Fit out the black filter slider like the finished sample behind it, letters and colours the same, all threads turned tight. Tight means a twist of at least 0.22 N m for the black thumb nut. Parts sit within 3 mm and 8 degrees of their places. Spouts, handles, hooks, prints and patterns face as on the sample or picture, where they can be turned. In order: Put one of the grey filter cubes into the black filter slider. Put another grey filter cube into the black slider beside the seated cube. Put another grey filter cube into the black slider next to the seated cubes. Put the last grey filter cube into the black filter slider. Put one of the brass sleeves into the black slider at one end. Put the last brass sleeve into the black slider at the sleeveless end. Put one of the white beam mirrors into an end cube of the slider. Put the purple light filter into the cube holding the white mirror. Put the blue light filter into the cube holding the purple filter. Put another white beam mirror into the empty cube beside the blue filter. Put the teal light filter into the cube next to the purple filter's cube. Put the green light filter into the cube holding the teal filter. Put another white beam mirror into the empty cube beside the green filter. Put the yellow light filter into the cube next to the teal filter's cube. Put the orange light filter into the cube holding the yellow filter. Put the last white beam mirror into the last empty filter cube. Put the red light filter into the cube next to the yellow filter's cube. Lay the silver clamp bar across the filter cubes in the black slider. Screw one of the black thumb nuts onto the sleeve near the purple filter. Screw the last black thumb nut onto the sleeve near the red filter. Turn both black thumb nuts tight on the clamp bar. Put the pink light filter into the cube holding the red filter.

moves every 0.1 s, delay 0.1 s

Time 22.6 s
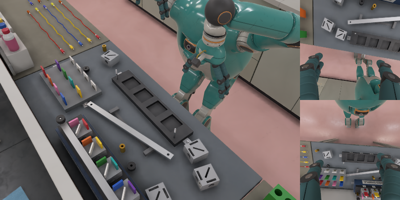C548 R498628481500600499570499429126t500425646i512574647m488574647e467601542 L538640393500600499430500571126t500575645i512426647m488426647e606609411

hold
B505501498
B516503491
B531505483
B545506477
B553507473
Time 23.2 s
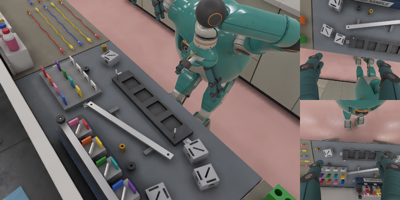C548 R492628477500600499568499427126t500425646i512574647m488574647e464601539 L529639388499600499432500574126t500575645i512426647m488426647e599609405

B555508472
B551508474
B541506479
B527504485
B512502493
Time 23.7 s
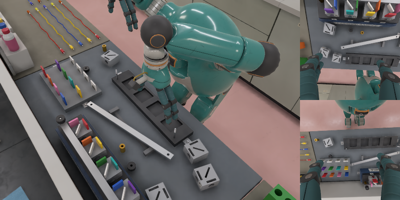C548 R469628463500600499561499421126t500425646i512574647m488574647e448601529 L498640371500600500439500580126t500575645i512426647m488426647e569609382

hold
hold
hold
hold
hold
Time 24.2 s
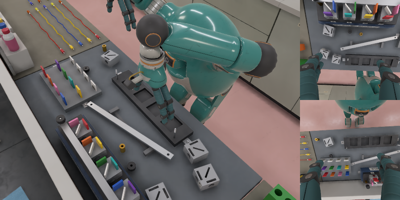C548 R469628463500600499560499420126t500425646i512574647m488574647e446601528 L497640371500600499440500580126t500575645i512426647m488426647e566609380

hold
hold
hold
hold
R494507505500496500500t500503500i500497500m500497500 L506506496500496500500t500497500i500503500m500504500
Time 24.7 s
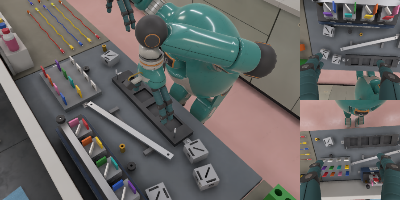C548 R469628463500600499560499420126t500425646i512574647m488574647e446601528 L497640371500600499440500580126t500575645i512426647m488426647e566609380

R488515510500491500500t500512500i500489500m500489500 L514513493500491500500t500488500i500512500m500512500
R483523515500487500500i500488500m500488500 L521519489500486500500t500488500i500512500m500512500e522515488
R479529519500484500500t500510499i500489499m500489499 L525523487500483500500t500490500i500511500m500511500e526520486
R476531521500483500500t500507499i500490499m500490499 L527526485500481500500t500493500i500511500m500511500e528524486
R476531521501483500500t500506500i500491500m500490500 L527526485500481500500t500494500i500510500m500510500
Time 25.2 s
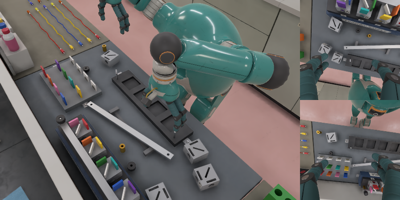C548 R460639470500600499576499435104t500438646i512559647m488559647e439608535 L506649365500600499424500564104t500562646i512440647m488440647e575615375

R476531520501483500500t500506500i500495500m500495500 L528526485501481500500t500494500i500504500m500504500
R476531520500483500500t500506500i500496500m500497500 L528526486501481500500t500494500i500503500m500503500
R476531521500482500500t500504501i500493500m500493500 L528526485500481499500t500497501i500506500m500506500
R476531521500482500500t500499500i500499500m500499500e495520528 L528525485500481499500t500501500i500502500m500502500
R476531521501483500500t500501500i500497500m500497500e498518528 L528525485500481500500t500500499i500501500m500501500
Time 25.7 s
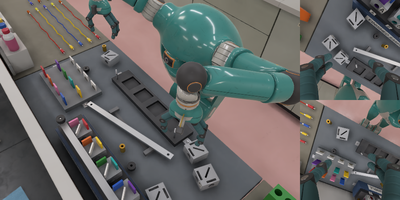C548 R447656481500600499593500463087t500446646i512550646m488550647e432621550 L521663357500600500406500533087t500554646i512450647m488450647e590626371

R477531521501483500500i500502500m500502500e499518527 L528526485500481500500t500485499i500510500m500510500
R477531521500482500500e501518527 L528526485500481500500t500497500i500499500m500498500
R476531520500482500500t500501500 L527526486500481500500t500501500
R476531520501483500500 L525528487500481499500
R478529519500484500500 L523530488500481499500
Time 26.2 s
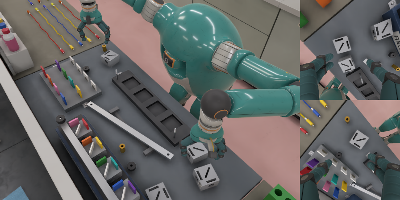C548 R434673492500600500600500495087t500447646i512551647m488551647e432631564 L536677349499600500400499497083t500551646i512451647m488450647e604637372

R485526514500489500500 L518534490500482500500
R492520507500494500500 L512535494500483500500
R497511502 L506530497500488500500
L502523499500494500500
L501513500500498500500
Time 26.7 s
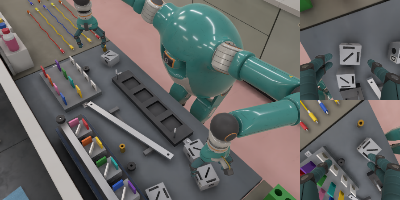C548 R428684497500600500600500510087t500447646i512551647m488551647e433636571 L543694345500600500405500469086t500552646i512449647m488449647e612643374

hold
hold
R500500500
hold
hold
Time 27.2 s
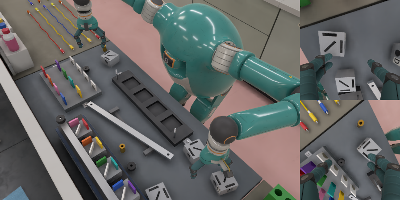C548 R428684497500600500600500509087t500447646i512551647m488551647e433636571 L544696345500600500405500468086t500552646i512449647m488449647e613643375

hold
hold
L508500497
L517500494
L525500491
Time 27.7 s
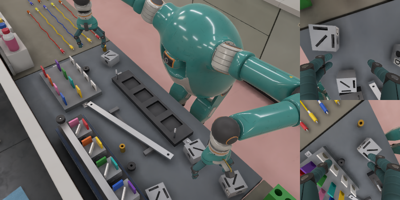C548 R428684497500600500600500509087t500447646i512551647m488551647e433636571 L546696345500600500405500469086t500552646i512449647m488449647e613644375

L529500490500501500500
L526500491
L518500494
L509500497
hold
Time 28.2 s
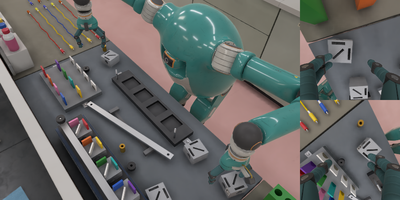C548 R428684497500600500600500509087t500447646i512551647m488551647e434636571 L558696340500600500405500469086t500552646i512449647m488449647e621648380

hold
hold
hold
L507500498
L514500496
L517500495
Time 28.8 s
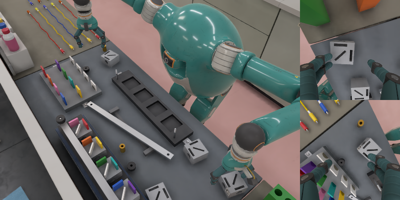C548 R428684497500600500600500509087t500447646i512551647m488551647e433636571 L560696340500600500405500469086t500552646i512449647m488449647e622648380

L515500496
L508500498
L502500499
L500500500
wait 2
L500509500t500494500i500503500m500503500
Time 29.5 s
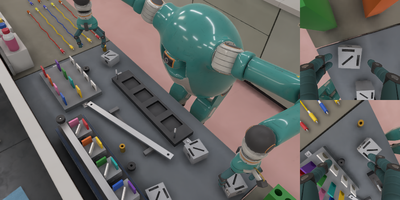C548 R428684497500600500600500509087t500447646i512551647m488551647e433636571 L565696338500600500405500469086t500552646i512449647m488449647e625650382

L500516501500501500500t500487500i500511500m500511500e502505501
L501516501
L500512500i500511500m500511500
L501507500i500512500m500511500
Lt500497500i500510500m500511500
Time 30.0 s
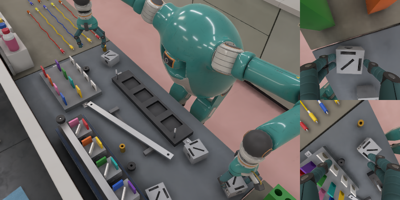C548 R428684497500600500600500509087t500447646i512551647m488551647e433636571 L565703338500600500405500470064t500540646i512460647m488459647e626651383

Lt500500499i500500499m500500499
Lt500492499i500502499m500501499
Lt500484497i500507498m500506498
Lt500481497i500512498m500511498
Lt500484497m500512498
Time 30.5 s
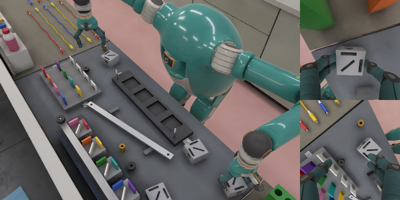C548 R428684497500600500600500509087t500447646i512551647m488551647e433636571 L565703338500600500405500470059t500539645i512462647m488462646e626651383

L500497500t500482497i500515498m500514498
L500487500
L499475500500501500500
L499467500500506500500
L499464501500512500500
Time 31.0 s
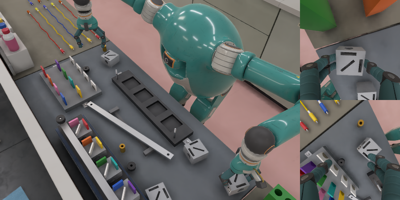C548 R428684497500600500600500509087t500447646i512551647m488551647e433636571 L565696338500600500404500472058t500538645i512463647m488463646e625650383

L497463504500517500500
L492466510500521500500
L485476519500523500500
L480486527500523500500
L477493531500522500500
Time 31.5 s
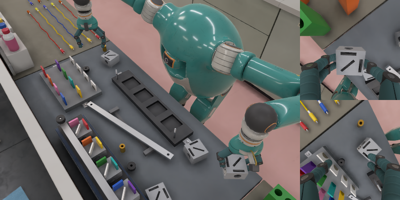C548 R428684497500600500600500509087t500447646i512551647m488551647e433636571 L561680345500600500400500507058t500538645i512463647m488463646e622647380

L476497532500522500500
L476500532501523500500
L476500531501523500500
L476499531500522500500
L477499532500522500500
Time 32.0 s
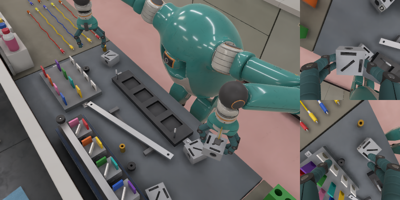C548 R428684497500600500600500509087t500447646i512551647m488551647e433636571 L548679362500600500412500548058t500538645i512463647m488463646e618644378

L477499532501522500500
L476500532501522500500
L476499531501523501500
L476499531501523501500
L476499531500522500500
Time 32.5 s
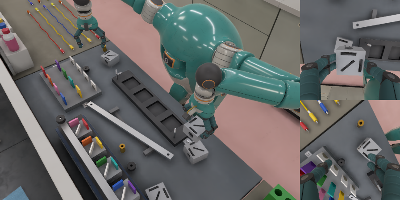C548 R428684497500600500600500509087t500447646i512551647m488551647e433636571 L535679379500600500440500580058t500538645i512463647m488463646e609639374

L477499532500522500500e473483494
L476499532501522501500e473481496
L476499531501522501500e470482497
L477500531500522500500e467483497
L476499532500523500500e465483499
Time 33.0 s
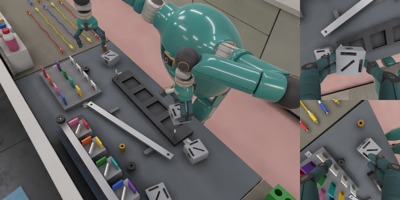C548 R428684497500600500600500509087t500447646i512551647m488551647e433636571 L522679396500600500478500598058t500538645i512463647m488463646e594630370

L476499532501523500500e464484501
L476499531501522500500e463486502
L476498531500522501500e463486504
L476499531500522501500e462487506
L477500531500522500500e461489508
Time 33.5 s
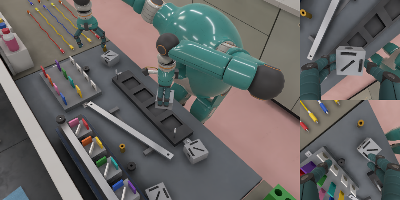C548 R428684497500600500600500509087t500447646i512551647m488551647e434636571 L509679414500600500521500598058t500538645i512463647m488463646e573621371

L476499531501522500500e461491510
L476499532501523501500e461493512
L477500532500523501500e461494514
L477504531500522500500e461497514
L478510528501522500500e463501514
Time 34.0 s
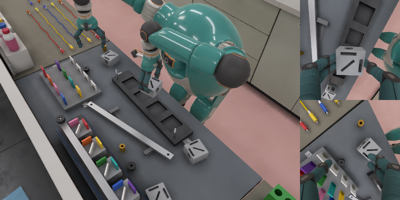C548 R428684497500600500600500509087t500447646i512551647m488551647e433636571 L496679431500600500560500580058t500538645i512463647m488463646e551616377

L483521522500520500500
L489529515500516501500
L495521507501509501500
L499507502
hold
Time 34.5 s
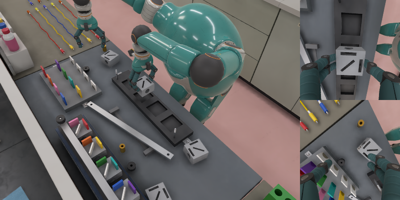C548 R428684497500600500600500509087t500447646i512551647m488551647e434636571 L489690440500600500580500560058t500538645i512463647m488463646e536620382

hold
L499510500
L499519500
L500515500
hold
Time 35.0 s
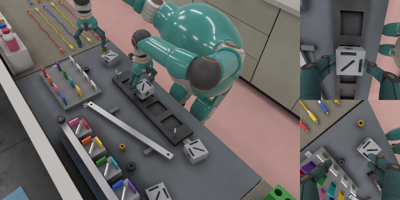C548 R428684497500600500600500509087t500447646i512551647m488551647e434636571 L489695440500600500580500560058t500538645i512463647m488463646e534622381

L501500500
hold
L500499500
hold
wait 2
L499504500499501500500
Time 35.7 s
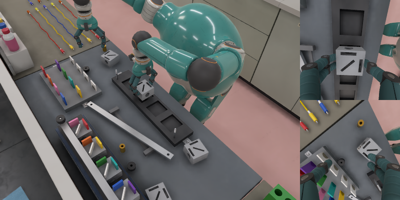C548 R428684497500600500600500509087t500447646i512551647m488551647e434636571 L489695440500600501580500560058t500538645i512463647m488463646e534623381

L498508500498501500500e495499504
L498508500
L499505500
L500505500
L501505500
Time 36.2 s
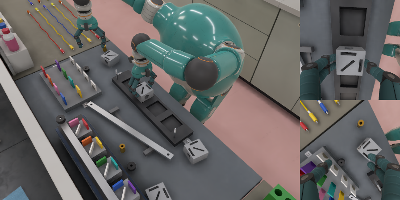C548 R428684497500600500600500509087t500447646i512551647m488551647e434636571 L489699440500600499580501560058t500538645i512463647m488463646e532623382

L500504500
L500504500
hold
hold
hold
R506503501500506500500 L500500500t500491499i500507499m500507499
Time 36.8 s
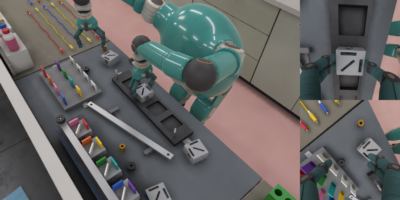C548 R428684497500600500600500509087t500447646i512551647m488551647e433636571 L489701440500600499580501560058t500539645i512463647m488463646e531624382

R512506502500513500500 L500501500t500499500i500501500m500501500
R517508503500520501500 Lt500501500i500498500m500498500
R521510504500526501500 Lt500503500i500497500m500497500
R524512505500529500500 L500498500t500504500i500496500m500496500
R525512505500529500500 L500494500t500508500i500493500m500493500
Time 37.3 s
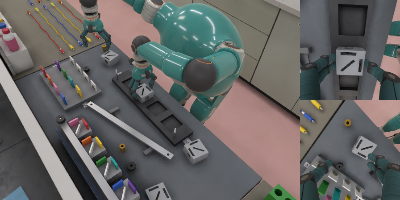C548 R435687499499600500598501481087t500447646i512551647m488551647e434636573 L489701440500600499580501560063t500541646i512461647m488461646e531625381

R524512505500529500500 L500485500500497500500t500511500i500489500m500489500
R521512504500526500500 L500475499500493500500
R515513503500518500500 L501467495500484500500t500505500e515483502
R508513501500509499500 L501465488500476500500e520481501
R503508500 L503474475500472500500e526488494
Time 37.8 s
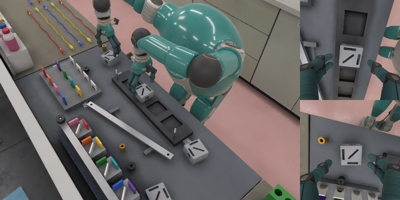C548 R446694501499600500579501438087t500447646i512551647m488551647e435637575 L489691439500600499572501569085t500552646i512450647m488450647e535620382

L505487464500471500500e530497488
R500501500 L506496458500471500500e531503485
L505499457500472500500e529505486
L505500457500472500500
L505501457500471500500
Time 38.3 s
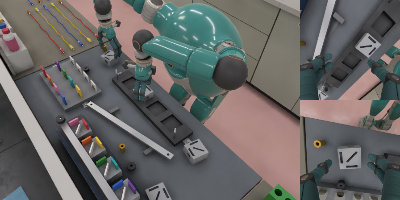C548 R447696501500600500577500436087t500447646i512551647m488551647e435637575 L491683421500600499527501596086t500552646i512449647m488449646e551618376

L505500457499471500500
L506500457499472500500
L506500458500472500500e522505495
Re501497500 L505500457500471500500e519504496
L505500457499471500500e516505496
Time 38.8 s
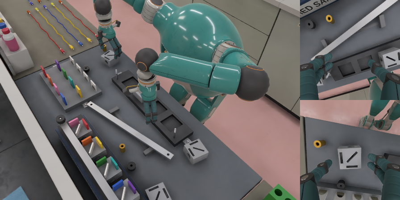C548 R447696501500600500577500437087t500447646i512551647m488551647e435637575 L494684397500600500473500596086t500552646i512449647m488449646e565622371

L505500457499472500500e513505497
L506501457500472500500
L505500457500472500500
L505500457499472500500
L505500458499472500500
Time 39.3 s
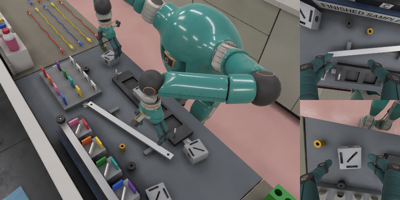C548 R447696501500600500577500437087t500447646i512551647m488551647e435637575 L497683373500600500427500568086t500552646i512449647m488449646e572625369

L506500457500471500500
L506500457500471500500e500502499
L505500457499472500500e496500500
L505500458499472500500e493501499
L505502458500471500500e491503498
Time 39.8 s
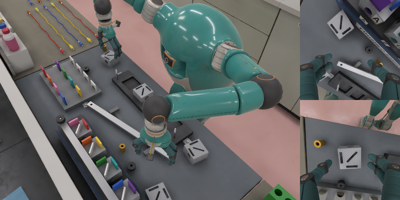C548 R447696501500600500577500437087t500447646i512551647m488551647e435637575 L500683350500600500402500521086t500552646i512449647m488449646e573627368

L505505458500471500500
L504516464499472499500
L503526473499474499500
L502528485499481500500
L502525494499490500500
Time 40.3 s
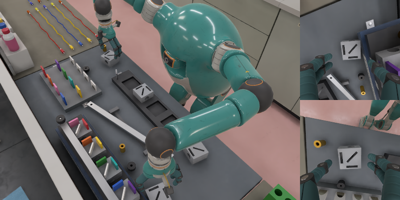C548 R447696501500600500577500437087t500447646i512551647m488551647e435636575 L502690330500600501405500468086t500553646i512449647m488449646e567631367

L504525494501495498500
hold
L504522494503498493500
hold
Lt500501502
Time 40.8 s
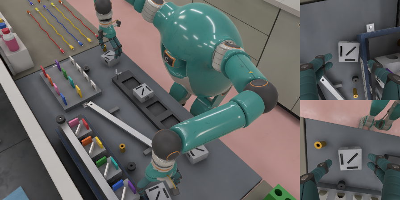C548 R448696502500600500577500437087t500447646i512551647m488551647e435636575 L501691330493600498408492460086t500552644i512449647m488449646e571632366

hold
R498500495
R497500493 Lt500501502
R497500493
R498500494 Lt500502503
hold
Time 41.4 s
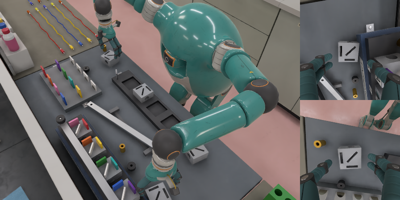C548 R447696501500600500577500437087t500447646i512551647m488551647e435636574 L501691330492600497409491460085t500551645i512449647m488449646e571632366

hold
hold
R498508496t500508500i500492500m500492500
R497516495t500513500i500488500m500488500 Lt500502501
R498517495i500488500m500488500 Lt500502501
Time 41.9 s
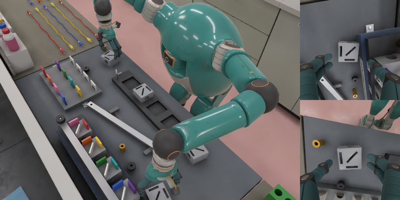C548 R447698501500600500577500437080t500451646i512548647m488547647e434637574 L501691330492600497409491460086t500552646i512449647m488449646e571632366

R498512496500499501500t500507500i500488500m500488500
R498506497t500504500i500489500m500489500
R499502497t500500499i500499500m500499500
Rt500506499i500498499m500498499 Lt500502500
Rt500514498i500494499m500494499
R498501496t500519497i500489498m500489498
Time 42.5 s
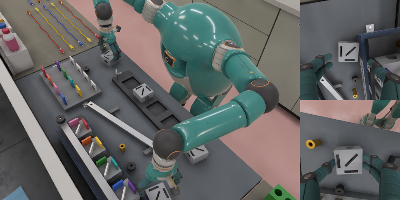C548 R447702501499600500578500437062t500458645i512537647m488537647e434638573 L501691330492600497409491460086t500553646i512449647m488449646e571632366

Rt500517497
Rt500518497i500486498m500486498 Lt500501501
R498499496
R499489496
R499477496501501500500 Lt500500501
R498468496501505500500
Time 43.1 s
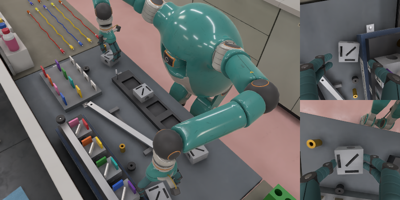C548 R447701501499600500578500437059t500461645i512536646m488536646e434638573 L501691330492600497409491460087t500553645i512449647m488449646e572632366

R498465496501509499500
R501464492500514500500
R505467486500517500500 Lt500500502
R511476477501518500500e493486477
R516486470501518500500e492483467
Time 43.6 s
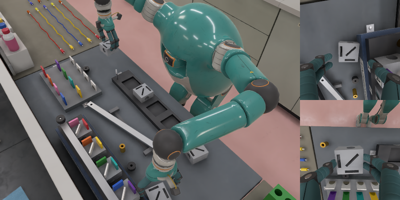C548 R448683499499600499564500423059t500461645i512536646m488536646e434633571 L501691330492600497409491460087t500553645i512449647m488449646e572632366

R520494465500518500500
R521499464500518500500 Lt500500501
R521500464500518500500
R520500464500518500500
R520500464500518499500e501486461
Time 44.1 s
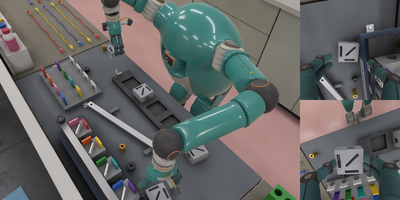C548 R459679483499600500535500406059t500461645i512536646m488536646e430625550 L501691330492600497409491460086t500553646i512449647m488449646e572632366

R521501464500518499500
R521501465500518500500
R520501465500518500500
R520500464500518500500
R520500464500518500500e514488463
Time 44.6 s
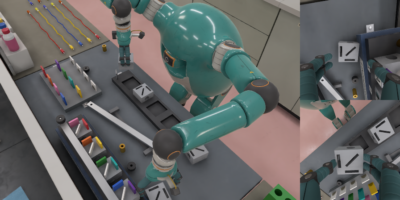C548 R472679466500600500501500400059t500461645i512536646m488536646e432619528 L501691330492600497409491460086t500553646i512449647m488449646e572632366

R521500465500518500500e516488465
R521500465499518500500e517490466
R521500464499518500500e519491467
R520501464500518500500e521492467
R520501465500518500500e522494468
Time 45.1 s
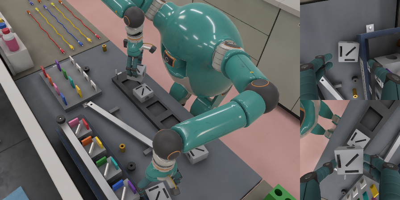C548 R484679448499600500468500405059t500461645i512536646m488536646e441613508 L501691330492600497409491460086t500553645i512449647m488449646e572632366

R521500465500517500500e523495470
R521501465500517499500e524496471
R520501464500518499500
R519506465500518500500
R519513468500517500500 Lt500501501
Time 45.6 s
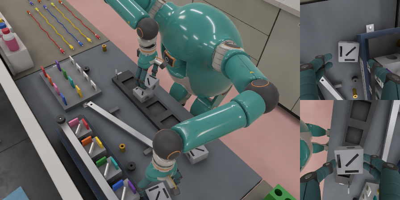C548 R496679431500600500438500422059t500461645i512536646m488536646e454611491 L501691330492600497409491460086t500553645i512449647m488449646e572632366

R514523474500515500500
R509532482500512500500e512509483
R503533490500507500500e505509489
R500527494e500508494
R498516496
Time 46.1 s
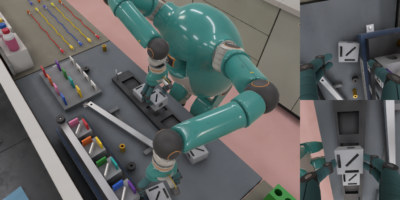C548 R503691421499600501421500439059t500461645i512536646m488536646e462615480 L501691330492600497409491460087t500553645i512449647m488449646e572632366

hold
hold
hold
Lt500500502
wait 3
Lt500501501
R499502496
R499503496
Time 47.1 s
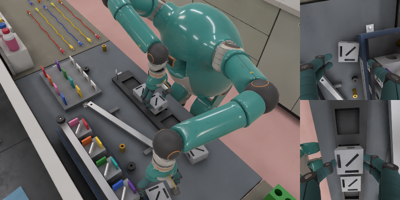C548 R503695421499600500421500439059t500461645i512536646m488536646e462617479 L501691330492600497409491460086t500553646i512449647m488449646e572632366

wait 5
Lt500502501
hold
hold
R499503496500500499500
R499505495499500498500
R499506495
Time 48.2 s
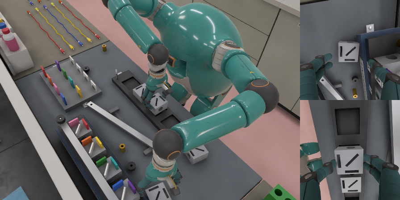C548 R504696421500600500421500439059t500461645i512536646m488536646e462617479 L501691330492600497409491460087t500553646i512449647m488449646e572632366

R498507496
R498508497
R499507497
R499506497
Lt500502500
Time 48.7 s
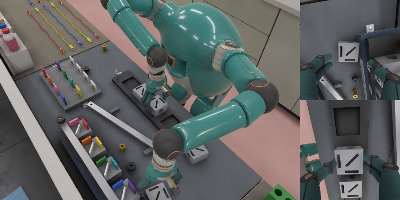C548 R504699420501600499421500439059t500461645i512536646m488536646e461619478 L501691330492600497409491460087t500553646i512449647m488449646e572632366

R498502496
hold
Lt500501501
hold
R499502496t500513498i500489498m500489498 L503520494
Rt500504500i500496500m500496500 L504513494504500491500
R498502497t500499500i500501500m500501500 L505506495503501491500t500500502
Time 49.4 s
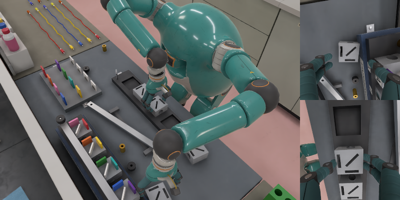C548 R504700420501600499421500439059t500461645i512536646m488536646e461619478 L502691330492600497409491460087t500554645i512449647m488449646e572632366

Rt500498500i500502500m500502500 L507500498503501492500
R499501498t500498500i500504500m500504500 L508494501503504493500
R500499499t500498500i500505500m500505500 L508492505501511496500t500497501
R500496500t500497500i500506500m500506500 L506492507500518499500t500498500e507495502
R500486500 L506496505499524501500t500498499e510497501
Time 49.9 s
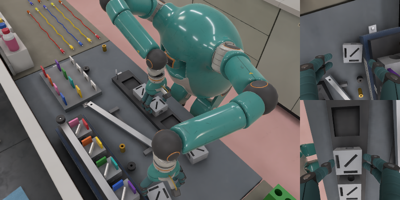C548 R503700419501600499421501439067t500456645i512540647m488540647e461619478 L505689330498600499405498469088t500554647i512449647m488449646e572631367

R499476501 L503500503498529502500e512500501
R495469508t500501500 L501503501497531503500
R489467517 L500504500497532503500
R481477529 L498506499497532502500
R475490539501501500500e470496535 L497508498496532502500
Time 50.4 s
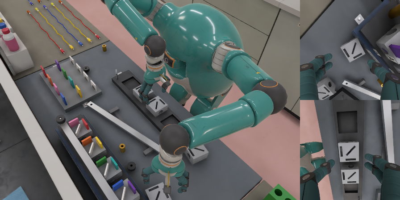C548 R501686423501600499421500439072t500454645i512544646m488544646e459613484 L506688331493600497402494521086t500552646i512449647m488449646e577631367

R472498544e467501538 L496509498496531502500
R471501544 L496510497495530502500
R472501544 L496509496495529502500
R472501544 L497510497495527502500
R472500544e481502548 L497510498495524502500
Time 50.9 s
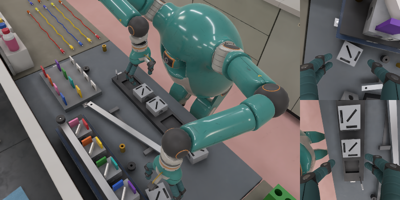C548 R486684446501600499420501440072t500455645i512544646m488544646e443612506 L504693329487599494430495571086t500552646i512449647m488449646e579634366

R472500544501500501500e485503549 L497510498496520501500
R473500544e487506551 L498508499497515501500
R472501544e489510553 L499506499498510501500
R472501543e492513555 L500503500499505500500
R472501544e496516556 L499501500
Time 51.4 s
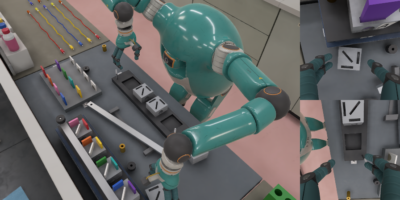C548 R471684470500600499420500440072t500455645i512544646m488544646e434615535 L503697329483598493458499591086t500552646i512449647m488449646e581636365

R472501544e500518557
R472500544e505520556
R473500544e509522555
R473500543
R472500543
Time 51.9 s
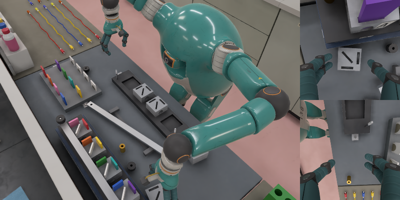C548 R456684494501600499420500440072t500455645i512544646m488544646e435626566 L503697329483598493459500591086t500552646i512449647m488449646e580636365

R472501544
R473503543
R474509541
R479522533501501500500
R486534522e515517519
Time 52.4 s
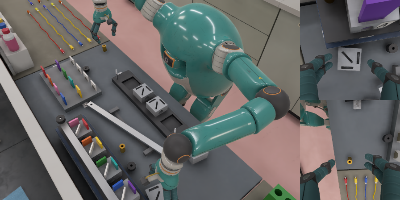C548 R441686517500600499420500440072t500455645i512544646m488544646e447639591 L503697329483598493459500591086t500552646i512449647m488449646e580636365

R493534511
R498526503
R500514500
hold
hold
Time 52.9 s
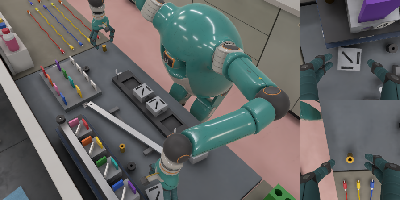C548 R437700523500600500420500440072t500455645i512544646m488544646e452644597 L503697329483598493459500591086t500552646i512449647m488449646e580636365

hold
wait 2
R501500502
R502499503
hold
hold
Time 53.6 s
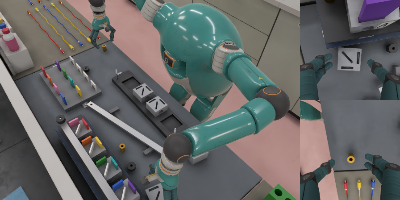C548 R437700524500600500420500440072t500455645i512544646m488544646e452645597 L503697329483598493459500591086t500552646i512449647m488449646e580636365

hold
Rt500508500i500492500m500492500 L500508499t500493500i500507500m500508500
Rt500512500i500488500m500488500 L500515499499501501500t500489500i500512500m500512500
Rt500512500i500488500m500488500 L500516499t500490500i500512500m500512500
Rt500511500i500489500m500489500 L500511499500500500500t500493500i500512500m500512500
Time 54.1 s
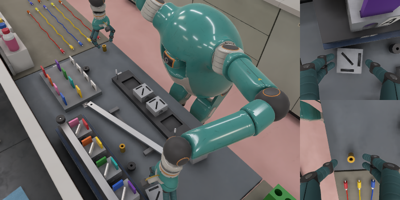C548 R437700524500600500420500440056t500463646i512536647m488536647e452645597 L503701328482598492460500592070t500545646i512457647m488457646e581637365

Rt500504500i500497500m500497500 L500506500t500496500i500511500m500511500
Rt500502500i500498500m500497500 Lt500495500i500505500m500499500
Rt500504499i500497499m500497499 Lt500495499m500502500
Rt500510497i500492498m500492498 Lt500487498i500506499m500507499
Rt500502500i500498500m500498500 Lt500483497i500511498m500513498
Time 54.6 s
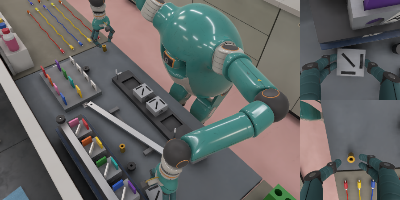C548 R437700524500600500420500441040t500472645i512528646m488528646e452645597 L502703328482598492460500592060t500541646i512463647m488463647e580638365

Rt500507499i500495500m500495500 Li500512498
Rt500497501i500501501m500502501 Lt500482497i500514498m500515498
Rt500497501 L501500500m500514498
L502497501
L503491502e502494502
L501481502
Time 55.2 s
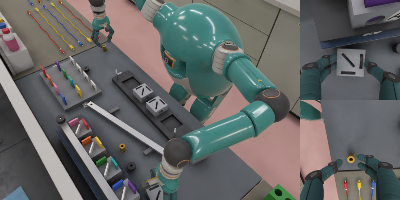C548 R437700524500600500420500440036t500473645i512526646m488526646e452645597 L503703328483598492460500591058t500540645i512464647m488464647e581638365

R500500501i500501500 L500471501
L500459501500499500500
L498452506500498500500
L494461522500498500500
L491475539500498500500
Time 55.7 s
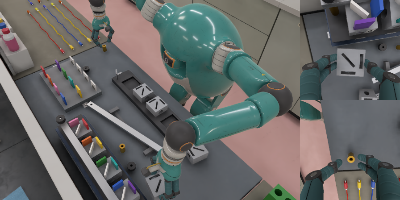C548 R437700524500600500420500441037t500473645i512526646m488526646e452645597 L503684331482598492458500591058t500540645i512464647m488464647e581633367

L490487548500497500500
L489495551e501491504
L488499553501498500500
L488500554501497500500
L488500553
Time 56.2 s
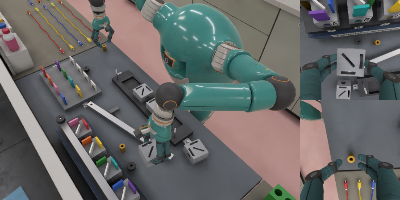C548 R437700524500600500420500440037t500473645i512526646m488526646e452645597 L497679358483598491454500589058t500540645i512464647m488464647e582629369

L488499552500498500500
L488499552501497500500e482486505
L489499553501497500500
L489499553500498500500
L489499553500498500500
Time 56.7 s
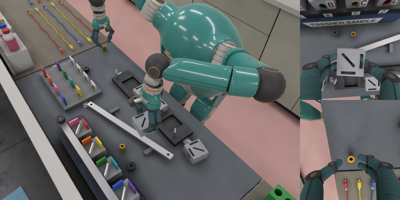C548 R437700524500600500420500441037t500473645i512526646m488526646e452645597 L491679386483598490450500586058t500540645i512464647m488464647e574623370

L488499552501497500500e470483512
L488499552501497500500e468482515
L488499552500498500500e464487514
L488499553500498500500e461492514
L489499552501497500500e461491519
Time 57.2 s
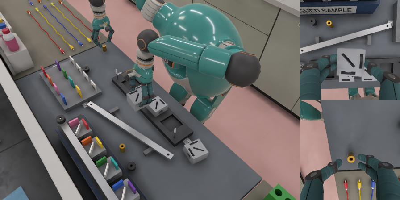C548 R437700524500600500420500441037t500473645i512526646m488526646e452645597 L485679415484598489446501584058t500540645i512464647m488464647e557615377

L489499552501497500500e463487525
L488498553
L488500553500498500500e460495528
L488502551500497500500e460499530
L489508549501497500500e464498532
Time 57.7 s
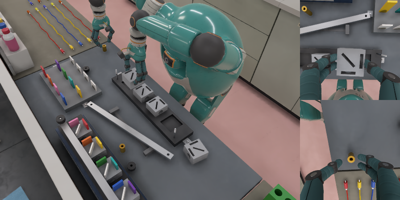C548 R437700524500600500420500441037t500473645i512526646m488526646e452645597 L479679444485598488442501581058t500540645i512464647m488464647e535609390

L492521539e469502529
L495534526500499501500e474508520
L498536512e481512511
L499527504e488510504
L500515500e495506500
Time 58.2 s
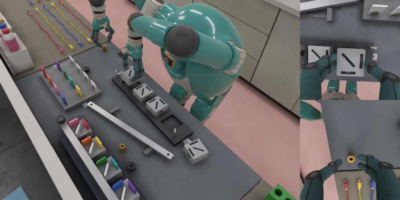C548 R437700524500600500420500440037t500473645i512526646m488526646e452645597 L475694459484598488440500580058t500540645i512464647m488464647e519612403

hold
hold
hold
hold
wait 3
L500502499
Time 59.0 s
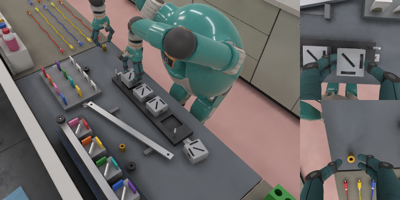C548 R437700524500600500420500441037t500473645i512526646m488526646e452645597 L475696459484598488440500580058t500540645i512464647m488464647e518614403

L500505498
L500506499500500499500
L500506500
L500506500
L501505500
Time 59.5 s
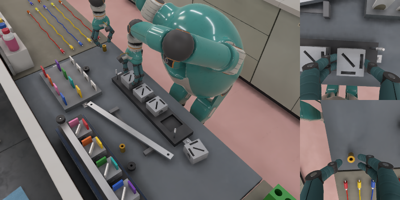C548 R437700524500600500420500441037t500473645i512526646m488526646e452645597 L475699459485598488440500580058t500540645i512464647m488464647e517615403

L500503500
L500502500
hold
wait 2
L500500500t500491499i500507499m500507499
L500501500t500501500i500501500m500501500
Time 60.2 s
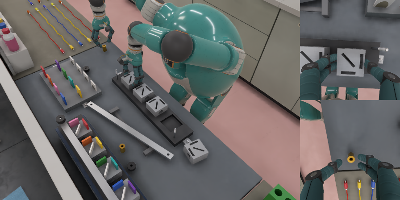C548 R437700524500600500420500440037t500473645i512526646m488526646e452645597 L475701459485598488440500580058t500540645i512464647m488464647e516616403

Lt500502500i500499500m500499500
Lt500502500i500497500m500497500
L500498500t500503500i500496500m500496500
L500495500
L500489500i500496500m500496500
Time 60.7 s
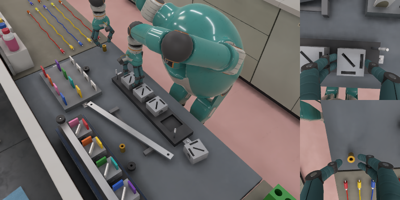C548 R437700524500600500420500441037t500473645i512526646m488526646e452645597 L475701459485598488440500580064t500543646i512462647m488462647e516616403

L500483500t500499500
L500481500t500499500
L500484500
L500491500
L500497500
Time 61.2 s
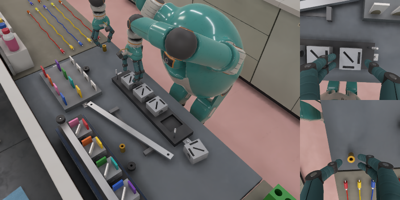C548 R437700524500600500420500441037t500473645i512526646m488526646e452645597 L475693459485598488440500580069t500544646i512458647m488458647e519613403

hold
hold
L503488496500501500500t500508500i500491500m500491500
L508478489501501499500e517490490
L518479475501502498500t500507500
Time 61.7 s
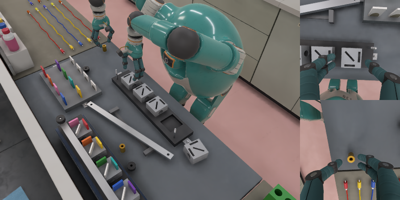C548 R437700524500600500420500441037t500473645i512526646m488526646e452645597 L476688457485598489440500580076t500547646i512454647m488454647e520612402

L526487463501502498500
L531494456501502497500
L532498454501503497500e546509462
L532500455501503497500e550511465
L532501455501503497500e552513469
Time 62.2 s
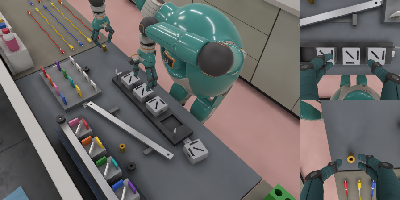C548 R437700524500600500420500440037t500473645i512526646m488526646e452645597 L491683436488599491444501583085t500552646i512449647m488449647e540612385

L532500455501503497500
L532500455501502498500
L532501455501502498500
L532500454501503497500
L532500454501503497500
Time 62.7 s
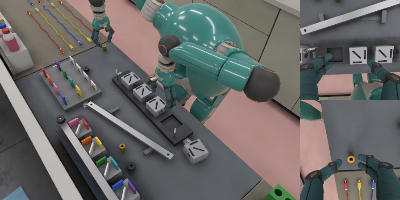C548 R437700524500600500420500440037t500473645i512526646m488526646e453645597 L509684411492600495448501586086t500552646i512449647m488449647e570622371

L532500455501502497500
L531500455501502498500
L531500455501503498500
L532500455501503497500
L531502456501503497500
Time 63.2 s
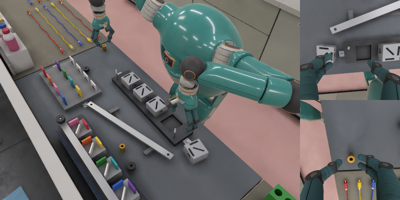C548 R437700524500600500420500441037t500473645i512526646m488526646e453645597 L526684387496600498453500588086t500552646i512449647m488449647e599635370

L527514460501503498500
L523526467501502498500
L514529481500502498500
L505526493
L500515499
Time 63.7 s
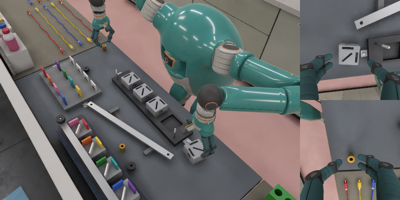C548 R437700524500600500420500441037t500473645i512526646m488526646e452645597 L538694370500600500457500590086t500552646i512449647m488449647e612641375

L500505500500500500500
hold
hold
hold
L499508500t500490500i500508500m500508500
L499516499500501500500t500486500i500511500m500512500
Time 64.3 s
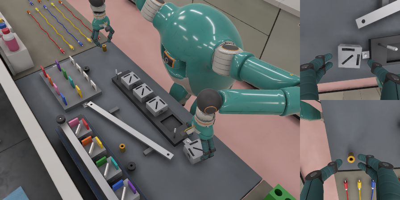C548 R437700524500600500420500441037t500473645i512526646m488526646e452645597 L538697370500600500457500590086t500552646i512449647m488449647e613641375

L500517499i500511500m500512500
L500512499i500512500m500512500
L500506500i500511500m500511500
Li500501500m500501500
Lt500490498i500503499m500504499
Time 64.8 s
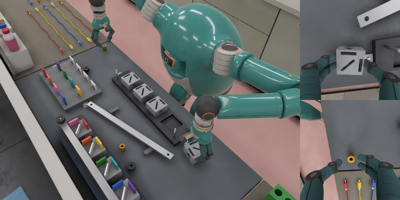C548 R437700524500600500420500440037t500473645i512526646m488526646e452645597 L538703370500600500457500591061t500541646i512463647m488463647e612641375

L500501500t500482496i500507498m500507498
Lt500482496i500510498m500511498
Lt500482497i500513498m500514498
Li500514498
L500498500
L500488500
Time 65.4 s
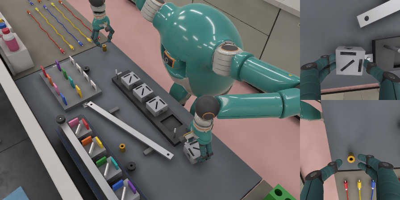C548 R437700524500600500420500441037t500473645i512526646m488526646e452645597 L538703370500600500457500590058t500538645i512462646m488462646e612641375

L500476500500501500500
L500469500500506500500
L499467500500513500500
L498466502500519500500
L497468505500523500500
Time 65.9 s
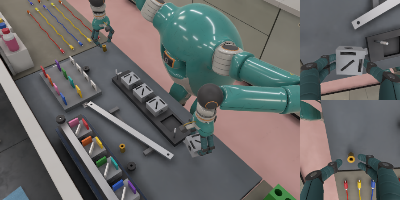C548 R437700524500600500420500441037t500473645i512526646m488526646e452645597 L537689370500600500470500595058t500538645i512462646m488462646e612640375

L492475513500524500500
L487482521500524500500
L484490526500525500500
L482495528500525500500
L482498528500524500500
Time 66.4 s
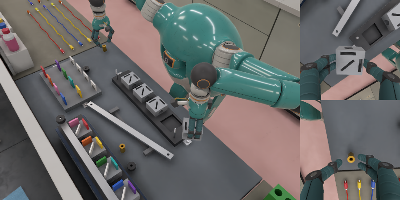C548 R437700524500600500420500441037t500473645i512526646m488526646e452645597 L532679380500600500516500599058t500538645i512462646m488462646e606637372

L483500528501524500500
L483500528501524500500e477490495
L483501528500524500500e476489496
L483505527500524501500e474491497
L485513525501524500500
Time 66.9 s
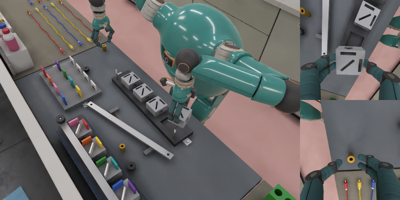C548 R437700524500600500420500440037t500473645i512526646m488526646e452645597 L522680395500600499558500582058t500538645i512462646m488462646e593633369

L488522519501521500500
L492530513500517500500
L497530506500510500500
L500526502
L500515500
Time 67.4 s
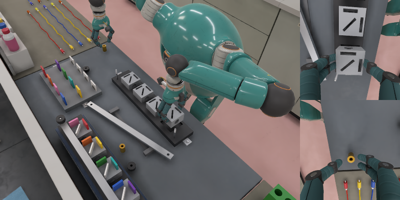C548 R437700524500600500420500440037t500473645i512526646m488526646e452645597 L518693402501600500580500561058t500538645i512462646m488462646e583634367

L500504500
hold
hold
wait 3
L500502500500501500500
L500505499
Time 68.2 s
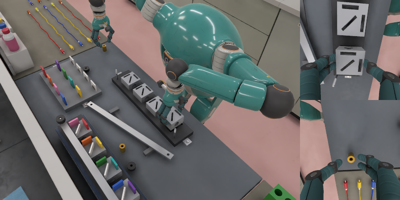C548 R437700524500600500420500441037t500473645i512526646m488526646e452645597 L518696402500600500579500561058t500538645i512462646m488462646e583635366

L500506499499501500500
L500506500
L500506500
L500505500
L500504500
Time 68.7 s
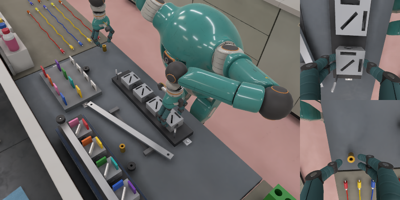C548 R437700524500600500420500441037t500473645i512526646m488526646e452645597 L517699402500600499580500560058t500538645i512462646m488462646e583636366

hold
hold
hold
L500501500t500491499i500507499m500507499
Lt500499500i500501500m500501500
Lt500501500i500498500m500498500
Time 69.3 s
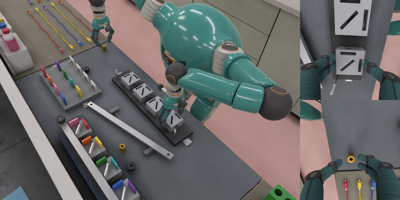C548 R437700524500600500420500440037t500473645i512526646m488526646e452645597 L517701402500600499580500560059t500538645i512462646m488462646e582636366

Lt500503500i500497500m500497500
L500498500t500503500i500496500m500496500
L500495500t500505500i500496500m500496500
L500489500
L500484500e501493503
L500482500e501491504
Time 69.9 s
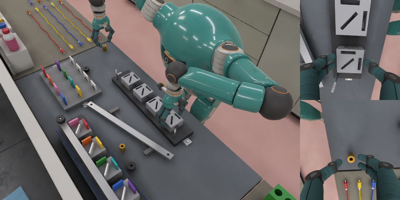C548 R437700524500600500420500441037t500473645i512526646m488526646e452645597 L517698402500600499580500560070t500544645i512457647m488457647e583636366

L500483500
L500490500
hold
L500500500
hold
hold
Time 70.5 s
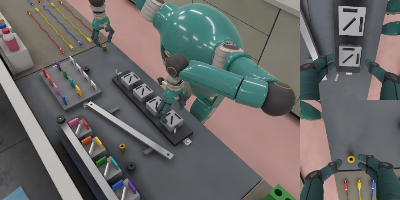C548 R437700524500600500420500440037t500473645i512526646m488526646e452645597 L517692402500600499580500560071t500545645i512456647m488457647e583633367

R499500502 L499500501 B500501500
R498500504 L498500503 B500503500
R497500505 L497500505 B501506500
R497499506 L497500507 B502508500
R496499508 L495500508 B502510500
R494500510 L494500510 B502512500
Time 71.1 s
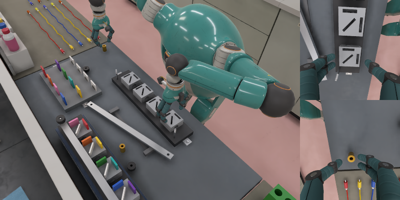C548 R437700524500600500420500440037t500473645i512526646m488526646e455646597 L517692402500600499580500560071t500545645i512456647m488457647e582632365

R494500512 L494500512 B502513500
R494500513 L494500513 B502514500
R493500514 L493500514 B502515500
R493500514 L492500514 B503515500
R493500513 L493500513 B503515500
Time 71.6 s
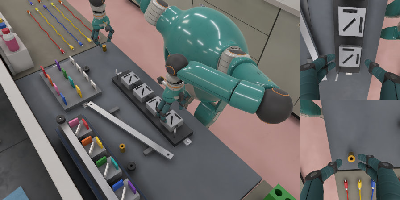C548 R437700524500600500420500441037t500473645i512526646m488526646e464648594 L517692403500600499580500560071t500545645i512456647m488457647e577631358

R492500513 L493500513 B502515499
R493500513e507507505 L493500512 B502514499
R495500512 L494500512 B502513500
R495500510 L494500510e489495503 B502511500
R495500508 L495500508e491495503 B502509500
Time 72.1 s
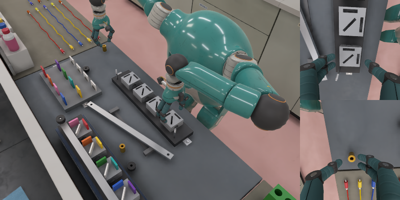C548 R437700524500600500420500441037t500473645i512526646m488526646e472651590 L517692402500600499580500560071t500545645i512456647m488457647e572629352

R496500507 L497500507e493497502 B501507500
R498501505 L498500505e494499502 B501505500
R499500503 L499500503e497499501 B500503500
hold
hold
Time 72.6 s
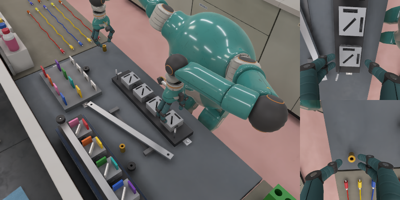C548 R437700524500600500420500441037t500473645i512526646m488526646e475652588 L517692402500600499580500560071t500545645i512456647m488457647e570628350

hold
hold
hold
R500487500500497500500 L500495500500492500500t500492500i500508500m500508500
R501474497500494500500 L501490499500482500500t500488500i500512500m500512500
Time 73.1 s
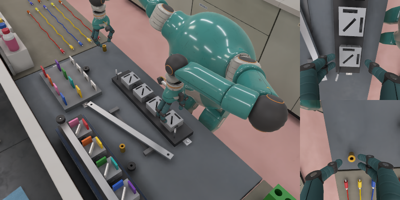C548 R437699525500600500420500440037t500473645i512526646m488526646e475652588 L517692403500600499579500561071t500545645i512457647m488457647e570628350

R503466486500492500500 L503486496500474500500t500492500i500507500m500507500
R505465474500490500500 L505485493500468500500t500495500i500504500m500504500
R508476461500489500500 L507486489500465500500t500497500i500503500m500503500e519492502
R510490451500489500500 L509489488500464500500t500496500
R511497447500489500500 L511491487500464500500t500490498i500509499m500509499
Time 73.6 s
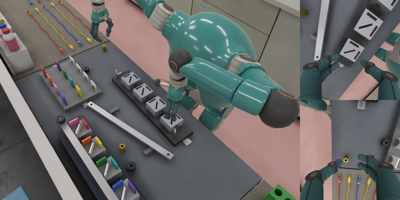C548 R440684511500600500431500427037t500473645i512526646m488526646e466646581 L520684399500600500536500593050t500534645i512466647m488467647e576625351

R512500447500489499500 L511493485500464500500t500498500i500502500m500502500
R512501447500489499500 L511495485499465500500t500501500
R511500448499489500500e474478455 L512497485499465500500t500504501e522501501
R511500448499489500500e478478453 L512497485500464500500e523502501
R511499448499489500500 L512496485500464500500e522503501
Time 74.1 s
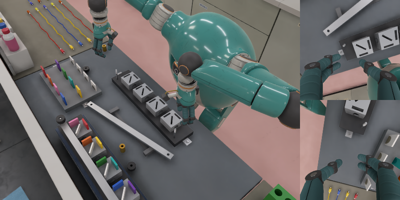C548 R446684483500600501448500414037t500473645i512526646m488526646e448633559 L526681391500600499470501595045t500531645i512469647m488470647e588625351

R512500447500489500500 L512497484500465500500
R511500447499489500500 L511497484500465500500
R511501447499489500500 L511497485500464500500
R512501448499489500500e495490446 L512497485500464500500
R512500447499489500500 L512497485500465499500
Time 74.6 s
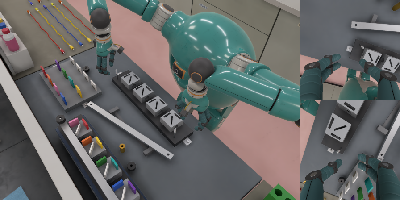C548 R453684454500600501467501406037t500473645i512526646m488526646e440625530 L532679383500600500417500555045t500532646i512469647m488469647e599628351

R511499447499489500500 L512497485500465499500
R511500448500489500500 L512497485500464500500
R511500448500489500500e508499448 L511497484499464500500
R512501447499489500500e512500449 L511497484499465500500
R512500447499489500500 L512497485500465500500
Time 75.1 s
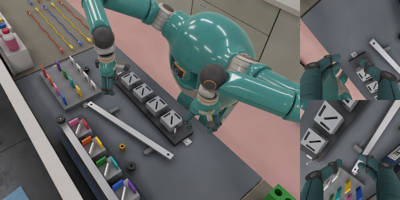C548 R459683425500600501487501401037t500473645i512526646m488526646e441623500 L539678374500600500400500492045t500532646i512469647m488469647e609632353

R511501448499489500500 L512497485500464500500
R511500447499489500500 L512497485500464500500
R512500448500489500500e526509451 L511497485500464499500
R512501448499489500500e531509451 L512497484500465499500
R511502447499489500500 L512497484500465500500
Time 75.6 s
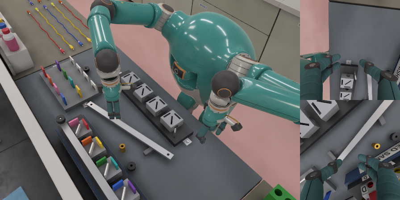C548 R466684396501600501508501400037t500473645i512526646m488526646e452627472 L545676366500600500428500431045t500532646i512469647m488469647e616637354

R510507449499489500500 L512497485500464500500
R509521459499489500500 L511497485500464500500
R506534471499490501500 L511497485500465499500
R502535485499493501500 L511497485500465499500
R500527495 L512497485499464500500
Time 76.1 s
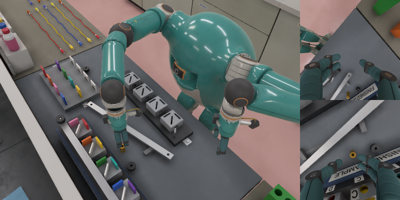C548 R471694375500600501528501404037t500473645i512526646m488526646e470639450 L551674357500600500486500401045t500532646i512469647m488469647e622640357

R500515500499499500500 L512497485499464500500
R500505500 L512496485500465500500
R500500500500500500500 L511497485500465499500e505504502
L511498485500467499500e505507501
L508504489500477500500e506505503
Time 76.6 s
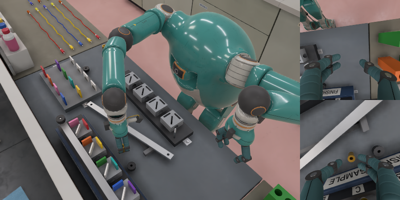C548 R471700374500600500530500405037t500473645i512526646m488526646e469643449 L558673349500600500550500414045t500532646i512469647m488469647e627642359

L505509493500488500500e506502504
L503507497500495500500e503502502
hold
hold
hold
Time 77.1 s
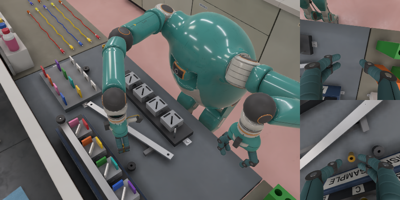C548 R471700374500600500530500405037t500473645i512526646m488526646e469643449 L560675346500600500565500424045t500532646i512469647m488469647e629644360

R500508499t500505500i500496500m500496500
R500515498e501505498
R500515499t500505500i500496500m500495500
R500510499t500505500i500496500m500496500
R500506500t500505500i500496500m500496500
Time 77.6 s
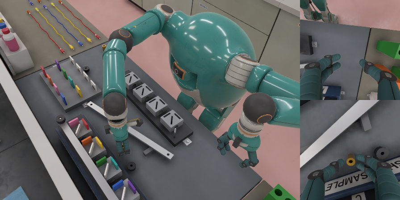C548 R471705374500600500530500405028t500478645i512523646m488522646e469645448 L560675346500600500564500424045t500532646i512469647m488469647e629644360

Rt500505500i500496500m500496500
Rt500505500i500496500m500496500
Rt500505500i500496500m500496500
Rt500505500i500496500m500496500
Rt500505500i500496500m500496500
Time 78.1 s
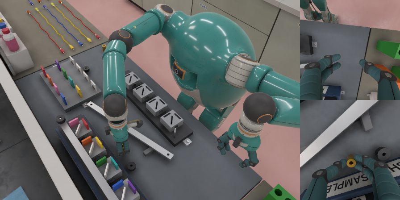C548 R471706374500600500530500405015t500485645i512517646m488517646e469646448 L560675346500600500564500424045t500532646i512469647m488469647e629644360

Rt500499500i500501500m500496500
Rt500503499i500498500m500499500
Rt500508497i500494498m500496498
R500499500t500511495i500492497m500495497
R500492500500501500500t500509496m500494497
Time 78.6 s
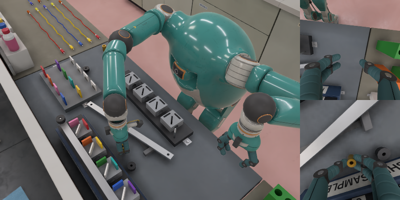C548 R471706374500600500530500405011t500487646i512516647m488515646e469646448 L560675346500600500564500424045t500532646i512469647m488469647e629644360

R500483500500503500500t500509497m500493498
R500475500500509500500t500508497i500492498 L500500500
R500469500500514500500t500509497
R502465500500517501500t500511495i500491497m500492497
R506464501500519501500t500512495i500490496m500491497
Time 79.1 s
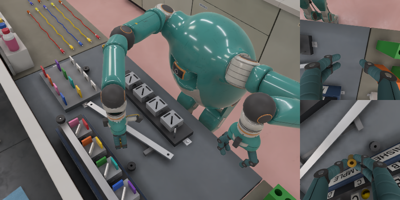C548 R471694374500600500514500401010t500488645i512516647m488515646e471641449 L560675346500600500564500423045t500532646i512469647m488469647e629644360

R515469503500520500500i500489496m500490497e509480501
R524476505500520500500m500490496e507478504
R532485507500519500500
R535493508501519500500
R536498508501520500500
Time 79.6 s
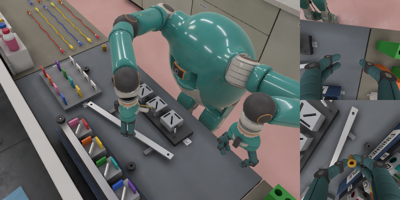C548 R483681376500600500478500402010t500488645i512515647m488514646e475631450 L560675346500600500564500423045t500532646i512469647m488469647e629644360

R537500507500520500500t500510496i500491497m500492498
R538499507499520500500t500508497i500493498m500494498
R538499508500520500500e510488501
R537499508500520500500e513487500
R537500508500520500500i500492497e513489500
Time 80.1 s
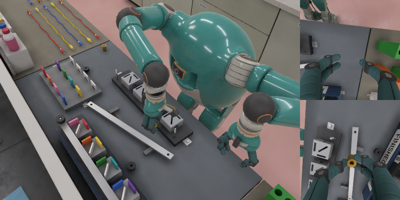C548 R503681381499600500444500417010t500488645i512516647m488514647e478625451 L560675346500600500564500423045t500532646i512469647m488469647e629644360

R536500508500519500500e514490499
R534501507500518500500e515491499
R524506505500513499500
R513511503500507499500
R505509501
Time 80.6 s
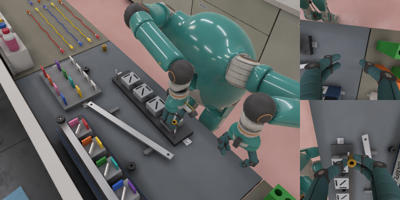C548 R519683384500600500422500437010t500488645i512515647m488514647e485620451 L560675346500600500564500423045t500532646i512469647m488469647e629644360

hold
hold
hold
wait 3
R501501501499500501500
R502503502
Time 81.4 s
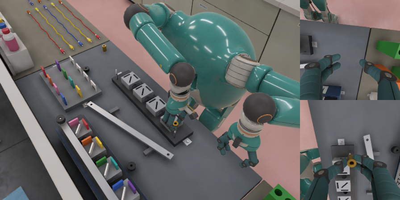C548 R520684384500600500421500438010t500488645i512515647m488514647e485621450 L560675346500600500564500423045t500532646i512469647m488469647e629644360

R502504502
R501506501
R500508500
R500511500
R500515500
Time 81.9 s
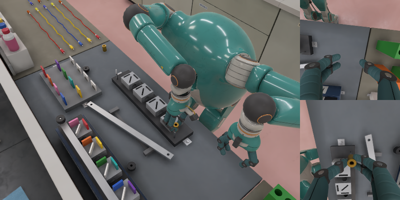C548 R521688385499600499421499438010t500488645i512515647m488514647e485621450 L560675346500600500564500424045t500532646i512469647m488469647e629644360

R500518500
R500521500e499506497
R500523500
R500518500
R500511500
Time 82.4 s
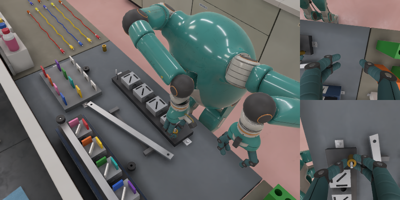C548 R521698385499600499421499438010t500488646i512515647m488514647e484625449 L560675346500600500564500424045t500532646i512469647m488469647e629644360

R500504500
R500501500
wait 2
R500500500t500504499i500496499m500497499 Lt500501500i500499500m500499500
R500501500t500499500i500499500m500499500
Rt500499500i500502500m500502500
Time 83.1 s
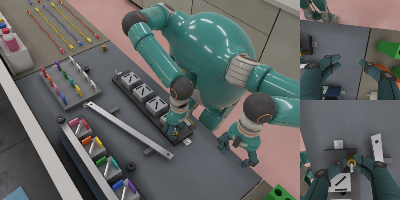C548 R521700385499600499421499438011t500487646i512515647m488514647e483627448 L560675346500600500564500423046t500532646i512469647m488469647e629644360

R500500500t500498500i500503500m500503500
R500498500t500497500i500504500m500504500
R500494500t500490500i500508500m500508500
R500484500t500488500i500510500m500510500
R499474501i500506500
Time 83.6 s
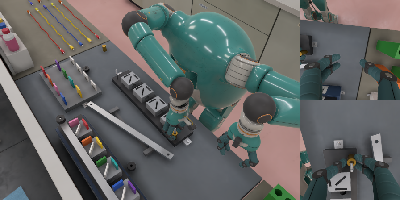C548 R521700385499600499421499438021t500482646i512520647m488519647e483626448 L560675346500600500564500423047t500532645i512469647m488469647e629644360

R496466507m500504500e499481511
R491464515
R482476529
R475490540
R472498546e464484537
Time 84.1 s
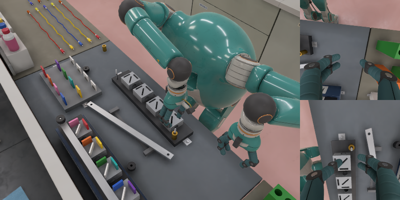C548 R517684392499600499421499438037t500473646i512526647m488526647e478617456 L560675346500600500564500424047t500532645i512469647m488469647e629644360

R472500547e467486539
R473500546e469490540
R473500546e470494541
R472500546e472497543
R472500546e475498546
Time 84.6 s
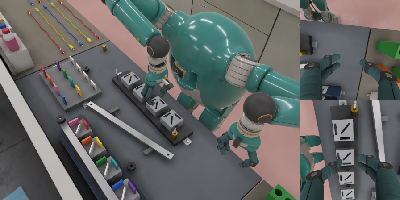C548 R502684417500600499421499438037t500473646i512526647m488526647e460610478 L560675346500600500564501424047t500532645i512469647m488469647e629644360

R473501546501499500500e478501546
R473499546e480503549
R472500547e482506552
R472500547e485509554
R473500546e489511555
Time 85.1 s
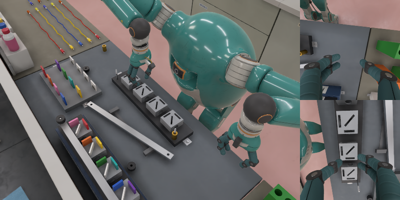C548 R486684442500600499422499438037t500473646i512526647m488526647e448611505 L560675346500600500564501424047t500532645i512469647m488469647e629644360

R473500546e493514556
R473500546e497517558
R472500546501500500500e501521558
R472500546e506523558
R473500546
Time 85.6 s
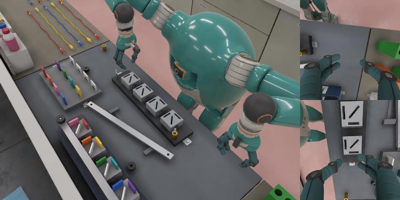C548 R471684467500600499422499438037t500473646i512526647m488526647e444620538 L560675346500600500564501423047t500532645i512469647m488469647e629644360

R473500546
R472500546501500500500
R472500546
R473500546
R473499546
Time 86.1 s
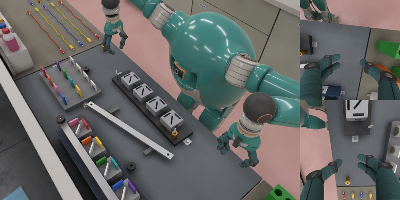C548 R456684492500600499422500437037t500473646i512526647m488526647e453636567 L560675346500600500564501424047t500532645i512469647m488469647e629644360

R473500546
R473502545
R474507544501499500500
R479521535
R485534525e518514512
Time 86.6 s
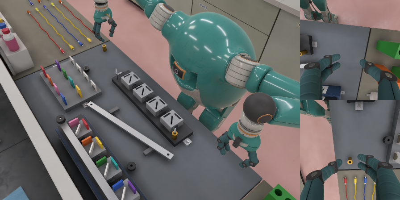C548 R441685517500600499422500437037t500473646i512526647m488526647e469648584 L560675346500600500564501424047t500532645i512469647m488469647e629644360

R492535513
R497527504
R500515500
hold
hold
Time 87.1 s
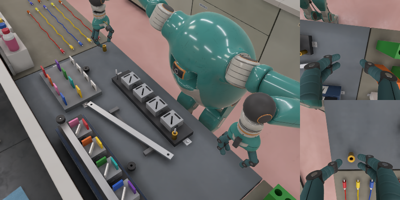C548 R437700524500600500423500437037t500473646i512526647m488526647e475652588 L560675346500600500564500424047t500532645i512469647m488469647e629644360

hold
hold
R499508500t500507500i500494500m500494500
R498515500500501500500
R499515500t500507500i500494500
R500511500t500507500i500494500m500494500
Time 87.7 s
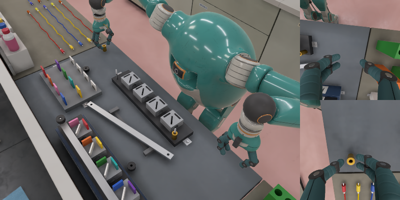C548 R436704524500600500422500437026t500478646i512522647m488522647e475652588 L560675346500600500564500423047t500532645i512469647m488469647e629644360

R500506500t500507500i500494500m500494500
Rt500507500i500494500m500494500
Rt500507500i500494500m500494500
Rt500501499i500494499m500499499
Rt500504498i500498499m500497499
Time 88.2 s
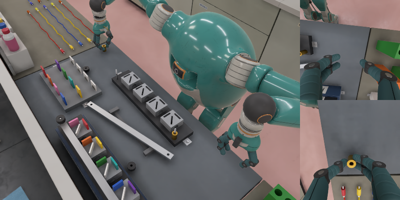C548 R437706524500600500422500437012t500486647i512514647m488516648e476651588 L560675346500600500564500423047t500532645i512469647m488469647e629644360

Rt500508497i500496498m500494498
Rt500514495i500493497m500491497
Rt500512495
Rt500510496m500491497
R500498500
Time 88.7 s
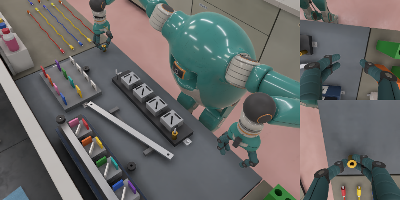C548 R437706524500600500422500437010t500488646i512513647m488516647e476651588 L560675346500600500564500423047t500532645i512469647m488469647e629644360

R500491500
R500481500e497502498
R499468500e494500496
R500459498e491498495
R504456490t500511495i500492497m500489496
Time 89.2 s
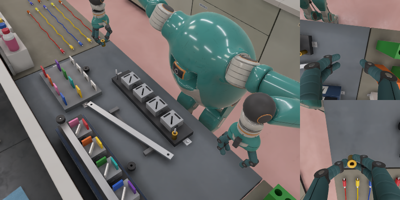C548 R436696524500600500422500437010t500488646i512513647m488516647e475652588 L560675346500600500564500424047t500532645i512469647m488469647e629644360

R507459480501499500500t500512495i500491497m500488496
R512473467t500513494i500490496m500487495
R516488456
R518497452
R518499451
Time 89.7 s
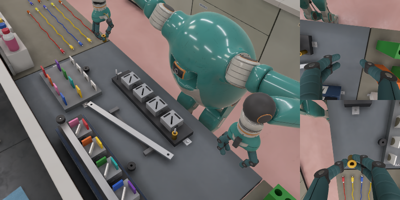C548 R443681508500600501423500437010t500488646i512513647m488516647e463644579 L560675346500600500564500423047t500532645i512469647m488469647e629644360

R518500451
R518501451499499500500
R518501451
R518500452
R517499453t500511495i500492497m500489496
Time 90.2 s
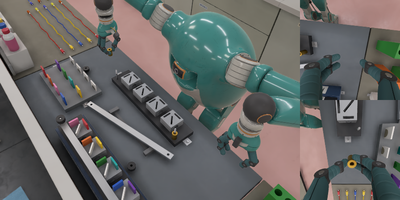C548 R453681481500600501423500436010t500488646i512513647m488516647e448632558 L560675346500600500564500423047t500532645i512469647m488469647e629644360

R516501456t500512495i500491497m500488496
R512506468t500509496i500493497m500491496e492490466
R506511482
R502508494
Rm500491497
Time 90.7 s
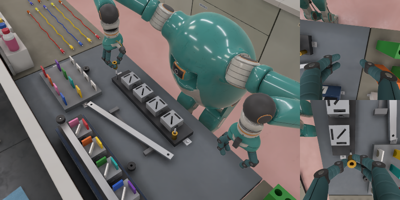C548 R459684464500600501423500436010t500487646i512513646m488516646e441626537 L560675346500600500564500423047t500532645i512469647m488469647e629644360

hold
R500500500
hold
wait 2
R501502499500500501500
R502504498
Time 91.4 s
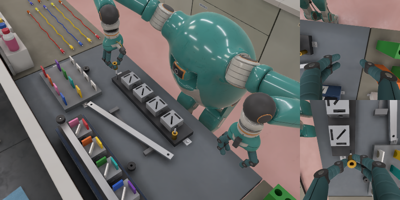C548 R459684464500600500423500436010t500487646i512513646m488516647e441626537 L560675346500600500564500424047t500532645i512469647m488469647e629644360

R501505499
R500506500
R500508500
R500511500
R500515500
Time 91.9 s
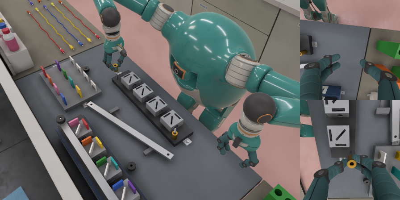C548 R460687464499600500423500436010t500487646i512513646m488516647e440627536 L560675346500600500564500424047t500532645i512469647m488469647e629644360

R500518500
R500521500
R500522500
R500518499
R500511499
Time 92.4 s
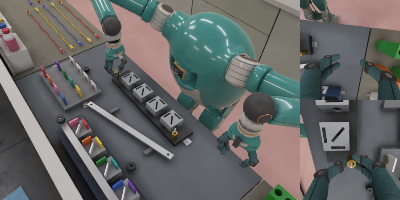C548 R460697464499600500423500436010t500487646i512513646m488516647e438631535 L560675346500600500564500423047t500532645i512469647m488469647e629644360

hold
R500501500t500511496m500490497
Rt500513495i500492498
Ri500492497m500489496
Rt500510496i500494498m500492497
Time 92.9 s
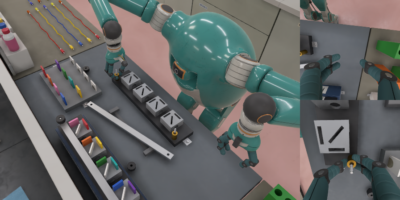C548 R460700464499600500423500436010t500487646i512513646m488515647e438632535 L560675346500600500564500423047t500532645i512469647m488469647e629644360

Rt500503499i500498499m500497499
R500501499t500499500i500501500m500501500
Rt500498500i500502500m500502500
Rt500497500i500503500m500503500
R500498500t500496500i500505500m500504500
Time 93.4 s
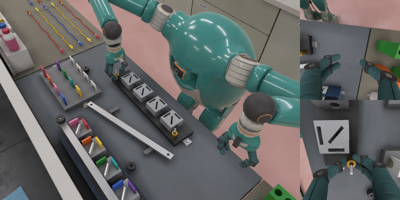C548 R460701464499600500423500436014t500485646i512514646m488517647e438632534 L560675346500600500564500424047t500532645i512469647m488469647e629644360

R500495500t500492499i500506500m500506500
R500487500t500494499m500503500e504492501
R500478500m500501500
R497467499500500501500t500499500
R492463496
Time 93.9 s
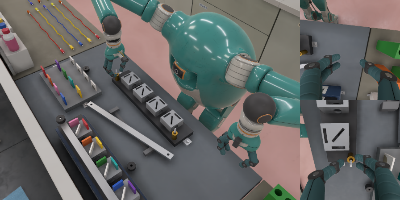C548 R460693464499600500423499436027t500477645i512520647m488522647e439629535 L560675346500600500564500424047t500532645i512469647m488469647e629644360

R479473488499501501500
R466488480499502501500t500501500
R459497477499502501500e496501484
R459502477499502501500e495503484
R464511480498501502500e495505485
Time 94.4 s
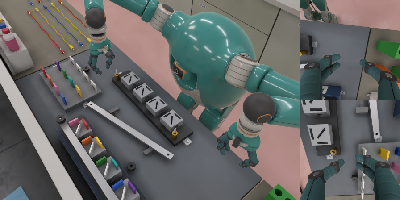C548 R444684455497600499421497438026t500478645i512521647m488522647e439627531 L560675346500600500564500424047t500532645i512469647m488469647e629644360

R472521484498501502500
R483524491
R494521496
R499513499
hold
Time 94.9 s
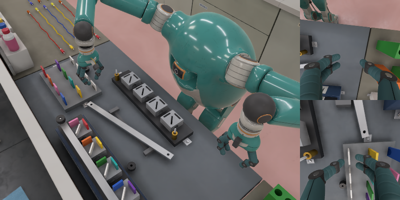C548 R434694449496600497421495439026t500478645i512521647m488522647e436631526 L560675346500600500564500423047t500532645i512469647m488469647e629644360

hold
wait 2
R501505500t500505500i500495500m500494500
R502510501499500501500
R502510501t500505500i500495500m500494500
R501507500t500505500i500495500m500494500
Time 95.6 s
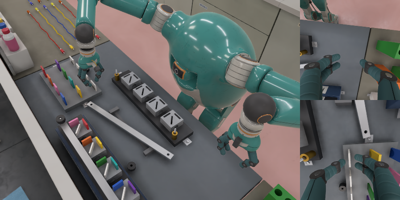C548 R434696449495600496421494439019t500482645i512518647m488518647e436632526 L560675346500600500564500424047t500532645i512469647m488469647e629644360

R500504500t500505500i500495500m500494500
Rt500505500i500495500m500494500
Rt500505500i500495500m500494499
Rt500505500i500495500m500494499
Rt500505500i500495500m500494500
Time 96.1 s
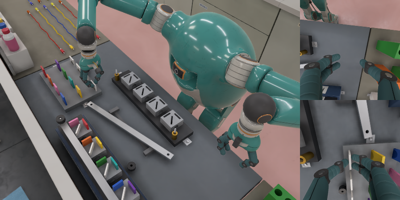C548 R434698449495600496421493439005t500489645i512511647m488510647e436633526 L560675346500600500564500424047t500532645i512469647m488469647e629644360

Rt500501500i500499500m500499500
Rt500504498i500497498m500497498
R500499500t500506496i500496497m500496497
R500491500t500506497i500496498
R500480499500501500500t500507497i500495498m500494498
R500468500500504500500t500506498i500495499
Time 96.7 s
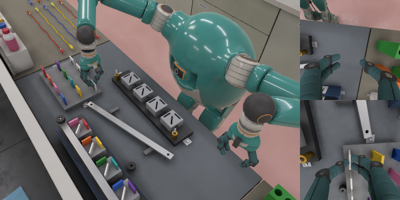C548 R434697449495600496421493439001t500490645i512509646m488508646e436633526 L560675346500600500564500424047t500532645i512469647m488469647e629644360

R502461498500507500500e506485498
R513462492500509500500e507481490
R526468484501510500500e507481481
R536481478501511500500e506484474
R542493474500511500500e506487469
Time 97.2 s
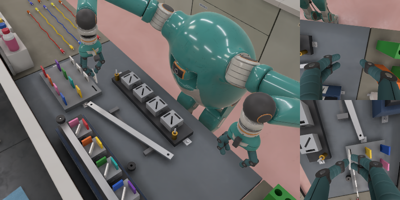C548 R440678446494600497413493450001t500490646i512508647m488508647e439624522 L560675346500600500564500423047t500532645i512469647m488469647e629644360

R544498473500510500500e507487467
R545500473500510499500e509488465
R545500473499511499500e512488464
R544501473500511500500e515488463
R544500473500510500500
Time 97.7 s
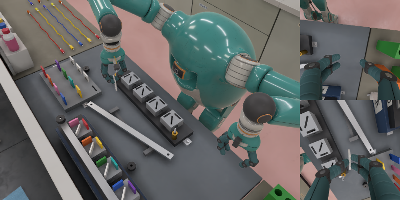C548 R464676432494600498405494469001t500490646i512508647m488508647e444617504 L560675346500600500564500423047t500532645i512469647m488469647e629644360

R544500473500510500500
R545499473499511500500
R545500473499511500500e526491463
R544500473499510500500e529491464
R544500473500510500500e532493465
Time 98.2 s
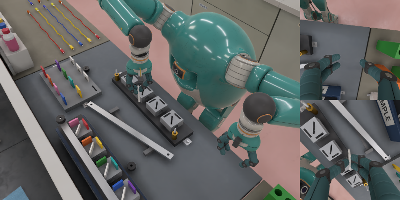C548 R488676417494600499401494488001t500490646i512508647m488508647e456612483 L560675346500600500564500424047t500532645i512469647m488469647e629644360

R544500473500510500500e534496466
R544501474500511500500e531504466
R541506475499510500500e527511466
R536513478499509500500
R522519487499506500500
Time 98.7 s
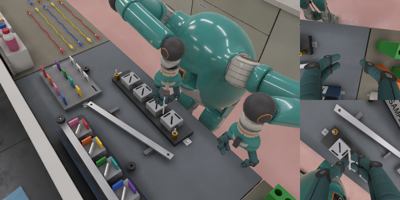C548 R512678403493600501401493508001t500490646i512508647m488507647e473612463 L560675346500600500564500424047t500532645i512469647m488469647e629644360

R509520495499503500500
R501514499500501499500
hold
hold
hold
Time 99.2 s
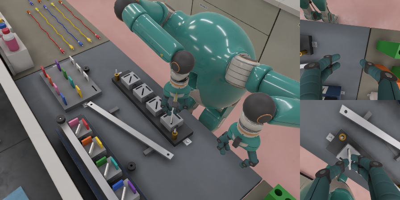C548 R518685399494600501401494514001t500490646i512508647m488507647e477616458 L560675346500600500564500423047t500532645i512469647m488469647e629644360

hold
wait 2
R500501501499498500500
R500503501498496499500
R500504501
R500506500
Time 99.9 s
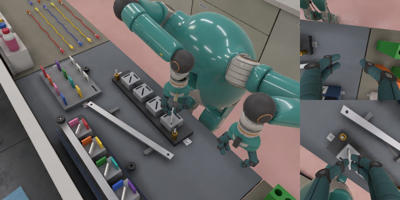C548 R518686399494600499401495511001t500490646i512508647m488507647e476616458 L560675346500600500564500424047t500532645i512469647m488469647e629644360

R500509500
R500513500
R500516500
R500518500
R500514500
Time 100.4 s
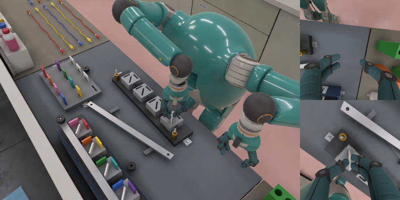C548 R518691399495600499401495510001t500490646i512508647m488507647e475619457 L560675346500600500564500424047t500532645i512469647m488469647e629644360

R500508500
R500504500
hold
hold
hold
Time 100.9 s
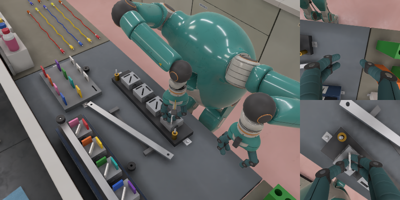C548 R518696399495600499401495510001t500490646i512508647m488507647e474621456 L560675346500600500564500423047t500532645i512469647m488469647e629644360

Rt500503499i500498499m500498499
R500500500t500499500i500499500m500499500
Rt500498500i500502500m500502500
Rt500497500i500503500m500503500
R500499500t500497500i500504500m500504500
R500495500t500493500i500508500m500508500e502495502
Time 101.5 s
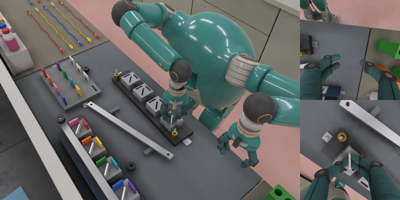C548 R518696399495600499401495510006t500487646i512511647m488510647e474621456 L560675346500600500564500423047t500532645i512469647m488469647e629644360

R500484500500499500500t500491500i500510500m500511500e503490505
R497474501500497500500
R484474510500495500500
R469479519500494500500
R459488526500493500500
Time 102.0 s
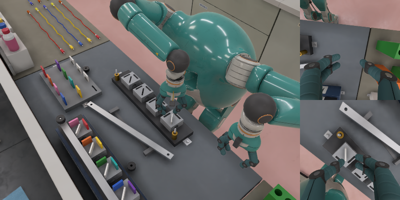C548 R513686402495600498400495505026t500478646i512521647m488521647e472616460 L560675346500600500564501424047t500532645i512469647m488469647e629644360

R455496529501493500500e465499535
R454500529501493500500e467501537
R454500529501493500500e468504539
R454501529501493500500e470506541
R454500529500492500500
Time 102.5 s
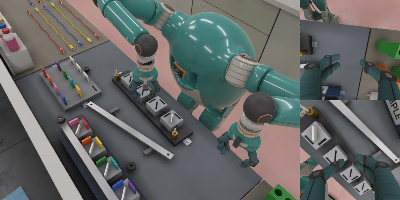C548 R489684417495600498400495492026t500478646i512521647m488521647e454616480 L560675346500600500564501424047t500532645i512469647m488469647e629644360

R454500529500492501500
R454500529501493501500
R454500529501493500500
R454500529501493500500e487509542
R455500529501493500500e491508540
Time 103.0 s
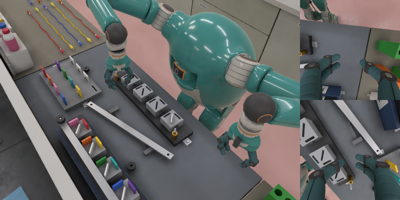C548 R463684433495600497403495478026t500478646i512521647m488521647e441622503 L560675346500600500564501424047t500532645i512469647m488469647e629644360

R455500529500493501500e493510539
R454501529500493501500e495511537
R454500529501492500500e497510534
R454500529501492500500e499510531
R454500529500493500500e500510528
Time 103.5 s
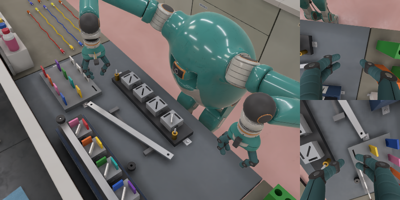C548 R438683449496600497407495464026t500478646i512521647m488521647e438627524 L560675346500600500564500424047t500532645i512469647m488469647e629644360

R454500529500493500500e501509525
R454499528500492501500
R454501529501492501500
R455500529501493501500
R454500529500493501500
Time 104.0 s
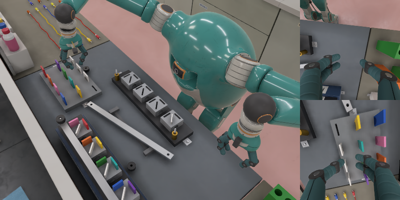C548 R413684465496600497413495452026t500478646i512521647m488521647e438632537 L560675346500600500564500423047t500532645i512469647m488469647e629644360

R454500528500493500500
R455502528500493500500e500503503
R459505526500493501500
R473512517500495501500
R488519508501497501500
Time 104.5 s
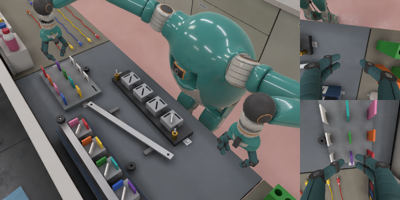C548 R389685480496600496419494441026t500478646i512521647m488521647e438635540 L560675346500600500564500424047t500532645i512469647m488469647e629644360

R496514502
R500505500
hold
hold
hold
R499506499499499500500t500506500i500494500m500494500
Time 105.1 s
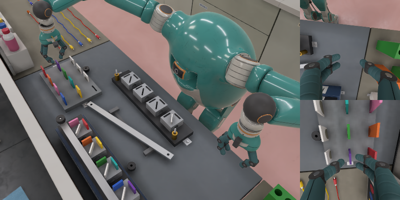C548 R388690481495600497420494440026t500478646i512521647m488521647e438637541 L560675346500600500564500424047t500532645i512469647m488469647e629644360

R499512499
R500512500t500506500i500494500m500494500
R500509500t500506500i500494500m500494500
Rt500506500i500494500m500494500
Rt500506500i500494500m500494500
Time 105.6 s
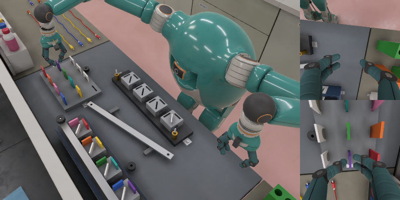C548 R388694480495600496421494439013t500485646i512514647m488515647e437639541 L560675346500600500564500423047t500532645i512469647m488469647e629644360

Rt500506499i500494499m500494499
R500500500t500506499i500493499m500494499
Rt500503499i500497499m500498499
Rt500506497i500495498m500496498
Rt500507497
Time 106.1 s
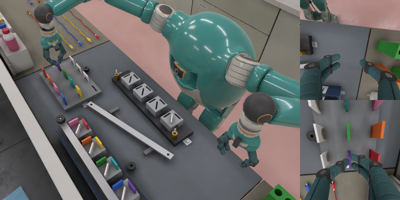C548 R388695480495600496421494439003t500490646i512509648m488510647e437639541 L560675346500600500564500423047t500532645i512469647m488469647e629644360

R500498500t500508497i500494498m500494498
R500489500t500507497
R500478500
R501465499
R504458497e503485493
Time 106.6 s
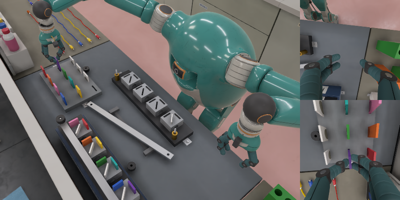C548 R388688480495600496421494439002t500490646i512509647m488509647e437638541 L560675346500600500564500424047t500532645i512469647m488469647e629644360

R517461489
R532471481
R542484476
R547494474
R548500473
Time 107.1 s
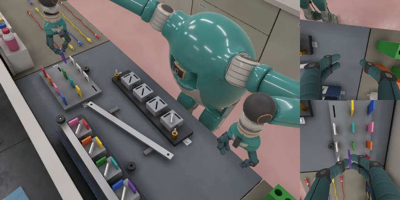C548 R403673472495600496421493439002t500490646i512509647m488509647e439632539 L560675346500600500564500424047t500532645i512469647m488469647e629644360

R548500472e501492491
R548500472e501490488
R549500472e500491484
R549500472e499492482
R548500472e500490477
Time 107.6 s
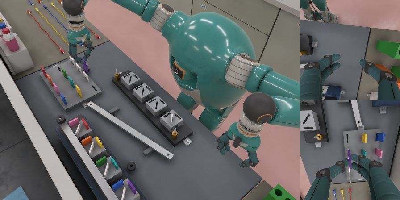C548 R429673457495600496421493439002t500490646i512509647m488509647e439627534 L560675346500600500564500424047t500532645i512469647m488469647e629644360

R548500473
R548500473
R548500472
R548500472e506487465
R548500472e509486463
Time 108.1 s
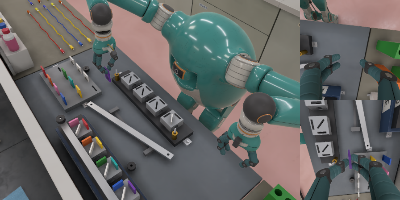C548 R456673442495600496421494439002t500490646i512509647m488509647e440622518 L560675346500600500564500424047t500532645i512469647m488469647e629644360

R548499472e511487461
R548500473e514488460
R548500472
R548500472
R549499472
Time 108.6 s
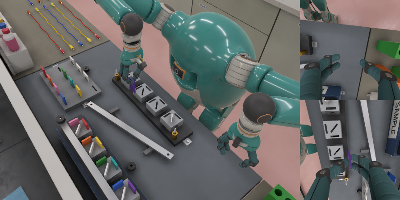C548 R482673427495600497421494439002t500490646i512509647m488509647e447615497 L560675346500600500564500423047t500532645i512469647m488469647e629644360

R548499472e528490460
R548500473
R549500473
R548501473
R546505474
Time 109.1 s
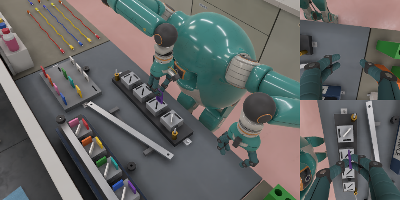C548 R509673412496600497421494439002t500490646i512509647m488509647e462611474 L560675346500600500564500424047t500532645i512469647m488469647e629644360

R541511476e534502470
R526518485
R511522494
R502515499
hold
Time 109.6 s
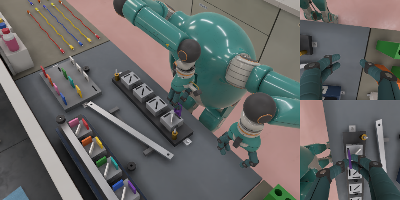C548 R524681404496600497421494439002t500490646i512509647m488509647e476613461 L560675346500600500564500423047t500532645i512469647m488469647e629644360

hold
hold
hold
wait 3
R501502501499501501500
R501504502498502501500
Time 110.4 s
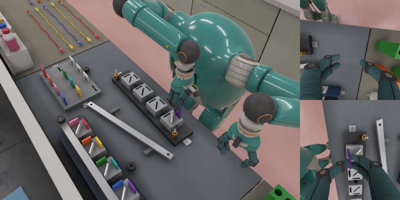C548 R524682404496600496421494439002t500490646i512509647m488509647e475614460 L560675346500600500564500424047t500532645i512469647m488469647e629644360

R501505501498501501500
R500506500
R500509500
R500512500
R500516500
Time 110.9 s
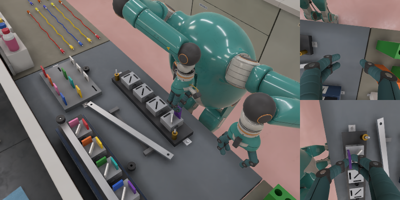C548 R524685404494600494420492441002t500490646i512509647m488509647e475614460 L560675346500600500564500424047t500532645i512469647m488469647e629644360

R500518500
R500514500
R500508500
R500503500
R500501500i500493497
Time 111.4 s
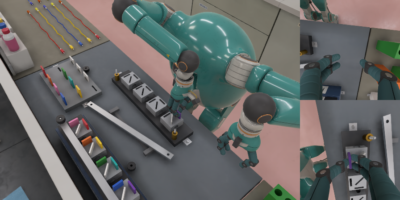C548 R524692404494600494420492441002t500490646i512509647m488509647e475617458 L560675346500600500564500424047t500532645i512469647m488469647e629644360

hold
hold
R500500500t500503499i500497499m500497499
R500501500t500501500i500501500m500501500
Rt500499500i500502500m500502500
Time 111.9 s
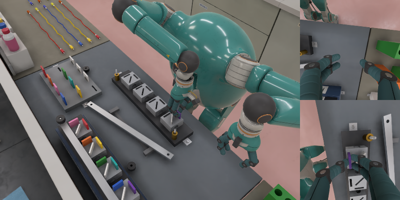C548 R524692404494600494420492441002t500490646i512509647m488509647e475617458 L560675346500600500564500423047t500532645i512469647m488469647e629644360

R500500500t500497500i500503500m500503500
R500498500t500496500i500504500m500504500
R500494500t500492500i500507500m500507500
R499485500t500490499i500510499m500509499e502491505
R494477501
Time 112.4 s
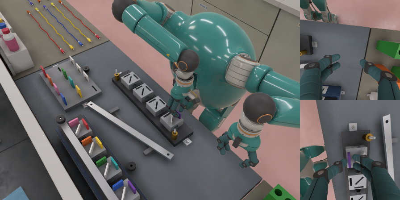C548 R524691404495600494420492441015t500484646i512515647m488516647e474617458 L560675346500600500564500424047t500532645i512469647m488469647e629644360

R476480505t500496499i500505499
R457490509t500499500i500502500m500502500
R447497511
R446499511501500500500
R447500511e471505528
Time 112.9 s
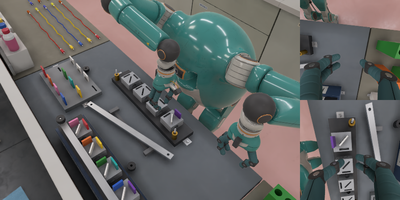C548 R505684408495600494420492441026t500478645i512522647m488521646e464615468 L560675346500600500564500423047t500532645i512469647m488469647e629644360

R447500511e474505529
R447500511e476507528
R447501511501500500500e478509527
R447500511e481509525
R446501511e482510525
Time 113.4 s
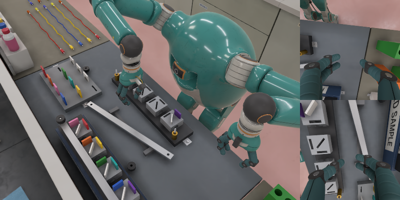C548 R476684414495600495420493440026t500478646i512522647m488521646e450619484 L560675346500600500564500423047t500532645i512469647m488469647e629644360

R447500511i500499500e485509523
R447500511501500500500e487510520
R447500510e489510518
R447501510e491509516
R447500511e492509513
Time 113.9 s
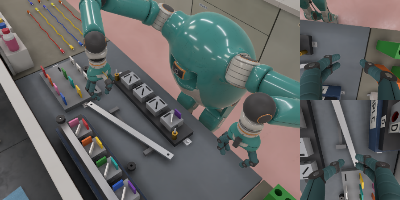C548 R447684419495600496420493440026t500478646i512521647m488521646e442624496 L560675346500600500564500423047t500532645i512469647m488469647e629644360

R447500511e493509510
R447500511500499500500e494509506
R447501511e495509502
R448502510501500500500e497509498
R452504509
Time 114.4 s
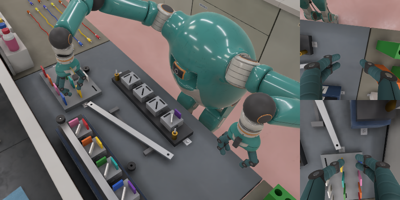C548 R418684425496600496420494440026t500478646i512521647m488521646e438630501 L560675346500600500564500424047t500532645i512469647m488469647e629644360

R469512506
R486519503
R495514501
hold
hold
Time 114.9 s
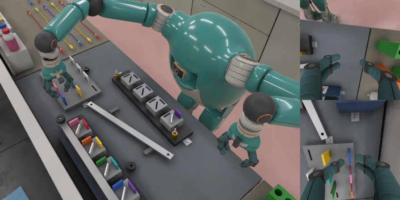C548 R406690428495600497420494440026t500478646i512521647m488521646e436635499 L560675346500600500564500423047t500532645i512469647m488469647e629644360

hold
hold
R501506499t500505500i500495500m500496500
R501511499500499500500
R501512499t500505500i500495500m500495500
R500509500t500505500i500495500m500495500
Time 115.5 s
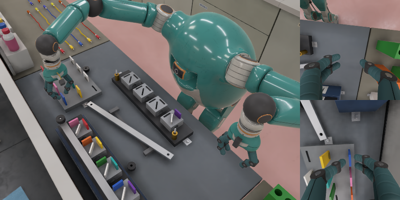C548 R406693427495600497421494439019t500482646i512517647m488518646e436636499 L560675346500600500564500423047t500532645i512469647m488469647e629644360

Rt500505500i500495500m500496500
R500501500t500505500i500495500m500495500
Rt500505500i500495500m500495500
Rt500505500i500495500m500495500
Rt500505500i500495500m500495500
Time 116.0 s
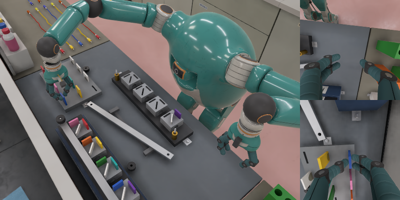C548 R406694427495600497421494439005t500489646i512510647m488511647e435637499 L560675346500600500564500423047t500532645i512469647m488469647e629644360

Rt500501500i500499500m500499500
Rt500504498i500497498m500498499
R500499500t500506497i500495498m500496498
R500490500i500495498
R500478500500498500500t500507497i500494498m500495498
R500467500500492500500e506486498
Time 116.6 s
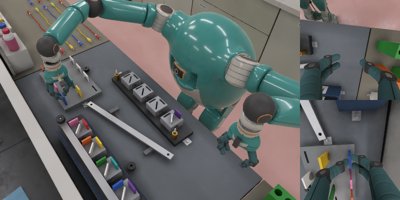C548 R406693427495600497421494439002t500490646i512509647m488510647e436636499 L560675346500600500564500424047t500532645i512469647m488469647e629644360

R503461499500487500500e507483495
R517462496500483500500e507483498
R531469493501482499500e507485499
R542483491501482499500e506487501
R548494490501481500500e504491501
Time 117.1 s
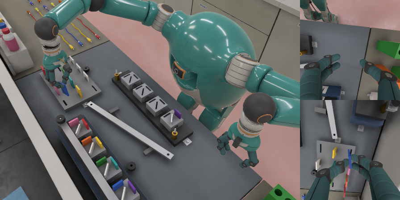C548 R413674426496600496438495422002t500490646i512509647m488510647e439628498 L560675346500600500564500424047t500532645i512469647m488469647e629644360

R550499490501481500500
R551499489500482499500
R551500489500482499500
R550500489500481499500
R550500489500481499500e507494488
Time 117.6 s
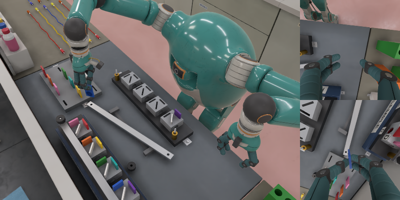C548 R440673420498600496469495405002t500490646i512509647m488510647e441625497 L560675346500600500564500423047t500532645i512469647m488469647e629644360

R550499490500482499500e508493486
R551499490500481499500e509495482
R551500489500481499500e510496481
R550501489500482499500e511497479
R550499489499482499500e513496478
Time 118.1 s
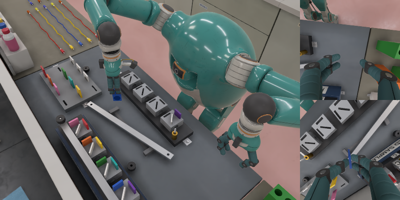C548 R468673415500600496504496400002t500490646i512509647m488510647e446622488 L560675346500600500564500423047t500532645i512469647m488469647e629644360

R550500489499481499500e515496476
R550500489500481500500
R550499490500482500500
R550501490499482499500
R548505490499481499500
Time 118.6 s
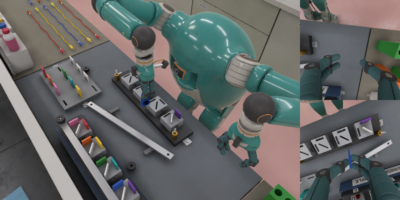C548 R496673409501600496538496408002t500490646i512509647m488510647e455620475 L560675346500600500564500424047t500532645i512469647m488469647e629644360

R543511491499483499500e520502476
R527518494499489499500
R511521498500494500500
R502515500
hold
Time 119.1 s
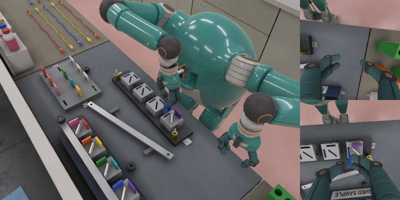C548 R514680405503600496560495420002t500490646i512509647m488510647e462623464 L560675346500600500564500423047t500532645i512469647m488469647e629644360

hold
hold
hold
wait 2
R500502500499502499500
R500504500499505499500
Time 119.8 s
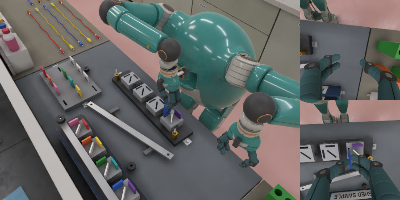C548 R514681405503600496560494420002t500490646i512509647m488510647e462623464 L560675346500600500564500424047t500532645i512469647m488469647e629644360

R499506501
R500507501
R500509500
R500512500
R500516500
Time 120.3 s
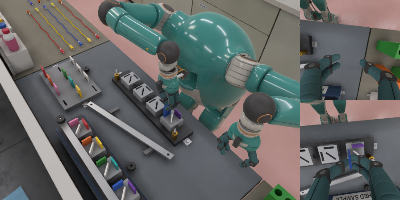C548 R514685406504600494557493418002t500490646i512509647m488510647e460625464 L560675346500600500564500424047t500532645i512469647m488469647e629644360

R500518500
R500514500
R500508500
hold
R500501500
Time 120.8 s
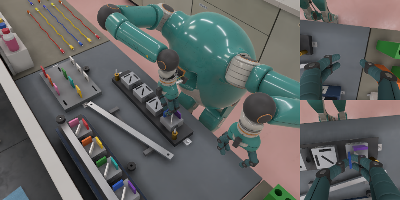C548 R514692406504600495557493418002t500490646i512509647m488510647e459628463 L560675346500600500564500424047t500532645i512469647m488469647e629644360

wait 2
R500501500t500503499i500497499m500497499
Rt500499500i500499500m500499500
Rt500498500i500502500m500502500
Rt500497500i500503500m500503500
R500498500t500497500i500504500m500505500
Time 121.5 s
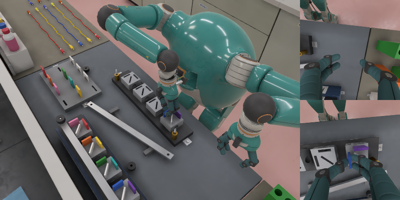C548 R514692406504600495557493418004t500489646i512509647m488511647e459629463 L560675346500600500564500423047t500532645i512469647m488469647e629644360

R500495500t500493500i500508500m500508500
R500486500500498500500t500491500i500510500m500508500e502492503
R496478502500494500500e501488507
R484480510500489501500
R470488519500484501500
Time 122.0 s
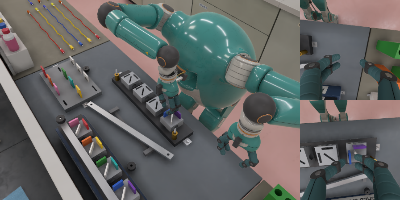C548 R513687406504600495560493420023t500480646i512519647m488520647e460626464 L560675346500600500564500423047t500532645i512469647m488469647e629644360

R463495524500482500500
R461499525501482500500
R462500524501482501500e476508531
R462500524501481501500e478507533
R462500525501481501500e480508534
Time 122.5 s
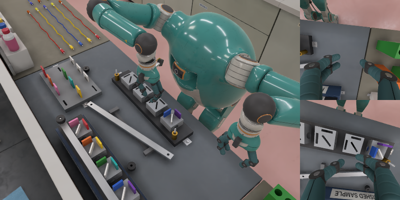C548 R494684418504600496582494443026t500478646i512521647m488521647e446629480 L560675346500600500564500423047t500532645i512469647m488469647e629644360

R462501525501481501500e482509534
R462501525501482500500e484510535
R462499524500482500500
R462500524501481500500
R462500524501481500500
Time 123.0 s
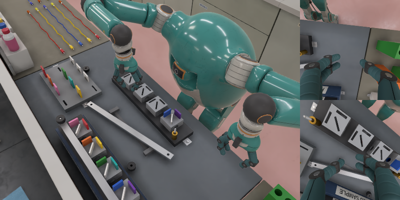C548 R474684431505600498597495475026t500478646i512521647m488521647e437634499 L560675346500600500564500423047t500532645i512469647m488469647e629644360

R462501525501481500500
R462500525500481500500e496505532
R462500524500481500500
R462500524501482500500
R462500524501482500500
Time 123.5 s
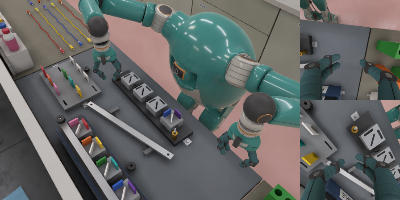C548 R453684445505600500599495510026t500478646i512521647m488521647e433639517 L560675346500600500564500424047t500532645i512469647m488469647e629644360

R462500524500481500500
R462500525500481500500
R463501524500481500500e503501522
R466509522501481500500
R471518519501482500500
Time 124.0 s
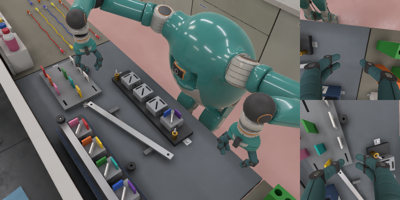C548 R432684458505600502590495543026t500478646i512521647m488521647e433642530 L560675346500600500564500423047t500532645i512469647m488469647e629644360

R482523512500488500500
R493522504500493500500
R499514500
hold
hold
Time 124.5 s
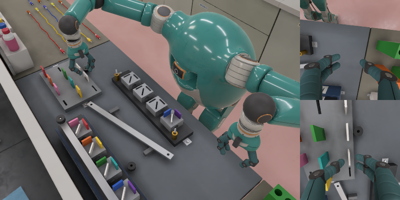C548 R423694463505600504579494560026t500478646i512521647m488521647e433646534 L560675346500600500564500424047t500532645i512469647m488469647e629644360

hold
hold
R500506500t500506500i500494500m500495500
R500511500
R500512500t500506500i500494500m500495500
R500509500500499499500t500506500i500494500m500494500
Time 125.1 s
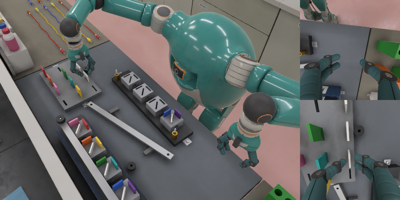C548 R423697463504600504580494560017t500483646i512517647m488517647e433647534 L560675346500600500564500423047t500532645i512469647m488469647e629644360

Rt500506500i500494500m500494500
R500501499t500506500i500494500m500494500
Rt500506499i500493499m500494499
Rt500506499i500493499m500494499
Rt500502499i500498499m500499499
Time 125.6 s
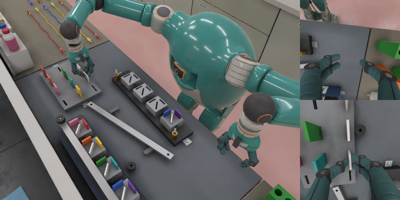C548 R423698463505600504579493561002t500490646i512509647m488510647e433648534 L560675346500600500564500423047t500532645i512469647m488469647e629644360

Rt500505498i500497499m500497499
Rt500507497i500496498m500496498
R500498500i500495498
R500490500500501500500m500495498
R500479500
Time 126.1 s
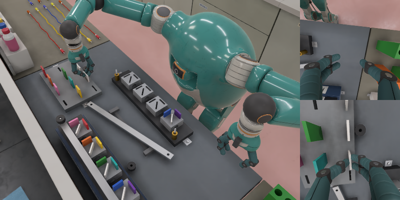C548 R423698463505600504579493561001t500491646i512509647m488510647e433648534 L560675346500600500564500423047t500532645i512469647m488469647e629644360

R500466500500505501500
R503458498500508501500e503483495
R517461491500510500500
R531470482500511500500
R540483476500512500500
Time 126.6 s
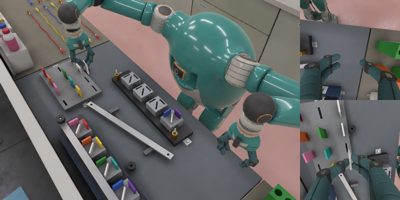C548 R428679460505600503586494550001t500491646i512509647m488510647e434641532 L560675346500600500564500424047t500532645i512469647m488469647e629644360

R545494474500512500500
R547499473500511500500e500491474
R548500473500511500500
R547500473500512500500
R547501473500512499500
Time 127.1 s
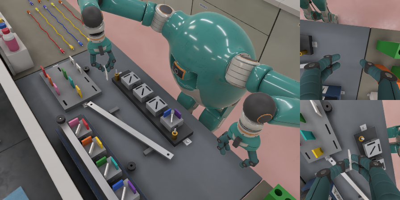C548 R453676446505600502595495531001t500491646i512509647m488510647e434636518 L560675346500600500564500423047t500532645i512469647m488469647e629644360

R547500473499512499500e506491465
R547500473499512500500e510488462
R548500473500512500500e512488461
R548500473500512500500e515489459
R547499473499511500500e518489460
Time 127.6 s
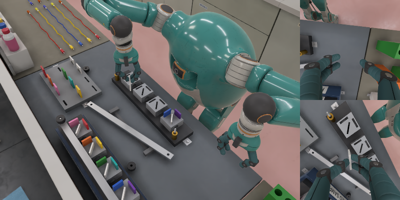C548 R479676432505600501599495509001t500491646i512509647m488510647e438631498 L560675346500600500564500424047t500532645i512469647m488469647e629644360

R546501473499511499500e521490461
R544506474500512499500e522492463
R540512477500511499500e521496466
R526518486499507500500
R510521495499504500500
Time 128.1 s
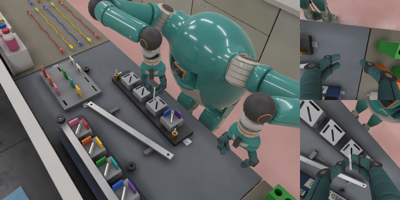C548 R503680418506600500599494489001t500491646i512509647m488510647e449626477 L560675346500600500564500424047t500532645i512469647m488469647e629644360

R502515499
R500505500
hold
hold
hold
hold
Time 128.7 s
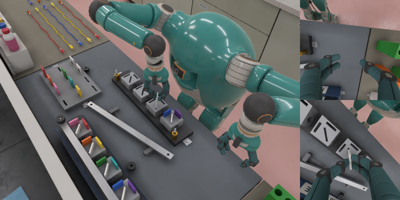C548 R504685418506600499599494486001t500491646i512509647m488510647e450629474 L560675346500600500564500423047t500532645i512469647m488469647e629644360

hold
R499501501501500498500
R498503501501501497500
R499505500
R500506500
R500509500
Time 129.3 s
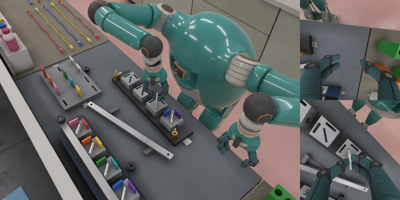C548 R503686418509600500599491485001t500491646i512509647m488510647e449630474 L560675346500600500564500423047t500532645i512469647m488469647e629644360

R500512501
R500516501
R500518500
R500514500
R500508500
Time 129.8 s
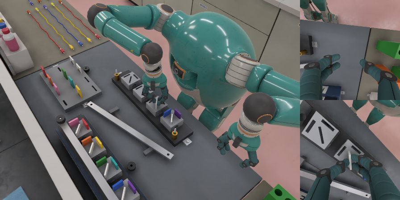C548 R503693418509600500599492485001t500491646i512509647m488510647e448634474 L560675346500600500564500424047t500532645i512469647m488469647e629644360

R500504500
hold
hold
hold
Rt500503499i500497499m500498500
R500500500t500499500i500499500m500499500
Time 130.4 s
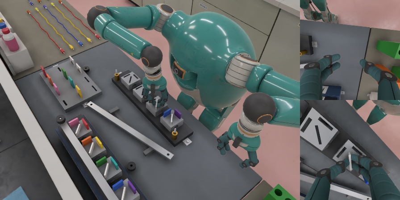C548 R503696418508600500599492485001t500491646i512509647m488510647e447636473 L560675346500600500564500423047t500532645i512469647m488469647e629644360

Rt500498500i500502500m500501500
Rt500497500i500503500m500503500
R500499500t500497500i500504500m500504500
R500495500t500492500i500508500m500508500
R500485500500499500500t500490500i500510500m500509500e503490502
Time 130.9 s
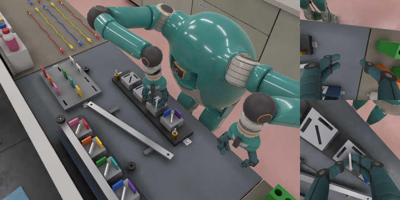C548 R503696418508600500599492485007t500488646i512512647m488512647e447635473 L560675346500600500564500423047t500532645i512469647m488469647e629644360

R497476501500497500500t500492499i500508499e503486505
R484474505500494500500e496489514
R469478511500491500500
R458487516500489500500
R452497518500488501500
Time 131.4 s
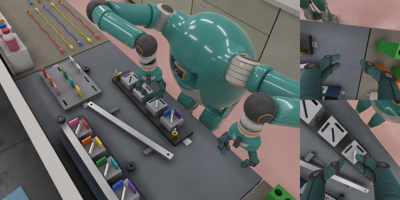C548 R497685420508600500599492494026t500478645i512521646m488521647e445631479 L560675346500600500564501424047t500532645i512469647m488469647e629644360

R451500518500489501500
R451500518500489501500e485508534
R451500518500489501500e488506534
R451501518500489500500e490507532
R451501518500489500500
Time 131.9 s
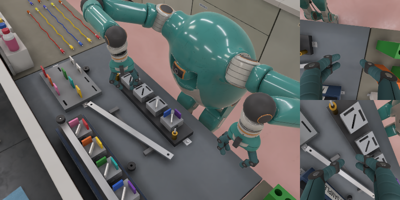C548 R470683430507600501599493515026t500478645i512521646m488521647e436636498 L560675346500600500564500423047t500532645i512469647m488469647e629644360

R451499518500488501500
R451500518500488501500
R452500517500489501500
R452501518500489500500e498503517
R451500518500489500500
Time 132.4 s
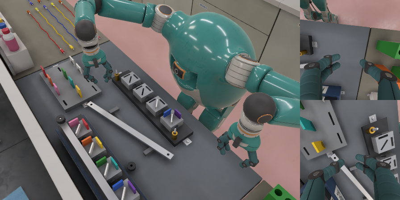C548 R443684440506600502593493536026t500478645i512521646m488521647e433640512 L560675346500600500564500423047t500532645i512469647m488469647e629644360

R451500518500489501500
R452501518500488501500
R453503517500488501500
R457506516500490501500
R472513510500493500500
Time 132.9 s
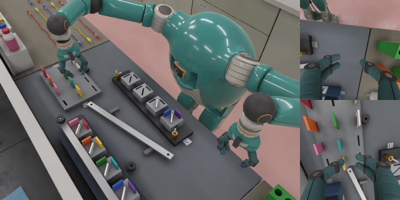C548 R417684450506600503584494554026t500478645i512521646m488521647e432643518 L560675346500600500564500423047t500532645i512469647m488469647e629643360

R488518504500496500500e500505501
R497514500500498501500
hold
hold
hold
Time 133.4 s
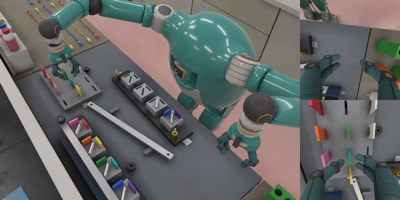C548 R409690452505600504579494560026t500478645i512521646m488521647e431645519 L560675346500600500564500424047t500532645i512469647m488469647e629643360

hold
R501505500t500504500i500496500m500494499
R501511500
R500512500t500504500i500496500
R500508500t500504500i500495500m500495500
R500504500t500504500m500496500
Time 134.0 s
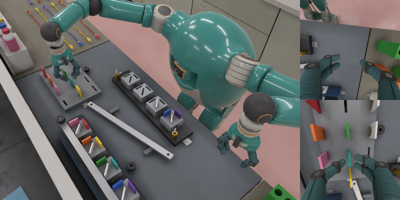C548 R409694452505600504579494560018t500482645i512518646m488516646e431647520 L560675346500600500564500423047t500532645i512469647m488469647e629643360

Rt500504500i500495500m500496500
Rt500504500i500495500m500495500
Rt500504500i500495500
Rt500504500i500495500m500496500
Rt500504500i500495500m500495500
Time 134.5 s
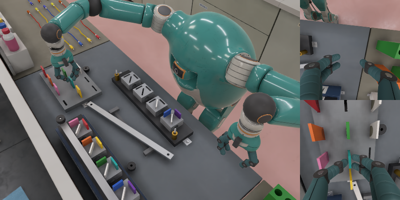C548 R409695452505600504580494560006t500488645i512511647m488510646e431647520 L560675346500600500564500423047t500532645i512469647m488469647e629643360

Rt500499500i500499500m500498500
R500499500t500503499i500498499m500498499
R500490500t500506497i500496498m500497498
R500478500i500497498
R501466499i500496498m500496498
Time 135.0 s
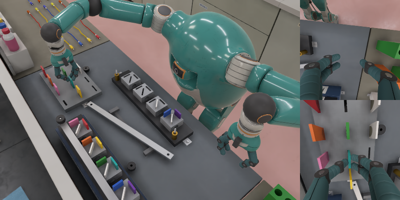C548 R409693452505600504580494560003t500489646i512509647m488508647e431647520 L560675346500600500564500423047t500532645i512469647m488469647e629643360

R504459498
R518462494e505480493
R534470490i500496499e507475496
R545483487e506481498
R550493485
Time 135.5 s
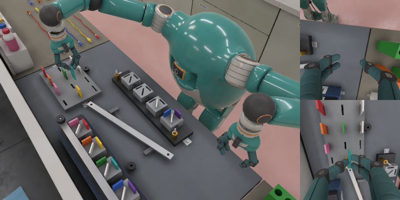C548 R417675450505600504579494560002t500489645i512509646m488508646e434637517 L560675346500600500564500424047t500532645i512469647m488469647e629644360

R552500484
R552500484
R552500484e503493485
R552500484e504492482
R552500484e505492478
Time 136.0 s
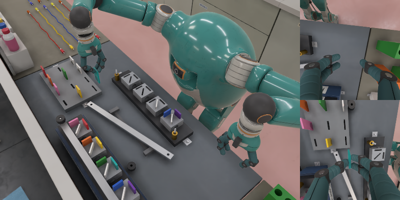C548 R445673442504600504580494560002t500489645i512509647m488508646e435633512 L560675346500600500564500424047t500532645i512469647m488469647e629644360

R552500484e507491475
R552500484
R552500484
R553499484
R552500484e516489467
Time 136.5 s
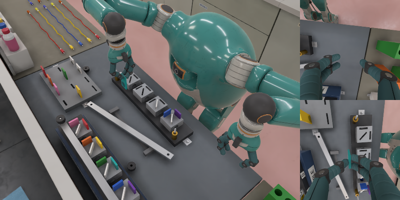C548 R474673433505600504580494560002t500489645i512509647m488508646e439628498 L560675346500600500564500424047t500532645i512469647m488469647e629644360

R552500484e520487466
R552500484
R550505485
R544511487
R527519492
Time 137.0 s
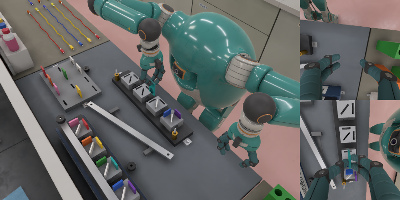C548 R502674425505600504580494560002t500489645i512509647m488508646e450623479 L560675346500600500564500424047t500532645i512469647m488469647e629644360

R511522497
R502515499
R500505500
hold
hold
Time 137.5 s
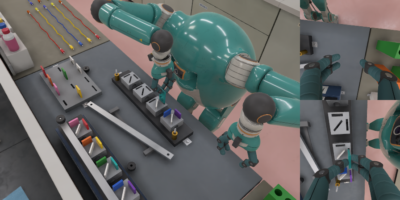C548 R510682423505600504580493560002t500489645i512509647m488508646e452626472 L560675346500600500564500423047t500532645i512469647m488469647e629644360

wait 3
R500501500500499500500
R500502501501498500500
R500504501
R500506500
R500509500
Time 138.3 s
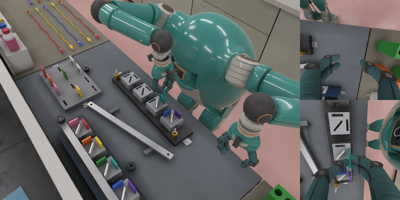C548 R510682423505600505578493562002t500489645i512509647m488508646e452627472 L560675346500600500564500424047t500532645i512469647m488469647e629644360

R500512500
R500516500
R500518500
R500514500
R500508500
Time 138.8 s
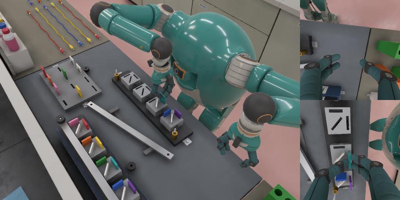C548 R510690423505600505578493562002t500489645i512509647m488508646e451631471 L560675346500600500564500424047t500532645i512469647m488469647e629644360

R500503500
R500501500
hold
hold
R500501500t500503499i500498499m500498499
Rt500500499i500499500m500499500
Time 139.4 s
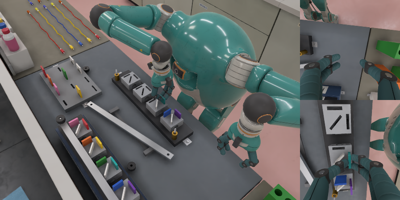C548 R510692423505600505578493562002t500489645i512509647m488508646e451632470 L560675346500600500564500423047t500532645i512469647m488469647e629644360

Rt500498500i500502500m500501500
Rt500497500i500503500m500503500
R500498500t500496500i500504500m500504500
R500495500t500493500i500509500m500509500
R499485500t500492500i500509500m500510500
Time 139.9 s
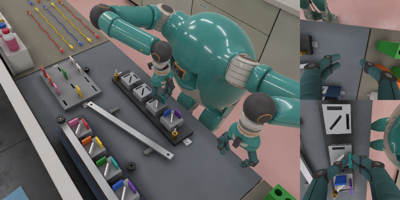C548 R510692423505600505578493562010t500485645i512512647m488512646e451632470 L560675346500600500564500423047t500532645i512469647m488469647e629644360

R494477502
R477481509i500504500
R460490517e479500533
R450497520e476504540
R449499520e478505542
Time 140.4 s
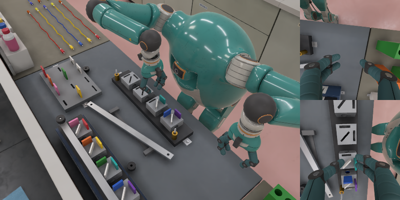C548 R497683428505600505578493562026t500478645i512521647m488521646e446630479 L560675346500600500564500424047t500532645i512469647m488469647e629644360

R449501520
R450500520
R450501521
R450500520
R450500519500501501500e493506536
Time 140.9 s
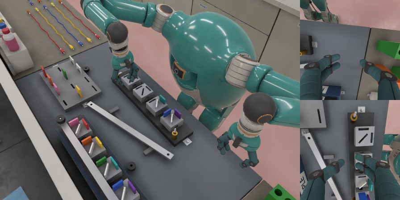C548 R470684439506600505578493562026t500478645i512521647m488521646e436635501 L560675346500600500564500423047t500532645i512469647m488469647e629644360

R450500520e496504534
R450500520e498503531
R450500520
R450500520
R450500520500500500500
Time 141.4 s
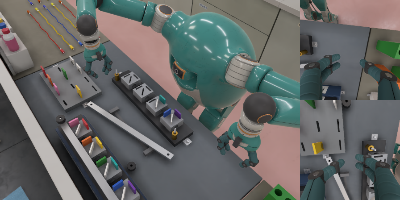C548 R442684449505600504579493561026t500478645i512521647m488521646e433638519 L560675346500600500564500424047t500532645i512469647m488469647e629644360

R450500520
R450500519
R450501519e501501509
R450501519
R451502519500501501500
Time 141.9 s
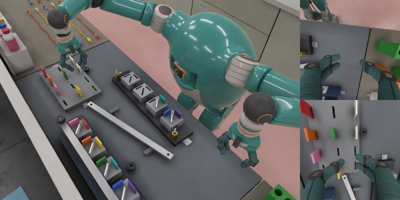C548 R414684460505600504579493561026t500478645i512521647m488521646e433641527 L560675346500600500564500424047t500532645i512469647m488469647e629644360

R455506518
R471513512
R487519505
R496514501
hold
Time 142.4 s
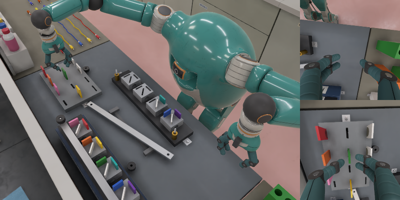C548 R398690466505600504580494560026t500478645i512521647m488521646e433644528 L560675346500600500564500423047t500532645i512469647m488469647e629644360

R501500500
hold
hold
hold
R500506500499500499500t500504500i500495500m500495500
R501511500499499499500
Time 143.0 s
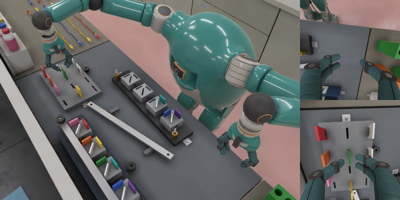C548 R398690466504600504580494560026t500478645i512521647m488521646e432645528 L560675346500600500564500424047t500532645i512469647m488469647e629644360

R501511500t500504500i500495500
R500508500t500504500i500495500m500495500
Rt500504500i500495500m500495500
R500502500t500504500i500495500m500495500
Rt500504500i500494500m500495500
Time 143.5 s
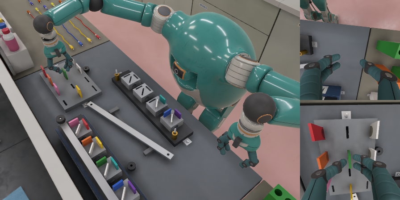C548 R398695466505600503579494561013t500484645i512514647m488514647e432646529 L560675346500600500564500423047t500532645i512469647m488469647e629644360

R500500500t500504500i500494500m500495500
Rt500504500i500494500m500495500
Rt500502500i500495500m500495500
Ri500498499m500499499
R500498500t500505498i500496498m500497498
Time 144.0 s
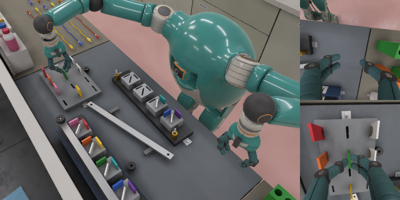C548 R398695466505600503579494561003t500488646i512508648m488508647e432646529 L560675346500600500564500423047t500532645i512469647m488469647e629644360

R500490500500501500500t500506497i500496497
R500479500500502500500t500507497i500495498m500495498e502489497
R500467499500508501500
R503460498500513501500
R515462493500517501500
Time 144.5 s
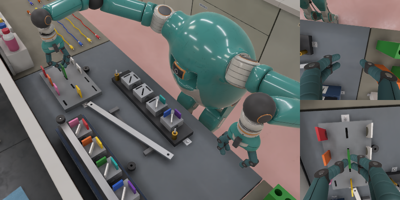C548 R398686466505600503582494556002t500489645i512507647m488508647e433643528 L560675346500600500564500424047t500532645i512469647m488469647e629644360

R529469488500518501500
R540482484500519500500
R545493481500519500500e503490500
R547499480500519500500
R548500480500519500500
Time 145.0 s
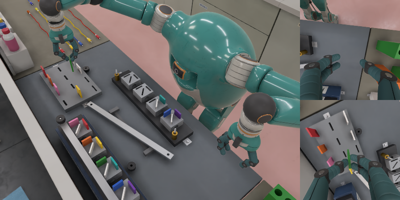C548 R415673459505600501596495526002t500489645i512507647m488508646e435636527 L560675346500600500564500424047t500532645i512469647m488469647e629644360

R547501480500519500500
R547500479500519500500
R548499479500519500500
R548499480500519500500e503489483
R547500480499519499500e504488481
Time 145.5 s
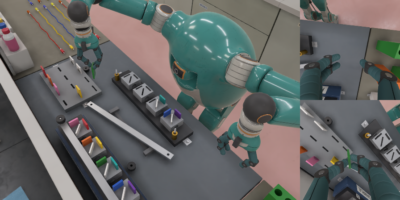C548 R441673448504600500600496491002t500489645i512507647m488508646e435633521 L560675346500600500564500423047t500532645i512469647m488469647e629644360

R547500479499519499500e504490477
R547500480500519499500e506488474
R547500480500520500500
R548500480499520500500
R548500479499519499500
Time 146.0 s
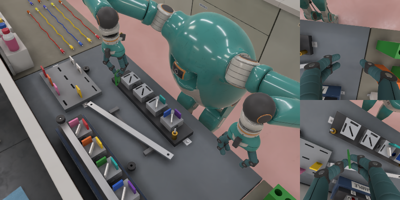C548 R467673438504600498590496457002t500489645i512507647m488508646e438626508 L560675346500600500564500424047t500532645i512469647m488469647e629644360

R547499479499519499500e515485468
R547500480500519499500e518483468
R545505481500519499500e519486468
R540512483499517499500e517491472
R525519489499512499500
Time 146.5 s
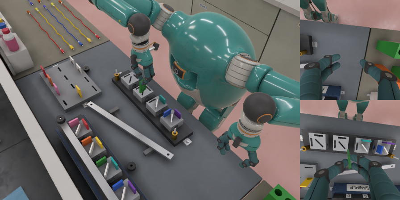C548 R493674427503600496570495428002t500489645i512507647m488508646e447618490 L560675346500600500564500424047t500532645i512469647m488469647e629644360

R510521496499506499500
R502515500
R500505500500501499500
hold
R500500500500500500500
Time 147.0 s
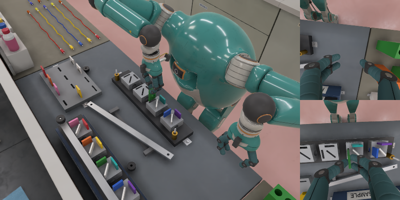C548 R499681424504600495560493421002t500489645i512507647m488508646e449620484 L560675346500600500564500423047t500532645i512469647m488469647e629644360

hold
hold
hold
R500501500499501500500
R500502500498502499500
R500504500499502499500
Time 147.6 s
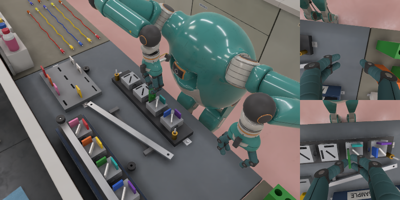C548 R500682424504600494560492420002t500489645i512507647m488508646e449620485 L560675346500600500564500424047t500532645i512469647m488469647e629644360

R500506500
R500509500
R500512500
R500516500
R500518500
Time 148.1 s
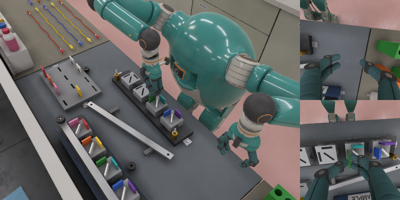C548 R500687424505600493559492419002t500489645i512507647m488508646e448622484 L560675346500600500564500424047t500532645i512469647m488469647e629644360

R500514500
R500508500
hold
R500501500
hold
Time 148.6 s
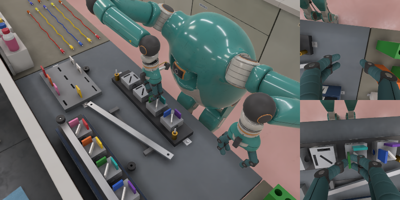C548 R500692424505600493558492419002t500489645i512507647m488508646e447624483 L560675346500600500564500424047t500532645i512469647m488469647e629644360

hold
R500501500t500503499i500497499m500498500e501497501
Rt500501500i500499500m500499500
Rt500498500i500502500m500501500
Rt500497500i500503500m500503500
R500498500t500496500i500504500m500504500
R500495500t500492500i500510500m500509500
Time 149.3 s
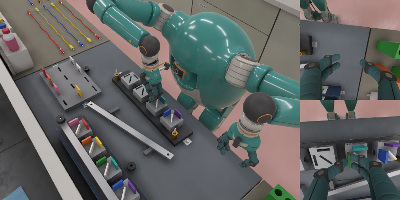C548 R500692424505600493559492419006t500487646i512509647m488510647e447624483 L560675346500600500564500423047t500532645i512469647m488469647e629644360

R500486500500502500500i500511500m500510500
R498479502500505500500t500495500
R485482510501511500500
R471489518501516500500t500499500
R464495522501517500500e488497537
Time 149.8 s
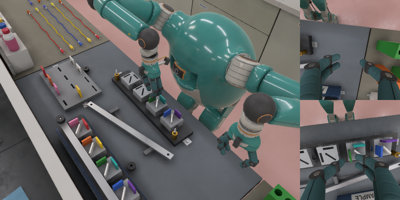C548 R497685426504600493551492415025t500479646i512520647m488520647e447621487 L560675346500600500564500424047t500532645i512469647m488469647e629644360

R463498523501517500500
R463499522501518500500
R463501523502518500500
R463501523502518501500
R463500523501518501500e497503535
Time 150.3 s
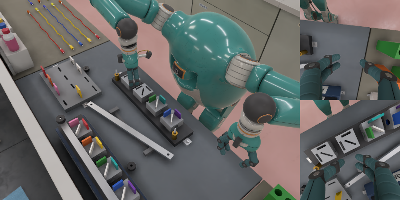C548 R477684438503600494521493402026t500478646i512521647m488521647e440622508 L560675346500600500564500423047t500532645i512469647m488469647e629644360

R463500523501518501500e498503536
R464500523501518500500e499505533
R464500522501517500500
R463500522501517501500
R463500523501518501500
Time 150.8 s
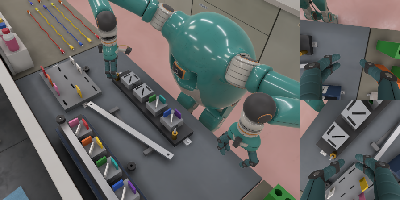C548 R457684450501600495487495401026t500478646i512521647m488521647e439625526 L560675346500600500564500424047t500532645i512469647m488469647e629644360

R463500523500518501500
R463500522500518501500
R463500522500518501500
R463500523501518501500e505503519
R464500523501517500500
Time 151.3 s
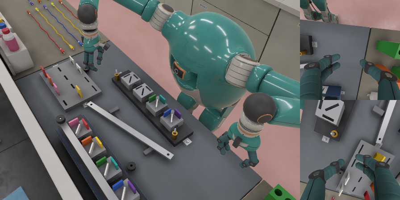C548 R436684462498600495455495411026t500478646i512521647m488521647e440630540 L560675346500600500564500424047t500532645i512469647m488469647e629644360

R464500522500517501500
R464503522500518501500
R467510520500518501500
R473518517500516501500
R484522509500511501500
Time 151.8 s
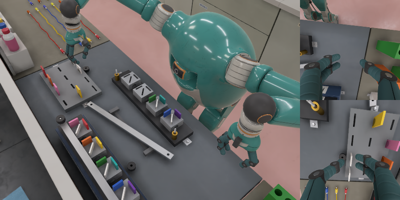C548 R417685474496600496428495431026t500478646i512521647m488521647e442633548 L560675346500600500564500423047t500532645i512469647m488469647e629644360

R494521504500506501500
R499513501
R500504500500501500500
hold
hold
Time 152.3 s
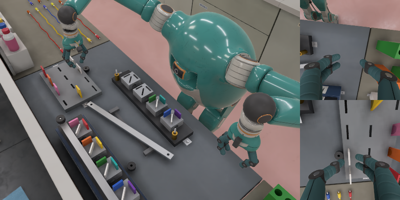C548 R412694477495600497420494440026t500478646i512521647m488521647e442635549 L560675346500600500564500424047t500532645i512469647m488469647e629644360

hold
R501506499t500505500i500493500m500494500
R502511499
R501511500t500505500i500493500m500494500
R500507500t500505500i500493499m500494499
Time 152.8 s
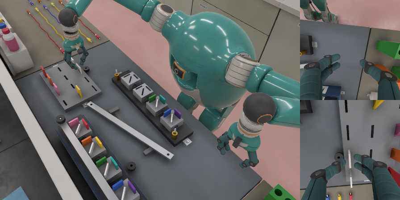C548 R413697477495600497420494440017t500482646i512516647m488516647e441636549 L560675346500600500564500423047t500532645i512469647m488469647e629644360

Rt500505500i500493499m500494499
R500501500t500505500i500493500m500494500
Rt500505500i500494500m500495500
Rt500505500i500495500m500495500
Rt500501499i500498499
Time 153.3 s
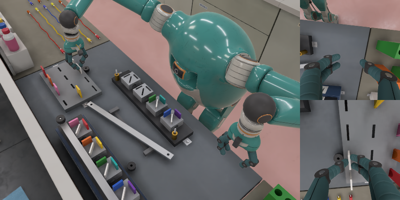C548 R413698477495600497420494440003t500489646i512508647m488509647e441636549 L560675346500600500564500423047t500532645i512469647m488469647e629644360

Rt500504498i500496498m500497499
Rt500506497i500495497m500496498
R500499500m500497498
R500491500t500507497i500495498m500497498
R500480500499501500500e503492500
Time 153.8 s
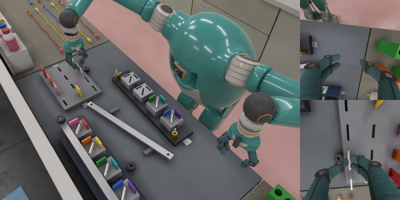C548 R413697477495600497420494440001t500489646i512507647m488508647e441636549 L560675346500600500564500423047t500532645i512469647m488469647e629644360

R500468500500504500500
R503461498500508500500
R514462492500510500500
R526468486500511500500
R538481480501511500500
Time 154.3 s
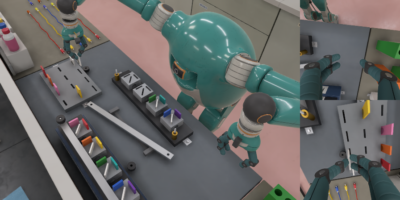C548 R417680475495600497414494450001t500489645i512507647m488508646e443631548 L560675346500600500564500424047t500532645i512469647m488469647e629644360

R544493476501512500500
R546499475500512500500e499487482
R545500476500511500500e500485480
R546500476500511500500e500486476
R546501475500512500500e500486473
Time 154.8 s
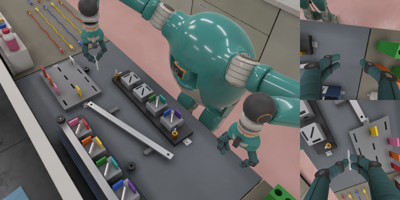C548 R441676462494600499405494469001t500489645i512507647m488508646e442625539 L560675346500600500564500423047t500532645i512469647m488469647e629643360

R546500475499512500500e501485470
R546499475499512499500e504483466
R546500476500512499500
R546500475500512500500
R546499475499511500500
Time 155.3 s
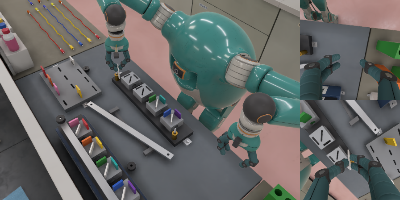C548 R466676449494600500401494491001t500489645i512507647m488508646e444616522 L560675346500600500564500423047t500532645i512469647m488469647e629644360

R545501476499511500500
R542507478500512500500e510494459
R537513480500511500500
R523519487499507499500
R509520495499503499500
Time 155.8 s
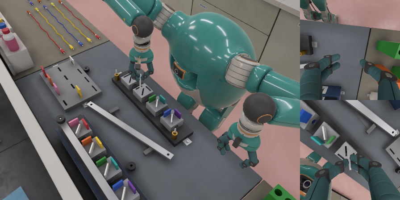C548 R488680437493600501401493511001t500489645i512507647m488508646e450611499 L560675346500600500564500424047t500532645i512469647m488469647e629644360

R501514500
hold
hold
hold
hold
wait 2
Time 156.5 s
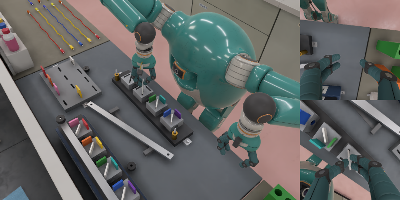C548 R489685437494600501401494513001t500489645i512507647m488508646e450612496 L560675346500600500564500423047t500532645i512469647m488469647e629644360

R499501500499503500500
R499501500499505500500
R499501500499504500500
R499501500499503499500
R500503500
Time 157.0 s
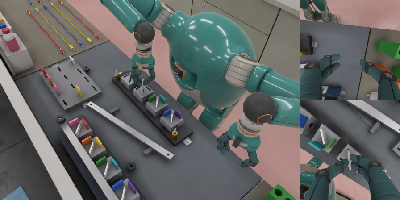C548 R489686437494600499402495518001t500489645i512507647m488508646e449612496 L560675346500600500564500424047t500532645i512469647m488469647e629644360

R500506501
R500510501
R500513500
R500516499
R500517500
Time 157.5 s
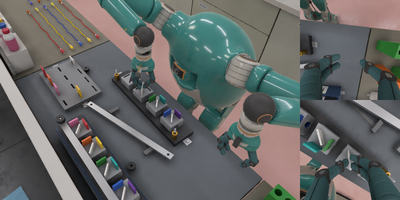C548 R489690437495600499402495519001t500489645i512507647m488508646e448614496 L560675346500600500564500424047t500532645i512469647m488469647e629644360

R500514500
R500509500
hold
hold
hold
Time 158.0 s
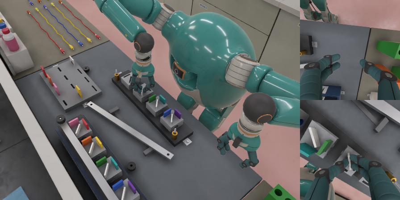C548 R489696437495600499402495519001t500489645i512507647m488508646e447616494 L560675346500600500564500424047t500532645i512469647m488469647e629644360

R500500500t500503499i500497499m500498499
R500501500t500499500i500499500m500499500
Rt500498500i500502500m500502500
Rt500497500i500503500m500503500
R500498500t500497500i500504500m500504500
R500495500t500493500i500510500m500508500
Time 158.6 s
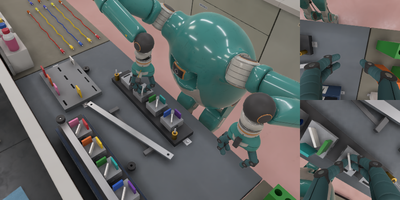C548 R489696437495600499402495519005t500487645i512508647m488510646e447616494 L560675346500600500564500423047t500532645i512469647m488469647e629644360

R500484500500498500500t500492500i500512500m500510500
R497475500500495500500e504490510
R482474501500490500500
R465479501500485500500
R453488502500483500500
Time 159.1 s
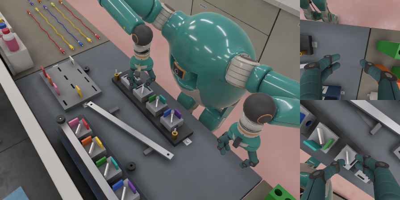C548 R486687437495600499401495511025t500479646i512520647m488520646e447614499 L560675346500600500564500423047t500532645i512469647m488469647e629644360

R447496502501483500500
R446500501501483501500
R446501501500483501500e491513517
R447501502500483501500
R447500502501482501500
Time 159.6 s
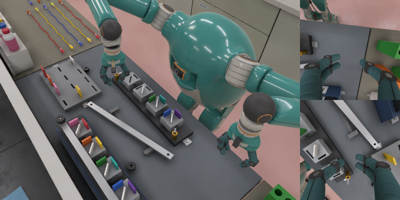C548 R458684437495600498402495480026t500478646i512521647m488521647e440622511 L560675346500600500564500424047t500532645i512469647m488469647e629644360

R446500501501482501500
R446501501500483500500
R447503501500483500500
R452505501500483501500e496509498
R469513501500488501500e497507498
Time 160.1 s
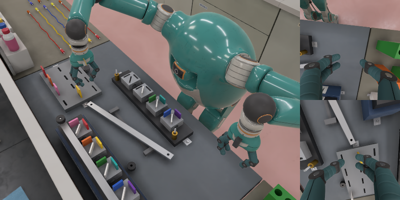C548 R429684438496600497414495450026t500478646i512521647m488521647e436630514 L560675346500600500564500424047t500532645i512469647m488469647e629644360

R486519500500494501500
R496514500500497501500
hold
hold
hold
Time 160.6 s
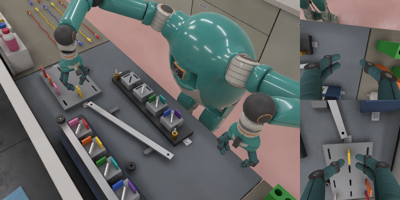C548 R420690438495600497421494439026t500478646i512521647m488521647e435633514 L560675346500600500564500423047t500532645i512469647m488469647e629644360

hold
R501506500t500505500i500494500m500495500
R502511500
R502511500t500505500i500494500m500495500
R501507500t500505500i500494500m500495500
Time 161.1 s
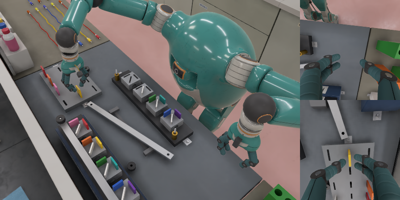C548 R420693438495600496421494439018t500482646i512517647m488517647e435633514 L560675346500600500564500423047t500532645i512469647m488469647e629644360

R500504500t500505500i500494500m500495500
Rt500505500i500494500m500495500
Rt500505500i500494499m500495500
Rt500505500i500494499m500495500
Rt500501500i500497500m500495500
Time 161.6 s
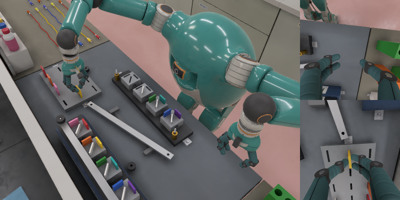C548 R420694438495600496421494439004t500489646i512509647m488511647e435634514 L560675346500600500564500423047t500532645i512469647m488469647e629644360

Rt500502499i500498499m500498499
Rt500506497i500496498m500497498
R500499500t500507497
R500491500t500507497i500495498m500496498
R500480499
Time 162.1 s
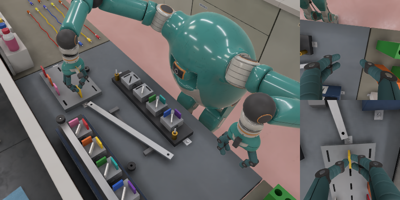C548 R420694438495600497421494439002t500490646i512508647m488510647e435634514 L560675346500600500564500423047t500532645i512469647m488469647e629644360

R500468500
R503461500e507483499
R516462500
R531469501
R542482502
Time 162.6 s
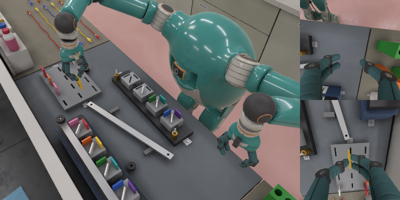C548 R425676438495600496421494439002t500490645i512508647m488510646e437627514 L560675346500600500564500424047t500532645i512469647m488469647e629644360

R548493502
R551498502e505490502
R552499502e506488499
R552500502e506489496
R552500502e507489492
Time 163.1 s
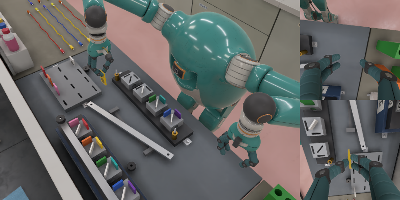C548 R452673439495600496421494439002t500490645i512508647m488510646e440621515 L560675346500600500564500424047t500532645i512469647m488469647e629644360

R552500502
R552499502
R551500502500500500500
R551501502
R548506501e513485480
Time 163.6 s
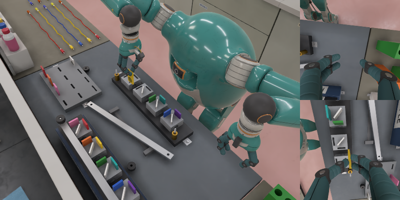C548 R480673441494600497421493439002t500490645i512508647m488510646e445615509 L560675346500600500564500424047t500532645i512469647m488469647e629644360

R542513501
R526519501
R510521501
R501514500
hold
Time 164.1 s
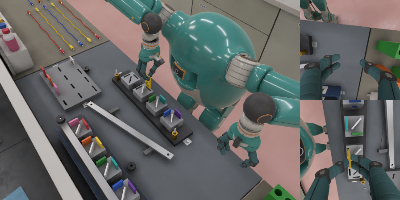C548 R495681442495600497421494439002t500490645i512508647m488510646e449611499 L560675346500600500564500423047t500532645i512469647m488469647e629644360

R500500500
hold
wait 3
R500501500499503499500
R500502501498505499500
R499504501
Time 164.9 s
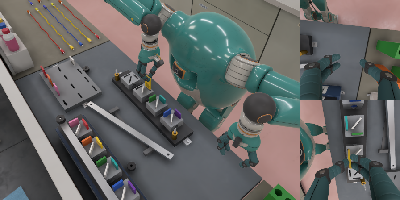C548 R495682441496600496420494441002t500490645i512508647m488510646e448612499 L560675346500600500564500424047t500532645i512469647m488469647e629644360

R500506500499501500500
R500509500
R500512500
R500516500
R500518500
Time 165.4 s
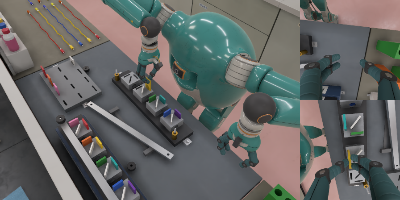C548 R495686442496600495418494443002t500490645i512508647m488510646e447614499 L560675346500600500564500424047t500532645i512469647m488469647e629644360

R500514500
R500508500
R500504500
hold
hold
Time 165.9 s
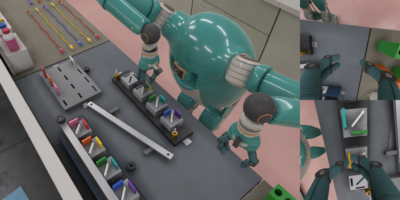C548 R495692442496600495418494443002t500490645i512508647m488510646e446616497 L560675346500600500564500424047t500532645i512469647m488469647e629644360

hold
Rt500503499i500497499m500498499
R500501500t500501500i500499500m500499500
Rt500498500i500502500m500502500
Rt500497500i500503500m500503500
R500498500t500496500i500504500m500504500
R500495500t500492500i500509500m500508500
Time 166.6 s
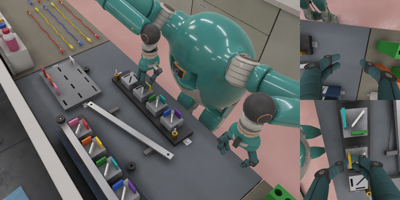C548 R495692442496600495418494443006t500488646i512510647m488511647e446616497 L560675346500600500564500423047t500532645i512469647m488469647e629644360

R498485500t500491500i500510500m500509500
R493477501e502491514
R474480503e495499525
R455490506501499500500e488509533
R445497508
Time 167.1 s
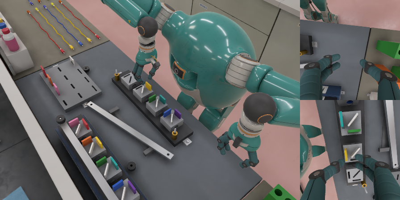C548 R490684442496600494418493443025t500478646i512520647m488521647e446614503 L560675346500600500564501423047t500532645i512469647m488469647e629644360

R444499508
R445501507
R446501507500499501500
R445500507
R445500507
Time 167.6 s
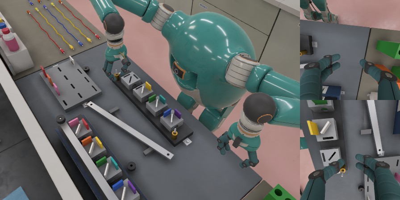C548 R460684446496600495419494442026t500478646i512521647m488521647e439623520 L560675346500600500564500424047t500532645i512469647m488469647e629644360

R445500507501499500500e498507513
R445500507
R445500507
R445501507
R445500507500499501500
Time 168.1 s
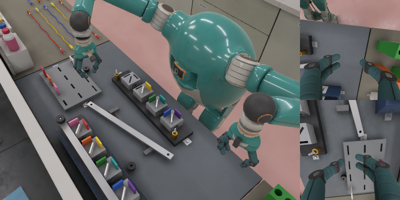C548 R430684450497600496419495441026t500478646i512521647m488521647e437629527 L560675346500600500564500424047t500532645i512469647m488469647e629644360

R445500507
R445500507
R446501506500499501500e497504485
R446502506
R450504506
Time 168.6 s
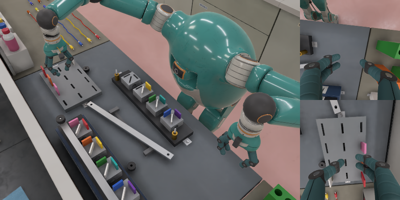C548 R400684454496600496420495440026t500478646i512521647m488521647e435633522 L560675346500600500564500424047t500532645i512469647m488469647e629644360

R467513504
R484519502
R495514500
R499505500500500501500
hold
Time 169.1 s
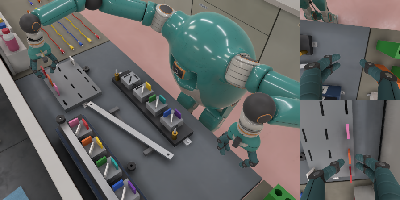C548 R384690456496600496420494440026t500478646i512521647m488521647e433638516 L560675346500600500564500423047t500532645i512469647m488469647e629644360

hold
hold
R500506500t500506500i500494500m500495500
R500511500501499500500
R500511500t500506500i500494500m500495500
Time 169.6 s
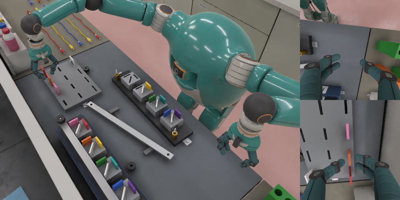C548 R384692456495600496420494440022t500480646i512519647m488519647e433638516 L560675346500600500564500423047t500532645i512469647m488469647e629644360

R500508500t500506500i500493500m500495500
R500505500t500506500i500494500m500495500
Rt500506500i500493499m500495500
Rt500506500i500493499m500495500
Rt500506500i500494500m500495500
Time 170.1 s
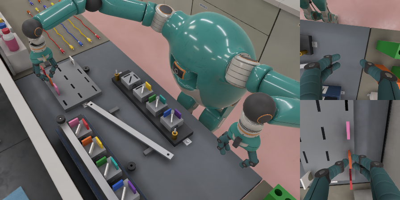C548 R384695456495600497421494439005t500489646i512510647m488512647e433640516 L560675346500600500564500423047t500532645i512469647m488469647e629644360

Rt500500499i500499500m500495500
Rt500504498i500497498m500498499
Rt500507497i500494497m500496498
R500499500t500509497
R501490500
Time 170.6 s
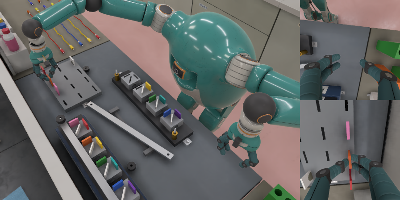C548 R384695455495600497421494439002t500490646i512509647m488510647e433640516 L560675346500600500564500423047t500532645i512469647m488469647e629644360

R500479500500498500500t500507497m500496498
R500468500500492500500e504486494
R503461499500486500500
R514462498500483499500
R526468496501482499500
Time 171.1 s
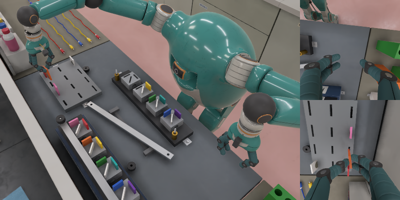C548 R385680455496600496430494428002t500491646i512509647m488510647e434635515 L560675346500600500564500424047t500532645i512469647m488469647e629644360

R537481495501482500500
R545492494500481500500
R548498494500481499500e504493518
R548499494501482499500
R548500494501482499500
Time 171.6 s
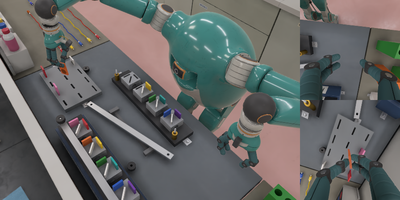C548 R408673453497600496460495409002t500491646i512509647m488510647e437629522 L560675346500600500564500423047t500532645i512469647m488469647e629644360

R548500494500481499500
R547500494500481498500
R547500494500482498500
R548500493500482499500e503493499
R548500493500481499500
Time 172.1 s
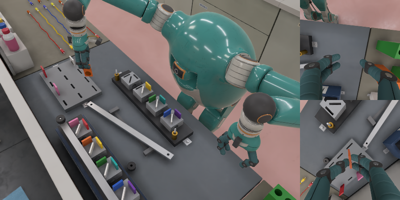C548 R434673449499600496493496400002t500491646i512509647m488510647e438628525 L560675346500600500564500424047t500532645i512469647m488469647e629644360

R548499493500481499500
R547500494499482499500
R547500494499482499500
R548500494500481499500
R548499493500481499500e504491481
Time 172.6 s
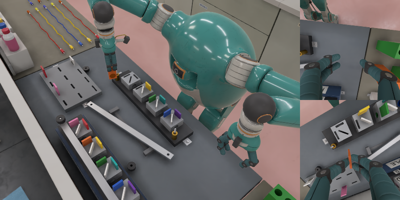C548 R460673446501600496528496404002t500491646i512509647m488510647e439624521 L560675346500600500564500423047t500532645i512469647m488469647e629644360

R547501493499481499500e505490480
R544506494499482499500
R540512495499483499500
R525518497500488499500
R510521499500494499500
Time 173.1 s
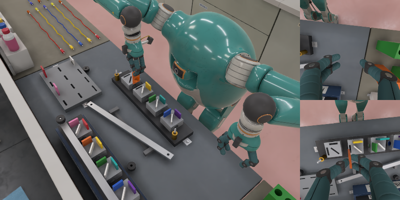C548 R484677443503600496558495419002t500491646i512509647m488510647e441621509 L560675346500600500564500423047t500532645i512469647m488469647e629643360

R502515500
hold
hold
hold
hold
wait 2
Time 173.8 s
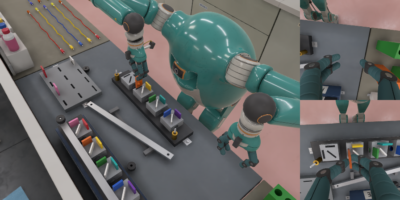C548 R485681443504600496561494421002t500491646i512509647m488510647e440623507 L560675346500600500564500423047t500532645i512469647m488469647e629644360

R499501500499503500500
R499503501498505500500
R499505501499504500500
R500506500
R500509500
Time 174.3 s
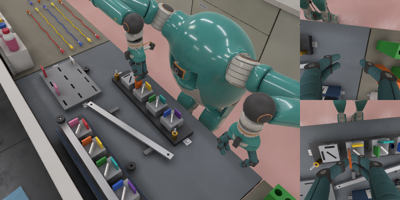C548 R485683443504600494556493418002t500491646i512509647m488510647e439624508 L560675346500600500564500424047t500532645i512469647m488469647e629644360

R500513500
R500516500e499503498
R500518500
R500514500
R500508500
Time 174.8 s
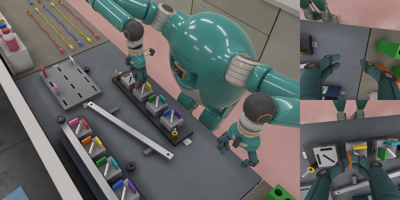C548 R485691443504600494556493418002t500491646i512509647m488510647e438626507 L560675346500600500564500424047t500532645i512469647m488469647e629644360

R500503500
hold
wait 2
R500501500t500503499i500497499m500498499
Rt500501500i500499500m500499500
Rt500498500i500502500m500501500
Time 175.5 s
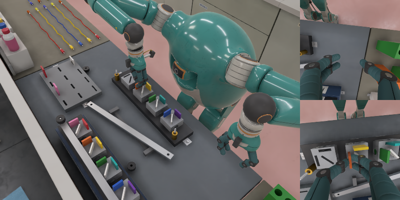C548 R485692443504600494556493418002t500491646i512509647m488511647e438627507 L560675346500600500564500424047t500532645i512469647m488469647e629644360

Rt500497500i500503500m500503500
R500498500t500496500i500504500m500504500
R500495500t500492500i500508500m500508500
R500486500500502500500t500490499i500510499m500509500
R498480501500505500500m500506500
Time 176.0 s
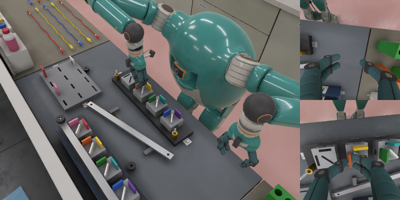C548 R485691443504600494556493418012t500485646i512514648m488515647e438627507 L560675346500600500564500423047t500532645i512469647m488469647e629644360

R487481508500511500500i500504499
R474487516501515500500
R466494520501517500500
R464499521501517500500e500504536
R465500521501518500500e502504535
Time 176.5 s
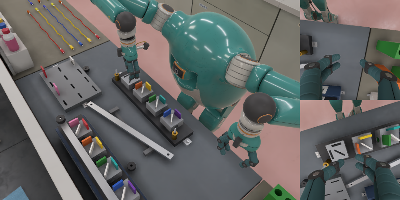C548 R475684449503600494538493408026t500478645i512521646m488521647e438626518 L560675346500600500564500423047t500532645i512469647m488469647e629644360

R465500520501518501500e502505533
R465500520501517501500
R464500521501517500500
R464501521501518500500
R465500521500518501500
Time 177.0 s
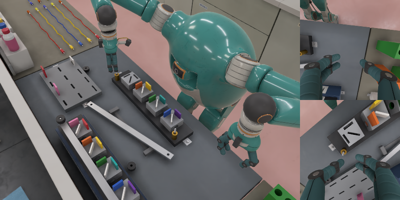C548 R456684460501600495506495400026t500478645i512521646m488521647e439629536 L560675346500600500564500424047t500532645i512469647m488469647e629644360

R465500521500517501500
R465500521501517500500
R465500520501518500500
R465500520500518501500
R465500521500517501500
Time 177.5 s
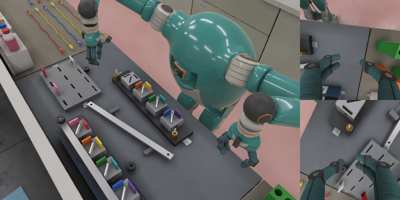C548 R436684471500600495472495404026t500478645i512521646m488521647e442633548 L560675346500600500564500424047t500532645i512469647m488469647e629644360

R465500521500517501500
R465500520500518501500e505500509
R464500520501518501500
R464500520500517501500
R466502520500517500500
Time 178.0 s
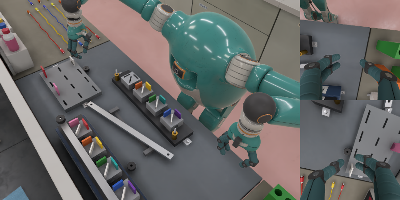C548 R416683482497600496442495418026t500478645i512521646m488521647e445635554 L560675346500600500564500424047t500532645i512469647m488469647e629644360

R469510518500517501500
R475518515500516501500
R485522509500511501500
R494521503500506501500
R499513500
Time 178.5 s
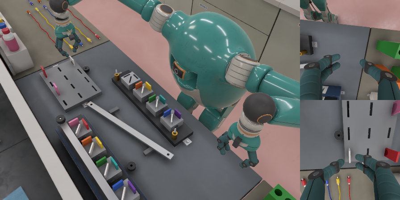C548 R402690491496600497422494438026t500478645i512521646m488521647e445637556 L560675346500600500564500423047t500532645i512469647m488469647e629644360

hold
hold
hold
hold
R501505500t500505500i500496500m500494499
R501510500
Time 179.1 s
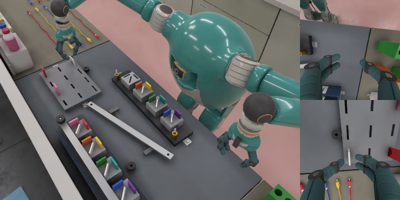C548 R401693491495600497421494440026t500478645i512521646m488521647e444638556 L560675346500600500564500423047t500532645i512469647m488469647e629644360

R501511500t500505500i500496500m500494500
R500508500t500505500i500496500m500495500
R500504500t500505500i500496500m500496500
Rt500505500i500496500m500495500
Rt500505500i500496500m500495500
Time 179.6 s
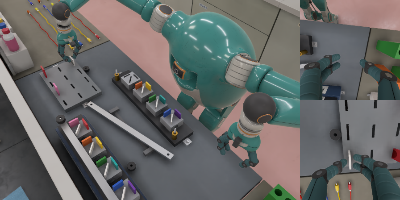C548 R402698491495600497421494439012t500485645i512515646m488513647e444639557 L560675346500600500564500423047t500532645i512469647m488469647e629644360

Rt500505500i500496500m500495500
Rt500505500i500496500m500495500
Rt500501500i500496500m500499500
Ri500495500
R500498500t500503499i500499500m500497499
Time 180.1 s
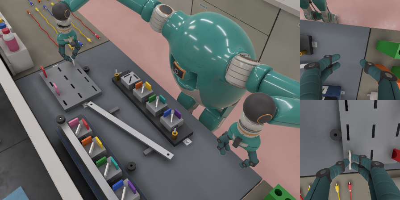C548 R402698491495600497421494439002t500490646i512510647m488509647e444639557 L560675346500600500564500423047t500532645i512469647m488469647e629644360

R500490500t500507497i500498499m500495498
R500479500500501500500t500508497m500494498
R501466499500505500500i500496498
R504459497500509500500
R517462491500512500500
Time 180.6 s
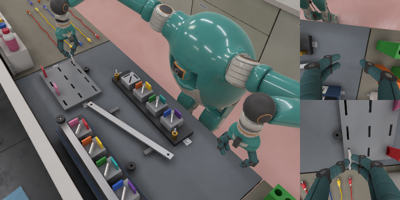C548 R402689491495600497419494442001t500491646i512510647m488508647e445638556 L560675346500600500564500424047t500532645i512469647m488469647e629644360

R533472484500513500500e502489496
R543485479500513500500e502489496
R548495476500513500500
R549500475500513499500
R549500475500513499500
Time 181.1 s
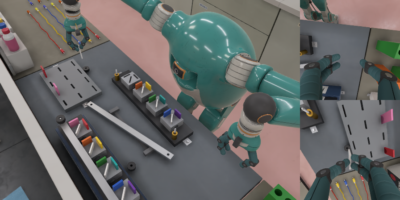C548 R420676482494600498408493462001t500491646i512510647m488508647e445633554 L560675346500600500564500424047t500532645i512469647m488469647e629644360

R548500476500513500500
R549500476500513500500
R549499475500513499500e496485475
R548500475500513499500e497483471
R548500476500513500500e498482467
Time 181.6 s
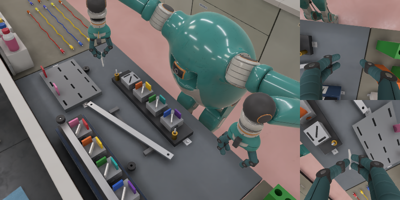C548 R447676469494600499401494485001t500491646i512510647m488508647e443627543 L560675346500600500564500423047t500532645i512469647m488469647e629644360

R549501476500513500500e499482464
R547505476499513500500e501483462
R541512479499513500500e502487463
R526518487500509499500e500495474
R510521495500504499500
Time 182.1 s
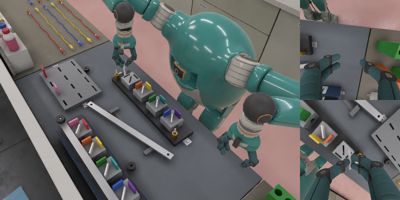C548 R472679457493600501401493509001t500491646i512510647m488508647e443618523 L560675346500600500564500423047t500532645i512469647m488469647e629644360

R502515500
hold
hold
hold
hold
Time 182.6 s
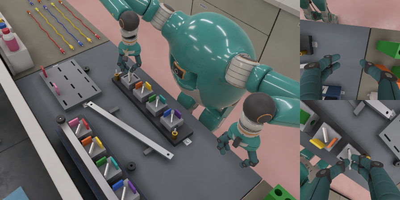C548 R475685455494600501401494513001t500491646i512510647m488508647e442619520 L560675346500600500564500423047t500532645i512469647m488469647e629644360

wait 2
R500501500498498501500
R500502500497496502500
R501504500
R500506500
R500509500
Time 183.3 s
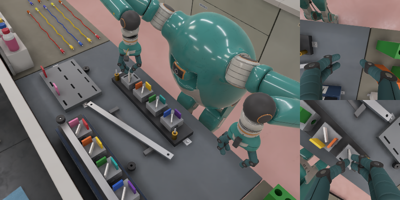C548 R475686455493600498401493509001t500491646i512510647m488508647e442619521 L560675346500600500564500424047t500532645i512469647m488469647e629644360

R500512500
R500516500
R500518500
R500514500
R500508500
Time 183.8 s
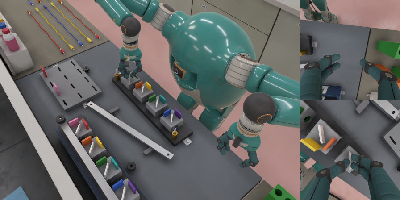C548 R475693455493600498401493509001t500491646i512510647m488508647e440622519 L560675346500600500564500424047t500532645i512469647m488469647e629644360

R500504500
hold
R500500500t500505498i500495498
hold
Rt500504498i500496498m500496498
Rt500501500i500499500m500499500
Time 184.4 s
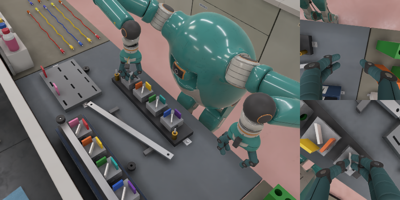C548 R475695455493600498401493509001t500491646i512510647m488508647e439623518 L560675346500600500564500423047t500532645i512469647m488469647e629644360

R500501500t500499500i500501500m500501500
Rt500498500i500503500m500502500
Rt500497500i500504500m500504500
R500499500t500496500i500505500m500505500
R500495500t500489500i500510500m500511500
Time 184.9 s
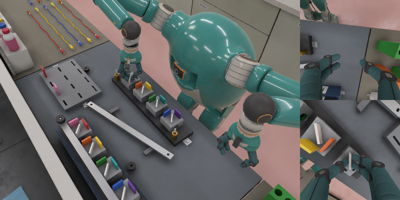C548 R475696455493600498401493509007t500488646i512513647m488511647e439623518 L560675346500600500564500423047t500532645i512469647m488469647e629644360

R500484500500498500500i500507500
R497475501500497500500i500505500
R482475503500494500500e504496518
R466479505501491500500e501502525
R454488507501490500500e499509527
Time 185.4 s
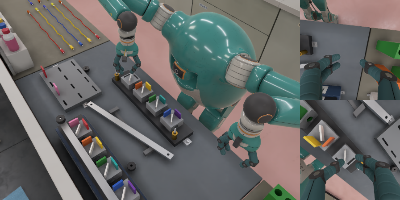C548 R470686456493600498400493502026t500478646i512521647m488521647e441621523 L560675346500600500564500424047t500532645i512469647m488469647e629644360

R449497507501490500500
R447500508501490500500
R447500508501489500500
R448501508500489500500
R448501507500490500500
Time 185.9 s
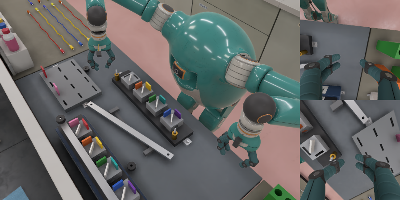C548 R442684460494600498402494483026t500478646i512521647m488521647e440628535 L560675346500600500564500424047t500532645i512469647m488469647e629644360

R448500507501490500500
R448500507501489501500
R448500508500489501500e498503498
R447500508500489500500
R448500507500489500500
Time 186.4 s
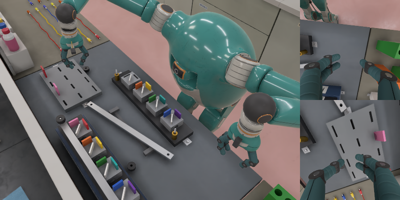C548 R413683464495600497407494465026t500478646i512521647m488521647e438632538 L560675346500600500564500424047t500532645i512469647m488469647e629644360

R448501507500490501500
R447500507500490501500
R448500507500489501500
R449503507500489501500
R453506506500490500500
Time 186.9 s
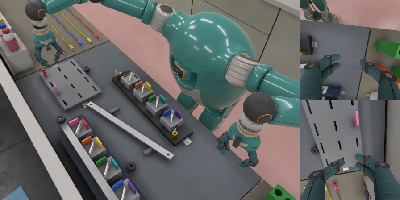C548 R385684468495600496416494447026t500478646i512521647m488521647e435636529 L560675346500600500564500423047t500532645i512469647m488469647e629644360

R469514504501493500500
R487519501501496501500e499506493
R496513500
hold
R500499500
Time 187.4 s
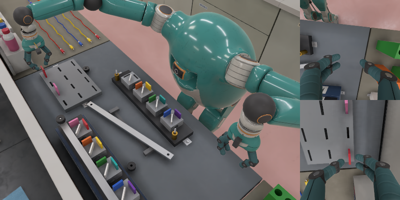C548 R373690470496600497421495439026t500478646i512521647m488521647e433640519 L560675346500600500564500423047t500532645i512469647m488469647e629644360

hold
R500500500
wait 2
R500506500t500506500i500495500m500494500
R500511500499500500500
R500511501t500506500i500495500m500494500
R500508500t500506500i500494500m500493500
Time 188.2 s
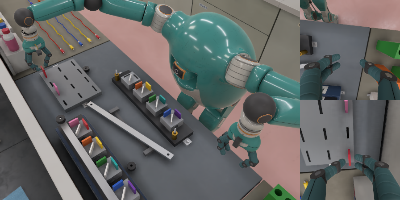C548 R373692470495600496421494439019t500482646i512518647m488518647e433641520 L560675346500600500564500423047t500532645i512469647m488469647e629644360

R500505500t500506500i500495500m500494500
Rt500506500i500494500m500493500
Rt500506500i500494500m500493500
Rt500506500i500494500m500493500
Rt500502499i500498499m500497499
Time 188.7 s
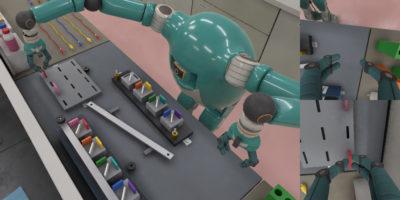C548 R373695470495600496421494440004t500489646i512511647m488509648e432642521 L560675346500600500564500424047t500532645i512469647m488469647e629644360

R500500500t500506497i500497498m500495497
Rt500507496i500496497m500494496
R500498500
R500489500
R500478499
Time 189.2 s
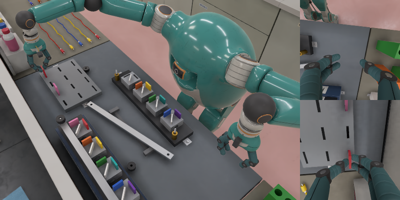C548 R373694470495600496421494440002t500490646i512510646m488509647e432642521 L560675346500600500564500424047t500532645i512469647m488469647e629644360

R501465499
R505458499
R521461498
R537471497e509481525
R549484497
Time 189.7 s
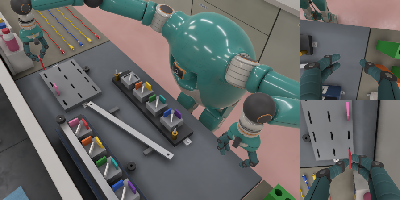C548 R377677469495600496421494439002t500490646i512510646m488508647e434635520 L560675346500600500564500424047t500532645i512469647m488469647e629644360

R554495495
R555500495
R556500494
R556500494500500500500
R556500494e506494512
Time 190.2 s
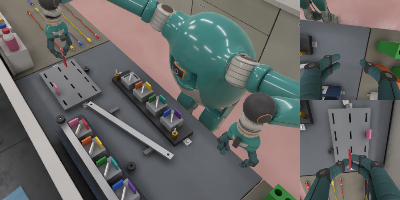C548 R406673467495600496421493440002t500490646i512510646m488508647e439631536 L560675346500600500564500423047t500532645i512469647m488469647e629644360

R556500494e506492508
R556501495
R556501495
R556500494
R555499494
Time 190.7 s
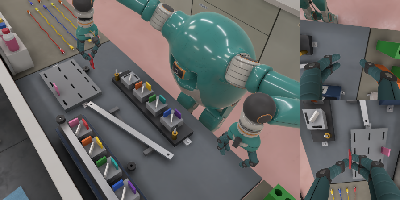C548 R436673464494600496421493440002t500490646i512510646m488508647e441627540 L560675346500600500564500423047t500532645i512469647m488469647e629644360

R555499494
R556500494e503485485
R555501494e504483481
R553505495e504484478
R547512496
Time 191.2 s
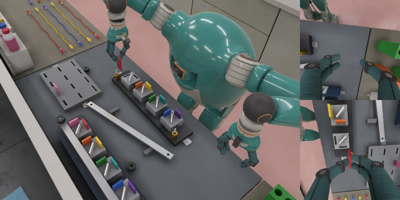C548 R467673461494600496421493439002t500490646i512510646m488508647e443621533 L560675346500600500564500423047t500532645i512469647m488469647e629644360

R530518497
R513522499
R503515500
R500505500
hold
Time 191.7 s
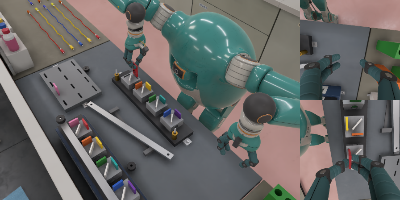C548 R481681460495600496421494440002t500490646i512510646m488508647e443618525 L560675346500600500564500423047t500532645i512469647m488469647e629644360

hold
hold
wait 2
R500501500500498500500
R500502500500496500500
R500502500500495499500
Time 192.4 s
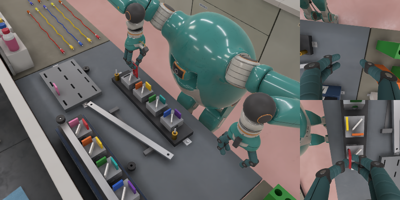C548 R481682460495600496422494438002t500490646i512510646m488508647e442619525 L560675346500600500564500424047t500532645i512469647m488469647e629644360

R500501501500496499500
R500503501
R500506500
R500509500
R500512500
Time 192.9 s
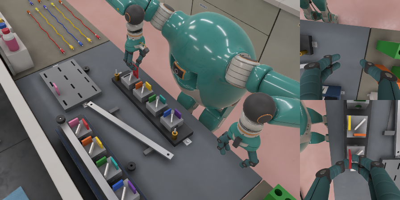C548 R481684460496600496425495434002t500490646i512510646m488508647e442620525 L560675346500600500564500424047t500532645i512469647m488469647e629644360

R500516500
R500518500
R500514500
R500508500
R500503500
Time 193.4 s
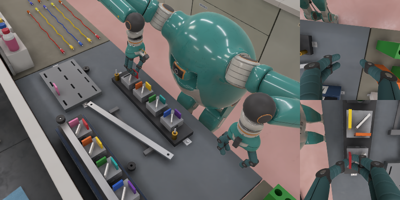C548 R481692460496600496425495435002t500490646i512510646m488508647e440623523 L560675346500600500564500424047t500532645i512469647m488469647e629644360

hold
hold
R500501500t500503498i500498499m500498499
Rt500500499i500499500m500499500
R500501500t500499500i500502500m500501500
Rt500497500i500503500m500503500
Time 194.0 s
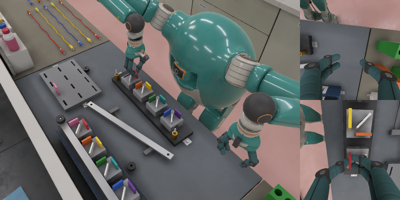C548 R481692460496600496425495435003t500490646i512510646m488509647e440623523 L560675346500600500564500423047t500532645i512469647m488469647e629644360

R500498500t500496500i500504500m500504500
R500494500t500492500i500508500m500509500
R500485498t500485500i500515500m500516500e505491502
R499477493500499500500t500483500i500517500m500518500
R497480475501497499500i500512500
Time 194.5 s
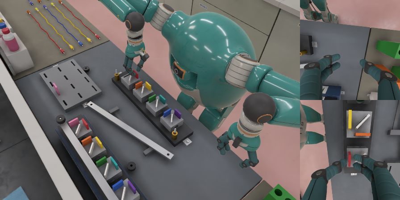C548 R481689460496600496425495434021t500481646i512519647m488518647e440622523 L560675346500600500564500424047t500532645i512469647m488469647e629644360

R495490456501496499500
R494497446500496499500
R493499445500496499500m500501499
R493500446500496499500e507502454
R493501446500497500500
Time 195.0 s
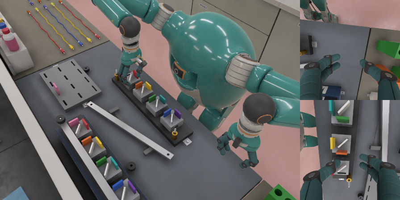C548 R478684438499600497429497430046t500468646i512531647m488531647e442621505 L560675346500600500564500424047t500532645i512469647m488469647e629644360

R494500445499496500500
R494501445499496499500
R493504446500496499500
R494510449500496499500
R495525460499496499500e512518467
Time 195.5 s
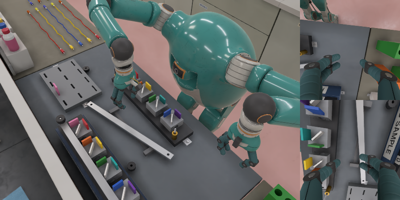C548 R475684408501600498434499425046t500468646i512531647m488531646e448625480 L560675346500600500564500423047t500532645i512469647m488469647e629643360

R496538474499497499500e506520477
R498538488499498500500
R499529497
R500516501
R500505500
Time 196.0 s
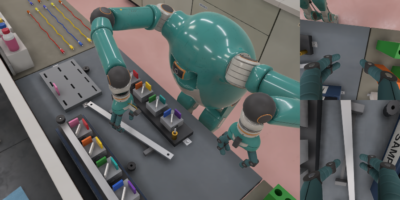C548 R473700396502600498438499421046t500468646i512531647m488531646e451635468 L560675346500600500564500423047t500532645i512469647m488469647e629644360

R500500500500500500500
hold
hold
R500508501500499500500t500505500i500496500m500496500
R500515501i500495500
R500516501t500505500i500495500m500496500
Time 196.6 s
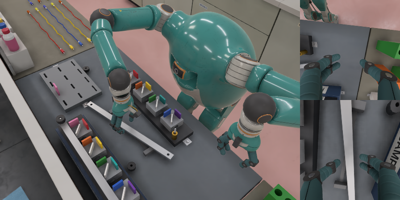C548 R473703396502600497439499421045t500469646i512530647m488531646e450636468 L560675346500600500564500424047t500532645i512469647m488469647e629644360

R501511500t500505500i500495500m500496500
R501506500t500505500i500495500m500496500
Rt500505500i500495500m500496500
Rt500505500i500495500m500496500
Rt500505500i500495500m500496500
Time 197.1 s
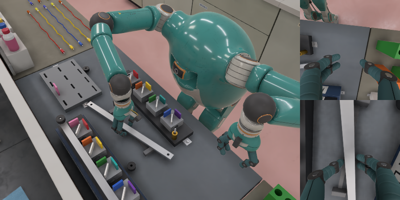C548 R474708396502600498439499421029t500477646i512523647m488524646e450639468 L560675346500600500564500424047t500532645i512469647m488469647e629644360

Rt500505500i500495500m500496500
Rt500503500i500495500m500496500
Rt500500499i500500499m500496501
Rt500500499i500500499m500496500
Rt500505498i500496498m500498499
R500498500t500514495i500489497m500493497
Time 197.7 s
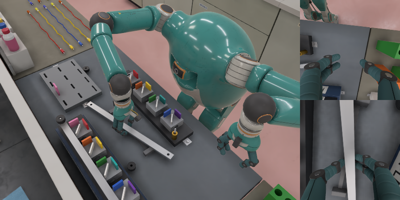C548 R474708396502600498439499421022t500480646i512519647m488519647e450639468 L560675346500600500564500423047t500532645i512469647m488469647e629644360

R500491500t500521492i500484495m500488495
R500481499t500523490i500482494m500485494
R500472500500502500500t500521491m500484494
R501465502500505501500i500482493e505481504
R505460509501507501500e506474508
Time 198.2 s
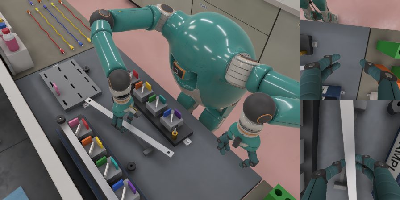C548 R474701396502600498438499422018t500483645i512518647m488518646e450636469 L560675346500600500564500424047t500532645i512469647m488469647e629644360

R511461519501508500500e503473514
R519473532501509500500e497477522
R524488542501509500500e493482526
R526496545501509500500e493484527
R525499543501508500500e495486524
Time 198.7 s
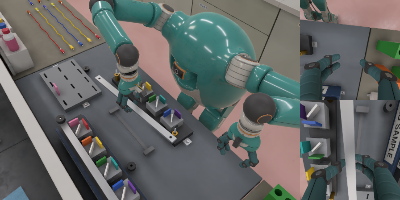C548 R481685409501600499427499432018t500483645i512518647m488518646e450623478 L560675346500600500564500423047t500532645i512469647m488469647e629644360

R518504532501506500500
R511508520501504500500
R505507509
R502502502501500500500
hold
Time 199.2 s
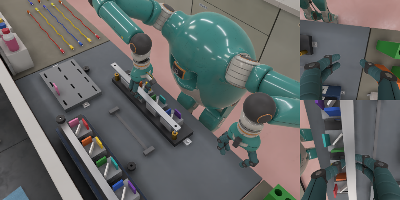C548 R489688424500600499420500439018t500483645i512518647m488518646e448620486 L560675346500600500564500423047t500532645i512469647m488469647e629644360

hold
hold
hold
hold
R500504501498500500500
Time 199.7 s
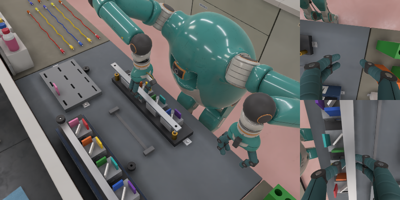C548 R490688424500600500421500439018t500483645i512518647m488518646e448620486 L560675346500600500564500424047t500532645i512469647m488469647e629644360

R500508502496501500500
R500507502
R500504501
R500504499
R500504499
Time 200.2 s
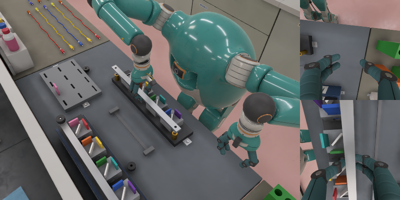C548 R490691424500600497420498440018t500483645i512518647m488518646e447621487 L560675346500600500564500423047t500532645i512469647m488469647e629644360

R500504500
R500504501
R500503501t500520491i500481492
R500501500
hold
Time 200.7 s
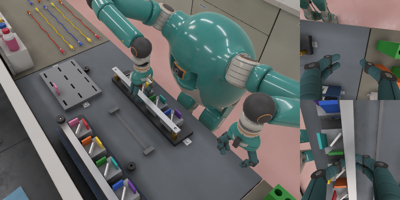C548 R490693424500600497420498440018t500483645i512518647m488518646e447622486 L560675346500600500564500423047t500532645i512469647m488469647e629644360

hold
R501505500499500501500
R501510500498500502500
R501511500
R500509500
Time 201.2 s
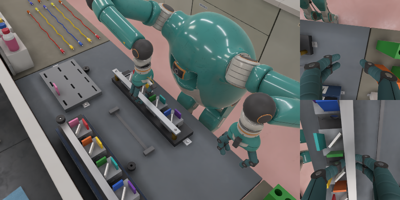C548 R490696424498600495420496440018t500483645i512518646m488518646e446622486 L560675346500600500564500423047t500532645i512469647m488469647e629644360

hold
hold
hold
R500501500t500510496i500490496m500492497 L487501501
Rt500501500i500499500m500499500 L473503503500501500500
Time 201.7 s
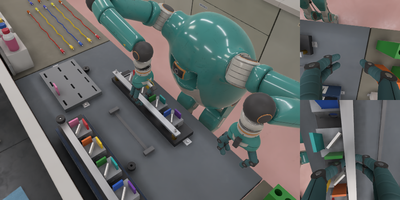C548 R490698424498600495420496440018t500483645i512518646m488518646e446623485 L559675346500600500564500424047t500532645i512469647m488469647e629644360

Rt500499500i500501500m500501500 L459505505500502499500
Rt500497500i500503500m500503500 L451505506500502500500
R500499500t500496500i500503500m500504500 L447506506500502500500
R500495500t500491500i500508500m500508500 L446506506500502501500
R500484500t500488500i500511500m500511500e504490504 L446506506500502501500
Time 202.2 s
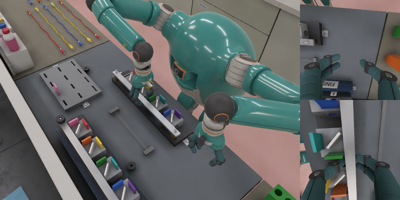C548 R490698424498600495420496440026t500479645i512521647m488522647e446624485 L535678349501600501562500421047t500533645i512469647m488469647e611636352

R499475501500499500500t500490500 L446505506499502501500
R494471505500492501500m500505500 L447505506499502500500e449489496
R487473510501485501500 L446506506500502500500e449490500
R479482518501481500500 L446505506500502501500
R472492523501481500500 L446506506500503501500
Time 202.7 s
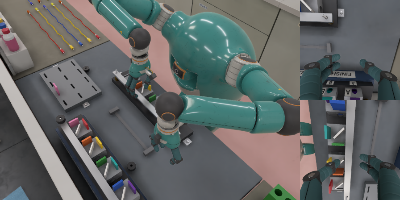C548 R486685427498600495430495429047t500467646i512531647m488531647e446619491 L505681353501600501559500419047t500533645i512469647m488469647e583629349

R469498526502481501500e486508534 L448510506499503501500
R469500526502481501500e488508535 L452517505499502501500
R470500526501481500500e490509536 L464530504500502501500
R469501526501481500500 L478541502500502500500
R469500526501481500500 L490538500
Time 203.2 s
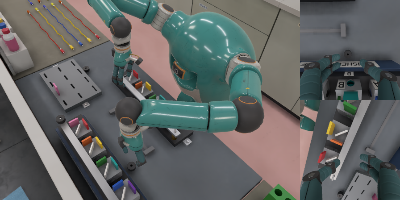C548 R469684441499600496460496409047t500467646i512532647m488531647e439624510 L481692356501600500555500416047t500533645i512469647m488469647e557631352

R469500526501481501500 L498528500500501501500
R470500526501481501500 L501515501
R470500526501480500500
R469500526501480500500
R469500526501481500500e504507528 L500500500
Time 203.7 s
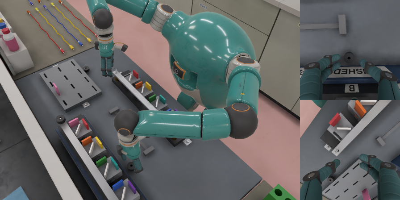C548 R452684455499600497495497400047t500467646i512532647m488531647e437630529 L480702356500600500554500416047t500533645i512469647m488469647e555636351

R469500525501481501500e506504528
R470499525501481501500
R470500526501481500500
R469500526501481500500
R469501525501480500500
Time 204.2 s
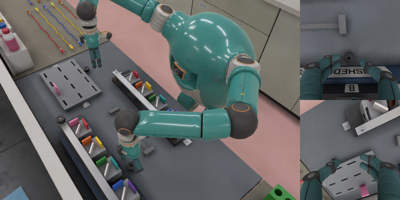C548 R435684470500600498530498405047t500467646i512532647m488531647e440634544 L480702356500600500554500416047t500533645i512469647m488469647e555637351

R470502525501480500500
R472509524501481500500
R475518521501481500500
R482528515501481500500
R490533508501482500500
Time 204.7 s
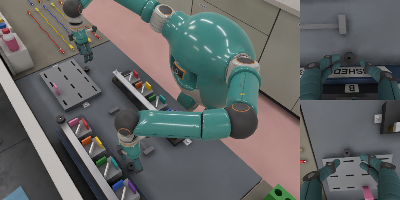C548 R420689482500600499562499421047t500467646i512532647m488531647e443638553 L480702356500600500554500416047t500533645i512469647m488469647e555637351

R496531503500487500500
R500524501500493500500
R501513500
R500504499500499501500
hold
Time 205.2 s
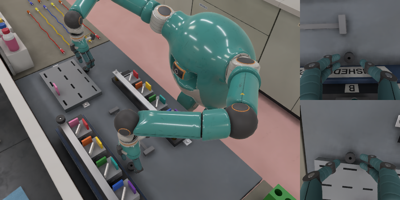C548 R419701483500600500574500433047t500467646i512532647m488531647e442642554 L480702356500600500554500416047t500533645i512469647m488469647e555637351

hold
L500508501t500496500i500504500m500504500
L500515501t500495500i500505500m500505500
L500516501t500495500i500505500m500505500
L499511500499500500500t500495500i500505500m500505500
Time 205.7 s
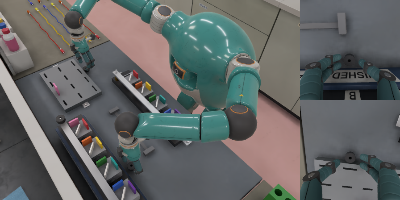C548 R419701483500600500574500433047t500467646i512532647m488531647e442642554 L480706356500600500554500416040t500529646i512472647m488472647e555638350

L500506500t500495500i500505500m500505500
Lt500495500i500505500m500505500
Lt500495500i500505500m500505500
Lt500495500i500505500m500505500
Lt500495500i500505500m500505500
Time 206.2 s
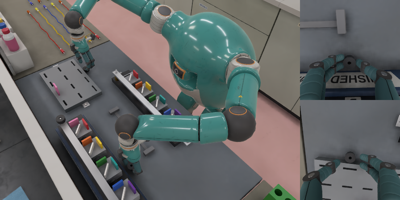C548 R419701483500600500574500433047t500467646i512532647m488531647e442642554 L480708356500600500554500416026t500522645i512479647m488479647e554639350

Lt500499500i500505500m500502500
Lt500496499i500502499m500502499
Lt500490496i500506497m500507497
Lt500484494i500510496m500511496
L500499500t500483493i500512496m500512496
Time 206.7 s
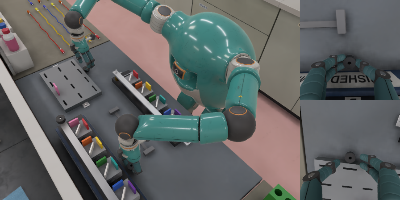C548 R419701483500600500574500433047t500467646i512532647m488531647e442642554 L480708356500600500554500416021t500520645i512481646m488481646e554639350

L500492500m500512496
L500482500t500485494m500513496
L500471500500501500500
L501462501500502500500
L506458505500503500500e506480505
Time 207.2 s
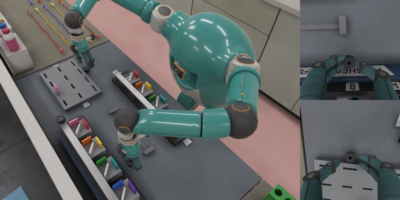C548 R419701483500600500574500433047t500467646i512532647m488531647e442642554 L480699356500600500553500415020t500518645i512482646m488481646e555636351

L514460510500503499500
L525471518500503499500
L534485525501503500500
L539494528501503500500
L541499529
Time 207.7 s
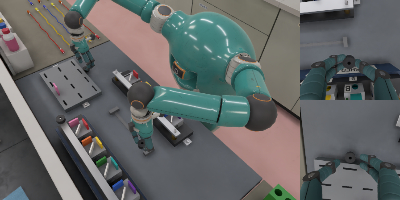C548 R419702483500600500574500433047t500467646i512532647m488531647e442641554 L492683365500600500548500412020t500518645i512482646m488481646e564628351

L540500529500502499500
L539500529500503500500e529496500
L539500528501503500500e528497501
L536501526501503499500e525499500
L525505518
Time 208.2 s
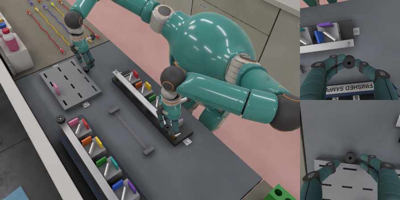C548 R419701483500600500574500433047t500467646i512532647m488531647e442642554 L514683380499600499544500410020t500518645i512482646m488481646e581627350

L514510511
L506508504
L501503501
hold
hold
hold
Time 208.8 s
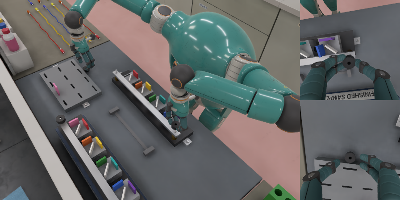C548 R419701483500600500574500433047t500467646i512532647m488531647e442641554 L519686385500600500543500410020t500518645i512482646m488481646e586627350

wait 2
L501503500
L501505499501500501500
L500505499
L500505500
L500506500
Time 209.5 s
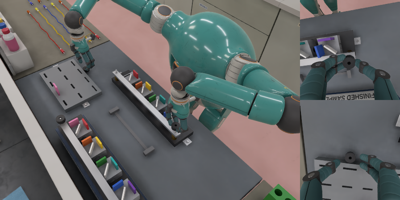C548 R419701483500600500574500433047t500467646i512532647m488531647e442641554 L520688384500600501543501410020t500518645i512482646m488481646e587628349

L500507500
L500508500
L500508500
L500505500
L500502500
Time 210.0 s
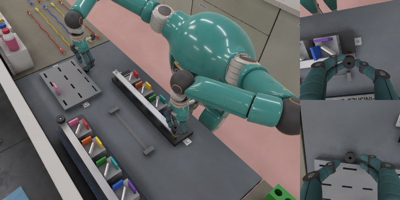C548 R419701483500600500574500433047t500467646i512532647m488531647e442641554 L520692384500600501543501410020t500518645i512482646m488481646e586629349

hold
hold
R501508502500498499500t500505500i500495500m500495500
R501515503500496499500
R501515502500497500500t500505500i500495500m500495500
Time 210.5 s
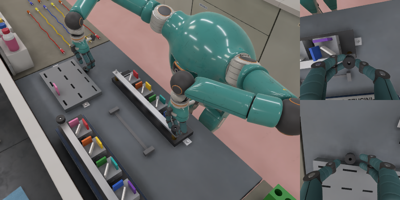C548 R419704484501600500575500434043t500469646i512530647m488529647e442642555 L520692384500600501543501410020t500518645i512482646m488481646e586629349

R501511500t500505500i500495500m500495500
R500506500t500505500i500495500m500495500
Rt500505500i500495500m500495500
Rt500505500i500494500m500495500
Rt500505500i500495500m500495500
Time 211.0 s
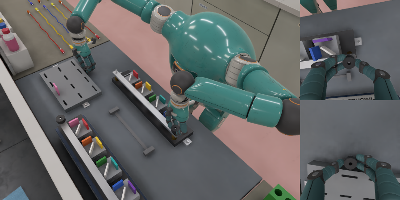C548 R419708484500600500577500436028t500477646i512522647m488522647e442643555 L520692384500600501543501410020t500518645i512482646m488481646e586629349

Rt500505500i500494500m500495500
Rt500499500i500494500m500500499
Rt500499500i500494500
Rt500506498i500498499m500495499
Rt500514496i500495498m500491498
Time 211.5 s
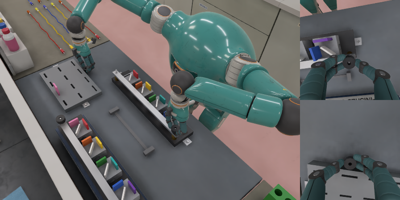C548 R419708484500600500577500436023t500478646i512515647m488521646e442643555 L520692384500600501543501410020t500518645i512482646m488481646e586629349

R500499499500499500500t500512496i500495497
R500492499500498500500t500511496i500493497m500490497
R500484500500495500500i500492497m500488496
R499477500500485500500t500511496e502492499
R500472500500476499500i500494498m500487496
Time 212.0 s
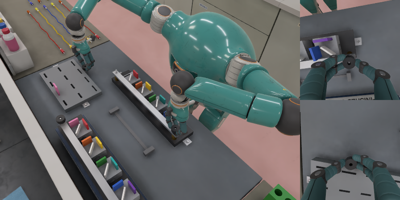C548 R419703484500600500581500441019t500481645i512514646m488520647e443642555 L520692384500600501543501410020t500518645i512482646m488481646e586629349

R501469499500470499500
R503468498500467500500
R510470494500466500500
R518476490500466499500
R524484487500467499500
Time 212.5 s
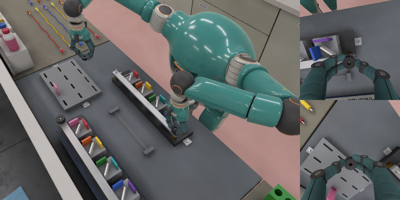C548 R422687482500600500600500496018t500481645i512513646m488520647e443639554 L520692384500600501543501410020t500518645i512482646m488481646e586629349

R528492485500467500500t500512496m500486496
R530497484499466500500t500512495m500486495e498494492
R530499483500466499500i500494498
R530500483500467499500t500513495
R530501484500467499500m500485495
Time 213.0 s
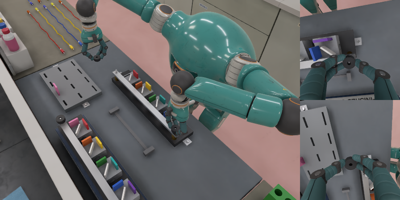C548 R438683474500600500583500556018t500482645i512513646m488520647e441636549 L520692384500600501543501410020t500518645i512482646m488481646e586629349

R530500484500467499500i500493498
R530499484500467500500t500514495
R530500484499467500500m500484494e495496481
R527501485499470499500i500493497e496496481
R520506489500479499500e496499485
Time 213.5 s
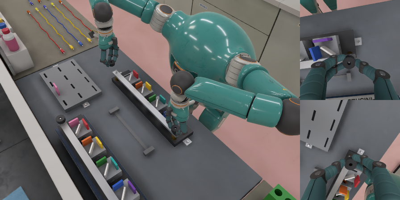C548 R454683466500600500534500594018t500482645i512513646m488520647e438635539 L520692384500600501543501410020t500518645i512482646m488481646e586629349

R511510494500489499500t500515494
R504508498
R501503499
R500500500500500500500
hold
hold
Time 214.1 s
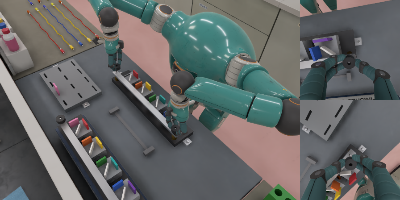C548 R459686463500600500520500598018t500482645i512513646m488520646e436635535 L520692384500600501543501410020t500518645i512482646m488481646e586630349

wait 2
R498501500500500498500
R497502501500500497500
R497503501500500497500i500495498m500483493
R498503500500500497500
R498504500
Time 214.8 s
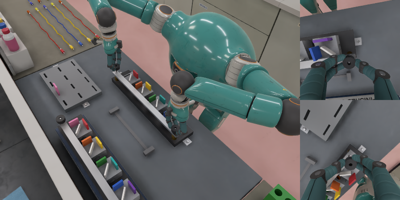C548 R458687464504600500520499598018t500481645i512513646m488520646e437636536 L520692384500600501543501410020t500518645i512482646m488481646e586630349

R499505500
R500506500
R500507500
R500508500
R500508500
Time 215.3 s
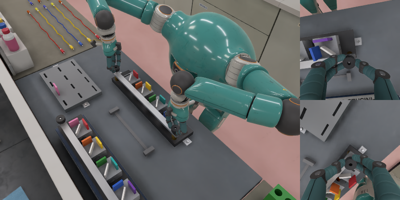C548 R457690464505600500520499598018t500481645i512513646m488520646e436637536 L520692384500600501543501410020t500518645i512482646m488481646e586630349

R500505500
hold
hold
R501502500
R500503500
hold
R500504500
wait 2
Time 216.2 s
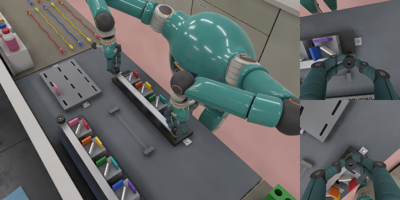C548 R457692464505600500520499598017t500482645i512513645m488520646e436638536 L520692384499600501543501410020t500518645i512482646m488481646e586630349

R501502501500523500500t500516494m500481493 L499501499500523500500t500484494i500513496m500515495
R501501502500546500500t500517493i500494498m500480492e504495507 L499501499500547500500t500483493i500514495m500515494e498501499
R502501502500555500500 L499501499500556500500
R502501502500556501500 L499501500500556500500m500515494
R503501501500557500500 L499501500500556500500
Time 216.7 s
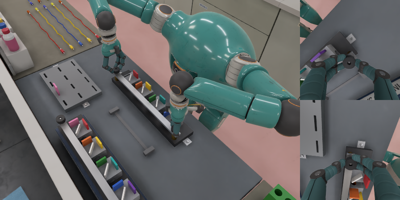C548 R458692465504600496574499567017t500482645i512513645m488520646e437637539 L519692384500600501480501402019t500518645i512482646m488482646e586630348

R503501500500557500500e503494503 L499501500500556501500e499503499
R503501500500556500500 L499501500500556501500
R503501499500556501500 L499501500500556500500
R502501498500556500500e501494496 L499501501500556500500e497502499
R502501497500556500500 L500501501500556500500
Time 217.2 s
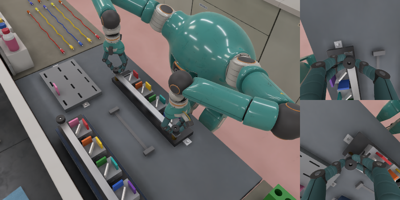C548 R459692465499600495595499469017t500482645i512513645m488520646e438635540 L519692385501600500405501468019t500518645i512482646m488482646e584633347

R502501497500556501500 L500501501500555501500
R501501496500556501500e500493492 L500501501500555500500e500502499
R500501496500556501500e500493491 L500501501500556500500
R500501496499557501500e500494491 L501501501500556500500
R499501496499557501500e500494491 L501501500500556500500
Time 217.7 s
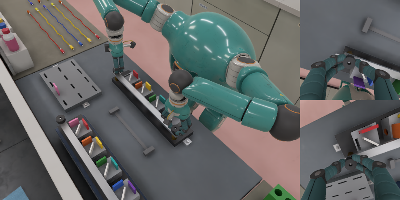C548 R460692464495600498522499402017t500482645i512512645m488520646e439631537 L519692385500600499425500566019t500519645i512482646m488482646e583634347

R498501496500556500500e500494491 L501501500500556500500
R497501496500556500500e501494490 L501501500500556500500
R497501497500556501500t500518493i500495499m500480492e501495492 L501501500500556500500
R497501497500556501500 L501501500500556500500
R496501498500556501500 L501501499500556500500
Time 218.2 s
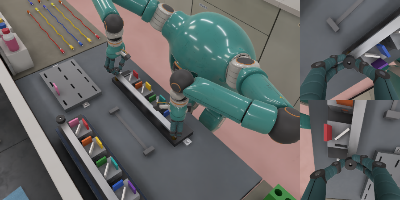C548 R460692463496600503427499432017t500482645i512512645m488520646e439628532 L519692385499600499519501598019t500519645i512482646m488482646e583636346

R496501499500557501500e502495498 L501501499500555500500
R496501499500557501500e503494499 L501501499500555500500
R496501500500556500500e503495501 L501501499500556500500
R496501501500556500500e503496502 L501501498500556500500
R497501501501556501500 L501501498500556500500
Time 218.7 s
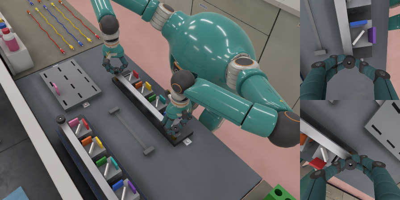C548 R459692462501600505404499530017t500482645i512512646m488520646e440626532 L520692385499600500594501534019t500518645i512482646m488482646e584639345

R497501502501552501500 L501501498500552500500e501504499
R498501501500533500500 L500501499500533500500
R499501501500512500500
hold
hold
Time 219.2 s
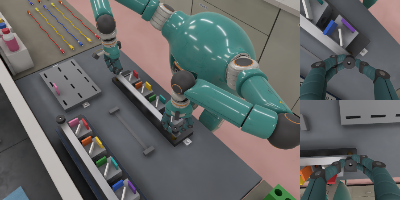C548 R458692463503600504439499579017t500482645i512512646m488520646e441625533 L520693385499600501597501474019t500518645i512482646m488482646e584640345

Rt500509497i500498500m500489497 L500500499t500491497i500507498m500508498
R500500501t500499500i500499500m500499500 Lt500501500i500501500m500501500
R502499502498500502500t500499500i500501500m500501500 L499499499499500499500t500502500i500499500m500499500
R504499504496496503500t500498500i500503500m500503500 L498499499499496499500t500503500i500498500m500498500
R504499503497477502500t500497500i500504500m500504500 L499499500500477499500t500503500i500496500m500496500
R503500502499457500500t500494500i500512500m500507500 L500499500500458500500t500505500i500494500m500494500e501496501
R502500502500448500500t500494499i500513500m500504500 L500500500500449500500t500505500i500495500
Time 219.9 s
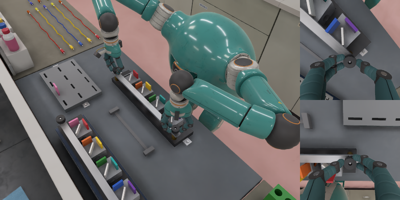C548 R458692463500600500429500570024t500477646i512515646m488523646e441625536 L519692385500600500599500487026t500522645i512479646m488479646e583640345

R501500501500447500500t500496500i500512500m500501500e499503500 L499500500500447500500e501494502
R500500500500447499500t500499500i500504500 L499500500500447500500
R499500500500447499500 L500499500499447500500
R499500500500447500500e498504500 L500500500500447500500
R500500500500447500500 L500500500500447500500
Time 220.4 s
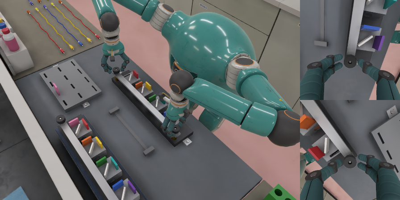C548 R459692464500600500402500480037t500473645i512527646m488526646e440628536 L519692385500600500566500575036t500527645i512474647m488474646e583638346

R501500500500446499500 L500500500500446500500e501494502
R500500500500446499500 L500501500500447499500
R499500500500447500500 L500500500500447500500
R500500500500447500500e499503499 L500500500500447500500
R500500500500447499500 L500500500500447500500e502495502
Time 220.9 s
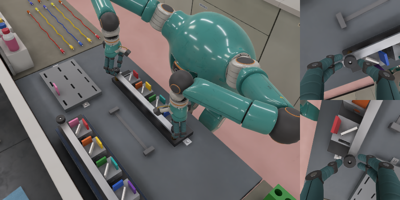C548 R459692464500600500464500407036t500473645i512527646m488526646e439630536 L519692385500600500473500596036t500527645i512474647m488474646e584636346

R500500500500447499500 L500500500500447500500
R500500500500447500500 L500500500500447499500
R500500500500447500500e498503499 L500500500500447499500e500495502
R500500500500447499500 L500500500500447499500
R500500500500447499500 L500500501500447500500
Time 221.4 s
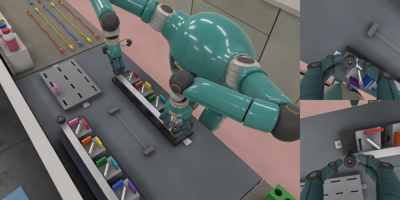C548 R459692464500600500558500419036t500473645i512527646m488526646e438632536 L519692385500600500405500530036t500527645i512474647m488474646e584633347

R500501500500447500500e499503498 L500501501500447500500
R500500500500447500500 L500500500499447500500
R500500500500446500500 L500500500500447499500e501494502
R500500500500446499500 L500500500500447499500
R500500500500447499500 L500499500500447500500
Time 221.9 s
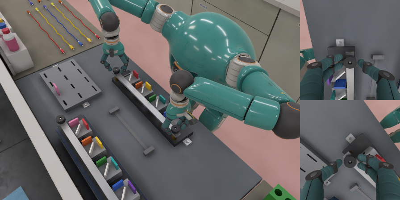C548 R459692464500600500600500505036t500473645i512527646m488526646e437635536 L519692385500600500422500437036t500527645i512474647m488474646e585631348

R500500500500447500500e499503499 L500500500500447500500
R500500499500447500500 L500500500500447500500
R500500500500447500500 L500500500500447499500e500494502
R500500500500447499500 L500500500500447499500
R500500500500450499500 L500500500500450500500
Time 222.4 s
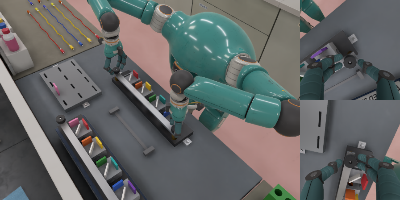C548 R459692464500600500551500586036t500473645i512527646m488526646e436637535 L519692385500600500510500401036t500527645i512474647m488474646e585630349

R500501500500469500500 L500501500500469500500
R500500500500489500500 L500500499500489500500
hold
hold
R500501500t500504500i500497500m500497500 L500501500500500500500t500496500i500504500m500504500
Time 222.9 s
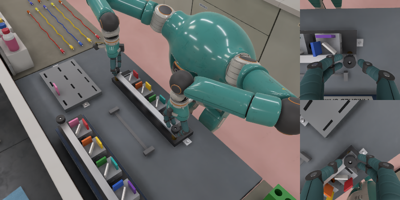C548 R459692464500600500505500600036t500473645i512527646m488526646e435639535 L519692385500600500555500416036t500527645i512474647m488474646e585629349

R500502500t500505500i500496500m500496500 Lt500495500i500505500
Rt500505500i500496500m500496500 Lt500495500i500505500m500504500
Rt500505500i500496500m500496500 Lt500495500i500505500m500504500
Rt500501500i500496500m500496500 Lt500495500i500505500m500504500
Rt500499500i500496501m500496501 Lt500495500i500505500m500504500
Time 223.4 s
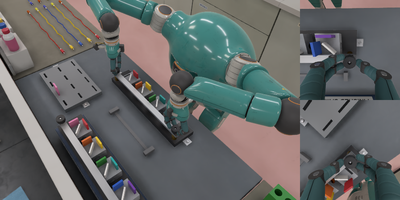C548 R459692464500600500505500600026t500478646i512522646m488521646e435639535 L519692385500600500555500417025t500521645i512480647m488479646e585629349

Rt500499500i500496501m500496501 Lt500501500i500499500m500504500
R500500500500503500500i500495500m500495500 L500501501500504500500t500496499i500503499m500502500
R500500500500522501500i500494500m500500499e502494501 L500501500500522500500t500488496i500509497m500507498
R500500500500542501500t500505498i500497498m500496498 L500500500500542500500t500484494i500512496m500509497
R500500499500550501500t500513496i500493497m500490497 L500500500500551500500t500483493i500512496m500510496e498501500
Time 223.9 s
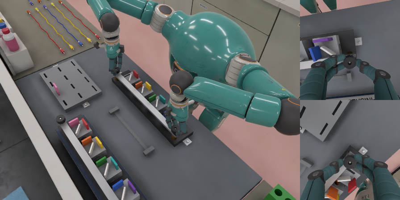C548 R459692464500600500528500596024t500476646i512517647m488519647e436638535 L519693385500600500535500406021t500520646i512482647m488482647e585629349

R500500499500552500500t500520493i500488495m500484495 L500500501500553500500t500485494i500511496
R500499499499553500500t500519493i500486495m500483494 L500500501500553501500t500486495i500510497m500509497
R501499499500553501500m500482494e502493501 L500500501500553501500t500484493i500511496m500510496
R501499499500552501500 L500500501500553500500t500482493i500512496m500511496
R501499499500552501500 L501500500500553500500t500481492i500514495m500513495e499501500
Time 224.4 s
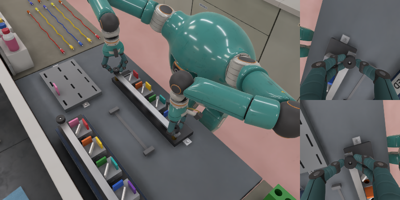C548 R459692464500600501595500531020t500480645i512516646m488518647e437636535 L519693385500600500441500419020t500519645i512482646m488483646e585631348

R500499499499553501500m500483493 L501500500500553500500
R500499499499553501500 L501500500500554500500
R500499498500553501500e502493501 L501500500500554500500
R500499498500552500500 L501499500500553500500
R499499498500552501500 L501499500500553500500e500502499
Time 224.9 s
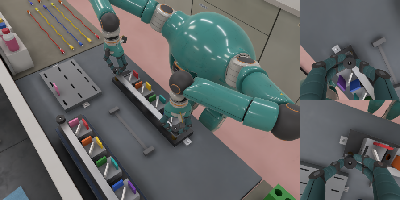C548 R459692464500600500579500438020t500479645i512516646m488517647e438633536 L519693385500600500400500505020t500519645i512483646m488483646e584633347

R499499499500553501500 L501500500500553500500
R499499499500553501500 L501500499500553500500
R499499499500553501500e502495501 L501499499500553500500e501502499
R499499499500553501500 L501499499500553500500
R499499499500553501500 L501499499500553500500
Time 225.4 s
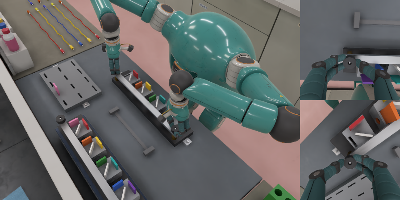C548 R459692464500600500493500400020t500479645i512516646m488517647e438631536 L519693385500600500450500586020t500519645i512483646m488483646e584635347

R499499499500553501500e502495501 L501499499500553500500
R499499500500552501500 L501499499500553500500e501502499
R499499500500552501500 L501499498500553500500
R499499500500553501500 L500499498500554500500
R499499500500553500500 L500499499500553500500e500503499
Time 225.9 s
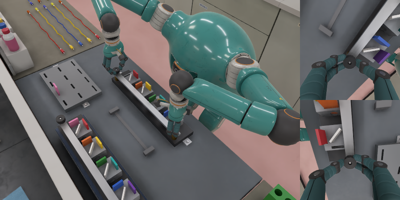C548 R459692464500600500413500451020t500479645i512516646m488517647e439629536 L519693385500600500545500589020t500519645i512483646m488483646e583637346

R499499500500553500500e503495501 L500499499500553500500
R500499500500553501500t500517493i500490496m500485494 L500499499500553501500
R500499500500552501500t500514494i500492497m500487495 L500499499500553501500
R500499500500552500500t500513495m500488496e503494500 L500499499500553500500
R500499500500549500500 L499499499500550500500
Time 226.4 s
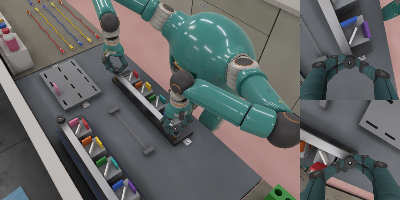C548 R459692464500600500411500545021t500479645i512516646m488518647e440627536 L519693385500600500599500511019t500519645i512483646m488483646e583639345

R500499500500531501500 L499499499500531500500
R500499500500511500500 L499499499500511500500
hold
R501499500500500500500
hold
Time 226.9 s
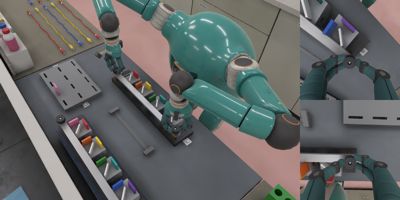C548 R459692464500600500433500575021t500479645i512516646m488518647e441625536 L519693385500600500596500473019t500519645i512483646m488483646e583640345

hold
R500498500t500511497i500493498m500490497 L500498500t500485494i500510497m500509497
Rt500504499i500498499m500496499 Lt500495498i500503499m500503499
Rt500499500i500501500m500501500 Lt500501500i500499500m500499500
R501499500500496500500t500498500i500502500m500502500 L499499500500496500500t500502500i500498500m500498500
R500499500500478500500t500497500i500503500m500503500 L499499500500478500500t500503500i500497500m500497500e500494502
R500500500500459500500t500496500i500504500m500504500 L500499500500458500500t500504500i500496500m500496500
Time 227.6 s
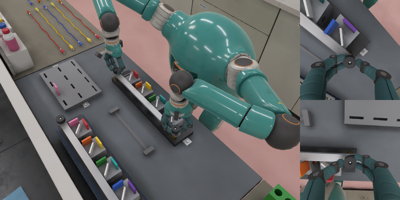C548 R459692464500600500429500570026t500477646i512519647m488520647e441625536 L519693385500600500598500480025t500522646i512480647m488481646e583640345

R500500500500449499500t500495500i500507500m500506500e499503500 L501500500500449500500t500505500i500494500m500494500
R500500501501447499500t500498500 L500501500500447500500t500504499
R500500500500447500500 L500500500500447500500t500502500
R500500500500447500500 L500500500500447499500e501495501
R500500500500447499500 L500500500500447499500
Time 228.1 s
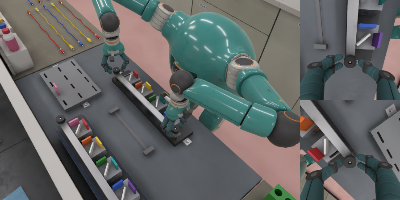C548 R459692464500600500401500483036t500473646i512526647m488526647e440627536 L519692385500600500573500568036t500528645i512474647m488475646e583638346

R500500500500447499500 L500499500499447500500
R500501500500447499500e499503500 L500500500500447500500e502495502
R500500500500447500500 L500500500500447500500
R500499500500447500500 L500500500500447500500
R500500500500447499500 L500500500500447500500
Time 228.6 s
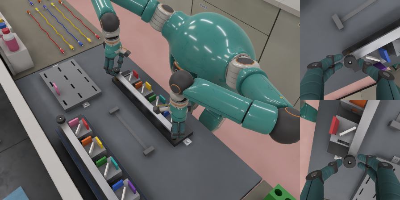C548 R459692464500600500460500408036t500473646i512526647m488526647e439630536 L519692385500600500483500599036t500527646i512474647m488474646e584636346

R499500500500448499500e499503500 L500500500500447500500e501494502
R499500500500448499500 L500500500500447499500
R500500500500447500500 L500500500500447499500
R501501500500447500500e498505499 L500500500500447500500
R500500500500447499500 L500500500499447500500
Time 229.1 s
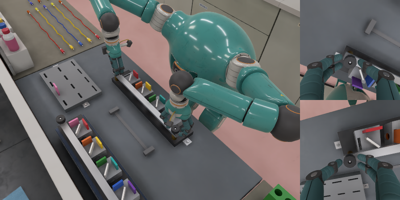C548 R459692464500600500554500416036t500473646i512526647m488526647e438632536 L519693385500600500408500540036t500527646i512474647m488474646e584634347

R500500500500447499500e499502500 L500500500500447499500e500495502
R500500500500447500500 L500500500500447499500
R500500500500447500500 L500499500500447500500
R500500500500447499500 L500500500500447500500e502495502
R500500500500447499500 L500500500500447500500
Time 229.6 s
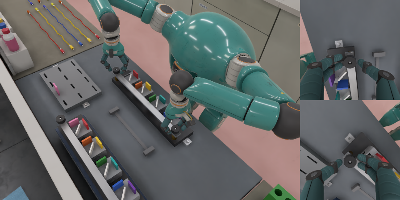C548 R459692464500600500600500499036t500473646i512526647m488526647e437634535 L519692385500600500416500445036t500527646i512474647m488474646e585632348

R500500501500447500500e499503500 L500500500500447499500
R500500500500447500500 L500500500500447499500
R500500500500447500500 L500500500499447500500
R500500500500447499500e499503499 L500500500499447500500
R500500500500447499500 L500500500500447500500
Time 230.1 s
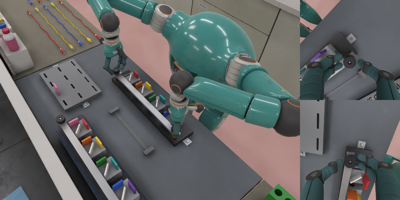C548 R459692464500600500555500583036t500473646i512526647m488526647e436637535 L519692385500600500500500400036t500527646i512474647m488474646e585630348

R500500500500451500500 L500500500500450500500e500494503
R500500500500469500500 L500500500500469500500
R500500500500488500500 L500499501500489500500
L500500500
hold
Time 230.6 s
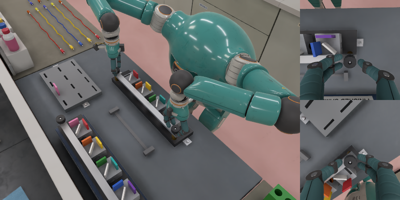C548 R459692464500600500500500600036t500473646i512526647m488526647e435639535 L519692385500600500555500416036t500527646i512474647m488474646e585628349

Rt500505500i500495500m500494500 Lt500495500i500505500m500504500
Rt500506500i500494500 L500501500t500494500
R500501500t500506500m500493500 Lt500494500i500505500m500504500
Rt500506500i500494500m500493499 L500501500t500494500i500505500m500504500
Rt500500499i500494500m500493500 Lt500494500i500505500m500504500
Rm500498499 Lt500500499i500502500m500504501
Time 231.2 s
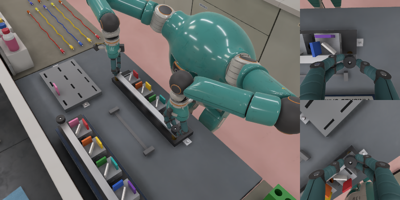C548 R459692464500600500501500600025t500478646i512520647m488520647e435639535 L519693385500600500554500416025t500521646i512479647m488479646e585628349

Rt500507498i500497499m500495498 Li500500499m500504500
Rt500518494i500491496m500489495 Lt500500499m500505500
R500500499500504500500t500526489i500484493m500482493 L500501500500504500500t500498499i500502499m500501499
R500500500500522500500t500528487i500481492m500479491 L501500500500522500500t500488497i500509498m500507498
R500500500500542500500t500526488e502494503 L501500500500541500500t500479492i500516495m500514495
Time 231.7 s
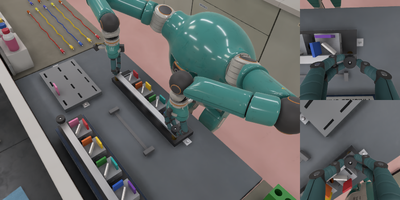C548 R459692464500600500503500600021t500480645i512517646m488518647e435639535 L519693385500600500552500415024t500522645i512480646m488483647e585629349

R501500500500551501500t500520492i500486495m500483494 L500500500501551500500t500474488i500520492m500519492
R501500500500553501500t500518493i500488495m500484494 L500500500501553500500t500478490i500517494m500517493
R501500500500553500500t500520492i500487495m500483494 L501500500500553500500t500482493i500513496m500513495e501501499
R501500500500553500500t500522491i500485494m500482493 L501499501500553500500t500483493
R501500499500553501500t500525489i500483493m500480492e502493501 L501500500500554500500t500482492i500515495m500514494
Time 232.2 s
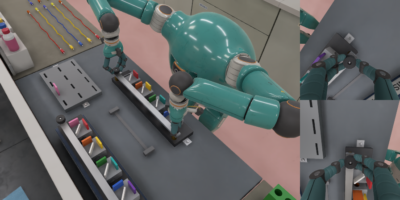C548 R459692464500600500580500560020t500480645i512517646m488518647e436637535 L519693385500600500467500406019t500519645i512482646m488484646e585631348

R501500499500553501500t500526488i500482492m500479491 L501500500500554501500t500479491i500516494m500516494
R501499499500553501500 L501500500500553501500t500476489i500518493m500518492
R501499499500553501500 L501500500500553500500t500475488i500519492m500519492
R500500498500553501500e502494500 L501499500500553500500e500501500
R500499498499553501500 L501499499500553500500
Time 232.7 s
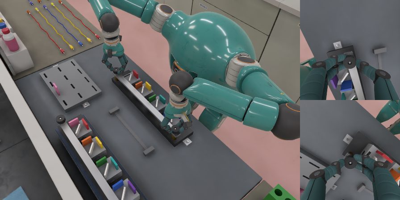C548 R459693464500600501594500467020t500480645i512516646m488518647e437634536 L519693385500600500403500476019t500519645i512483646m488484646e584633347

R500499498499553501500 L501499499500553500500
R500499498500553501500 L501499499500553500500
R499499498500553501500e502494499 L501499499500553501500e502502499
R499499498500553501500 L501499499500553501500
R499499498500553501500 L500499499500553500500
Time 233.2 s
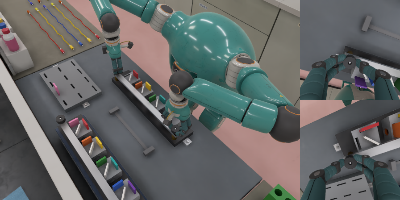C548 R459693464500600500524500403020t500480645i512516646m488518646e438632536 L519693385500600500427500568019t500519645i512483646m488484646e584635347

R499499499500553501500e502495500 L500499499500554500500e499502499
R499499499499553501500 L500499499500554500500t500478490i500516494m500516493
R498499499500553501500 L500499499500553500500t500481492i500514495m500514495
R498499499500554500500e503494500 L500499499500553500500t500479491i500515495m500515494e501503499
R498499499500554501500 L500499499501553500500t500476489i500517493m500517493
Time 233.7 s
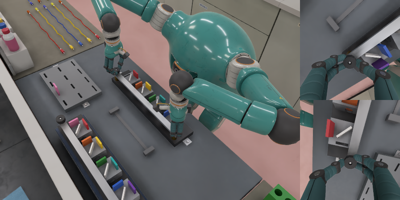C548 R459693464500600500432500426020t500480645i512516646m488518646e439630536 L519693385500600500518500598019t500520645i512483646m488484646e583637346

R499499500500553501500 L500499499501553500500t500475488i500518493m500519492
R499499500500553501500 L500499499500553500500e500502499
R499499500500553501500 L500499499500553501500
R499499500500553501500 L500499500500553501500
R499499500500553501500e503494501 L500499500500553500500
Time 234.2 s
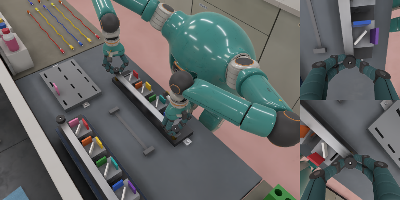C548 R459693464500600500401500517020t500480645i512516646m488518646e440627536 L519693385500600500592500539019t500519645i512483646m488484646e583638345

R499499501500549501500t500523490i500485495m500481493 L499499500500550500500e498501500
R500499501500531500500t500520492i500488496m500484494 L500499500500532500500t500481492i500514495m500514494
R500499501500512500500t500522491i500486495m500482493 Lt500483493i500513496m500513495
Rt500525489i500483493m500479492 L500499500
Rt500526488m500479491 Li500513495
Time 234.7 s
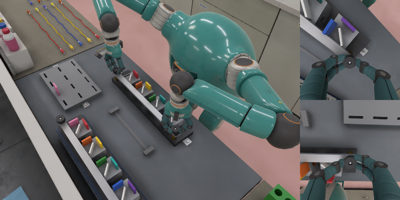C548 R459693463500600500434500575020t500480645i512517646m488518647e441625536 L519693385500600500596500473019t500519645i512482646m488484646e583639345

Ri500483493
hold
hold
L500498500
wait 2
R500498501t500514495i500491497m500489496 Lt500491497i500507498m500507498
Rt500501500i500499500m500499500 L500497500t500499500i500501500m500501500
Rt500499500i500501500m500501500 Lt500501500i500499500m500499500
R500499500500496500500t500498500i500503500m500503500 L500498500500497500500t500502500i500497500m500497500
R500499500500477500500t500497499i500504499m500504499 L500499501500478500500t500503499i500496499m500496499
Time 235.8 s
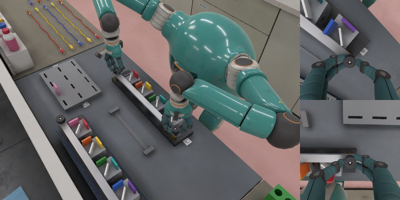C548 R459692464500600500434500575023t500478646i512517647m488519647e441625536 L519693385500600500596500473023t500521646i512481647m488482647e583639345

R500500500500458499500t500495499i500508499m500507499 L500500501500458499500t500506499i500494499m500492499
R500500500500449499500t500495499i500506500e499503500 L500501500500449499500t500506500i500495500
R500500500500447500500t500498500m500504500 L500500500500447500500t500503500e501495502
R501500500500447500500 L500500500500447500500
R500500500500447499500i500501500 L500500500500447500500
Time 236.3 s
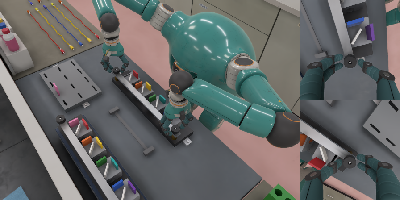C548 R459692464500600500401500513036t500472645i512525646m488526646e440626536 L519692385500600500590500543036t500528645i512475647m488474646e583638346

R499501500500447499500 L500501500500447500500e502495502
R500500500500447499500 L500500500500447500500
R501500501500447500500e499502500 L500499500500447500500
R500500500500447500500 L500499500500447500500
R499500500500447499500 L500500500500447500500
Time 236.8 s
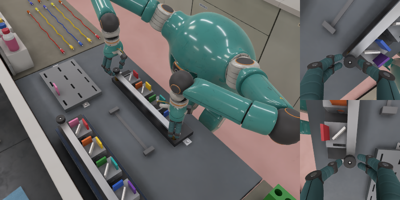C548 R459692464500600500435500424036t500473645i512526646m488526646e439629536 L519692385500600500514500599036t500527645i512474647m488474646e584636346

R500500500500447499500 L500501500500447499500
R500500500500447499500e499503500 L500500500499447499500e500494502
R500500500500447500500 L500500500499447500500
R500499500500447500500 L500500500500447500500
R500500500500447499500 L500500500500447500500
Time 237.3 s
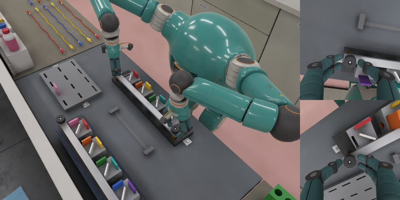C548 R459692464500600500528500404036t500473645i512526646m488526646e438632536 L519693385500600500425500566036t500527645i512474647m488474646e584634347

R500500500500447499500e499503500 L500500500500447500500e501494502
R500500500500447500500 L500500500500447500500
R500500500500447500500 L500499500500447500500
R500501500500447499500e499504498 L500500500500447499500
R500500500500447499500 L500500500500447499500
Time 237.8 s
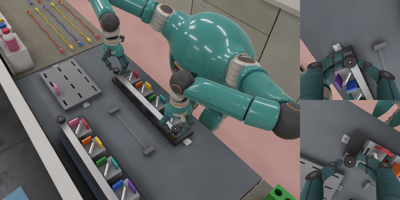C548 R459692464500600500596500471036t500473645i512526646m488526646e437634535 L519692385500600500404500473036t500527645i512474647m488474646e585632348

R500499500500447500500 L500500500500447500500e500494503
R500500500500447500500 L500500500500447500500
R500500500500447500500 L500500500500447500500
R500500500500447499500e499503500 L500500500500446499500
R500500500500447499500 L500500500500446499500
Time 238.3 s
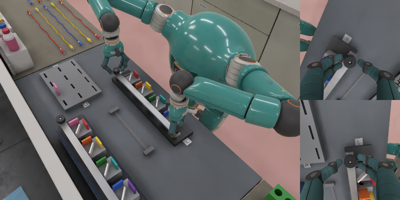C548 R459692464500600500577500564036t500473645i512526646m488526646e436637535 L519692385500600500470500405036t500527645i512474647m488474646e585630348

R500500500500447500500 L500500500500447500500e502495502
R500500500500450500500 L500500500500451500500
R500500500500469500500 L500500500500469500500
R500500500500489500500 L500500500
R500500500
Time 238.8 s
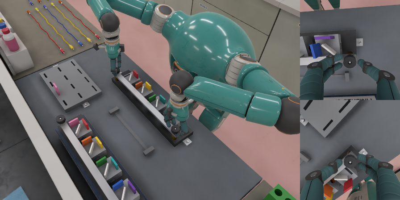C548 R459692464500600500502500600036t500473645i512526646m488526646e435639535 L519692385500600500553500415036t500527645i512474647m488474646e585629349

L500500500500500500500
hold
Rt500504500i500497500m500496500 Lt500497500i500504500m500503500
R500501500t500505500i500496500 L500501500t500496500i500505500m500504500
Ri500496500m500496500 Lt500496501i500505500
R500501500t500505500i500496500m500496500 Lt500496501i500505500m500504501
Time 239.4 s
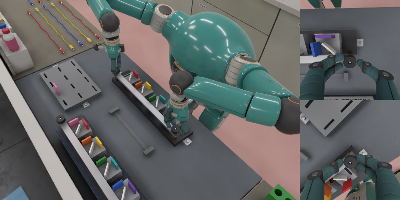C548 R459692464500600500500500600029t500477645i512523646m488523646e435639535 L519693385500600500554500416030t500525645i512478647m488476646e585629349

Rt500499500i500496500m500496500 Lt500495500i500505500m500504501
Rt500499500i500496500m500496500 Lt500494500i500505500m500504500
Ri500496500m500496500 Lt500499500i500501500m500506500
Ri500496500m500501500 Lm500506500
R500500500500503500500t500505499i500498499m500497499 L500501500500503500500t500497499i500502499m500501500
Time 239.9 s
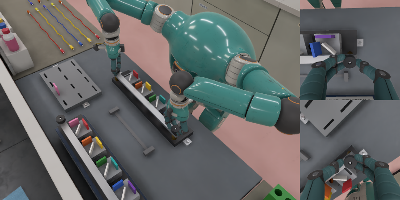C548 R459693464500600500500500600025t500476646i512518646m488519647e435639535 L519693385500600500554500416023t500522646i512481647m488482647e585629349

R500500500500521500500t500514495i500491497m500490497 L500501500500521500500t500487495i500509497m500506497
R500500500500540500500t500519493i500487495m500486495e502495501 L500501500500541500500t500479492i500515495m500512495
R500500500500549500500 L500500500500550500500t500479492i500515495m500513495
R500500500500550501500t500517493i500487495m500486495 L500500501500551500500i500515495m500513495e500501499
R501500500500550501500t500518493m500485495 L500500501500551500500t500478491i500517494m500515494
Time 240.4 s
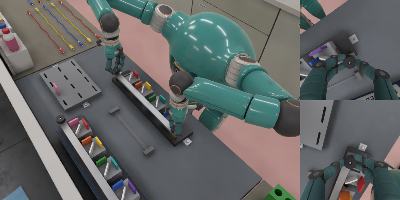C548 R459693464500600500556500583021t500480645i512517646m488518646e436638535 L519693385500600500498500400019t500519646i512482647m488483646e585630348

R501500499500551501500i500486495e502492502 L500499501500552501500t500476489i500518493m500517493
R500500499500551500500t500520492i500485494m500484494 L501499501500552500500t500474487i500520492m500518492
R500500499499551501500t500522490i500484493m500482493 L501500501500552500500
R500500499499551501500t500523489i500483493m500480492 L501500500501552500500e500501500
R500499499500551501500 L501499500501552500500
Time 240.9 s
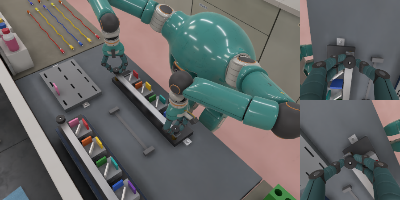C548 R459693464500600500600500504020t500480645i512516645m488518646e437635536 L519693385500600500417500445019t500519645i512483646m488483646e584632348

R500499499500551500500 L501499500500552500500
R500499498500551501500e502493501 L501499500500552500500
R500499498500551501500 L501499500500552501500
R500499499500550501500 L501499500500552501500
R499499499500546501500 L501499499500552500500e500501500
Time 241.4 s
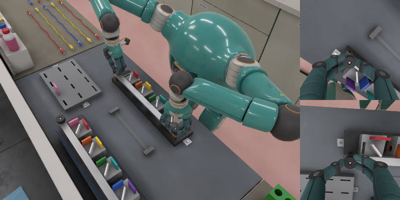C548 R459693464500600500562500421020t500480645i512515645m488518646e438633536 L519693385500600500407500537019t500519645i512483646m488483646e584634347

R499499499500540501500 L501499499500552500500
R499499499500538501500 L501499499500552500500
R499499499500538501500e502494500 L501499499500552500500
R498499499500538501500 L500499498500553500500
R498499499500538501500t500523490i500486495 L500499498500553500500
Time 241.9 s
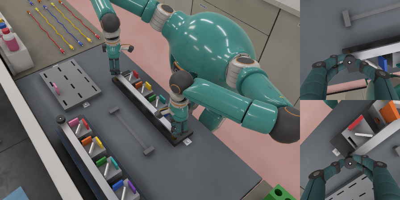C548 R459693464500600500493500400019t500480644i512514645m488518646e438631536 L519693385500600500475500597019t500519645i512482647m488484646e584635346

R498499499500538500500 L499499498500548501500e500502500
R497499499500536500500 L499499498500542501500
R497500500500523500500i500488495m500478491 L496499499500539501500t500475488i500523490m500512495
R495500501500509501500t500524489m500476490 L495499500500538500500
L494498501500538501500i500526490m500507497
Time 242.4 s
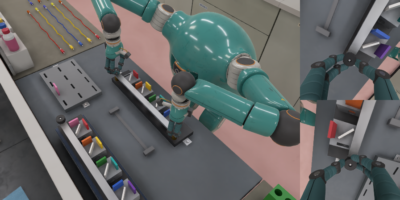C548 R460693463500600500444500417017t500481644i512510645m488519646e439630535 L521693384501600500552500585016t500518645i512479647m488490644e584637346

L494498502501539501500e498500500
R495499501500501500500 L493499505501539501500i500524491m500507496e496500500
L494499505500536500500e494500500
Rm500475490 L494499505501523501500
hold
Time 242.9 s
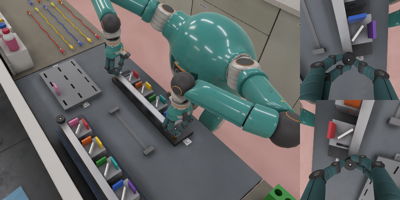C548 R460693463500600500443500418016t500481644i512510645m488519646e439630535 L521693383501600499593500537011t500516644i512478648m488497641e584638346

hold
hold
R495500502500513501500t500529485i500487494m500470486
R495500502500526501500t500530484i500486493e502496502
R494499503500530500500t500530484m500469485e503495502
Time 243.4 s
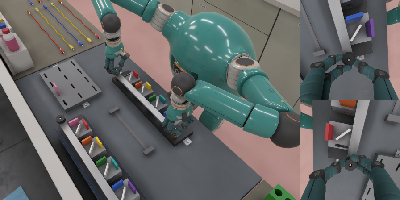C548 R460693463500600500433500425015t500482644i512508644m488519646e439630535 L521693383500600500594500535011t500516644i512478648m488498641e585638346

R494499503500531500500i500489494m500468484e502497503
R494499504500532501500i500491495m500467484e502497502 L495498506500502500500
R495499504500532501500e502497502 L495498506
R495499505500532500500i500494496e503497502
R495499506501530500500i500496498m500465483
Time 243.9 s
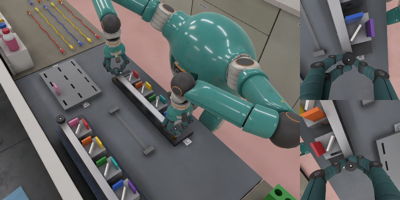C548 R460693462500600499404500471011t500483644i512501642m488521647e439628535 L521693383501600500594500534011t500516644i512478648m488498641e584638346

R496500508502519500500i500493496m500470488
R497500509502508500500
hold
R497501510501502500500
hold
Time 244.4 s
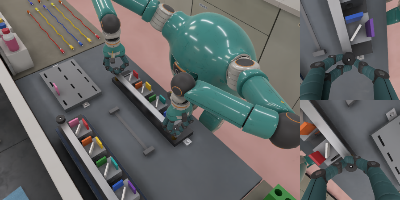C548 R460692461500600499400500492006t500485643i512495638m488522648e440627535 L521693383501600500594500534011t500516644i512478648m488498641e584638346

hold
R497500510t500520490i500499500m500476491
Rt500507497i500499500m500491498
Rt500499500i500501500m500501500
R497499508t500498500i500503500m500501500
R497498507t500498499i500504500m500503499
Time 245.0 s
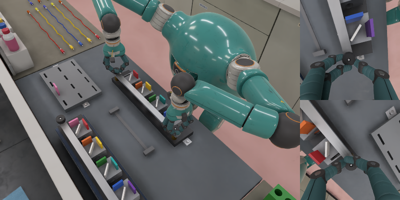C548 R460692462500600499400500494010t500482644i512494637m488524648e440627536 L521693383501600500594500534011t500516644i512478648m488498641e584638346

R497496506t500498499i500506501m500504499
R496489506t500491501i500525507m500506499
R497484504t500489501i500531508m500502499
R499484502t500492502i500523507m500499500
R499486501t500498501
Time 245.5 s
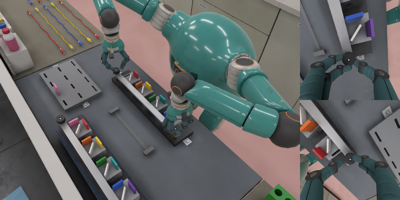C548 R459687464500600500400500494034t500473645i512518644m488528647e441626537 L521693383501600499594499534011t500516644i512478648m488498641e584638346

R499492501m500498500
Rt500502500i500502501
hold
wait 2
R498501502
R498501503
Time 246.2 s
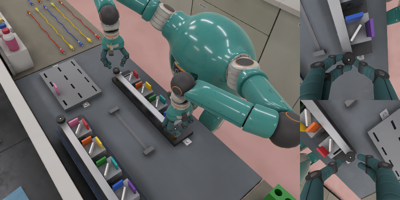C548 R459684463500600500400500494036t500473645i512525647m488526647e441625537 L521693383501600500594500534011t500516644i512478648m488498641e584638346

R498501503
hold
hold
R486499498500497500500t500503500i500497500m500497500 Lt500480491i500522492m500502499
R472498493500493500500t500504499i500497499m500496499 L495497506t500491497i500510498m500501500
R460499488499490501500t500514496i500489497m500489497 Lt500501500i500499500m500499500
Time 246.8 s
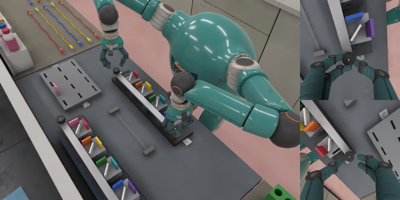C548 R457684463500600500400500492035t500473645i512525647m488526647e441626537 L521693383501600500594500534011t500516644i512478648m488498641e584638346

R452500485499488501500t500503499i500498499m500497499e496502489 Lt500502500i500498500m500498500
R448500484499487501500t500511497i500491498m500491498 L495496506t500503500i500497500m500496500
R447500483499486501500t500496502i500503501m500502501 L495493506t500503499i500496499m500494500
R447501484499486502500t500503500i500497500m500497500 L495484506t500508500i500495499m500481503
R447501484499486502500t500494503i500504502m500504502 L498477505501499501500i500499499m500475505
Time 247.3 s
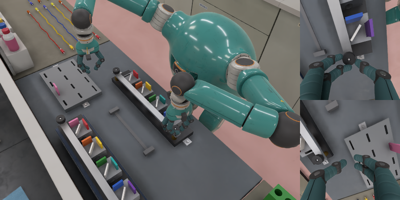C548 R432684454499600499404498470016t500484643i512517645m488517645e438629530 L520692383501600500594500533017t500520645i512474648m488497640e584638346

R448500484499486502500m500503501 L508472498500497501500t500505501m500475505
R449500482499486502500t500496501e496505471 L522473486500494500500m500489503
R450502481499487502500t500498500e497505468 L531477479500493500500m500498502
R454505483499488502500 L534480478500493500500m500502500
R469513489500491502500 L534482479500494500500i500501500m500502500
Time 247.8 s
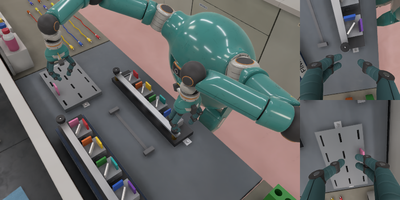C548 R403684445497600497415496447025t500478645i512520647m488521646e435633515 L528679379500600500592500540037t500527645i512473647m488472646e594635348

R485519495500494502500 L532485480500495499500
R496513498 L523494486500496499500
L512503493
R500500500 L504505497
L501503498
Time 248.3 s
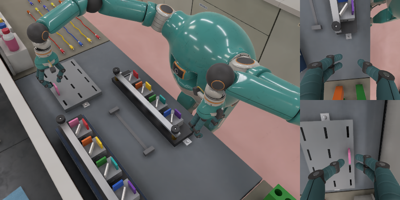C548 R395690442495600497421494439026t500478645i512520647m488521647e434637509 L541674371500600500588500547036t500527645i512474647m488474646e612636352

hold
hold
hold
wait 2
R501500499
R501499498 L499500500
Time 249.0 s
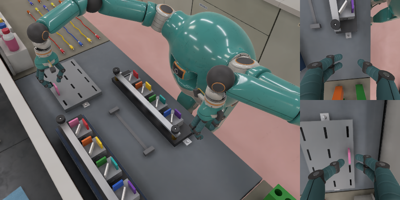C548 R395690442495600496421494440026t500478645i512520647m488521647e434637509 L542675370500600500588500547036t500527645i512474647m488474646e612636353

hold
hold
hold
R501506499t500505500i500495500m500495500
R502510499
R501510499t500505500i500495500m500495500
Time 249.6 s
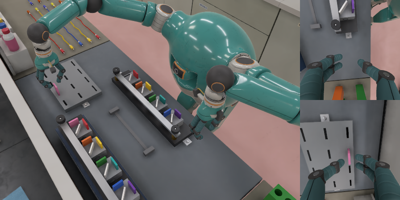C548 R395691441495600496421494440024t500479645i512520647m488520647e434637509 L542675370500600500588500547036t500527645i512474647m488474646e612636352

R500507500t500505500i500495500m500495500
R500504500t500505500i500495500m500495500
Rt500505500i500495500m500495500
Rt500505500i500495500m500495500
Rt500505500i500495500m500495500
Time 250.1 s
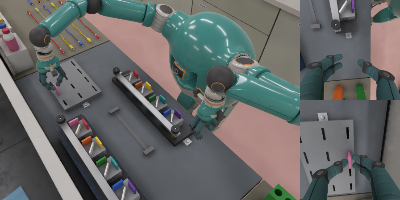C548 R395694441495600496421494440008t500487645i512512647m488513647e434638509 L542675370500600500588500547036t500527645i512474647m488474646e612636352

Rt500505500i500495500m500495500
Rt500501499i500498499m500499499
Rt500504498i500496498m500497498
R500499500t500506497m500496498
R500491500500499499500i500496498
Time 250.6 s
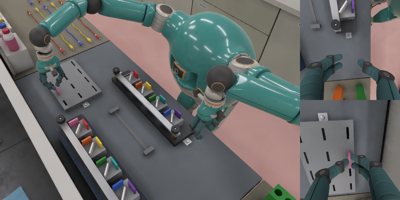C548 R395694441495600496421494440003t500489646i512509647m488510647e434638509 L542675370500600500588500547036t500527645i512474647m488474646e612636352

R500481500500498499500
R500473500500493500500
R501469500500487500500
R506467501501483500500e506485498
R513469503501482499500
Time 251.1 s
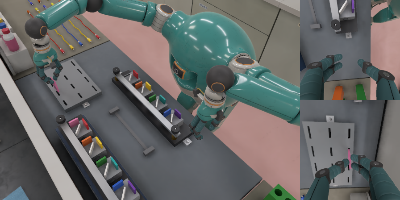C548 R395683441496600496428494431002t500490645i512509647m488510647e435635508 L542675370500600500588500547036t500527645i512474647m488474646e612636352

R523477506501481499500
R532487509500481500500
R536494511500481500500
R537498511500482499500
R538500510501482499500e502497520
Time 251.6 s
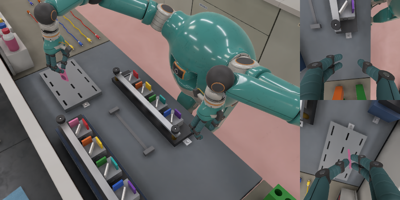C548 R409673445497600496456495410002t500490645i512509647m488510647e436630516 L541675370500600500588500547036t500527645i512474647m488474646e612636352

R538500509500481499500e503495518
R537500509500481499500
R537500510500481499500
R537500510500481499500
R537500510500481499500
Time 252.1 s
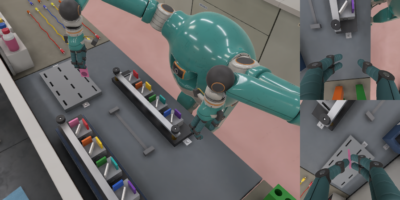C548 R430673450499600496490496401002t500490645i512509647m488510647e438628526 L542675370500600500588500547036t500527645i512474647m488474646e612636352

R537500510500481499500
R537500510500482499500e504496509
R537499510500482499500e504495508
R537499510500481499500e503496506
R537499510500481499500 L500500500
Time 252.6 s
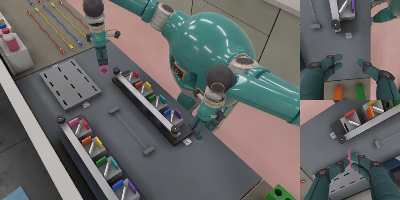C548 R450673456501600496525495403002t500490645i512509647m488510647e439627532 L542675370500600500588500547036t500527645i512474647m488474646e612637352

R537501510500481499500
R534507509499482499500
R529514507499483499500
R517519504500488499500
R506520502500494499500
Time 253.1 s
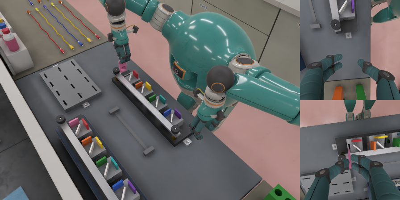C548 R469676461503600495556494418002t500490645i512509647m488510647e440627533 L542675370500600500588500547036t500527645i512474647m488474646e612636352

R501513500
hold
R500500500
hold
hold
hold
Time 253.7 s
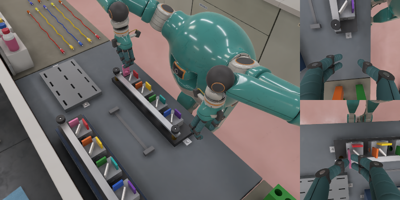C548 R471681462504600495561494421002t500490645i512509647m488510647e439629533 L542675370500600500588500547036t500527645i512474647m488474646e612636352

hold
R501501501499501500500
R502502503499502500500
R502504503499502500500
R501506501
R500509500
R500513500
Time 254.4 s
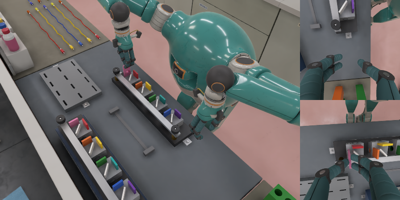C548 R471683462504600494559492420002t500490645i512509646m488510647e439629535 L542675370500600500588500547036t500527645i512474647m488474646e612636352

R500518500e499503499
R500519500
R501515501
R501510501
hold
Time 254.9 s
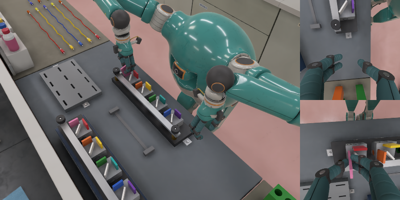C548 R471691462504600494559493419002t500490645i512509646m488510647e438631534 L542675370500600500588500547036t500527645i512474647m488474646e612637352

hold
hold
R500503501t500503499i500498500m500497499
Rt500499500i500499500m500499500
Rt500498500i500501500m500502500
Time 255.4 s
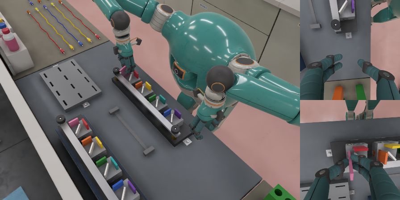C548 R471692462504600494559492419002t500490645i512509647m488510647e438632534 L542675370500600500588500547036t500527645i512474647m488474646e612637352

Rt500497500i500503500m500503500
R501499500t500497500i500504500m500505500
R500495500t500492500i500508500m500508500
R500486500t500489500i500511500m500511500
R499476501501500501500
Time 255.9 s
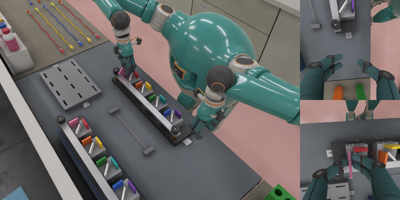C548 R471691462504600494559493420015t500484645i512515647m488516647e438632534 L542675370500600500588500547036t500527645i512474647m488474646e612637352

R494468507i500506500
R488466515502500501500i500503500m500502500
R480473527502500501500t500499500
R474483535502500501500
R471489539502500501500
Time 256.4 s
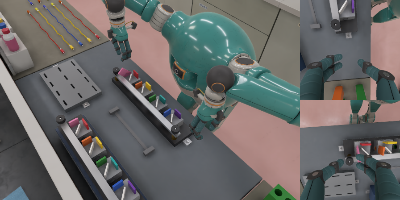C548 R465675471502600496559496419029t500476645i512523647m488523647e441629542 L542675370500600500588500547036t500527645i512474647m488474646e612637352

R471490539502500501500
R471490538502500501500
R473492535503500501500
R481500525
R490507514501500501500
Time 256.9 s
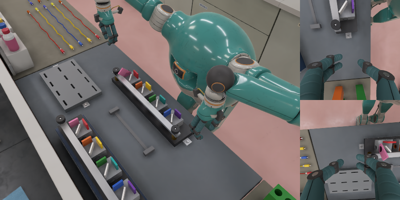C548 R449671491501600499559499419030t500476645i512523647m488523647e450635562 L542675370500600500588500547036t500527645i512474647m488474646e612637352

R496507505
hold
R500500500
hold
R501500498t500504500i500496500m500496500
R503502491502500496500t500502499i500498499m500498499
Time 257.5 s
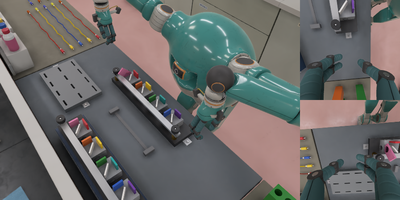C548 R448673493500600500559500419030t500476645i512523647m488523647e452636565 L542675370500600500588500547036t500527645i512474647m488474646e612637352

R505504482505500491500t500505499i500496499m500495499e485492476
R507506472508500487500t500501500i500499500m500499500
R510507465509500484500t500503500i500498500m500498500
R512509462509500482500t500501501i500499501
R512509462509500482500t500501500i500499500
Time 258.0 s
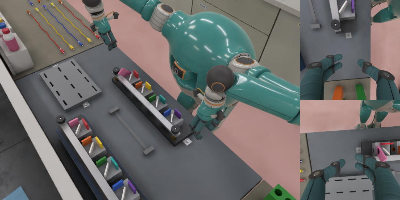C548 R451675482518598510559498419022t500480645i512519646m488519646e443633550 L542675370500600500588500547036t500527645i512474647m488474646e612636352

R512509462509500482500e484502448
R512509462509501483500
R512508463509501483500
R511509466509500484500
R507513476506500488500
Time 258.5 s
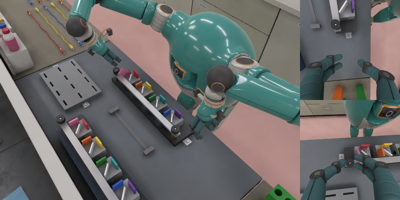C548 R459679462549583527557493418020t500481645i512518646m488518646e434636521 L542675370500600500588500547036t500527645i512474647m488474646e612636352

R504516488503500494500
R502511496
hold
R500501500499500500500
hold
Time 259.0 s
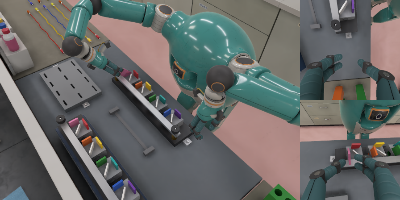C548 R461684455558575532556492418020t500481645i512518646m488518646e433641511 L542675370500600500588500547036t500527645i512474647m488474646e612636352

hold
hold
R502502502501500500500t500503501i500496501m500496501
R504505503
R504507503501501500500t500504500i500495500m500496500
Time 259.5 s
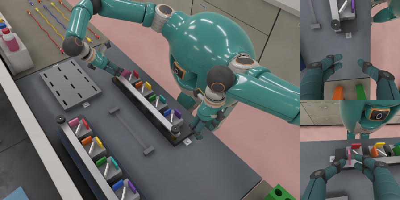C548 R462685456558575532556492418017t500483645i512517647m488517647e433641512 L542675370500600500588500547036t500527645i512474647m488474646e612636352

R504507502502501501500t500505500i500494500m500494500
R503506502t500505500i500494500m500494500
R503504502t500505500i500494500m500495500e501497501
Rt500505500i500494500m500494500 Le501499501
Rt500501500i500497500m500494500
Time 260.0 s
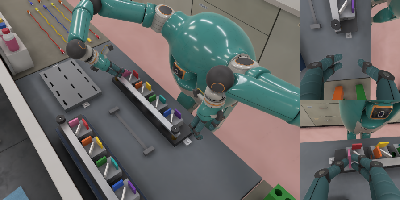C548 R464688457558575533555494417004t500489646i512509647m488510647e433641512 L542675370500600500588500547036t500527645i512474647m488474646e612637352

Rt500503499i500497499m500497499
Rt500506497i500495497m500496497
hold
Rt500508497i500494498m500495498
R500500500
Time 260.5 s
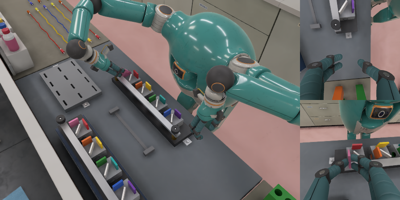C548 R464688457558575533555494417002t500489646i512508647m488509647e433640512 L542675370500600500588500547036t500527645i512474647m488474646e612636353

hold
R500498500
R500495500
R500492500
R500490500
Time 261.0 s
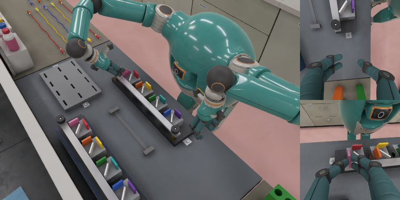C548 R464687457558575533555494417002t500490646i512508648m488509647e433640513 L542675370500600500588500547036t500527645i512474647m488474646e612636353

R502491500498500503500
R503493502495500507500
R505493503493500509500
R505492504492500511500
R506491504491500513500
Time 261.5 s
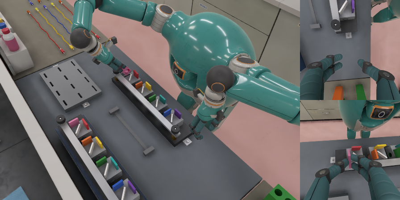C548 R465683458549583527556493418002t500490646i512508648m488509647e434636516 L542675370500600500588500547036t500527645i512474647m488474646e612636353

R506491504491500513500
R507494505490499513500
R507498505490499514500
R506500504490500514500
R506501504491500513500
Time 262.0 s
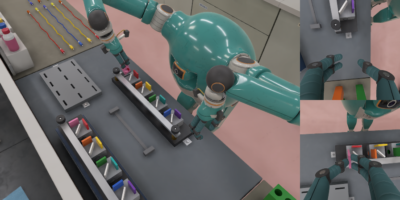C548 R468680460526596511559493419002t500490646i512508648m488509647e437631526 L542675370500600500588500547036t500527645i512474647m488474646e612636353

R506501504492500512500e506491514
R505502504492500511500
R504502503493500509500
R503502502495500506500
R502501501498500503500
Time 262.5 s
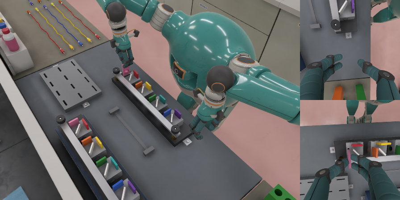C548 R470681461506600496560493420002t500490646i512508648m488509647e439627533 L542675370500600500588500547036t500527645i512474647m488474646e612636353

hold
hold
hold
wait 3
R499503500502501499500
R499505499503502498500
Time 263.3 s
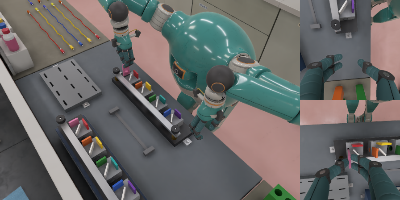C548 R471681462504600495560494420002t500490646i512508648m488509647e439627534 L542675370500600500588500547036t500527645i512474647m488474646e612636353

R499506499
R500505500
R500505500
R500504500
R500503500
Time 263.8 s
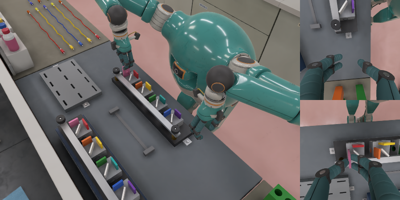C548 R470684461506600498558495419002t500490646i512508648m488509647e439628532 L542675370500600500588500547036t500527645i512474647m488474646e612636353

hold
hold
hold
R500505500
R500510500
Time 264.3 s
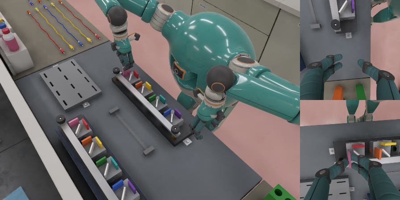C548 R470685461506600498559495419002t500490646i512508648m488509647e439629532 L542675370500600500588500547036t500527645i512474647m488474646e612636353

R500514500
R500514500
R500512500
R500507500
R500503500
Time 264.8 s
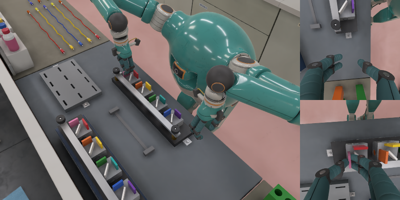C548 R470692461506600498559495419002t500490646i512508647m488509647e437631532 L542675370500600500588500547036t500527645i512474647m488474646e612636353

R500501500
hold
hold
R500501500t500503499i500497499m500497499
Rt500501500i500499500m500499500
Rt500498500i500502500m500502500
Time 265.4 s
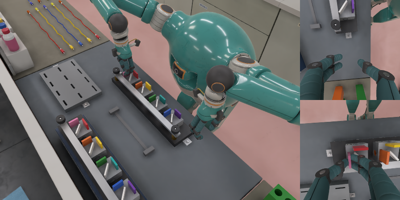C548 R470692461506600498559495419002t500489646i512508648m488509647e437631532 L542675370500600500588500547036t500527645i512474647m488474646e612636353

Rt500497500i500503500m500503500
R500499500t500496500i500504500m500504500
R500495500t500493500i500509500m500508500
R500485500t500489499i500513499m500512499
R499476501i500510499e505490503
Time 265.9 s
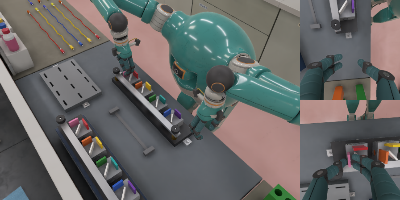C548 R470691461506600498559495419015t500483646i512515648m488515647e437631532 L542675370500600500588500547036t500527645i512474647m488474646e612636353

R494469508501500501500e508488510
R488466516501500502500t500498500
R481472527m500501500
R475481536501500502500
R472489540
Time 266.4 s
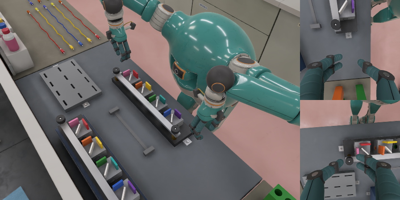C548 R464675470504600498559496419030t500476645i512523647m488523646e441628541 L542675370500600500588500547036t500527645i512474647m488474646e612636353

R472490540501500502500
R473491539501500502500
R475492536501500502500
R482500526
R489507515501500501500
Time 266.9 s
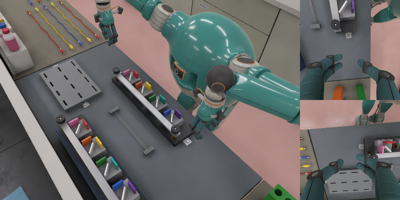C548 R449671491501600499559499419030t500476645i512523647m488523646e450634562 L542675370500600500588500547036t500527645i512474647m488474646e612636353

R495506506
R499502501
hold
hold
hold
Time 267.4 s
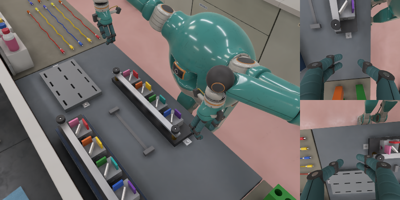C548 R448673493500600500559500419030t500476645i512523647m488523646e452636565 L542675370500600500588500547036t500527645i512474647m488474646e612636353

hold
hold
hold
hold
hold
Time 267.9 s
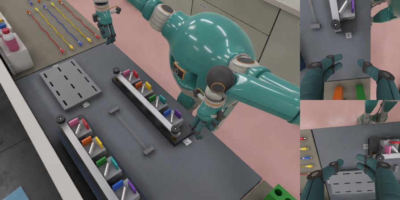C548 R448673493500600500559500419030t500476645i512523647m488523646e452636565 L542675370500600500588500547036t500527645i512474647m488474646e612636353

hold
hold
hold
hold
hold
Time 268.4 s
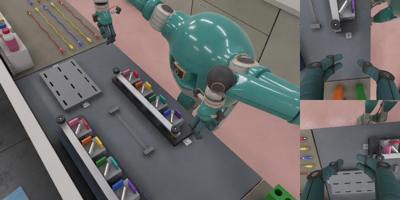C548 R448673493500600500559500419030t500476645i512523647m488523646e452636565 L542675370500600500588500547036t500527645i512474647m488474646e612636353

done
